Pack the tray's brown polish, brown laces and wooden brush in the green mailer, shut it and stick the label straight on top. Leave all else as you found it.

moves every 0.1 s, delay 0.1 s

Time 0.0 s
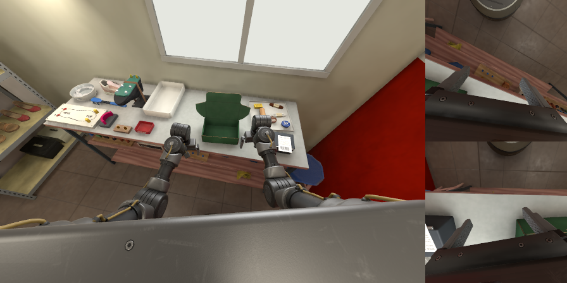C556 R563678359500600500400500493110e569631282 L471678346500600500400500493110e451632271

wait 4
Re495500500
R500499498
R500498493502500500500
R501496485504500500500
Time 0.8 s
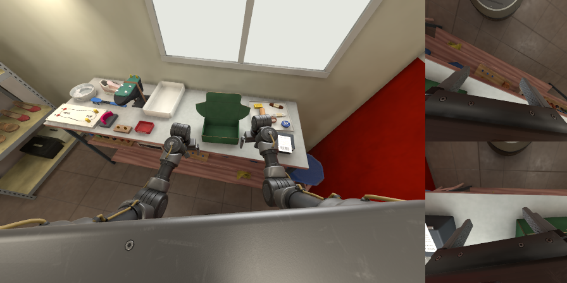C556 R563678359500600500400500493110e568632282 L471678346500600500400500493110e451632271

R502492473506500501500
R503488463508500501500
R503487456509500501500e494515446
R502486454510500500500e493512443
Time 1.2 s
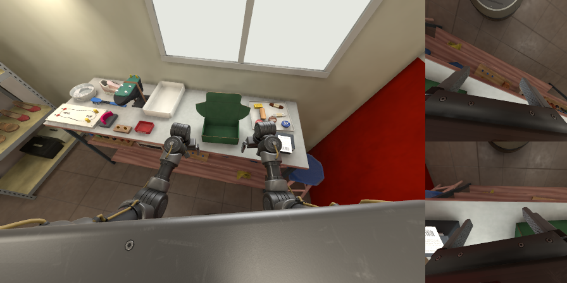C556 R564675348499600509400500493110e567637268 L471678346500600500400500493110e451632271

R502487457510500500500e495508445
R502489463508500501500e496504451
R502493475505500501500e496501466
R501496485503500500500e498500480
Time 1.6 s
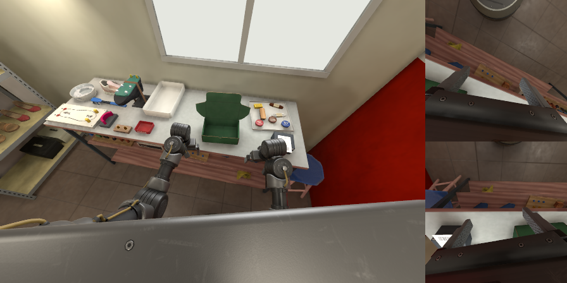C556 R565669331498597523400500493110e565641245 L471678346500600500400500493110e451632271

R500498494
hold
hold
hold
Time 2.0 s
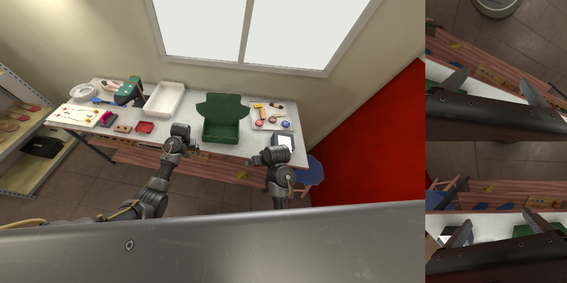C556 R565668326498597526400500493110e564641239 L471678346500600500400500493110e451632271

R501498496502500500500 L500494498502500500500
R501494491504500500500 L500486495505500500500
R501488483508500501500 L500474491509500501500
R501484476512500501500 L501464488512500501500
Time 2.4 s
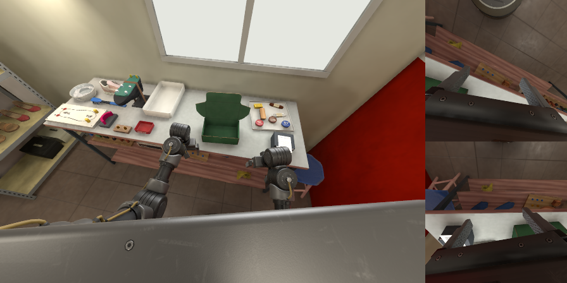C556 R566667324498596528400500493110e564641236 L471675345500600504400500493110e450633269

R501482472513500501500 L501457486514500501500
R501482473512500501500 L501453485515500501500
R501487481509500500500e495490464 L501451485516500501500
R501492489506500500500e506493476 L501451486516500501500
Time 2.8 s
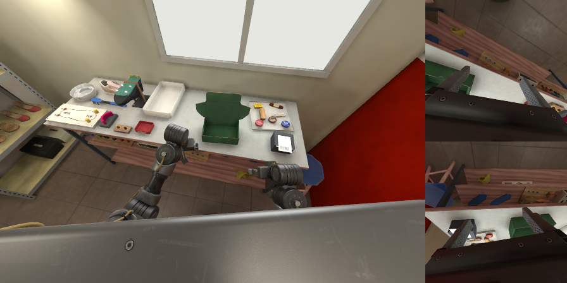C556 R566660315497590543400500493110e558637217 L471660341498598521400500493110e441636263

Re506497488 L501454488514500501500
L501459489513500501500
L500470492509500500500
R500500500 L500481495506500500500
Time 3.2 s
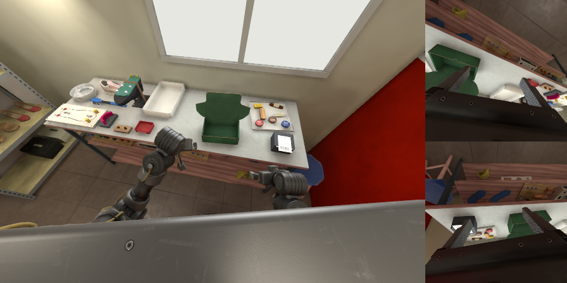C556 R566657311496587550400500493110e560635210 L471637333497589545400500493110e430635263

L500491498
hold
hold
hold
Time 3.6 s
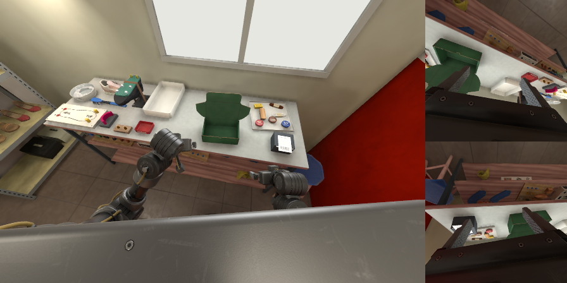C556 R566657311496587550400500493110e560635211 L472632332497586550400500493110e429634265

hold
Re510501498
Re518501498
hold
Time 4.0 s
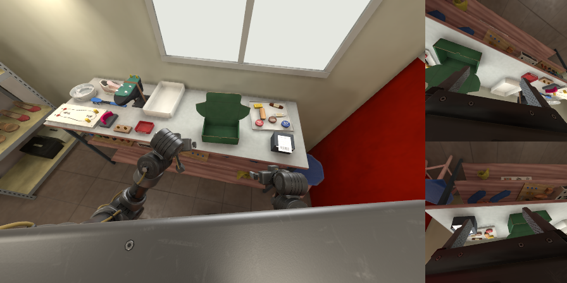C556 R566657311496587550400500493110e562635210 L472632332497587550400500493110e429634265

hold
hold
hold
B501500499
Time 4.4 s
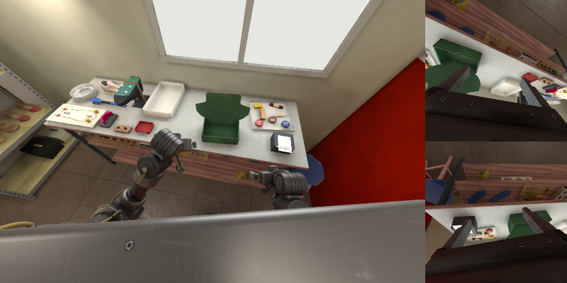C556 R566657311496587550400500493110e564636210 L471633332497587550400500493110e429634265

B505500491
B512500479
R501500501 B521499466
R501501502 L501501503 B528499454
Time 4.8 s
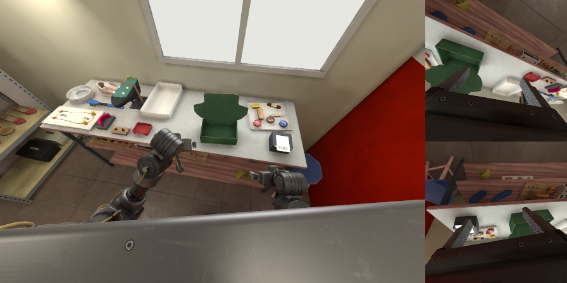C556 R567657311497587550400500493110e565636211 L472632333497586550400500493110e429634266

L502501504 B534498444
R501501502 B539498436
R501500500500501500500 B543497430
B544497427
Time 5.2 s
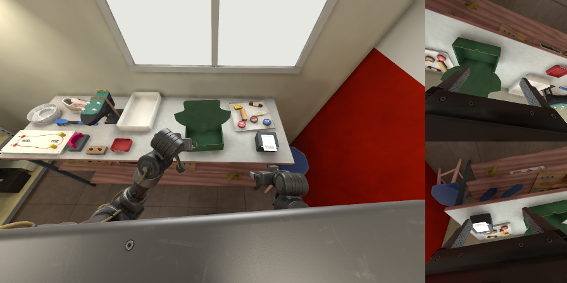C556 R567657311497587550400500493110e565635210 L472632332497586550400500493110e430634265

B546497425
R501501501 B545497428
B543497430
B539497436
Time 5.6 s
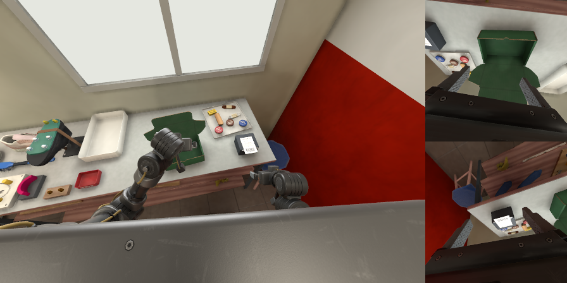C556 R567657310497587550400500494110e565635210 L472632332497587550400500493110e429634265

B535498444
R500499498 B529498453
B523499463
B516499475
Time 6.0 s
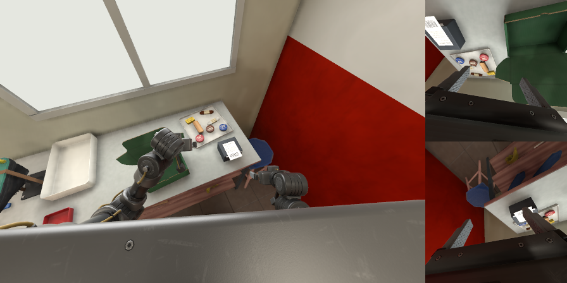C556 R567657310497587550400500494110e564635209 L472633332497587550400500493110e429634264

L499499498 B507499489
R499499499 L498499497 B501499500
R499499498501499500500 B500499511
B501500521
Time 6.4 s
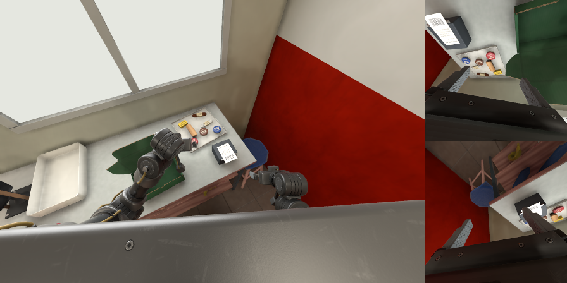C556 R566657310497587550400500494110e564635209 L472633332497587550400500493110e429634264

B502500531
B503500541
R499500502 L499501501 B504500550
B505500557
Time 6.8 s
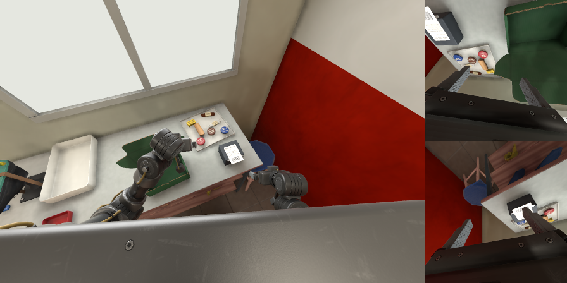C556 R566657311496586550400500493110e564635210 L471632332497587550400500493110e429634264

B505500563
L499500500 B505500570
L499500500 B506500574
B506500577
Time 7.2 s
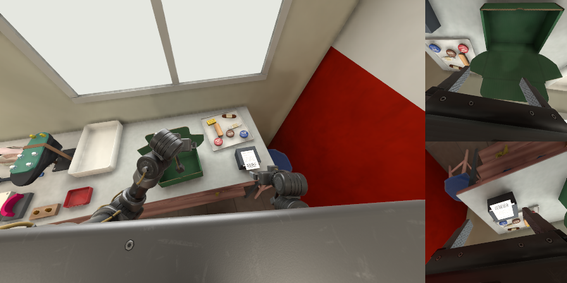C556 R566657311496586550400500493110e564635210 L471632332497587550400500493110e429634264

B506500580
B506500581
B506500580
B506500577
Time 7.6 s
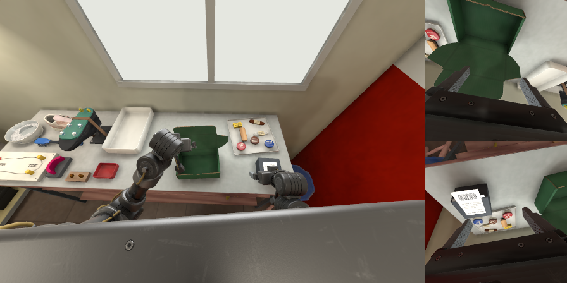C556 R566657311496586550400500493110e564635210 L471632332497587550400500493110e428634264

B506500573
B506500570
B505500563
B504500557
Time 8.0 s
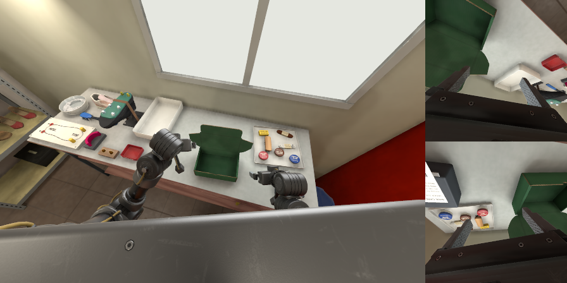C556 R566657311496586550400500493110e565635212 L471632332497587550400500493110e428634263

B504500547
B503500538
L502500500 B502499529
R501500500 B502499519
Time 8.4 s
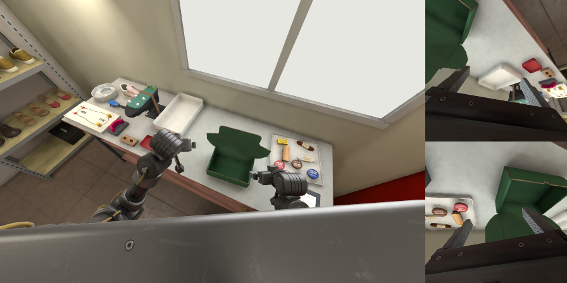C556 R566657311497586550400500493110e565635210 L471632332497587550400500493110e429634264

B502499509
R501500499 L501500501
hold
hold
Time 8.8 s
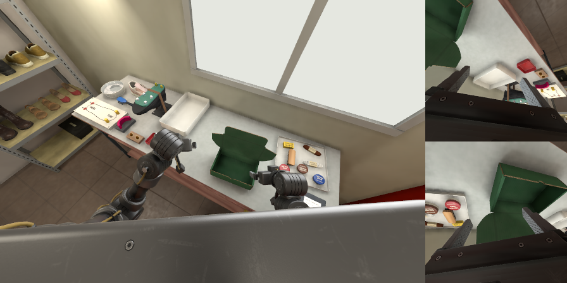C556 R566657311497586550400500493110e565635210 L472633332497587550400500493110e429634264

hold
hold
R503498499502500500500 B500500500
R506496498504500500500
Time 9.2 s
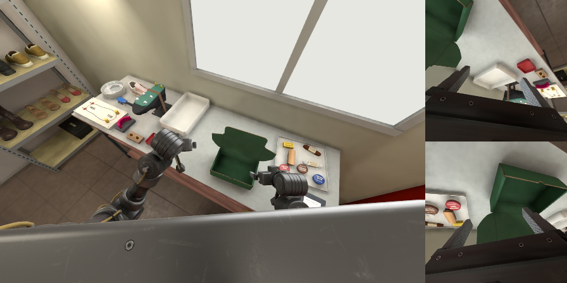C556 R566657311496586550400500493110e565635210 L472633332497587550400500493110e429634265

R509493498506500501500e543498493
R511493496507500501500e575495499
R510494495507500501500e596488511
R513497493506500500500e607477524
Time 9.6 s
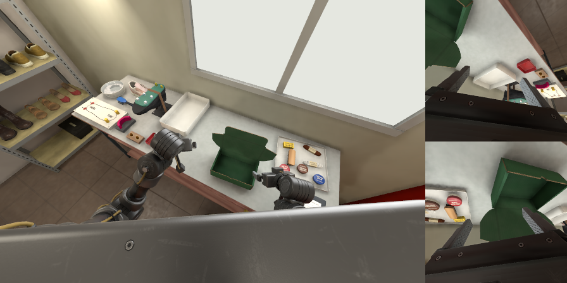C556 R570655310496582557400500493110e583634208 L472633332497587550400500493110e429634265

R518497491507501500500e608463528
R520494489508501500500e585455511
R519492489509500501500e556456492
R519489488512500501500
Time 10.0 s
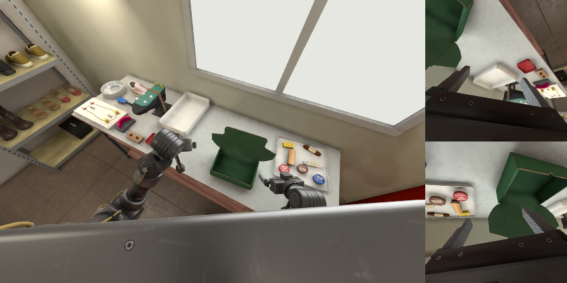C556 R576653306496575566400501494110e624620215 L471633332497587550400500493110e428634264

R523487486515499501500
R525487486515499501500
R525488488514500501500e527459492
R519490491512500501500e518472497
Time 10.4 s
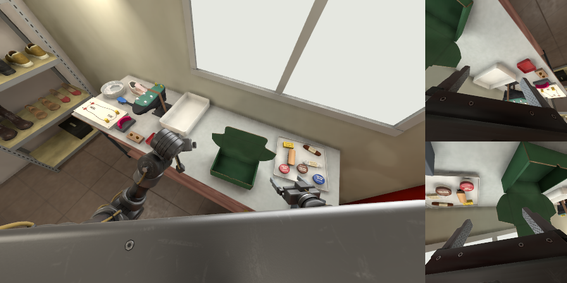C556 R587648301494560580400500493110e642600209 L472632332497587550400500493110e429634265

R511493494508500500500
R505496497504500500500
hold
hold
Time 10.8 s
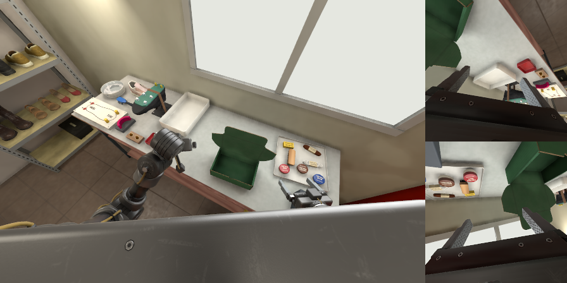C556 R592644297494550586400500493110e648591208 L472632332497587550400500493110e429634265

hold
hold
hold
R501500502500500499500
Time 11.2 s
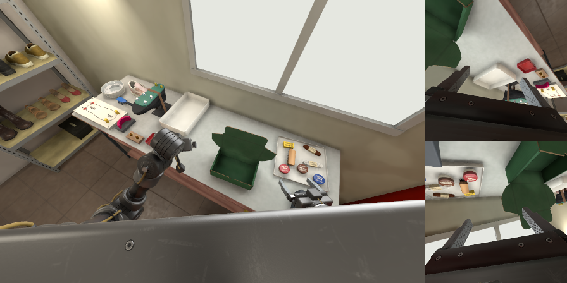C556 R592644297494550586400500493110e648591208 L472632332497587550400500493110e429634265

R504502507501501497500
R510506515501502494500
R518509524501504491500e490517503
R525511533500506488500e485523504
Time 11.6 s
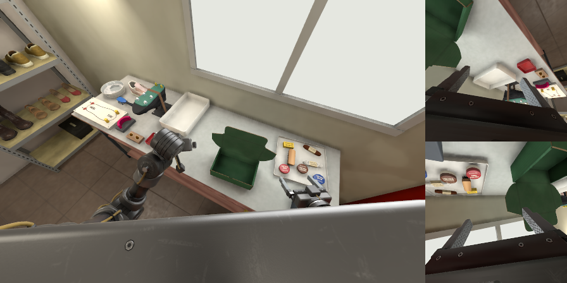C556 R596646302499549587400506495110e647594209 L472632332497587550400500493110e429634265

R533511540499509486500e482529509
R541510546498511485500e479534515
R549509548496514486500e475538520
R555508547493518488500e471539526
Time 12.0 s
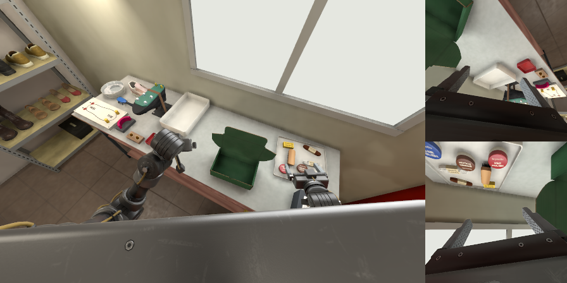C556 R611651321521548585404527509110e639606213 L472633332497587550400500493110e429634265

R559508543490520491500e467539534
R557509536487521495500e464537539
R551512528485521501500e461535545
R540515520483519507500e460530549
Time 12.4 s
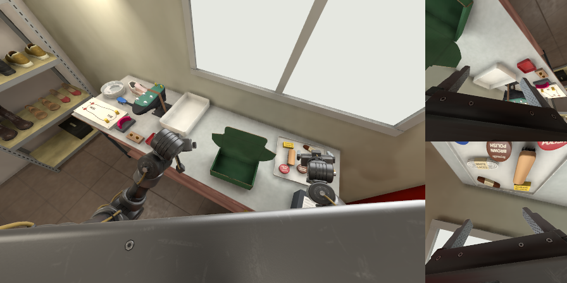C556 R633655337547555569413540528110e625623227 L472633332497587550400500493110e429634265

R526519514483516513500e461523551
R511522510483514518500e462516553
R495524508484510521500e465510552
R482523509486505522500e468504548
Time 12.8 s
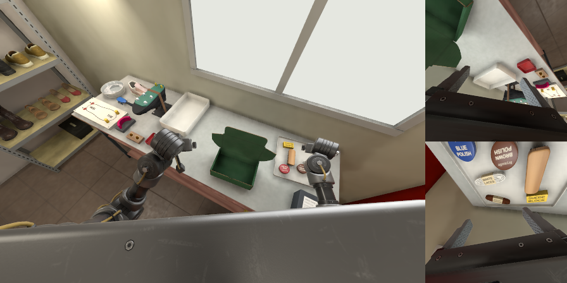C556 R646663344549578539415534540110e608633249 L472633332497587550400500493110e429634265

R474519509488502522500
R470514508490500521500
R470510508492499518500
R475506507495498514500
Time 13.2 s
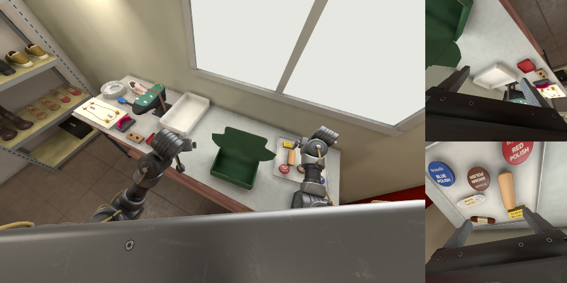C556 R634672348518596520408509539110e594634268 L472633332497587550400500493110e429634264

R483503504497498509500
R491501501498499505500
hold
R500500500
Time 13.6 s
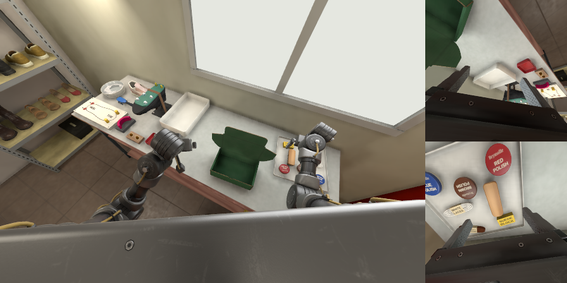C556 R628673350506599516407500536110e589633275 L472633332497587550400500493110e429634264

hold
hold
R501506500500500499460
R501514500501500499460
R501526500501500500460
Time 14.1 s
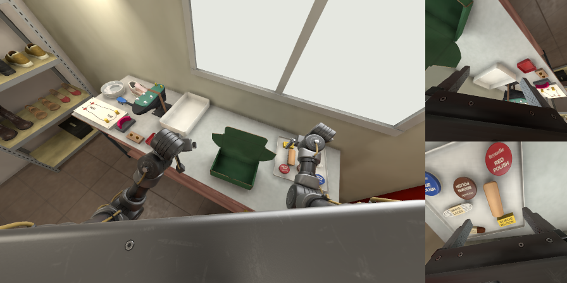C556 R628675350507599516407500536108e589633275 L472633332497587550400500493110e429634265

R502535501500499500460
R501535501500499500467
R501529500
R500522500
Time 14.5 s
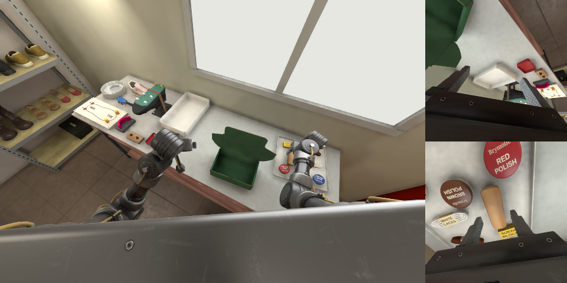C556 R628689350506598516407500536054e584633276 L472633332497587550400500493110e429634264

R500515500
R500507499
R500502499
hold
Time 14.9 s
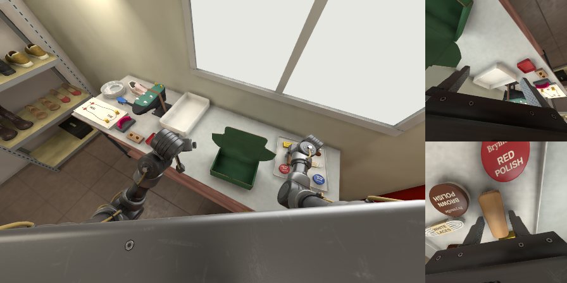C556 R628695350506598517407500536053e582633278 L472633332497587550400500493110e429634265

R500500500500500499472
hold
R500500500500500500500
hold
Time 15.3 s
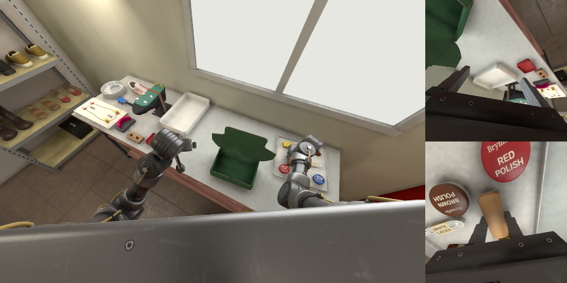C556 R628695350507598517407501536038e582633277 L472633332497587550400500493110e429634265

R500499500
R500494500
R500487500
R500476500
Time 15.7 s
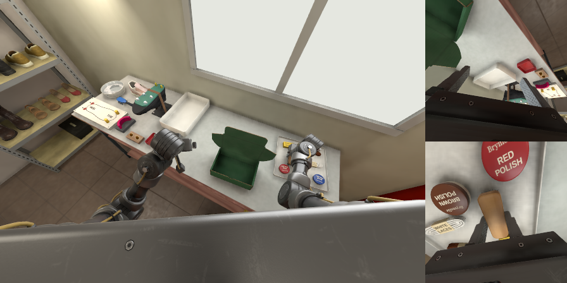C556 R628693350507598517407500536037e583633277 L472633332497587550400500493110e429634264

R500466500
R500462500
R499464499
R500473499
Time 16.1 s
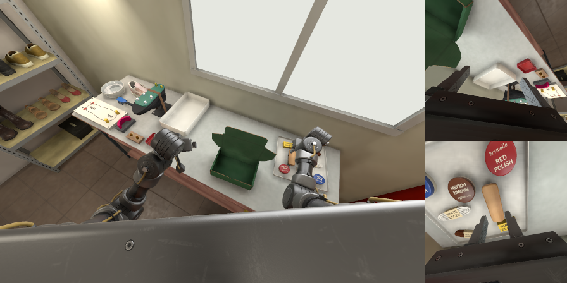C556 R628679350507598517407501536035e586633275 L472633332497587550400500493110e429634265

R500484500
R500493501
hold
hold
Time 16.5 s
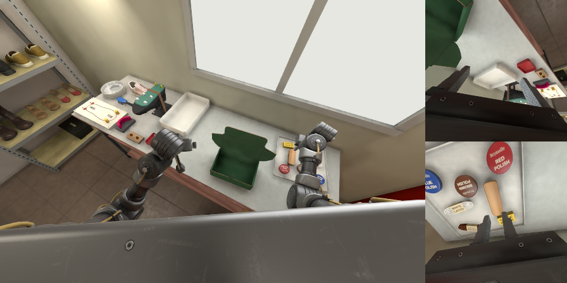C556 R628673350507598517407500536025e590633275 L472633332497587550400500493110e429634265

R500500500500500500528
hold
hold
hold
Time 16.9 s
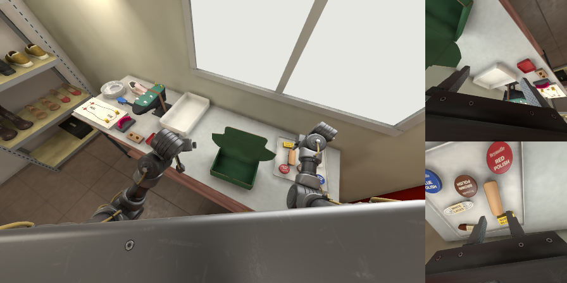C556 R628673350507598517407500536050e590633275 L472633332497587550400500493110e429634265

hold
hold
R500503499
R500509499
R500520500
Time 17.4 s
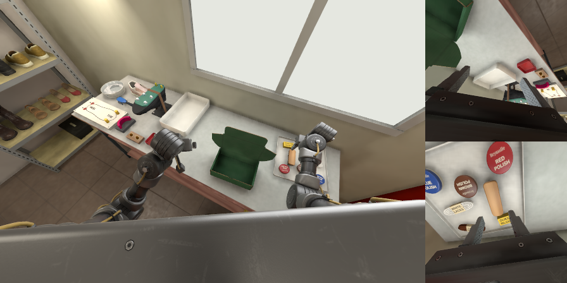C556 R628674350507598516407500536053e589633275 L472633332497587550400500493110e429634265

R501532501
R501537500500500500500
R500533500
R500526500500500500500
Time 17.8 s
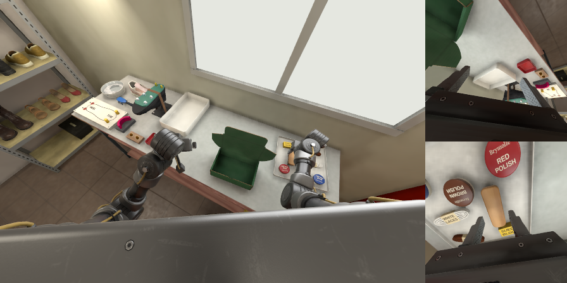C556 R629687350506598516407500536053e585633276 L472633332497587550400500493110e429634264

R499519499
R500512499
hold
hold
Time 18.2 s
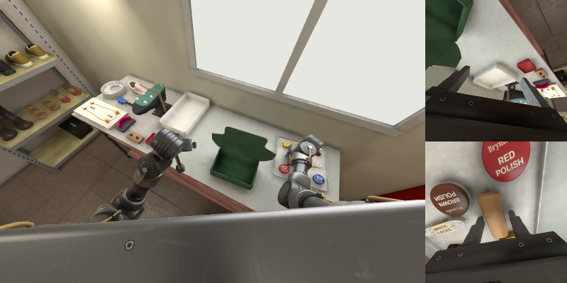C556 R629695350506598516407500536053e583633278 L472633332497587550400500493110e429634265

R500500500500500500472
hold
hold
hold
hold
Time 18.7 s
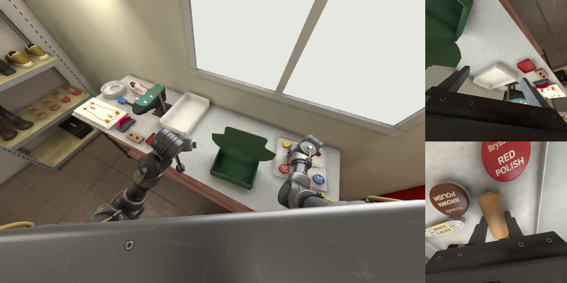C556 R629695350506598516407500536038e583633278 L472633332497587550400500493110e429634265

hold
R500499500
R500494500
R500487500
R500476499
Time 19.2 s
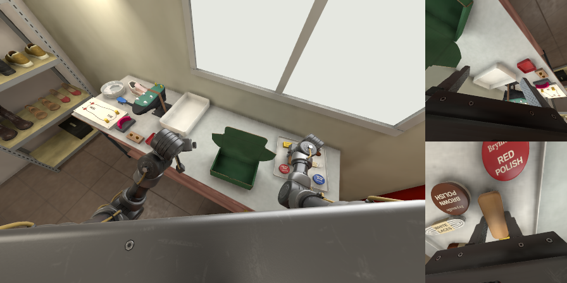C556 R629693350506598516407500536037e583633277 L472633332497587550400500493110e429634264

R500467499
R500462500
R500464500
R500473500
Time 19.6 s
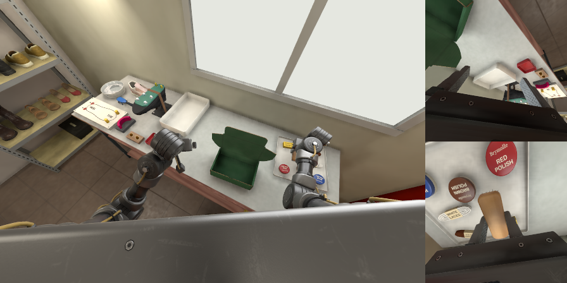C556 R629679350507598516407500536037e586633275 L472633332497587550400500493110e429634265

R499484500
R500493500
R500498500
hold
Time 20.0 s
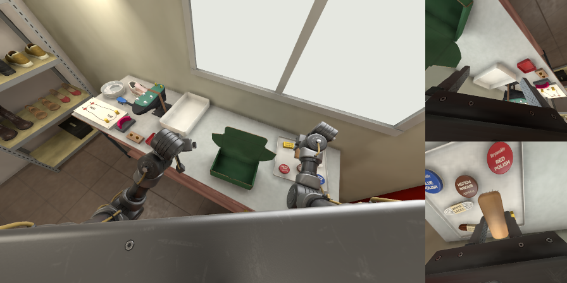C556 R629672350506598516407500536037e590633275 L472633332497587550400500493110e429634265

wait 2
R497499494501500500500
R493498487
R486497475503499499500
R480496465505498499500
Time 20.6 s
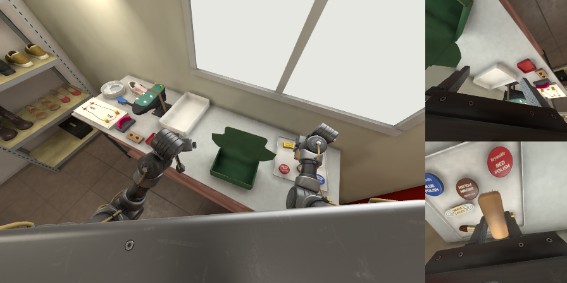C556 R627672347506598517407500536037e589634272 L472633332497587550400500493110e429634264

R476496458505498499500
R475495455505498498500
R475496454505498498500
R475496455505498499500e472504449
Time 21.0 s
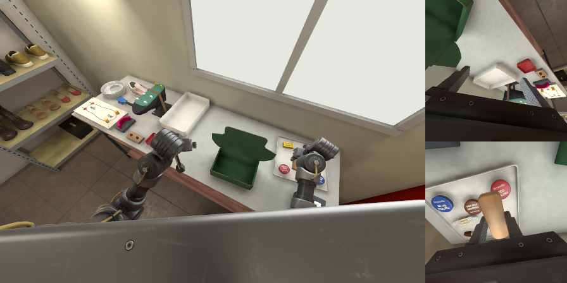C556 R618670330508596525406499533037e580640252 L472633332497587550400500493110e429634265

R472496458506498499500e469500450
R467496461506498499500e467496449
R459497469504498499500e476492450
R454497480503498500500e495490451
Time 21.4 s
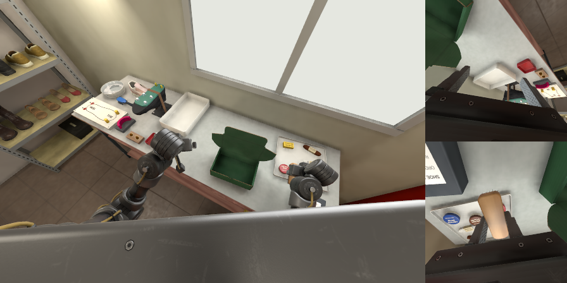C556 R605668312509594534405498530037e567640229 L472633332497587550400500493110e429634265

R453497495503498501500
R452498507502498501500
R451500516501497502500
R449501521500497503500
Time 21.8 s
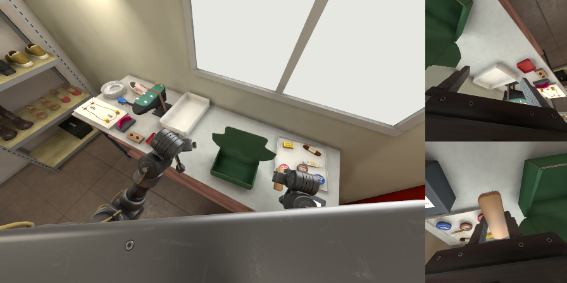C556 R588667307509592537404498528037e580636212 L472633332497587550400500493110e429634265

R446501524499498502500
R448500523499498501500
R449500523499498501500
R450500523499498502500
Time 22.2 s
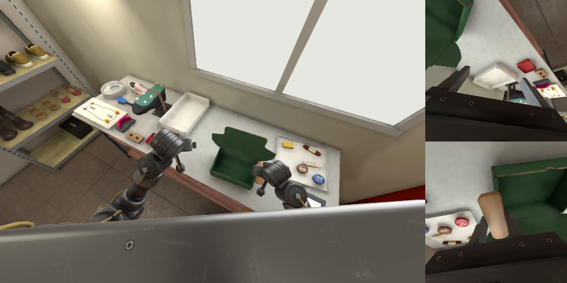C556 R563667316505593538403496524037e595637229 L472633332497587550400500493110e429634264

R451501524
R453502524499498501500
R464510522497498501500
R475521519494499500500
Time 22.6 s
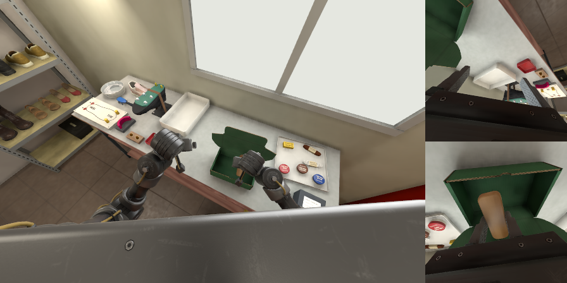C556 R541668326503593536403494522037e587639250 L472633332497587550400500493110e429634265

R489534514491500499500
R499544510489501499500
R503543505490501500500
R502535502493500499500
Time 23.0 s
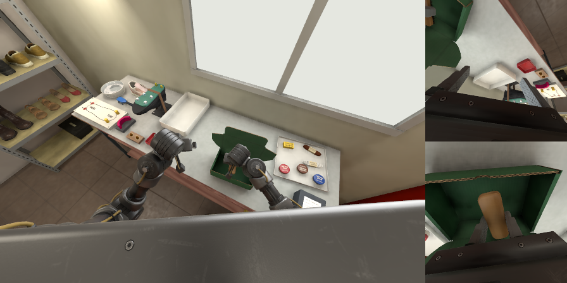C556 R535682332503597524403498522037e577639257 L472633332497587550400500493110e429634265

R501525500496500499500
R501517500498500500510
R501509499500500500509
hold
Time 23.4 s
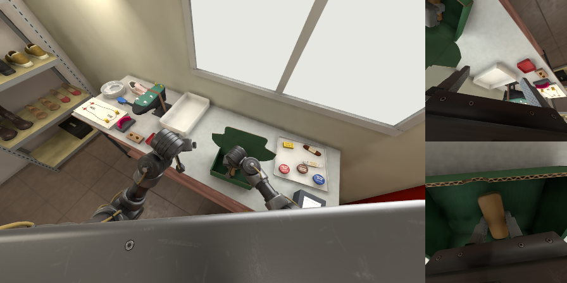C556 R535694333504599516403500522037e575639259 L472633332497587550400500493110e429634264

hold
hold
hold
R499493500
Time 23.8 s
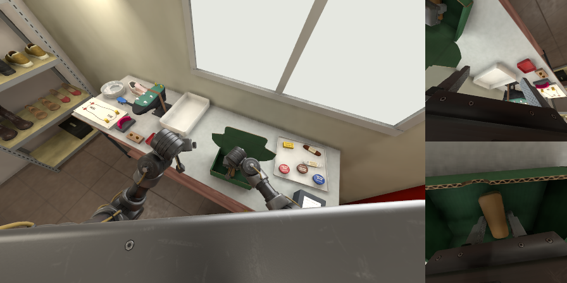C556 R535695333504598517403500523046e575639259 L472633332497587550400500493110e429634265

R499484500
R499471498504500501500
R499460495509500501528
R504457491512501501500
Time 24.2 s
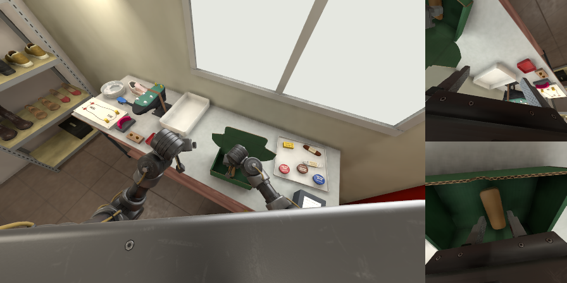C556 R535685332503598521403499523046e575639257 L472633332497587550400500493110e429634264

R511461488513503502500
R526475483510507503500e538497479
R540488479506511503500e535496468
R547495477503513503500e529495460
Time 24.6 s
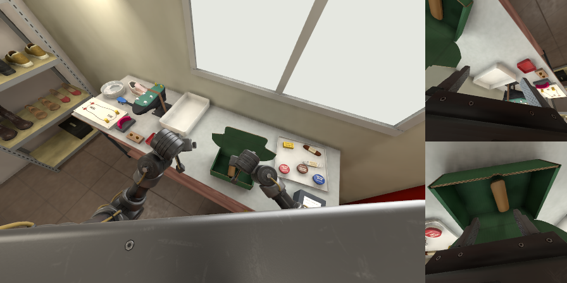C556 R543672326503593537405491529074e589639251 L472633332497587550400500493110e429634264

R550498476501513503500e524494455
R550499476501513503500e516493452
R550499477501514503500e505493449
R550499479501515503500e485495450
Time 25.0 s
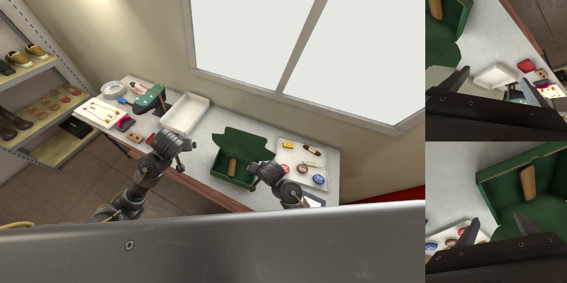C556 R564671316505592538413486547074e598637231 L472633332497587550400500493110e429634265

R553499481501515503500e459499454
R554499487500516502500e442504475
R556499493498518502500e447506502
R555500502497518502500
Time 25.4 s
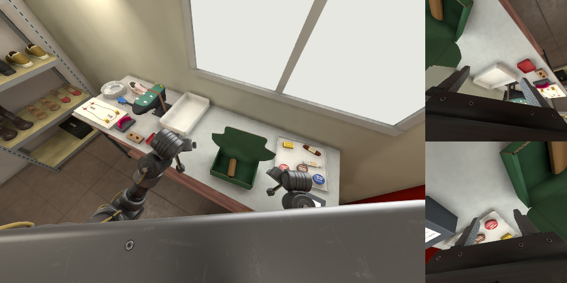C556 R587670309509593536427482566074e579636214 L472632332497587550400500493110e429634265

R554502509495518501500
R552503517494518501500
R550502522493518501500
R545501524493518501500
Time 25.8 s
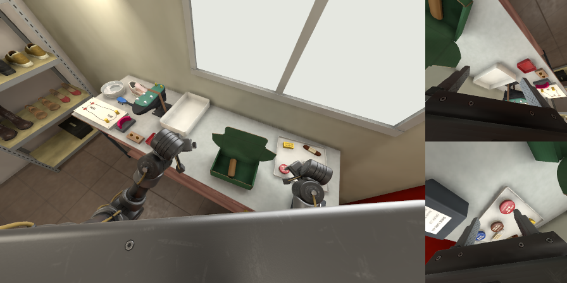C556 R609671313515595526448485584074e576640226 L472633332497587550400500493110e429634264

R543500526493518500500
R541500526493517500500
R541502526493517501500
R536511522495515501500
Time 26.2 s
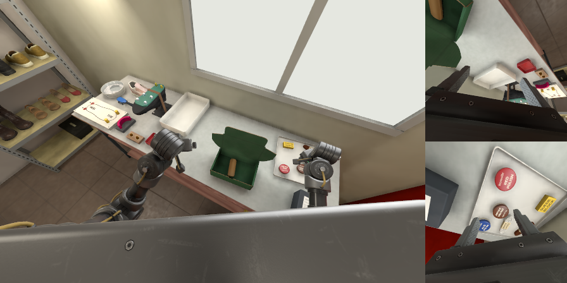C556 R629671324519598511472495596074e594638245 L472633332497587550400500493110e429634264

R528518517496511501500
R516520509497506500500
R504516503
R499509500
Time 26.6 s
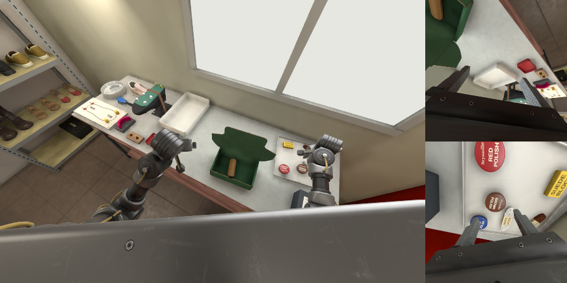C556 R639679331519598502486501599074e599635259 L471633332497587550400500493110e428634264

R499503499501500500500
hold
hold
R499504501
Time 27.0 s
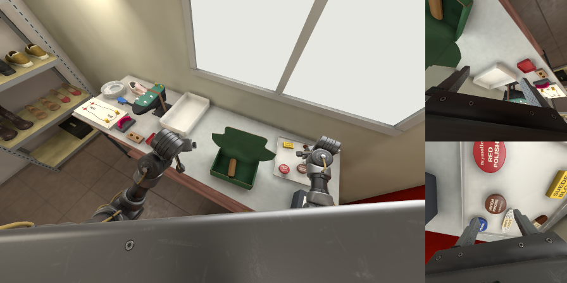C556 R639680331519598503487500599074e598635259 L472633332497587550400500493110e429634265

R499510501
R500519500
R500525500
R500526500
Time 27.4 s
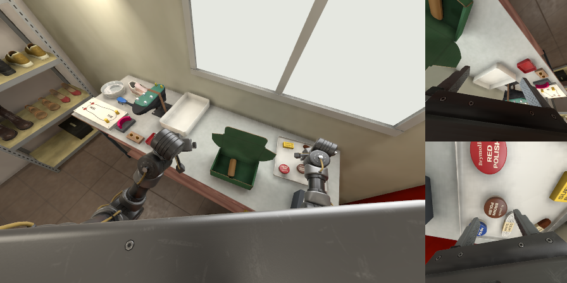C556 R639686331519598503486500599074e597636260 L472633332497587550400500493110e429634265

R500522501
R500516501
R499511500
R499506499
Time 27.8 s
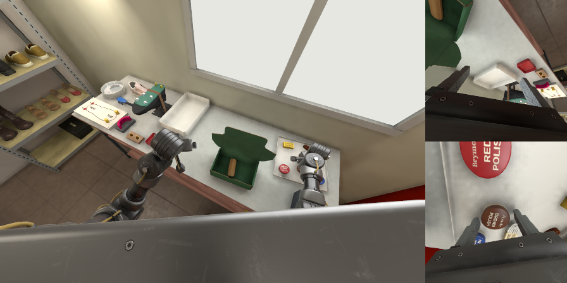C556 R639695331519598503486500599074e593636261 L472633332497587550400500493110e429634264

hold
hold
R501499500500500500472
hold
R500500500
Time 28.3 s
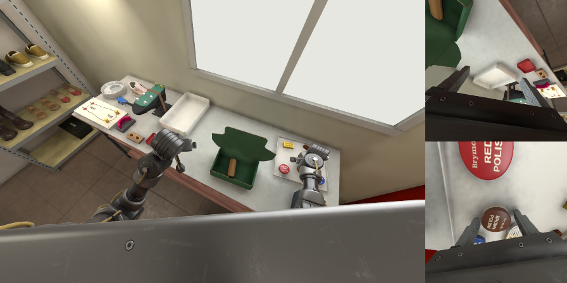C556 R639696331519598503486500599074e593636262 L472633332497587550400500493110e429634264

hold
R499499500
R500494500
R500487500
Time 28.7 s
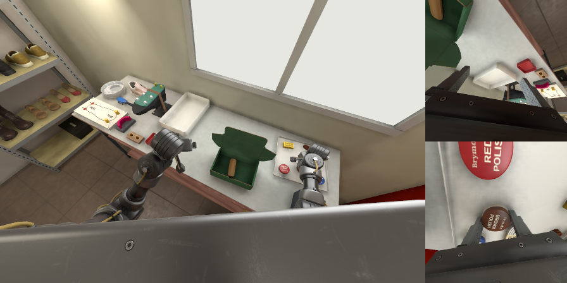C556 R639696331519598503486500599057e593636262 L472633332497587550400500493110e429634265

R500475499
R500465499
R500460500
R500461500
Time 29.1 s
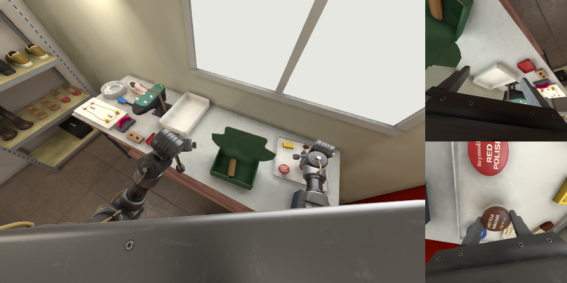C556 R639686331519598503486500599057e596636259 L472633332497587550400500493110e429634264

R500471500
R500483500
R500492501
R500497500
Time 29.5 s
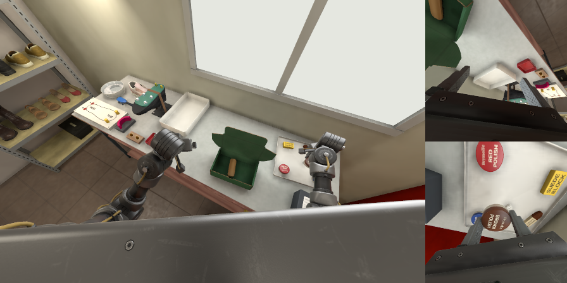C556 R639674331519598503486500599057e601634259 L472633332497587550400500493110e429634264

hold
hold
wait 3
R500501500
hold
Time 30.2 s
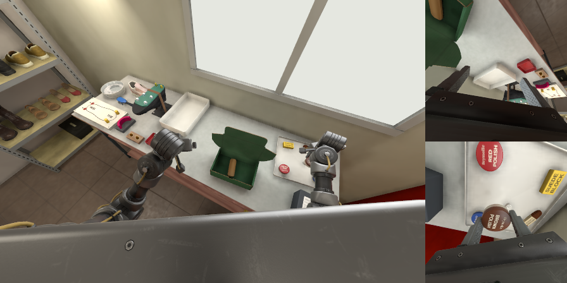C556 R639673331519598503486500599057e601634259 L472633332497587550400500493110e429634264

hold
hold
R494499497501499500500
R487498492502497500500
R476497485505495500500
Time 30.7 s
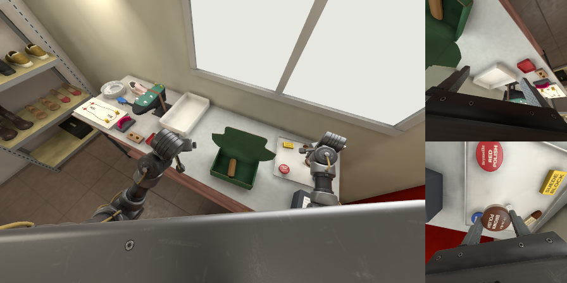C556 R638673330519598503486499599057e601634258 L472633332497587550400500493110e429634264

R466496479507493501500
R459495475508492501500
R456495473508492501500
R455495473509491501500
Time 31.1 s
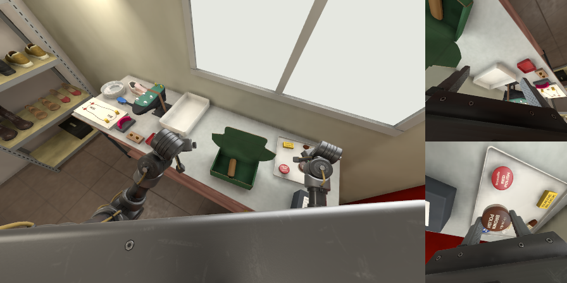C556 R624671322517597514476490597057e592639244 L472633332497587550400500493110e429634264

R454496474508491501500
R453496478507491501500
R450496482507490500500
R448496490505490500500
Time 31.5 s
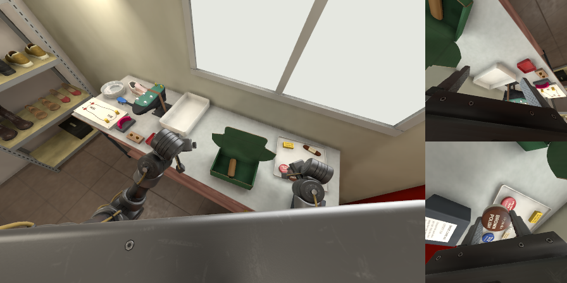C556 R604669311513595528464478591057e579639224 L472633332497587550400500493110e429634265

R447497497503491500500e526492480
R447498505501491501500e536496503
R446500511499491501500e532500524
R447500516498491500500e516505540
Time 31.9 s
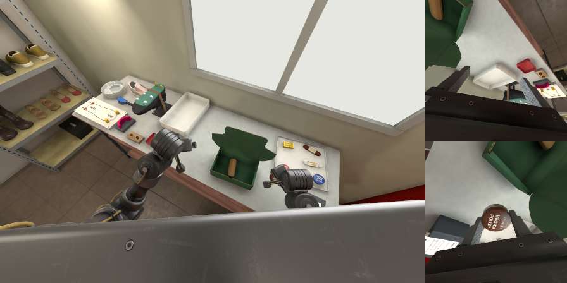C556 R582668309509593535451474583057e591635216 L472633332497587550400500493110e429634265

R449500519497492499500
R450501520496492499500
R453504520495493498500
R465515515494496497500
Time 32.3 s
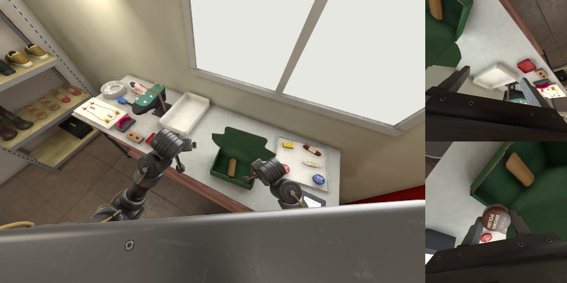C556 R559668316506594532441477578057e593638234 L472633332497587550400500493110e429634264

R480527510492498497500
R492539505490500496500
R498546501489502495500
R500542500492502496500
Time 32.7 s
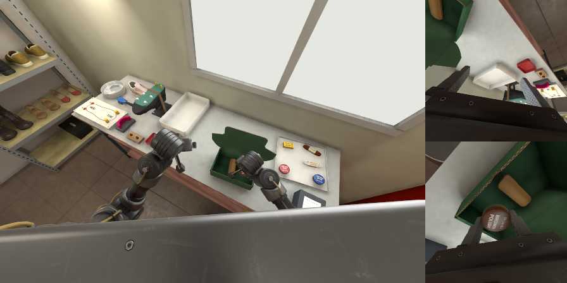C556 R548679320510597521437490577057e586640246 L472633332497587550400500493110e429634265

R500533500495501498500
R500522499
R501514499499500500510
R501507500500500500509
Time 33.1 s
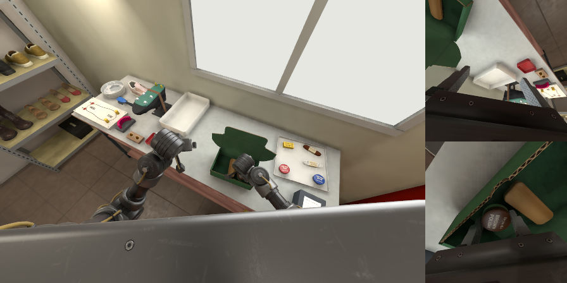C556 R548694320515598512439500579057e585639250 L472633332497587550400500493110e429634264

hold
R500500500
hold
hold
R500493500
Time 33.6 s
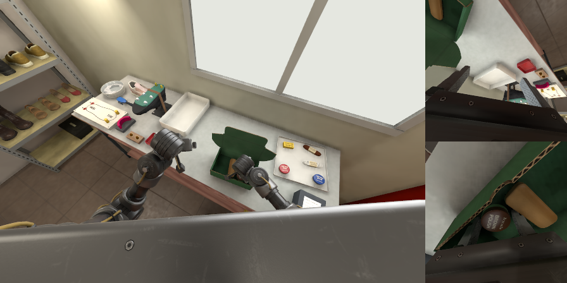C556 R549696320515598512439500579066e585639251 L472633332497587550400500493110e429634265

R500484500
R499472498503499501500
R499462496506499503500
R502456493510500505500
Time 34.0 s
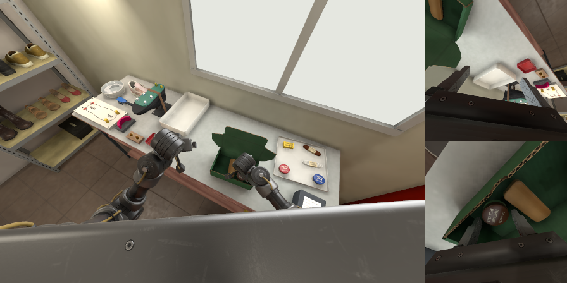C556 R548689320514598514438498578066e585639249 L472633332497587550400500493110e429634264

R507457490513502506484e519497476
R520467488511507506500e522495470
R533478487508512506500e522494466
R539486486506516506500
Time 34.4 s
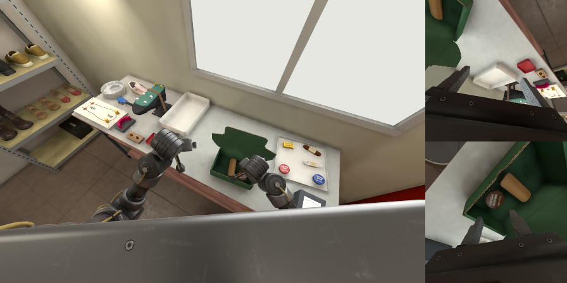C556 R552672316507595529442480579051e592639239 L472633332497587550400500493110e429634265

R542490486505517505500
R542492487504517505500
R543492488503517505500
R544491491503518504500
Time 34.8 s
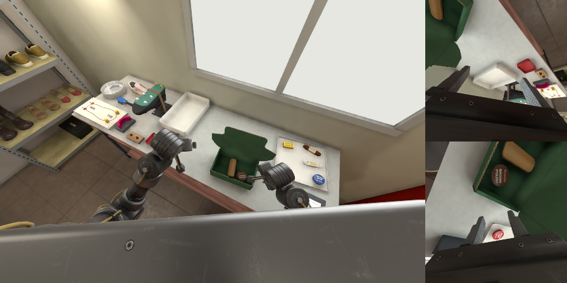C556 R570667310506594535465470589050e596636223 L472633332497587550400500493110e429634264

R546491495502518504500
R549492501501518504500
R550492507500518504500
R551493515499517504500
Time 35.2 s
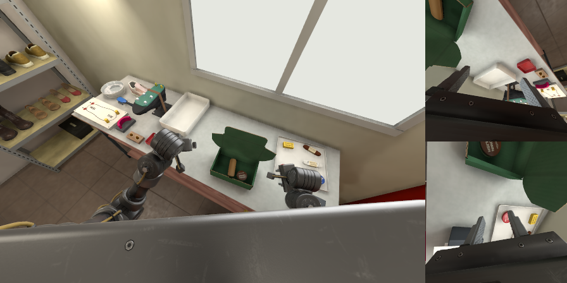C556 R589663308508593535492465593050e585636216 L472633332497587550400500493110e429634265

R549493522498515504500
R547494528497514503500
R545494531497513503500
R543493532497512503500
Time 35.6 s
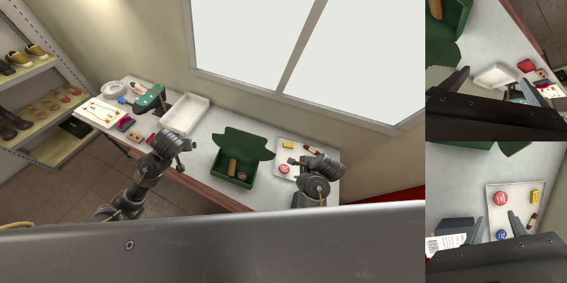C556 R610660316510595531516468593050e586639233 L472633332497587550400500493110e429634265

R541493532496511503500
R541493531496511503500
R541493532496512503500
R542493532497512503500
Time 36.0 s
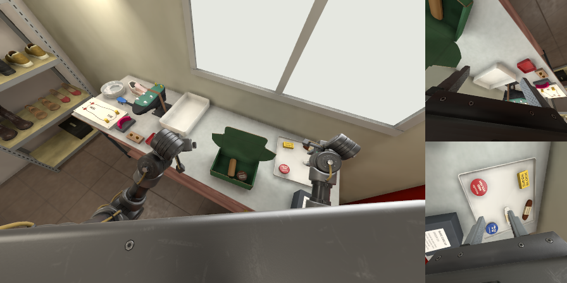C556 R629657330510597524534474591050e596637255 L472633332497587550400500493110e429634265

R541493532497511503500
R541493532497511503500
R540493531497511503500
R538494529497511503500
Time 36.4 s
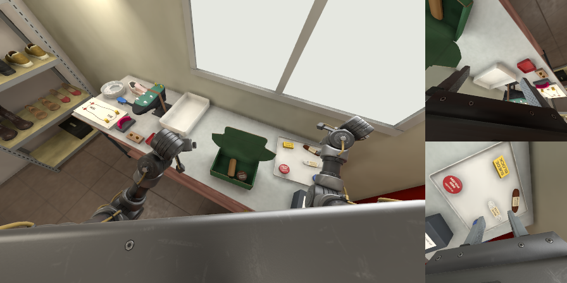C556 R647655344508598517550481584050e605628276 L472633332497587550400500493110e429634264

R534494527497510503500
R525496520498507502500
R516497512499504500500
R506498505
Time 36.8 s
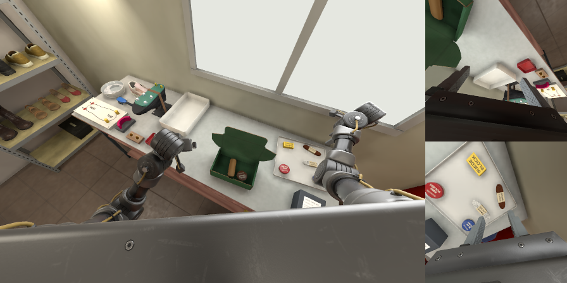C556 R661652355505599511563488577050e612614292 L472633332497587550400500493110e429634264

hold
R499500500
R500501500500500500500
hold
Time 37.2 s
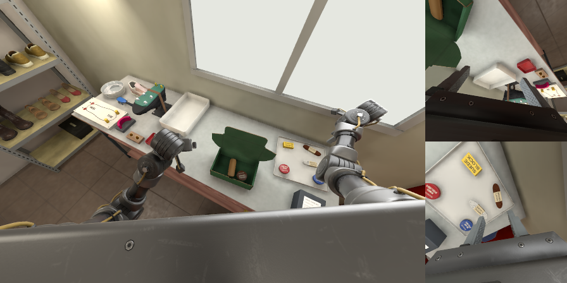C556 R663652357506599511564488576050e613613294 L472633332497587550400500493110e429634265

hold
hold
R499503500e500504500 L500504500e500504500
R499510500e500510500 L500510500e500510500
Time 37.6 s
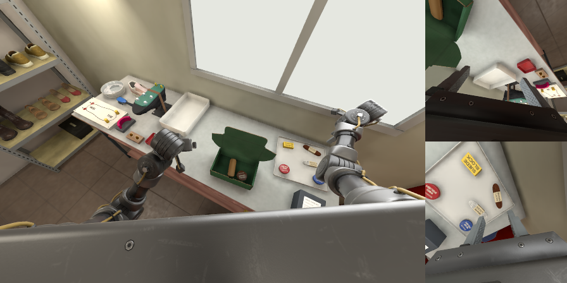C556 R663652357506599511564488576050e613613294 L472633332497587550400500493110e429634264

R500517500e500517500 L500517500e500517500
R500523500e499521500 L500523500e499521498
R500526500e498522500 L500526500e497521497
R500523500e499521500 L499523500e498521498
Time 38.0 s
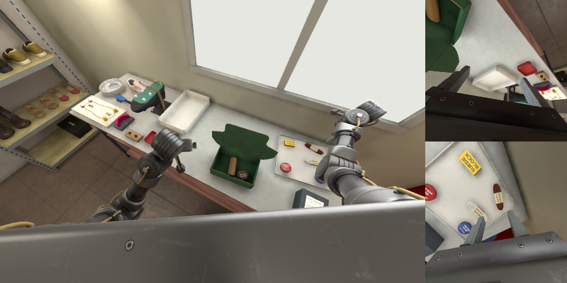C556 R663653357506599511564488576050e613613294 L472634332497587550400500493110e428635264

R500519500e500520500 L499520500e500520500
R500519500e500520500 L500519499e501520500
R500519500e500519500 L500519500e500520500
R500519500e501519500 L500519500e500519501
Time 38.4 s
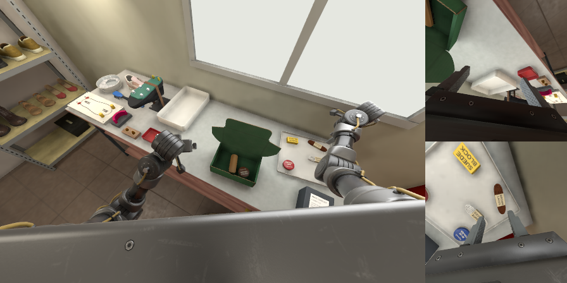C556 R663654357506599511564488576050e612613294 L472634332497587550400500493110e428635264

R500519500e501520500 L500520500e500520501
R500520500e500521500 L499520500e500521500
R500520499e500521500 L499520500e500521500
R500518499e501520500 L500518500e501520501
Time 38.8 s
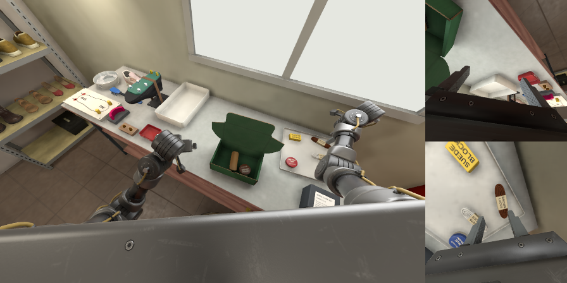C556 R663654357506599511564488576050e612613294 L472634332497587550400500493110e428635264

R500512500e502518500 L500513500e503518504
R500505500 Le503510503
R500501500
hold
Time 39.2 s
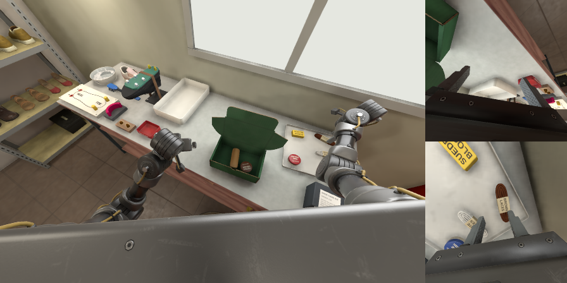C556 R663652357506599511564488576050e613613294 L471632332497587550400500493110e429634264

hold
hold
R502503504498501501500
R504505509496502502500
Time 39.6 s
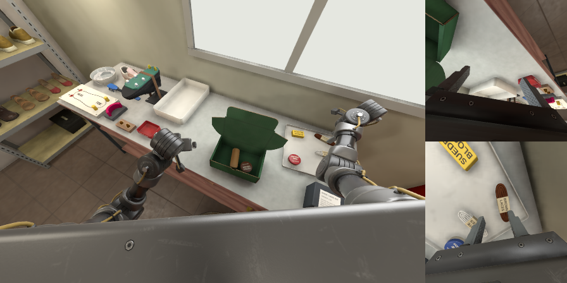C556 R663652357506599511564488576050e613612294 L471632332497587550400500493110e429634265

R507509514494503504500
R508515516493503505500
R505520511495502503500
R501524504
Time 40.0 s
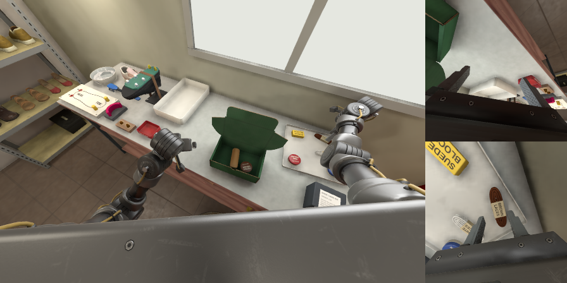C556 R666656362500600502567498574050e616601304 L471633332497587550400500493110e429634265

R500522501 L500500499
R500516500
R500508500
hold
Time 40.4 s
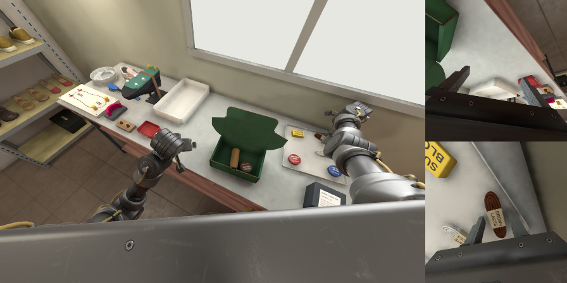C556 R666665364500600500567500574050e616597307 L472633332497587550400500493110e429634265

R500500500
R500500500500500500464
hold
hold
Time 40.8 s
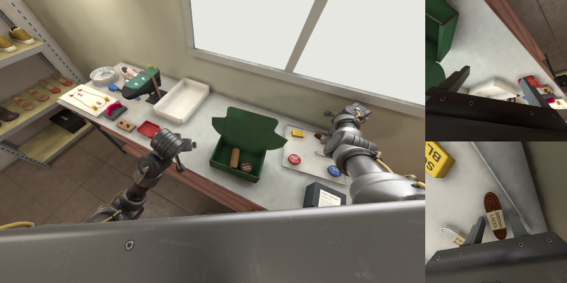C556 R666666364500600500567500574045e616597307 L472633332497587550400500493110e429634265

hold
hold
hold
R500499499
R500494499
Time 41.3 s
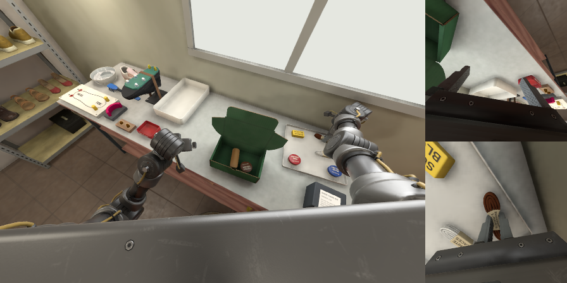C556 R666666364500600500567500574015e616597307 L472633332497587550400500493110e429634264

R500487500
R499477499
R498469496501500499500
R494471488504500497500
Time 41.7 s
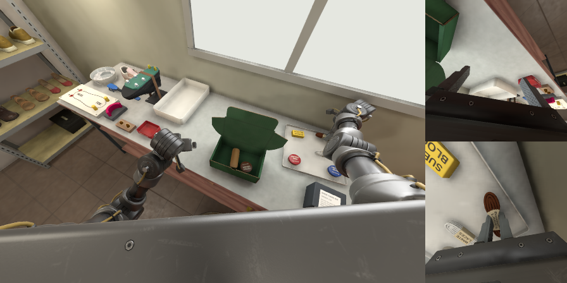C556 R666660363500600501567500574014e616598306 L472633332497587550400500493110e429634264

R490477482507500496500
R490485482507499497500
R493491487505500498500
R497497494
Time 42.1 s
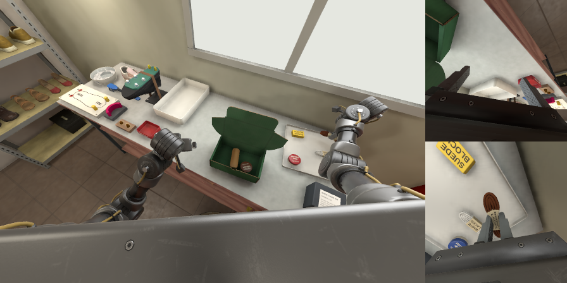C556 R663650357505599509567490574014e615611295 L472633332497587550400500493110e429634265

R499500499500500500500
hold
hold
hold
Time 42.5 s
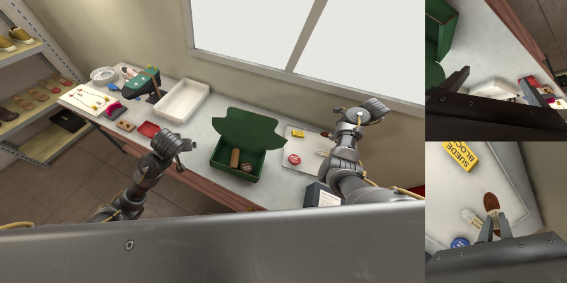C556 R662649356506599511567488573014e614613293 L472633332497587550400500493110e429634264

hold
hold
R500499499
hold
hold
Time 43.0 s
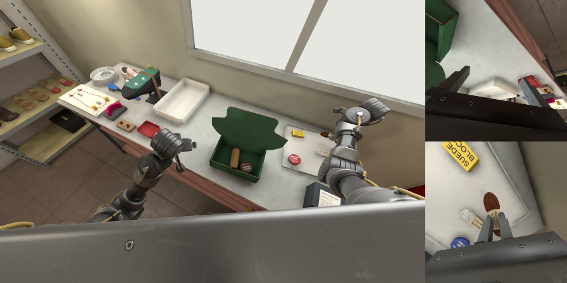C556 R662649356506599511567488573014e614613293 L472633332497587550400500493110e429634264

R500500500
hold
R500498500 L500498500
R500492500e500493500 L500493500e500493500
R500485500e499485500 L500485500e499484500
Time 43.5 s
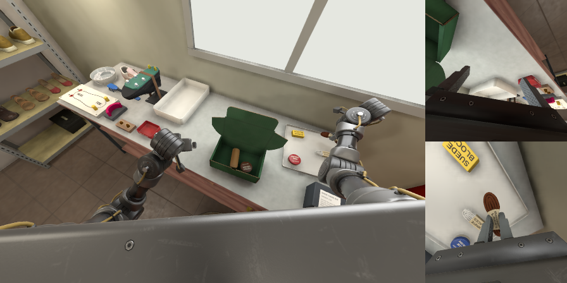C556 R662649355506599511567488573014e615613293 L472632332497587550400500493110e429634265

R500478500e500479500 L500478499e500479500
R499474499e502478500 L499474499e502478503
R500476499e501479500 L500476500e502479502
R500478500e500479500 L500478500e501479501
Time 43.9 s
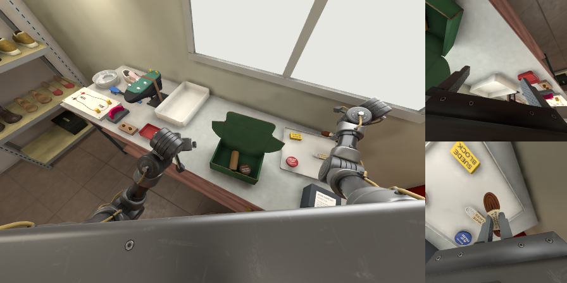C556 R662647356506599511567488573014e615612293 L472631332497587550400500493110e429634265

R500480500e499480500 L500480500e500480500
R500479500e500479500 L500479500e500479500
R500480500e500479500 L500480500e499479500
R500479500e500479500 L500480500e499479500
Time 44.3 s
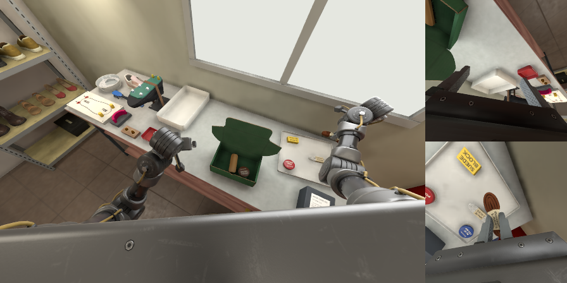C556 R662647355505599511567488573014e615613292 L472631332497587550400500493110e430634265

R500480500e500480500 L499480500e499480499
R500483500e498481500 L499483500e499480497
R500490500e497485500 L500490500e497485496
hold
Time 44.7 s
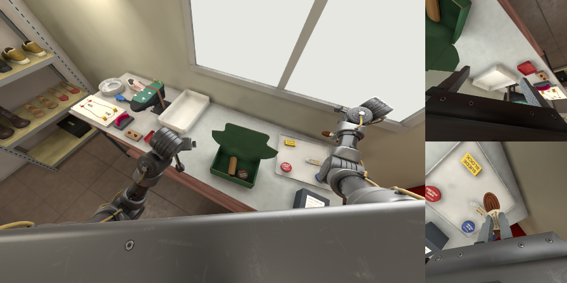C556 R663648356506599511567488573014e615613293 L471631332497587550400500493110e429634265

R499500500
L500500500
hold
hold
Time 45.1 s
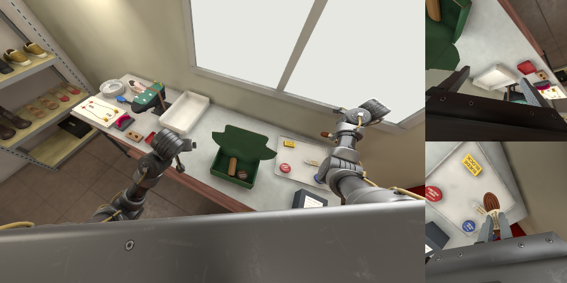C556 R662649356506599511567488573014e614613293 L472633332497587550400500493110e429634264

hold
R494500495500498500500 L502498503502501500460
R488502490501495499500 L505497507504503500460
R478505483502491497500 L510494512506506501460
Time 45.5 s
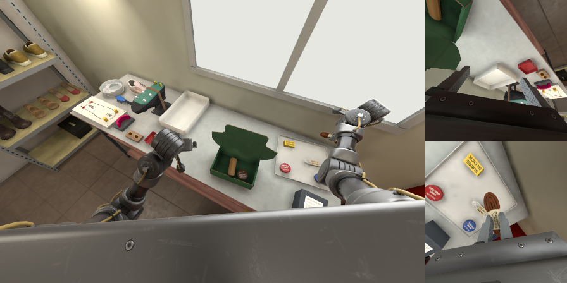C556 R661649354506599511565488575014e614614292 L472632333497586552400500494110e429634265

R468507476503488496500 L514492516509509501500
R462508471503486496500 L516490520512511501460
R459508468503484496500 L517490522513512501460
R458509468503484495500 L518489522512512501466
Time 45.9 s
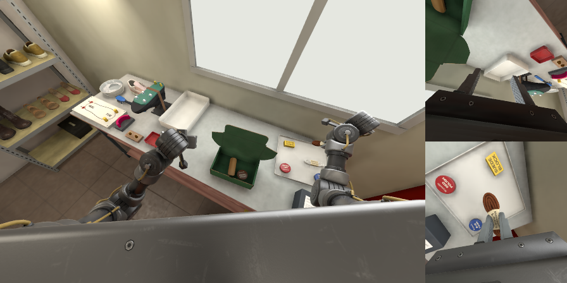C556 R647652344509598517549481585014e608626277 L478629341503577563400498508059e426633268

R457510468502484495500 L519490521512513501500
R458509469502483496500 L519491519512513501500
R458509469503483496500 L518492518512513501500
R457509468503484496500 L518493516512514501500
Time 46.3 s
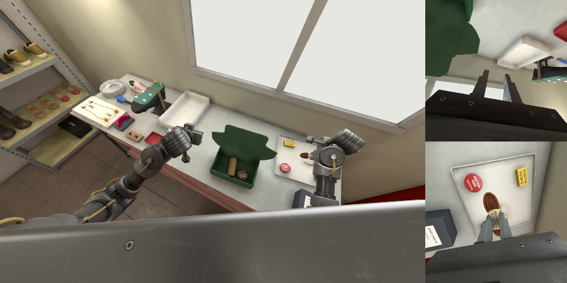C556 R629656330511596524525474593014e599635256 L487625350515565575404493526032e421629274

R458509469503484495500 L516495514511514502500
R457509469503484495500 L515497512510515502500
R457509470503484496500 L513500511508515502500
R456508474502483496500 L511502508508515502500
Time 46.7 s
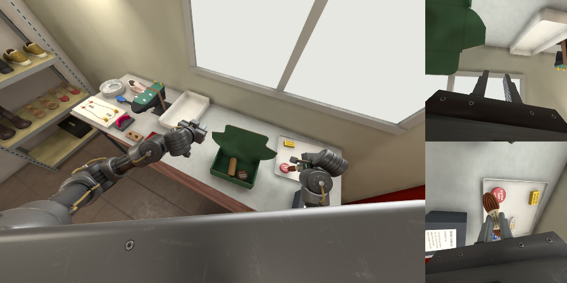C556 R610660316512594531500468595014e589639234 L494623356530553579412484544032e408614288

R455507480501482496500e496493460 L509503507508516502500
R454506488500482496500e509492471 L505505506507516503500
R453505496499482496500e517494484 L501508506506516503500
R452503504498482496500 L496510505505517504500
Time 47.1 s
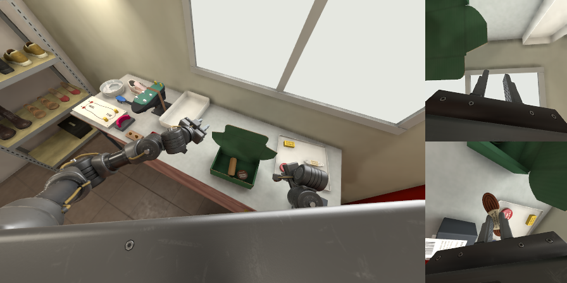C556 R590663309509593535473468591014e586637218 L497625359546546576425475561032e401609291

R452502510498482497500 L491511504503517504500
R452501516497482497500 L483514502502517504500
R452500520496483497500 L476515500501517504500
R452499522496483496500 L467515497499517504500
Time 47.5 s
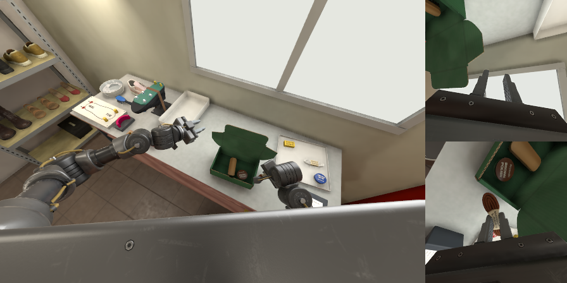C556 R569664313505594534448474581014e594636223 L492630360561546565444467576032e391603290

R452500522496482496500 L459514496497516504500e469472494
R453500523495482497500 L453512494495514504500
R454499522495483497500 L452509492494512503500
R454499521496483497500 L452506490494511502500
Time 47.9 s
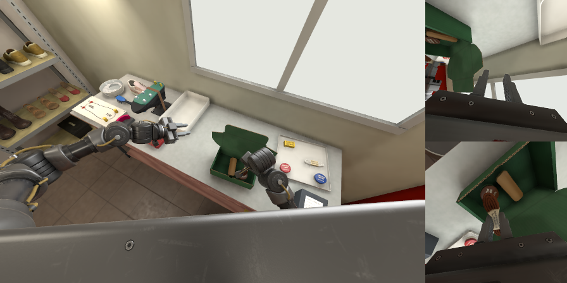C556 R549664322502596528427482566014e586640242 L474636358571553547465469588032e378592286

R454500521496482497500 L451503489494509501500
R455501521495483497500 L451500487493507501500
R459505520495484497500 L451498486492506500500
R471516518493488498500 L452496484492506499500
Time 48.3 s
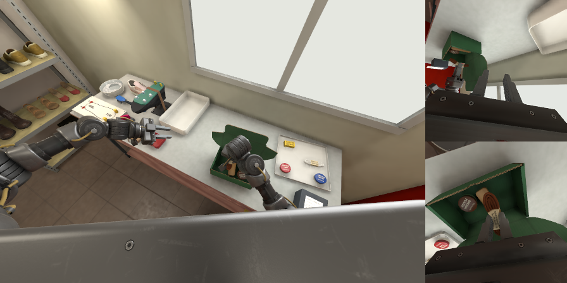C556 R528664331501598522411491545014e571639258 L452637353575558533476477594032e368582280

R485528514491493499500 L454494483492505499500
R496540510489497501500 L455491480492504498500
R502546506489500501500 L457490479492504497500e486479486
R502543502492501501500 L459490480492503497500
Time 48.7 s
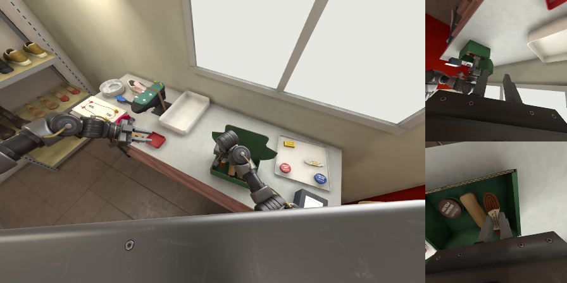C556 R523678337500600507407498537014e560637266 L431634345578558520482489598032e360574273

R502534501495500500500 L463490482493502498500
R501524500497500500500 L474493486495502498500
R501515500499500500514 L485496491497502499500
R501508500 L494498496
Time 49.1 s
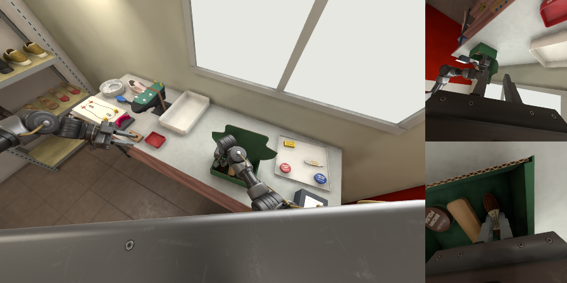C556 R523692337500600499407501538014e558636268 L417630338581557513485499599032e356567268

L498499499499500500500
hold
hold
hold
R500494499
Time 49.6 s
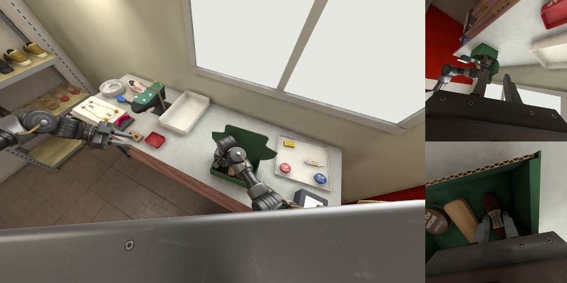C556 R523693337500600500407500537028e558636268 L416630337581557512486500599032e356567268

R500486499
R500474499502500500500
R499464498505500500500
R498458496510500500500
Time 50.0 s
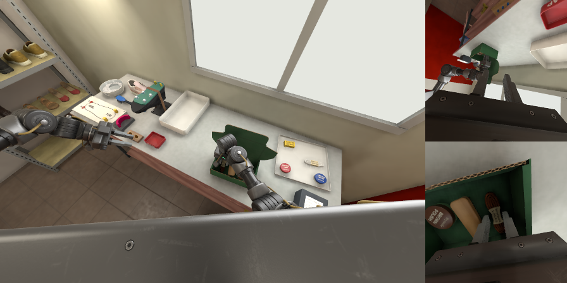C556 R523689337500600500407500537028e558636267 L416630337581557512486500599032e356567268

R497457493514500499512
R497460489516500499500
R496463486517500500500
R495469485516500500500e533499505
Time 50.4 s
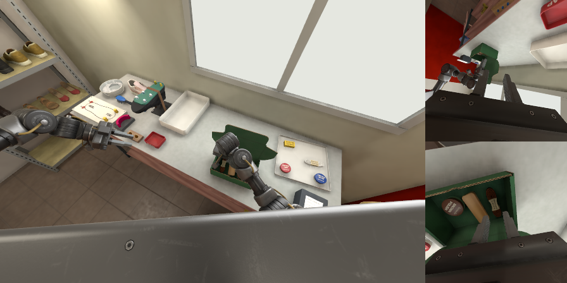C556 R522669334501598520407493537038e567638264 L416630337581557512486500599032e356567268

R494474486514500499500e529496511
R495482490510500500500e521495512
R497489494506500500500
hold
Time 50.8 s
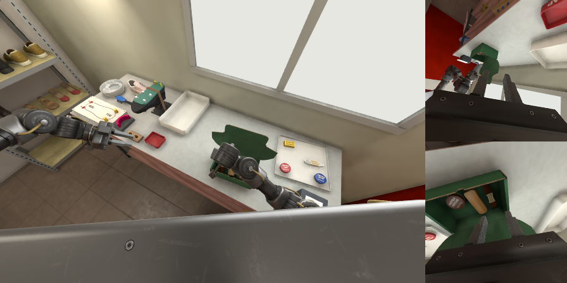C556 R519657328501592540407486535040e579637268 L416630337581557512486500599032e356567268

R500499499
R500500500500500500500
hold
hold
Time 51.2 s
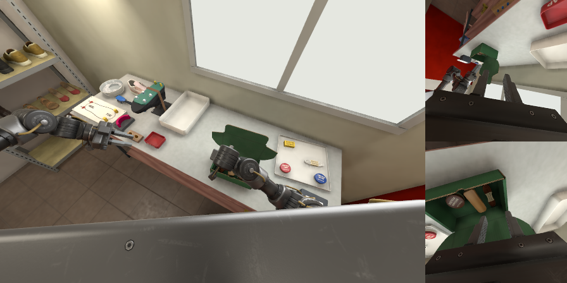C556 R519656328502591542407486534040e580636269 L416630337581557512486500599032e356567268

B500500499
B498500491
B494500477
R502500499 L502499500 B489500460
L503499500 B485501447
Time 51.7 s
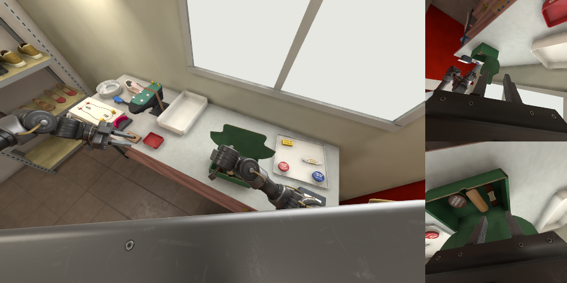C556 R519656328502591542407486534040e581636269 L416630337581557512486500599032e357567267

B483501438
L503499500 B482501432
B481501431
R500500500 B482501434
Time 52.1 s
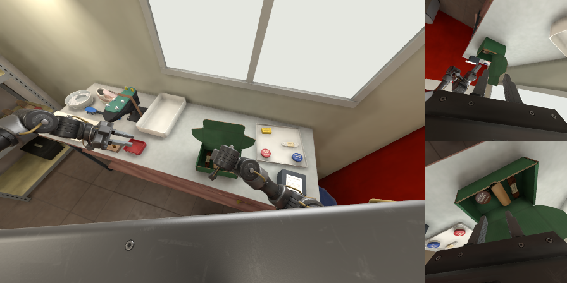C556 R519656328502591542407486534040e580636269 L416630338581557512486500599032e356567268

B484501442
B487501453
R499500500 L499500499 B491500468
B495500484
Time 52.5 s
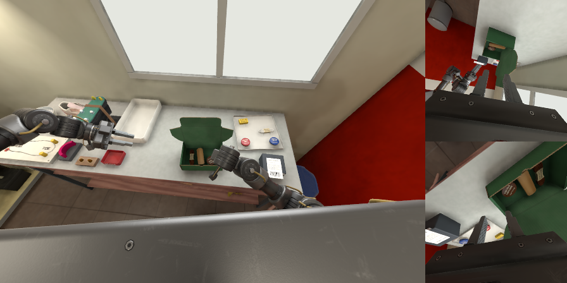C556 R519656328501591542407485534040e581636269 L417630338581557512486500599032e356567269

R497500501 L497501500
L497501500
hold
hold
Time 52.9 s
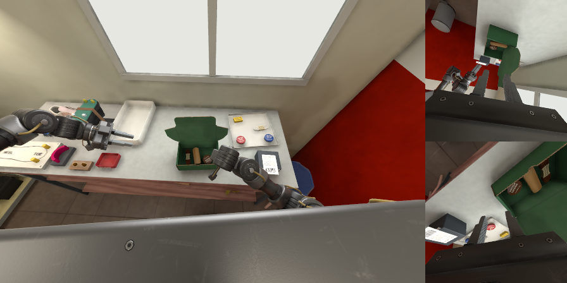C556 R519656328502591542407486534040e581636269 L416630337581557512486500599032e356567268

hold
hold
R500500502501499500500
R499499507503497500500
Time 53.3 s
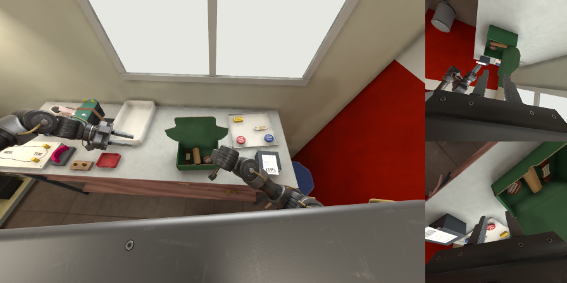C556 R519656328502591542407486534040e580636270 L416630337581557512486500599032e356567268

R499498513505493500500
R499497518507489501500
R500495523510487501500
R499493527512484501500
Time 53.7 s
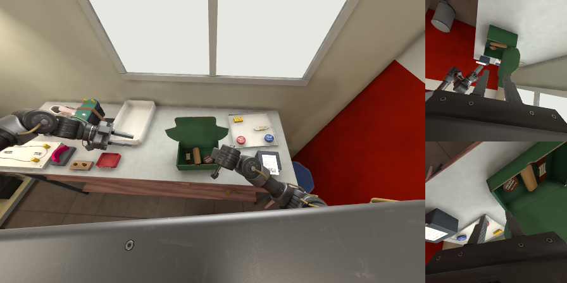C556 R519656332498588547405484526040e584635271 L416630337581557512486500599032e356567268

R498491528513480500500
R497490527514476500500
R497488526515474499500e529486513
R498487522514472499500e532482516
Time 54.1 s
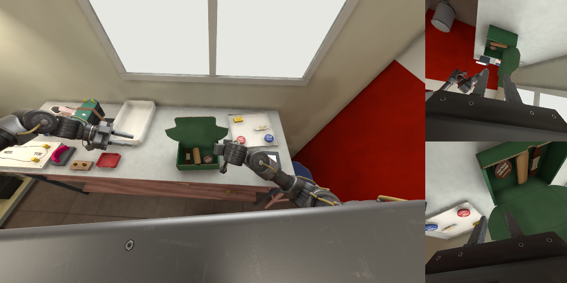C556 R517652345480577561402481491040e594631277 L416630337581557512486500599032e356567268

R499487517514470498500e533479516
R501488511513468498500
R504488504511467498500
R509488498509468498500
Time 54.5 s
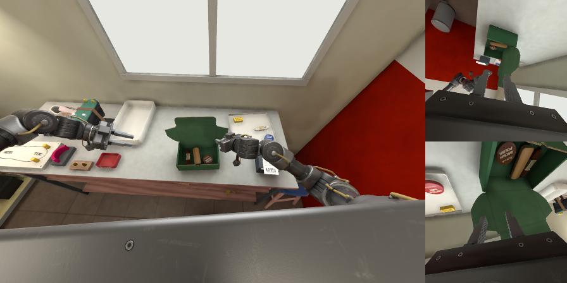C556 R517647352454564561416491447040e608622284 L416630337581557512486500599032e356567268

R513489492508469498500
R517489487506470498500
R521489483504471499500
R524489480502474499500
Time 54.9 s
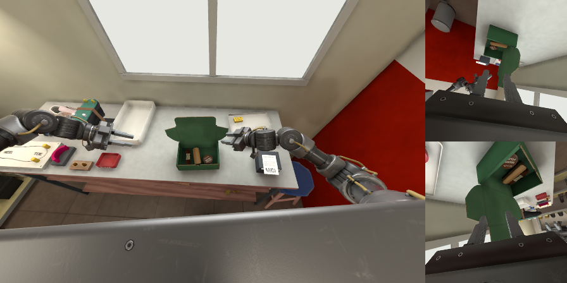C556 R522642350432560542449502414040e622611288 L416630337581557512486500599032e356567268

R526488479501477500500
R526487479500479501500
R525486480499481501500
R523486482498485501500
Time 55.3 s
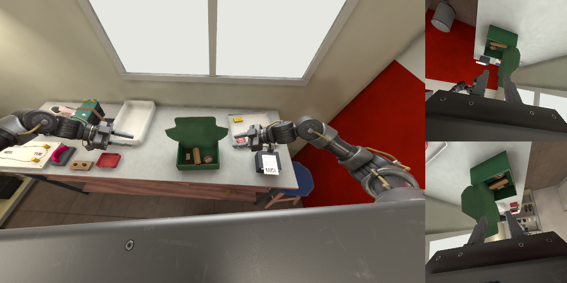C556 R533637341421559517482504402040e634599288 L416630337581557512486500599032e356567268

R520488484498488501500
R516490487498490501500
R512492491498493501500
R507495494499496501500
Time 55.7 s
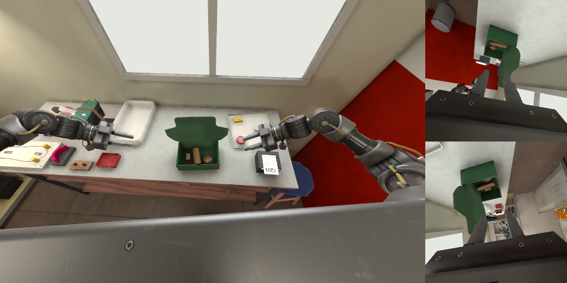C556 R541632334419558502500502400040e640592288 L416630337581557512486500599032e356567268

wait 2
R500500500
hold
R500500500500500500492
R499502504 L502502503
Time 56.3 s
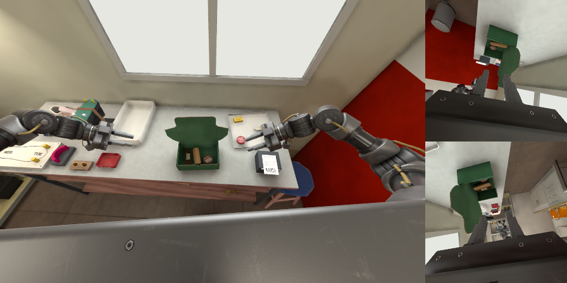C556 R544630332418558497505501400040e641590288 L416630337581557512486500599032e356567268

R498505510 L505504508500501500500
R497510522 L510509517500502500500
R495515534 L514514526500503500500
R494519542 L518517533500504500500
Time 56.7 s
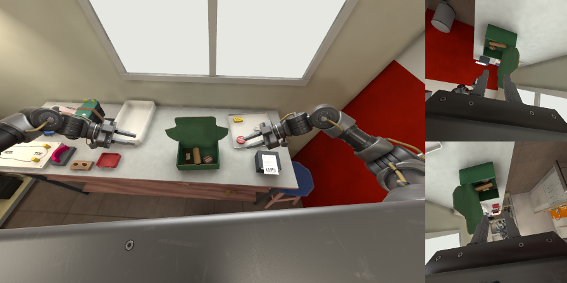C556 R543632338418557497505501400032e638592292 L418632342581557511487500599032e359568273

R493521545 L521519537500504500500
R492521546 L522521537500505501500
R492520545 L522520535501504501500
R489521538 L524519529501503501500
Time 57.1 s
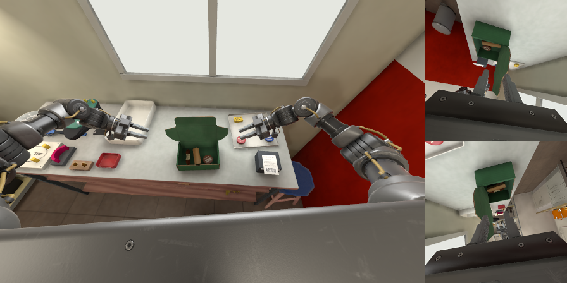C556 R540641356418557496505501400032e625593304 L427640356582557505494500600032e373572293

R484522529 L524520521500502501500
R483519517 L520516512500501500500
R486512507500501500500 L514510505
R492506501 L507505500
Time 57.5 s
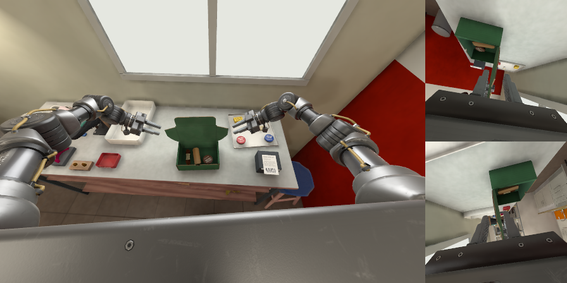C556 R533650369418557496505501400032e609592315 L437648366582557502498500600032e390575306

hold
hold
hold
hold
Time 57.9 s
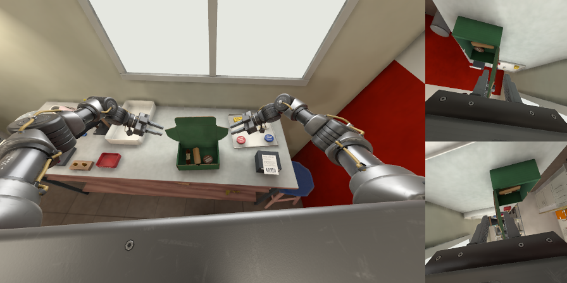C556 R531651370418557497504501400032e607592316 L439649366582557503497499600032e391577307

hold
R495504499 L505504500
R489508499 L512508500
R482513499 L520513500500501500500
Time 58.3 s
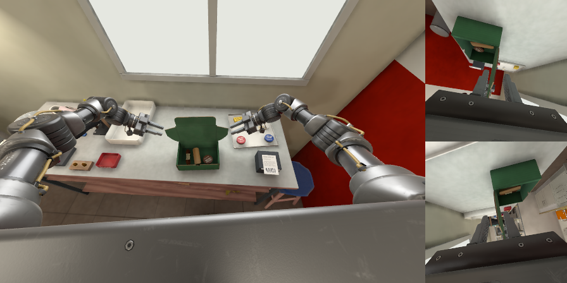C556 R531651370418557497504501400032e607593316 L439650366582557503497499600032e391577307

R477517499499501500500 L524516501
R481516499 L521515501499500500500
R487510500 L515511501
R493504500 L508505501
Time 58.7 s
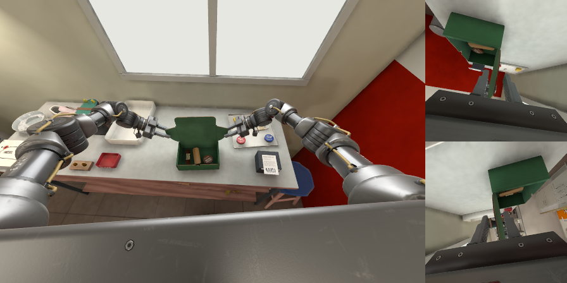C556 R522658369418557497504499400032e599596316 L448656366582557501498500600032e397582308

hold
hold
R500499500500500500468 L499500499500500500468
hold
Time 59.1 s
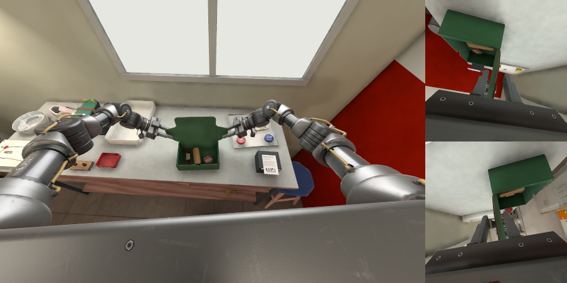C556 R521660369418557497504500400032e598597317 L451658367582557502498500600032e399583309

R500500500
L500499500
hold
hold
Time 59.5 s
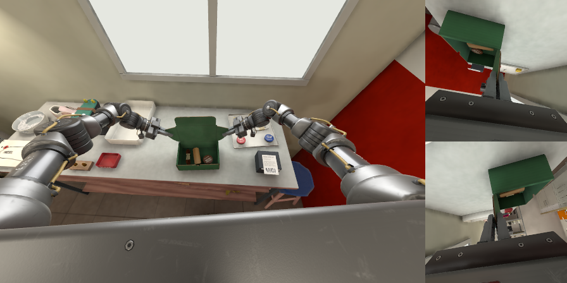C556 R521660369418557497504500400007e598597317 L450658367582557502498500600004e399583309

hold
R500500499500502500500 L501500499500498500500
R500500498500506500500 L501500498500495500500
R499500496500510500500 L501501496500490500500
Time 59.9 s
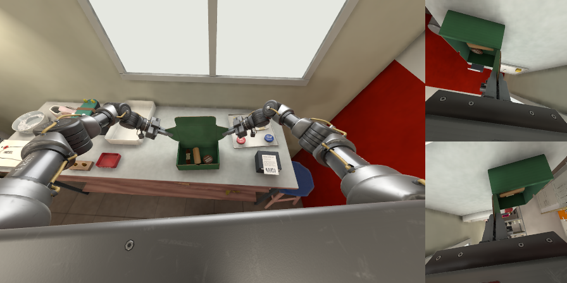C556 R521660369418557498502499400002e598597316 L450658367582557502497500600002e398583308

R499500495500514500500 L501500495500486500500
R498500494500517500500 L502500494500483499500
R498500494500518501500 L502500494500482499500
R498500494500519501500 L503500494500481499500
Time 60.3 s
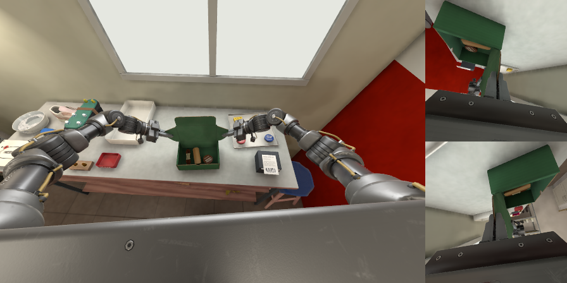C556 R521660367420558514483500402002e607606306 L450658365579558518477500597003e385590295

R497500495500519501500 L503500495500481499500
R497500495500519501500e507517474 L503500495500481499500
R497500495500519501500 L504500495501481499500
R496500495500518501500 L504500495501481499500e493512477
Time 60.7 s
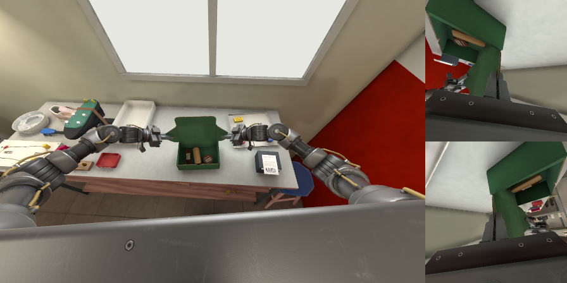C556 R520659365427558536456500410002e612614293 L451658363571558540451500587002e378598280

R496500495500518501500 L504500495500481499500
R495500496500518501500 L504500496500482499500
R495501497500519501500 L505500496500482499500
R495501497500518501500 L505501497500482499500
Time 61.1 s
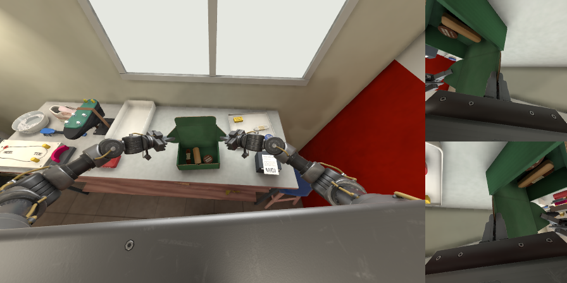C556 R519659363440558555432500426002e610622283 L453657361556558559428500569002e376603271

R495500497500518500500 L506501497501482499500
R495500497500518500500 L506500498501482499500
R495501497500518501500 L506500498501483500500
R494501498500518501500 L506501498501482500500
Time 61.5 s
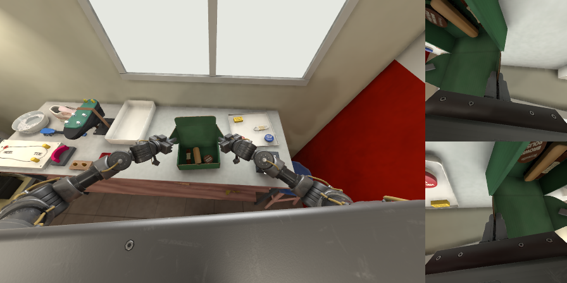C556 R517659362458557570414501448002e601630275 L455657360537558573411500546002e380611266

R494501498500518501500 L506501498501482499500
R494501497502518501500 L507501498503483499500
R494502496504518501500 L507502497505483499500e532523494
R495503495507517501500 L507503495507484498500e537523494
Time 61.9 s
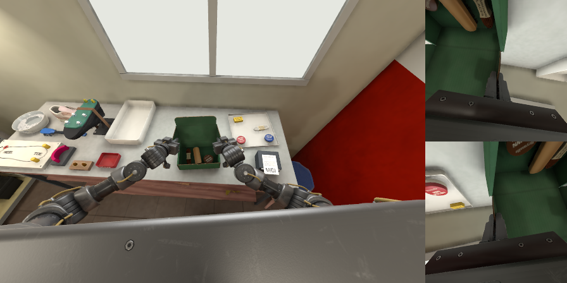C556 R515659361478556580403500474002e586635271 L457658359516556581402499520003e391621262

R495504494509515502500 L507504494510486498500
R497505492512511502500 L506505492513489499500
R498505491515508501500e484504487 L504506491515492499500
R499506491517504501500 L502507490517495499500
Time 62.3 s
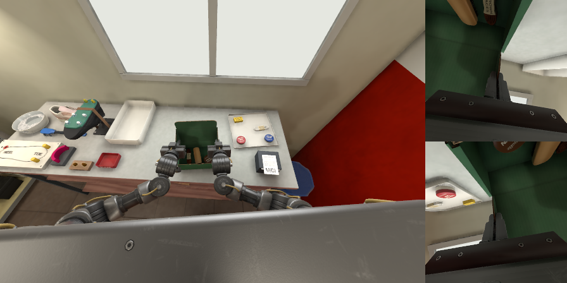C556 R513661358497545589400499497002e570637267 L459659356497545589400500497002e408631258

R499507492519501500500 L501509490519498500500
R500508492518500500500 L500509491518500501500
R500508493516500500500 L501509492516500501500
R500506495512500500500 L501507494512500501500
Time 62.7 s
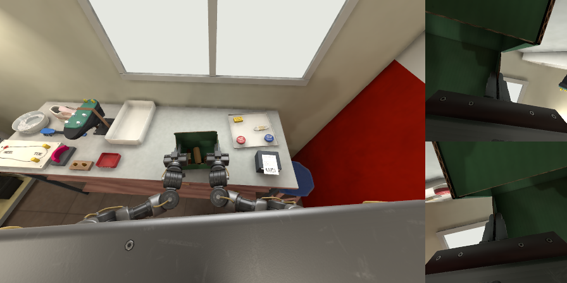C556 R512664354499520598400498499002e567639262 L459663352494520598400502493002e414635251

R500504496507501500500 L501504496508500501500
R500501498503501500500 L501502498
hold
R500500500500500500500
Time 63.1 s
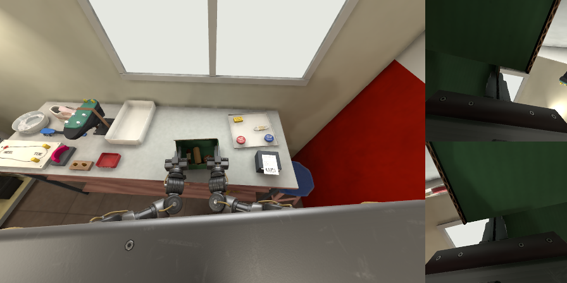C556 R512666352499507600400498500002e563639260 L459665350493507600400502493002e418636249

hold
hold
L501500500500500500514
hold
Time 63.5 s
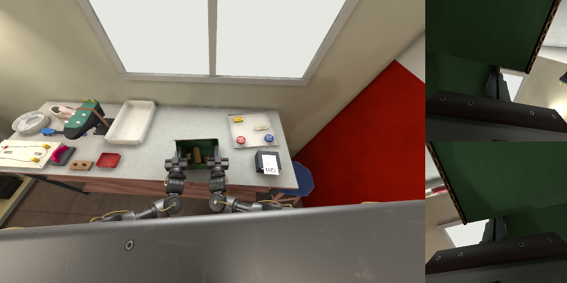C556 R512666352499507600400498499002e564639260 L459665350493507600400502493002e418636249

hold
L500500500
L500500499501501500500
L500500495500503500500e492498500
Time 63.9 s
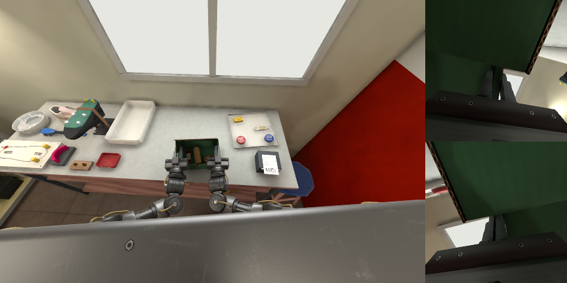C556 R512666352499508600400498499002e564639260 L460665350493507600400502493017e418636249

L501499488500505500500e485496497
L501498478500509500500
L501497469500513500500
L500494470499515501500
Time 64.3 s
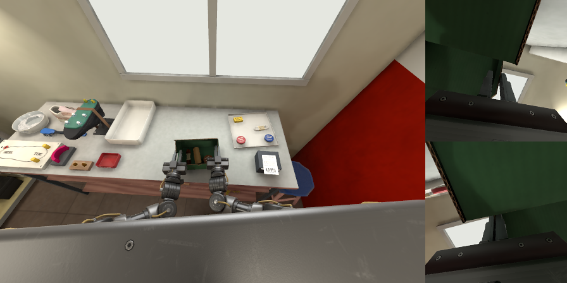C556 R512666352499508600400498499002e564639260 L460664343504507600400502504017e411635247

L499489478499515501500
L496481489496515503500
L494473498494515505500
L492469502494516506500e449460519
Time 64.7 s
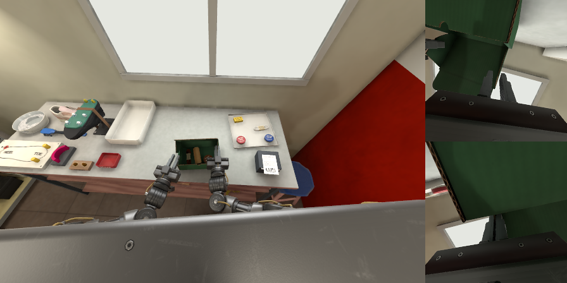C556 R512666352499508600400498499002e564639260 L459658335526513596403499526016e393627244

L491469502493516506500
L491468502493516505500
L492468501493516505500
L491468501493517506500
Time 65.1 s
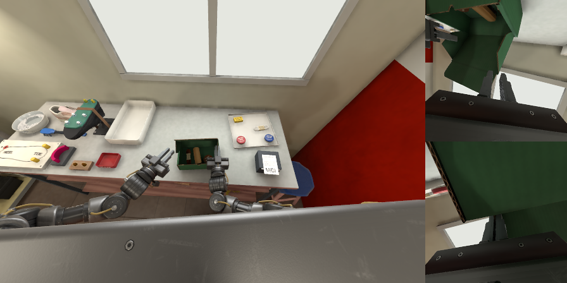C556 R513666352499508600400498499002e564639260 L456644335546525585412495548016e372608251

L492469502493517506540
L496471505493516506500
L500473509493516506500
L505477513493516506500
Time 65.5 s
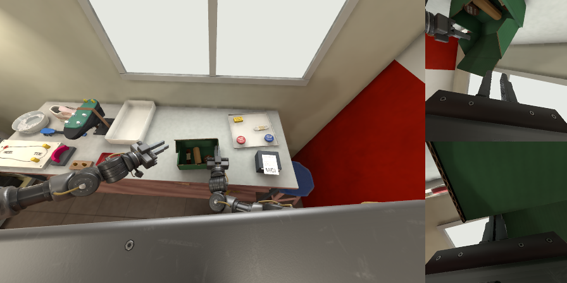C556 R513666352499508600400498499002e564639260 L453632336561538569427494568027e359587257

L511480517493516506500
L516484521493516506500
L518487522493516506500e514481544
L520491521492516506500e519483546
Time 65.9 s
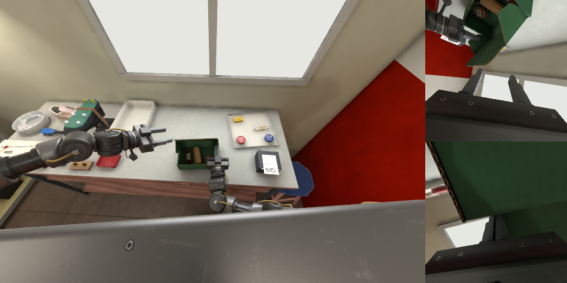C556 R512666352499508600400498499002e564639260 L459624344572550549446496584056e359576270

L521496519492516506500
L523503515493516506500
L524510512493515506500
L525515510493515506500
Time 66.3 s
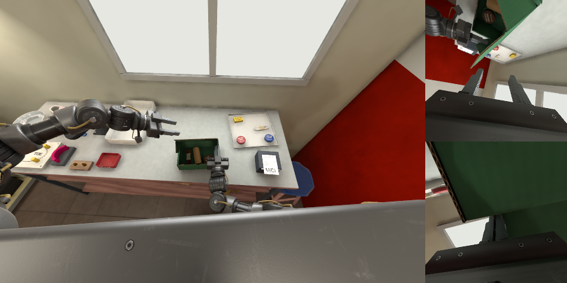C556 R512666352499508600400498499002e564639260 L467623350576559527465502594056e369571289

L526519509493516506500
L524520508494515506500
L521518506494513505500
R500499500 L515513504496509504500
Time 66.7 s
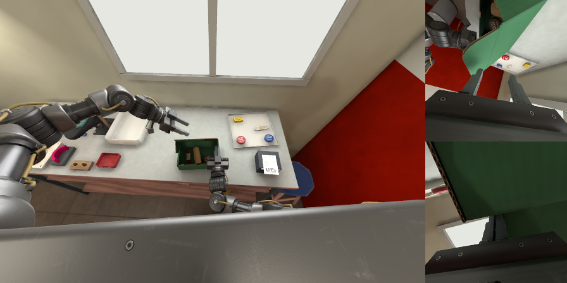C556 R512666352499508600400498499002e564639260 L479632355573568500490511599056e386569306

L509508503498505503500
hold
L501501500500501500500
hold
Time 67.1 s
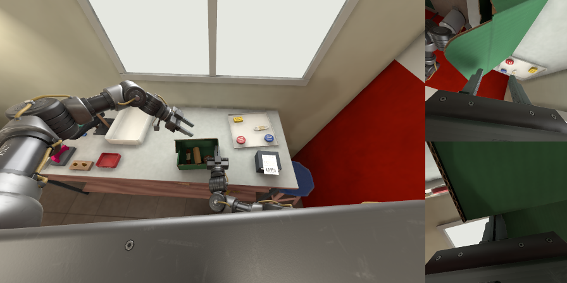C556 R512666352499508600400498499002e564639260 L482635356571570493496514599056e395568312

hold
L501502496500499500500
L502505491
L501506487
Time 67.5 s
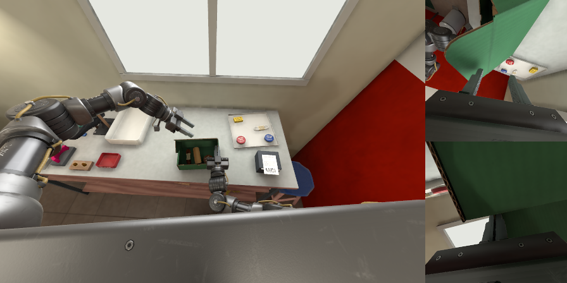C556 R512666352499508600400498499002e564639260 L482636355571570493496514599056e395569312

L501507486501500500500
L501511486
L500514487501500501500
L500518488
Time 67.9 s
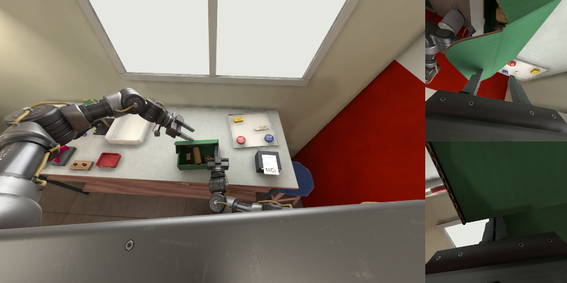C556 R512666352499506600400498499002e564639260 L483638350571570494495513599056e393572310

L500520491
L500521494501500500500e501508498
L500522497e503508499
L500521501502501501500
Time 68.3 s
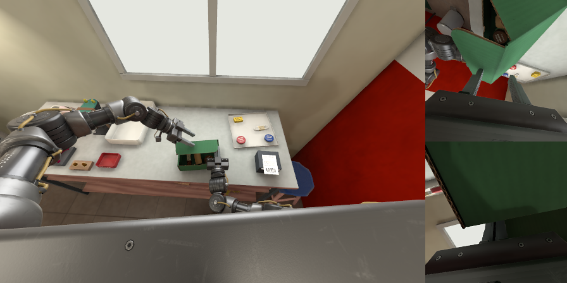C556 R512666352499505600400498499002e563639260 L483645347572569495495512599057e392575308

L500518505503501501490
L500514505504500501500
L499510503507499502500
L499506502507500501500
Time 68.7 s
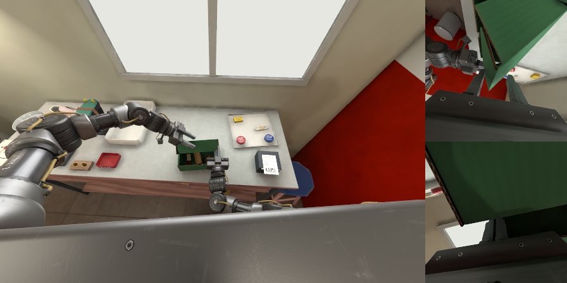C556 R512666352499507600400498499002e564639260 L483651349571570498496508600047e393578308

L499504502506500501500
hold
hold
L500503501
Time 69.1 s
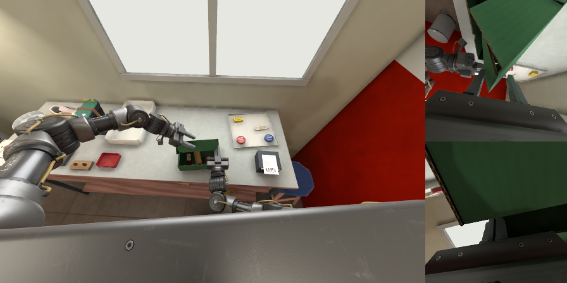C556 R512666353499507600400498499002e564639260 L483651349571571502496501600047e392579307

hold
R500500500500500499517
hold
hold
hold
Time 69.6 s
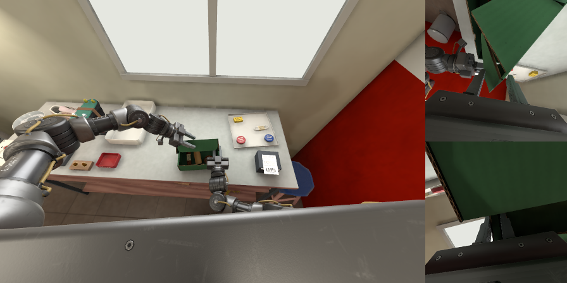C556 R512666353499508600400498499019e564639260 L483651349571571502496501600047e392579307

hold
R500500496500498500500
R501499490500495500500
R503499481500490500500
R504498474500486500511e546500495
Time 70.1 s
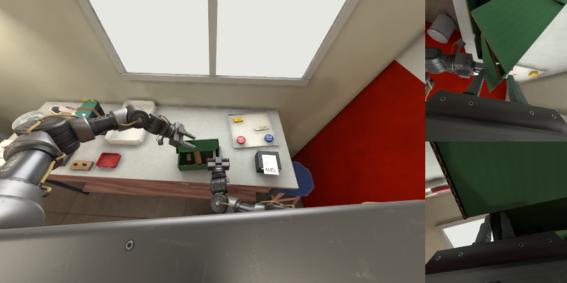C556 R513666351496508600400498496019e568639259 L483651349571571502496501600047e392579307

R509497473500484498500
R514496477500485495500 L500502501501500500500
R523494486500488490500 L500504499503499500500
R531492494499491485500 L501507496506499501500
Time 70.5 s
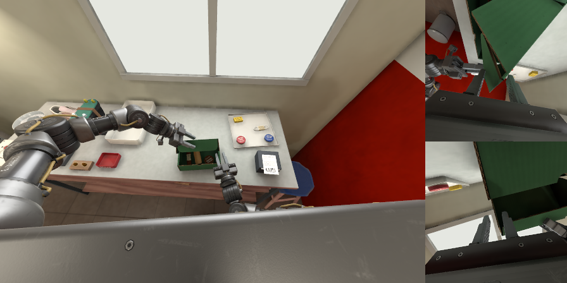C556 R516665339474509596403502474031e589638258 L483651349571571502496501600047e392579307

R535492497499492483500 L502510491509498501500
R535493496500492483534e549477510 L503513488512498501500
R535494494500492482500e546475509 L503515486514499501500
R535496492500492482500e543475505 L503517487515499501500
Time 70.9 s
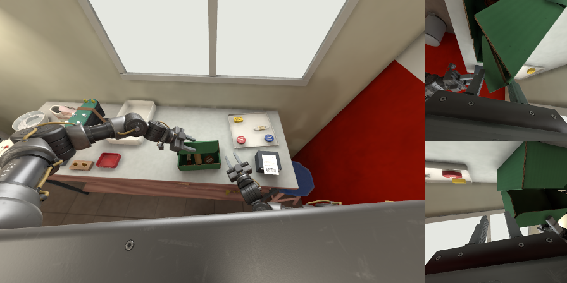C556 R531662337465517592411524462044e612630261 L484655346570570513493488599048e388583302

R535498489499493483500e541474501 L502518487515500501500
R534499487499493483500 L501519488514500501500
R534500485500492483500 L501520489514500501500
R534502484499492483500 L501520491514500501500
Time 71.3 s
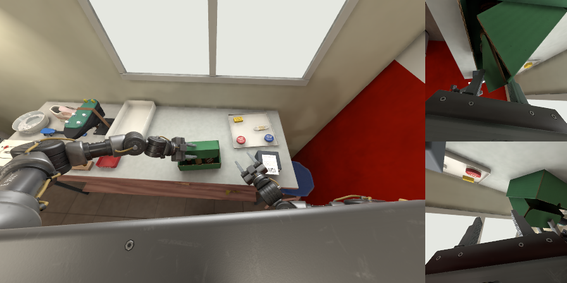C556 R546660332461528588425546452064e629618262 L484661341569566529493466594049e384591294

R534501484499493483500 L501517493512500501500
R534501484499493483500 L500515494508500501504
R534501483499492483500 L500510495502500501500
R535501483500492482500 L499506496495500500500
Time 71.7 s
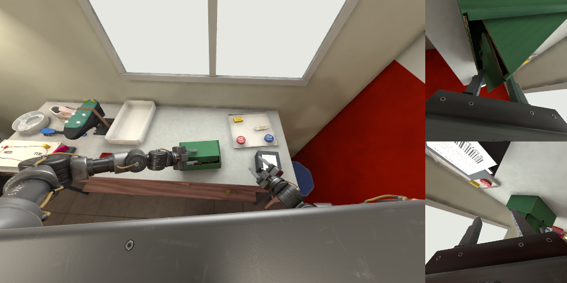C556 R561661324460540583446562444064e643605259 L485668337568561541494449586051e384599287

R534501484500492483500 L500503497489500499500
R534501484499493483500 L500502496484500499500
R534501484499493483500 L500502496482500499500
R533502485499493484500 L500503496481500499500e508487518
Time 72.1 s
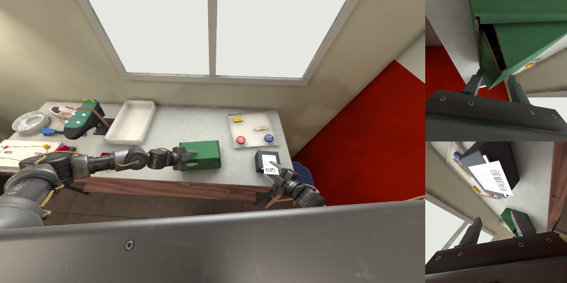C556 R576661317463551578471573438064e653591256 L485669336569565532493462592053e385597289

R526507490499494486500 L500503497481500500500e510488518
R518512497500495489500 L500503497481500500500
R508514504500497494500 L500505497481500499500
R501513507e496507508 L500507497481501499500
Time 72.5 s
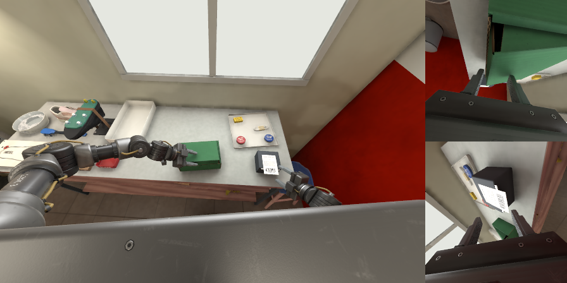C556 R588664313467559574493577436064e657583254 L484670334570570514492488599053e388593296

R498508505 L500509498482500499500
L500511499485500499500
L500509499489500499500
L500506499493500500500
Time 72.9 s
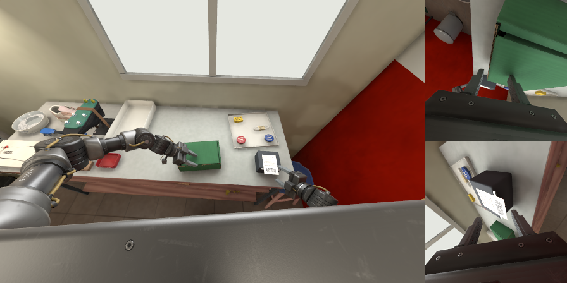C556 R588667314468559574495577436064e657585256 L485673333571570495493514599053e394593300

L500504499
L499503499
L499499500
L499493501499500500460
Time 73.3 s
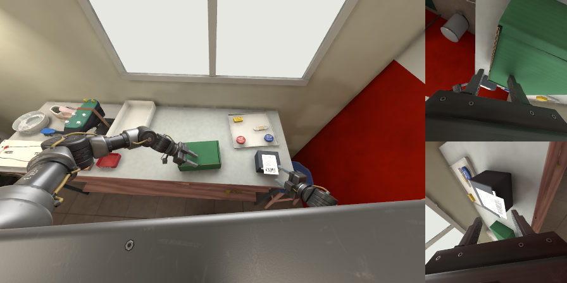C556 R588667315468559574495577436064e656585257 L485674334572569491493520598052e396593302

L497485505501500500460
R500500500500500499500 L493481509504500501460
L486488515508500503460
L479495524512500504468
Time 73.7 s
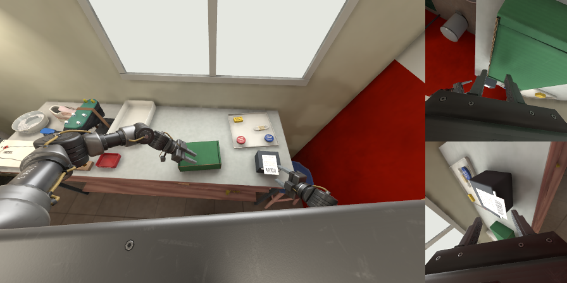C556 R588668314468560574495576436064e656585256 L483668335571570492493518598032e393590302

L474499530514500504500
L472500532515500504500e491488501
L473500531514500504500e492489500
L478499526512500504500
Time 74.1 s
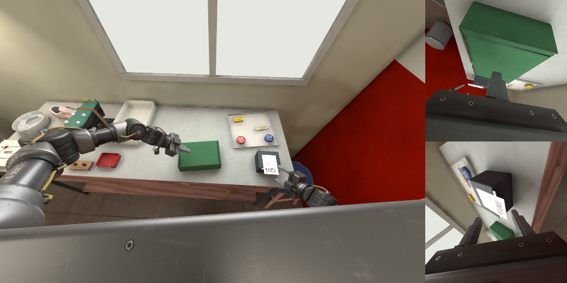C556 R588668315468560574495577436064e656585256 L472667347567574507492498600000e389585301

L484499519509500503500
L490500511506500502500
L495500505
hold
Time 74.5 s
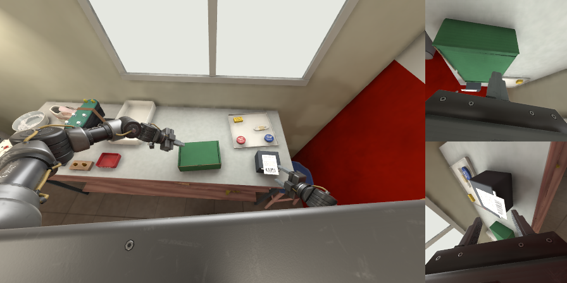C556 R588668315468560574495577436064e656585256 L465667356563575517493483598000e387583301

L500500500
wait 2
R499502503
R497505507
R495508511
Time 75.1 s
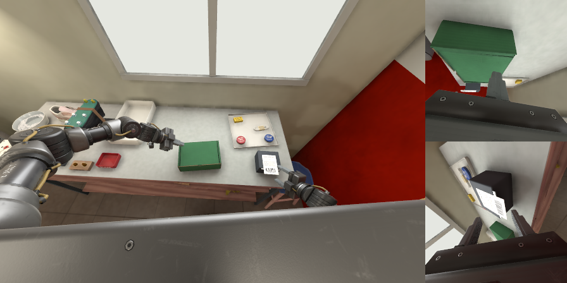C556 R588668315468560574495577436064e656585256 L465667356563576518493483598000e387583301

R495510512
R495509511
R497506509
R498503505
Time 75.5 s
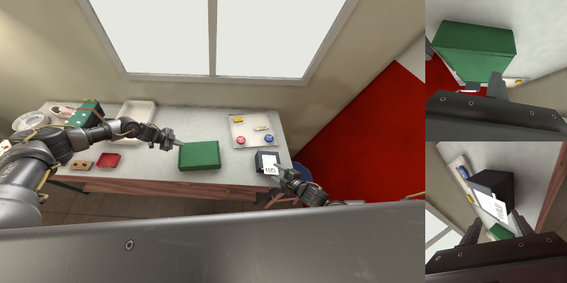C556 R586672320468560574495577436064e654589259 L465667356563576518493483598000e387583301

R499501501
hold
R500500499500500500460 L500500500
R500500499500500500460
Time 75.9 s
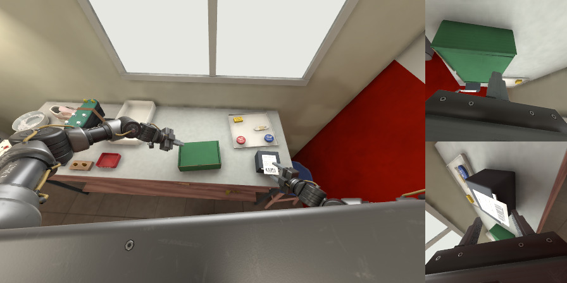C556 R585673321468560574495577436064e653590259 L465667356563576518493483598000e387583301

R500500500500500500460
R500500500500500500460
R500500500500500500469
hold
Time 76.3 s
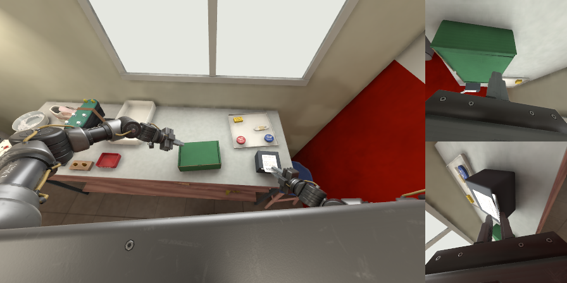C556 R585673321468560574495577436009e653590259 L465667356563576518493483598000e387583301

hold
hold
R500499500
R500494500
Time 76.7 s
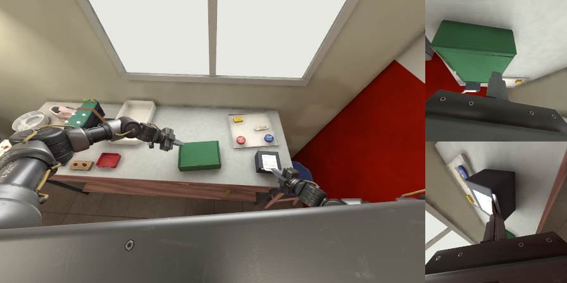C556 R585673321468560574495577436000e653590259 L465667356563576518493483598000e387583301

R500487499
R500478499
R500469500
R500465500
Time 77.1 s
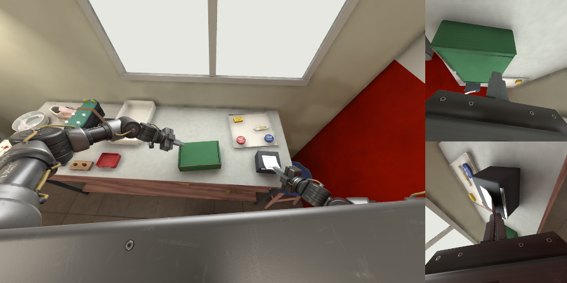C556 R585666321468560574495576436000e655586259 L465667356563576518493483598000e387583301

R500466501
R499475501
R499484500
R500492500
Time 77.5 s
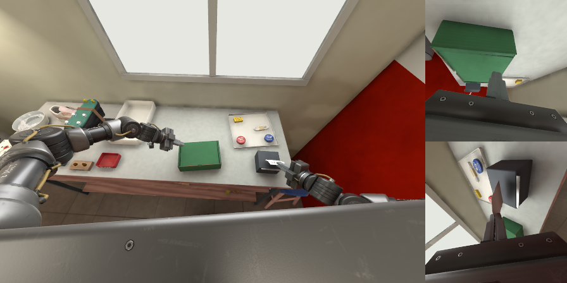C556 R585653321468560574495576436000e659578258 L465667356563575518493483598000e387583301

R501497500
hold
hold
R493500502
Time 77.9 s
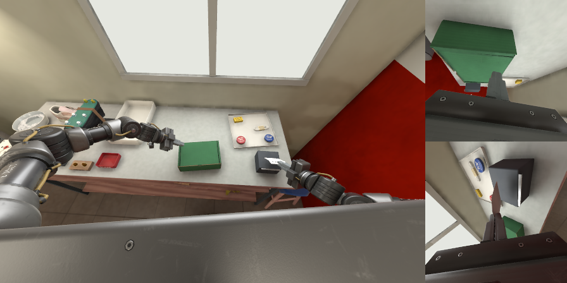C556 R585651321468560574495576436000e660576257 L465667356563576518493483598000e387583301

R483500505
R469500509500499500500
R457500513500498500500
R450500515500497500500e476537524
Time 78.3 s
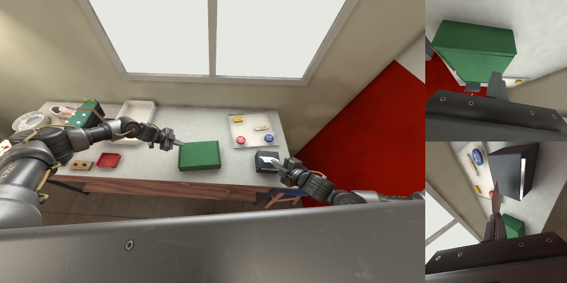C556 R575652324467560573496577436000e657582260 L465667356563576518493483598000e387583301

R447499515500497500500e471537527
R446499516500498500500e466538527
R446499516500498500500e463536527
R446499515500497500500
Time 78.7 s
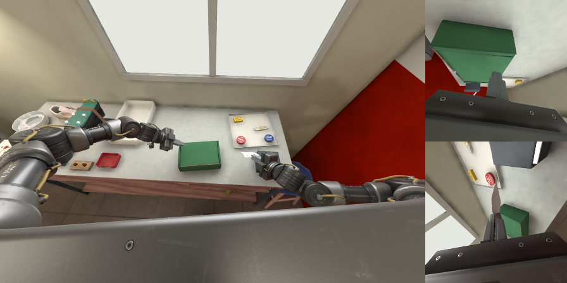C556 R552651331465560572498577436000e644599271 L465667356563576518493483598000e387583301

R445499515500497500500
R446499516500498500500
R446499516500498500500e455520528
R446499515500497500500
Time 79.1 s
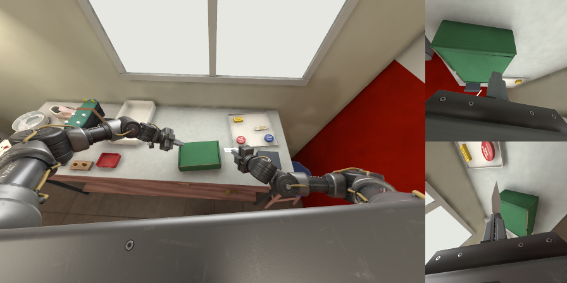C556 R529651338462560571501577436000e626612282 L465667356563576518493483598000e387583301

R445499515500497500500
R447500515500498500500
R447499515500498501500e454507520
R450500514500497501500
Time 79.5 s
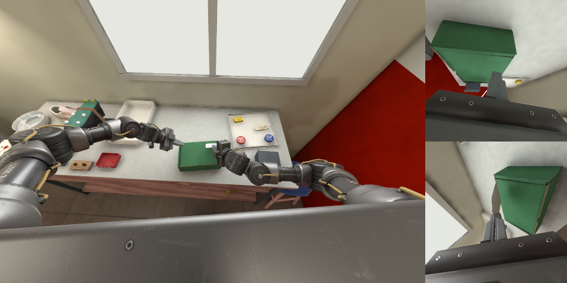C556 R505651344459560569503577436000e605618293 L465667356563576518493483598000e387583301

R455504511500497500500
R470514504
R485522497
R496525489
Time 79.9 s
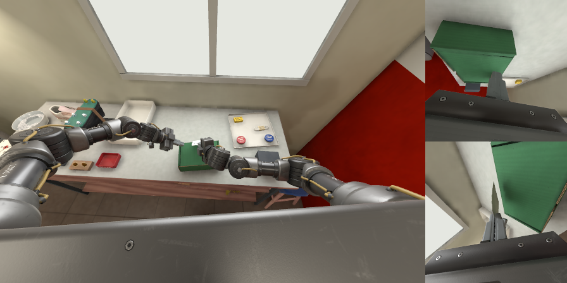C556 R488655348457560568505577436000e589620297 L465667356563575518493483598000e387583300

R501523484
R502518485
R502513487
R501507493
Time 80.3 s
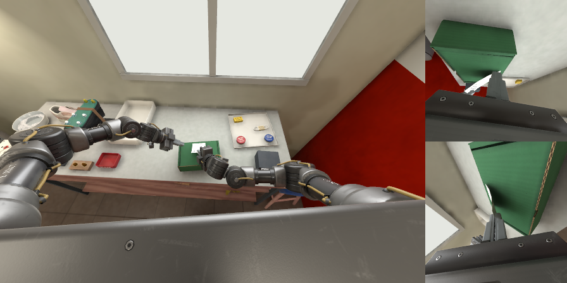C556 R488664342457559568505577436000e586623294 L465667356563576518493483598000e387583301

hold
hold
hold
hold
R500502499 L505500500
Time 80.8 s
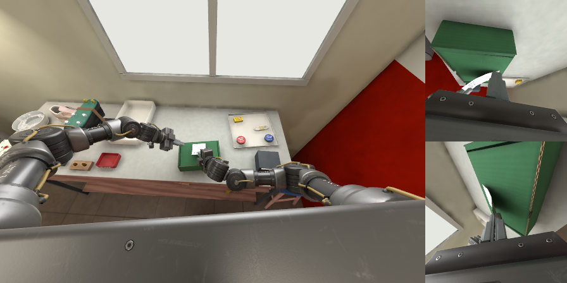C556 R488665341457559568505577436000e586624293 L465667356563576518493483598000e387583301

R500506497 L512501500
R500509496 L524502501
R500510496 L533502502
R501511496 L539503502
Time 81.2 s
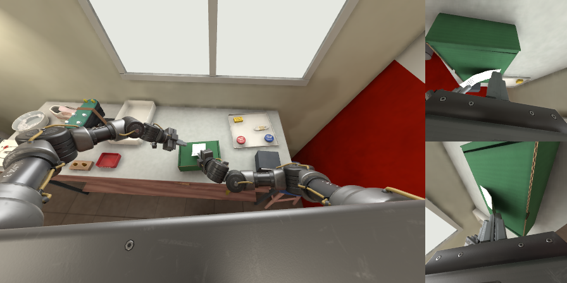C556 R488667340457559568505577436000e586625292 L470668356563575518493483598000e391585302

R501511497 L541504502
R500508498 L532507501
R500506499 L521511500501499500500
L510514500
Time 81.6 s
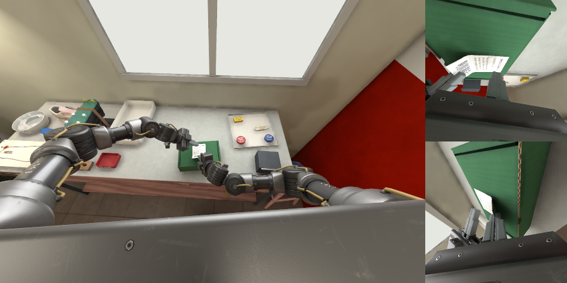C556 R488672339457559568505577436000e585626290 L486670357563576517493483598000e401589307

R500500500500500500513 L502513500
L499510500
R500498500 L500507499
R500498499
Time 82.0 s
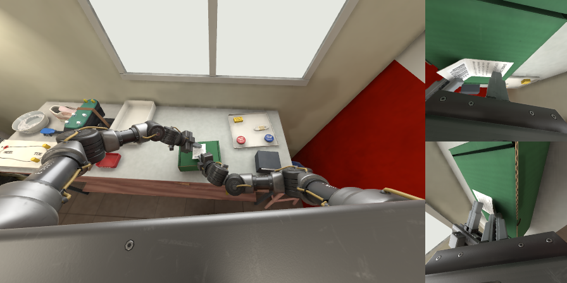C556 R488673339457559568505577436011e585626290 L489674357563575519492482598000e405592307

R501498499 L499506499499500501500
R501497500
R502495498
R506491492
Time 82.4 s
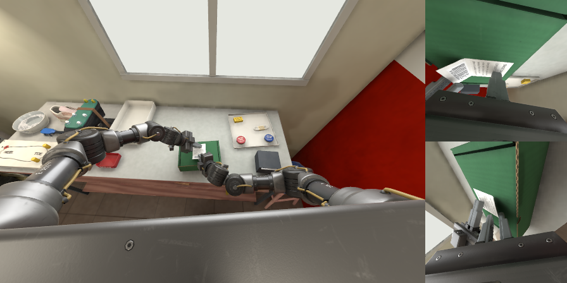C556 R488671339457559568505577436013e585626291 L489675358564575519492482598000e405593307

R512487487499500500537e512496502 L499505499
R524485488e523493502 L500500499
R536484493500500500500e535491500 L500495497
R546485497e544487498 L500492488e490494499
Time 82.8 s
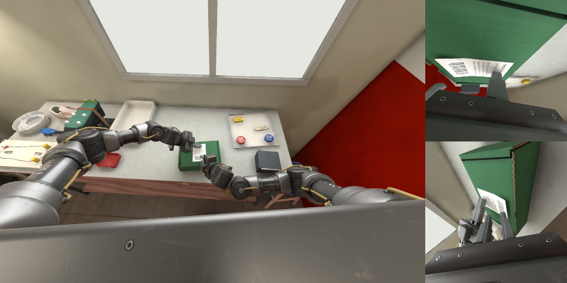C556 R494666334457560568505576436027e592624291 L489675357563575519492482598000e405592307

R549484499e548482496 L501493480e487496495
R549485499e549479495 L502500478
R543487499e543478494 L501507482
R532491500e531483495 L501510490
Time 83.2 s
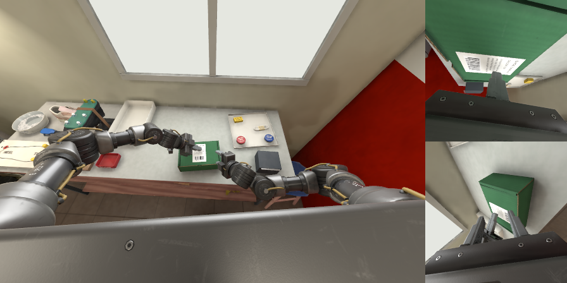C556 R515659333457560568505576436050e612617290 L489673350563576518492483598000e400591305

R519494501e519488497 L500509497
R509498501e509494499 L499507499
L499506499
hold
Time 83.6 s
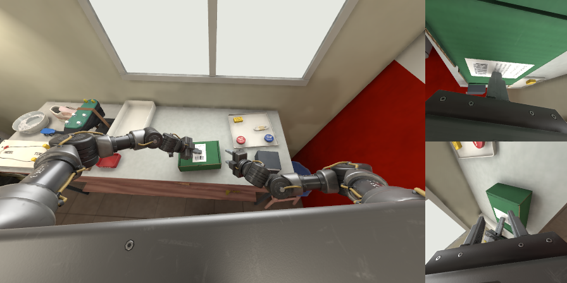C556 R525656333457560568505576436050e622611288 L489675348563575519492482598000e400593304

L499505499
L499500499
R500500500 L500495497
L500492488
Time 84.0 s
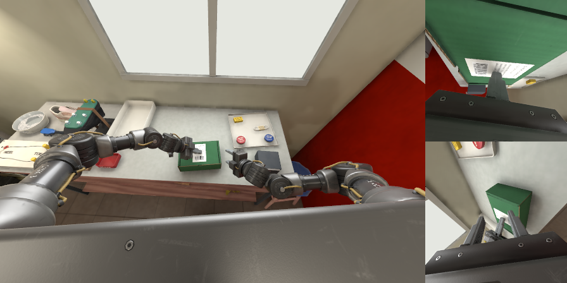C556 R525657333457560568505576436050e622611288 L489675348563575519492482598000e400593303

L501494480
L501501478
L502506482
L501509490
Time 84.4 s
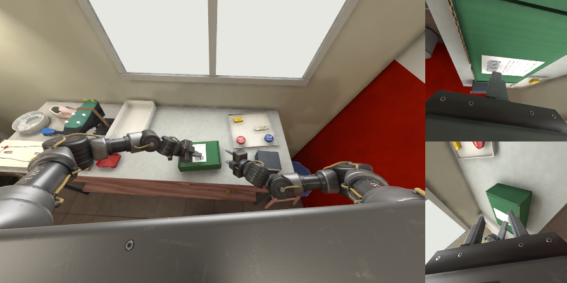C556 R525656333457560568505576436050e622611288 L490673341563576518492483598000e396594301

L500510497
L500506500
L500506500
hold
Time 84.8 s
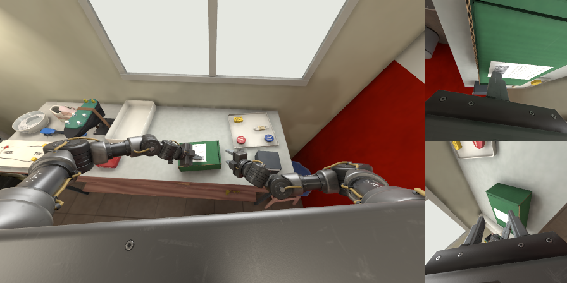C556 R525656333457560568505576436050e622611288 L490675339563575519492482598000e396596300

hold
hold
hold
R500501502
hold
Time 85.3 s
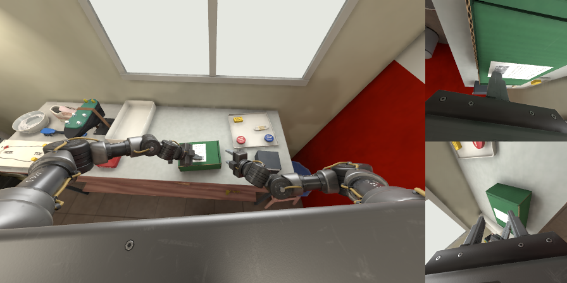C556 R525656333457560568505576436050e622611288 L490675339563575519492482598000e396596300

hold
hold
R501500501 L500501500
L499494500500500501540
R500500501 L494482500500500500540
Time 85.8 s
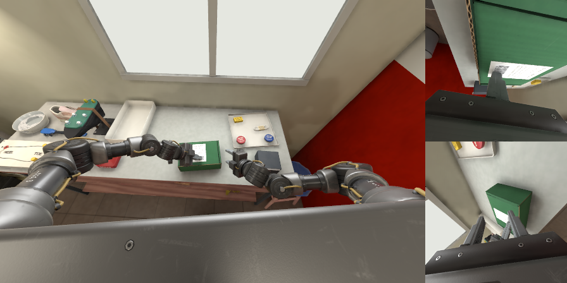C556 R525657333457560568505576436050e622611288 L490675338563575519492482598000e396596300

L486472499500500500540e482480501
L473474497500500500540e474477496
L462478497500500500540
L457482497499500500527
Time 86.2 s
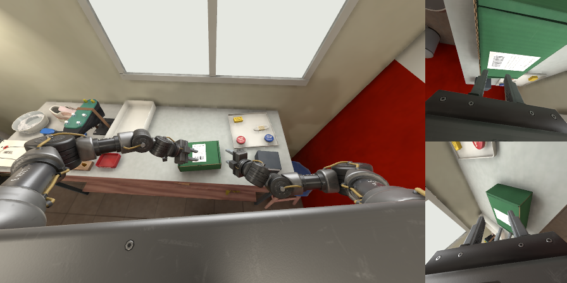C556 R525657333457560568505576436050e622611288 L483666338563576519492482598043e388588299

L457483497
L461484497
L467487497500501500500
L476491498
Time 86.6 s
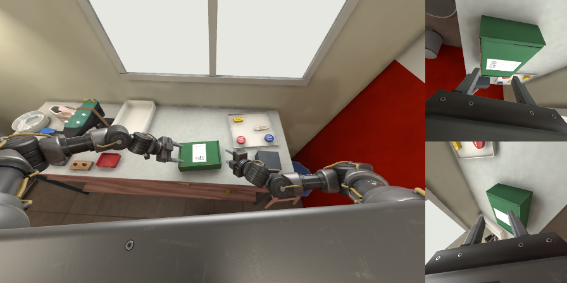C556 R525656333457560568505576436050e622611288 L465658336563576519492483598070e375580291

L485494499
L493498500
hold
hold
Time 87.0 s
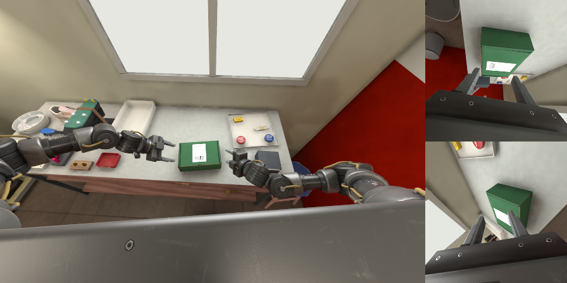C556 R525656333457560568505576436050e622611288 L458655336563576518492483598070e370577287

hold
hold
hold
hold
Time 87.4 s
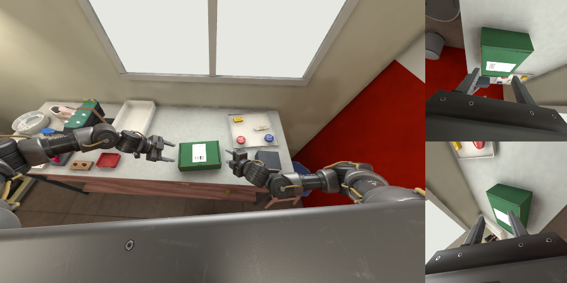C556 R525656333457560568505576436050e622611288 L458655336563576518492483598070e370577287

hold
hold
hold
hold
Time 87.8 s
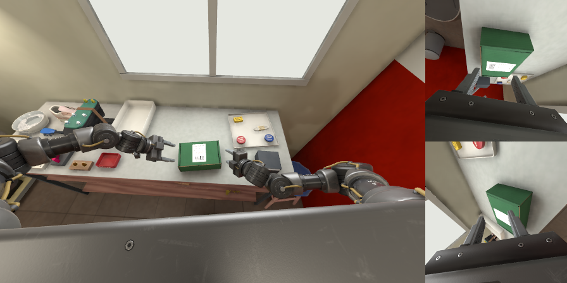C556 R525656333457560568505576436050e622611288 L458655336563576518492483598070e370577287

done
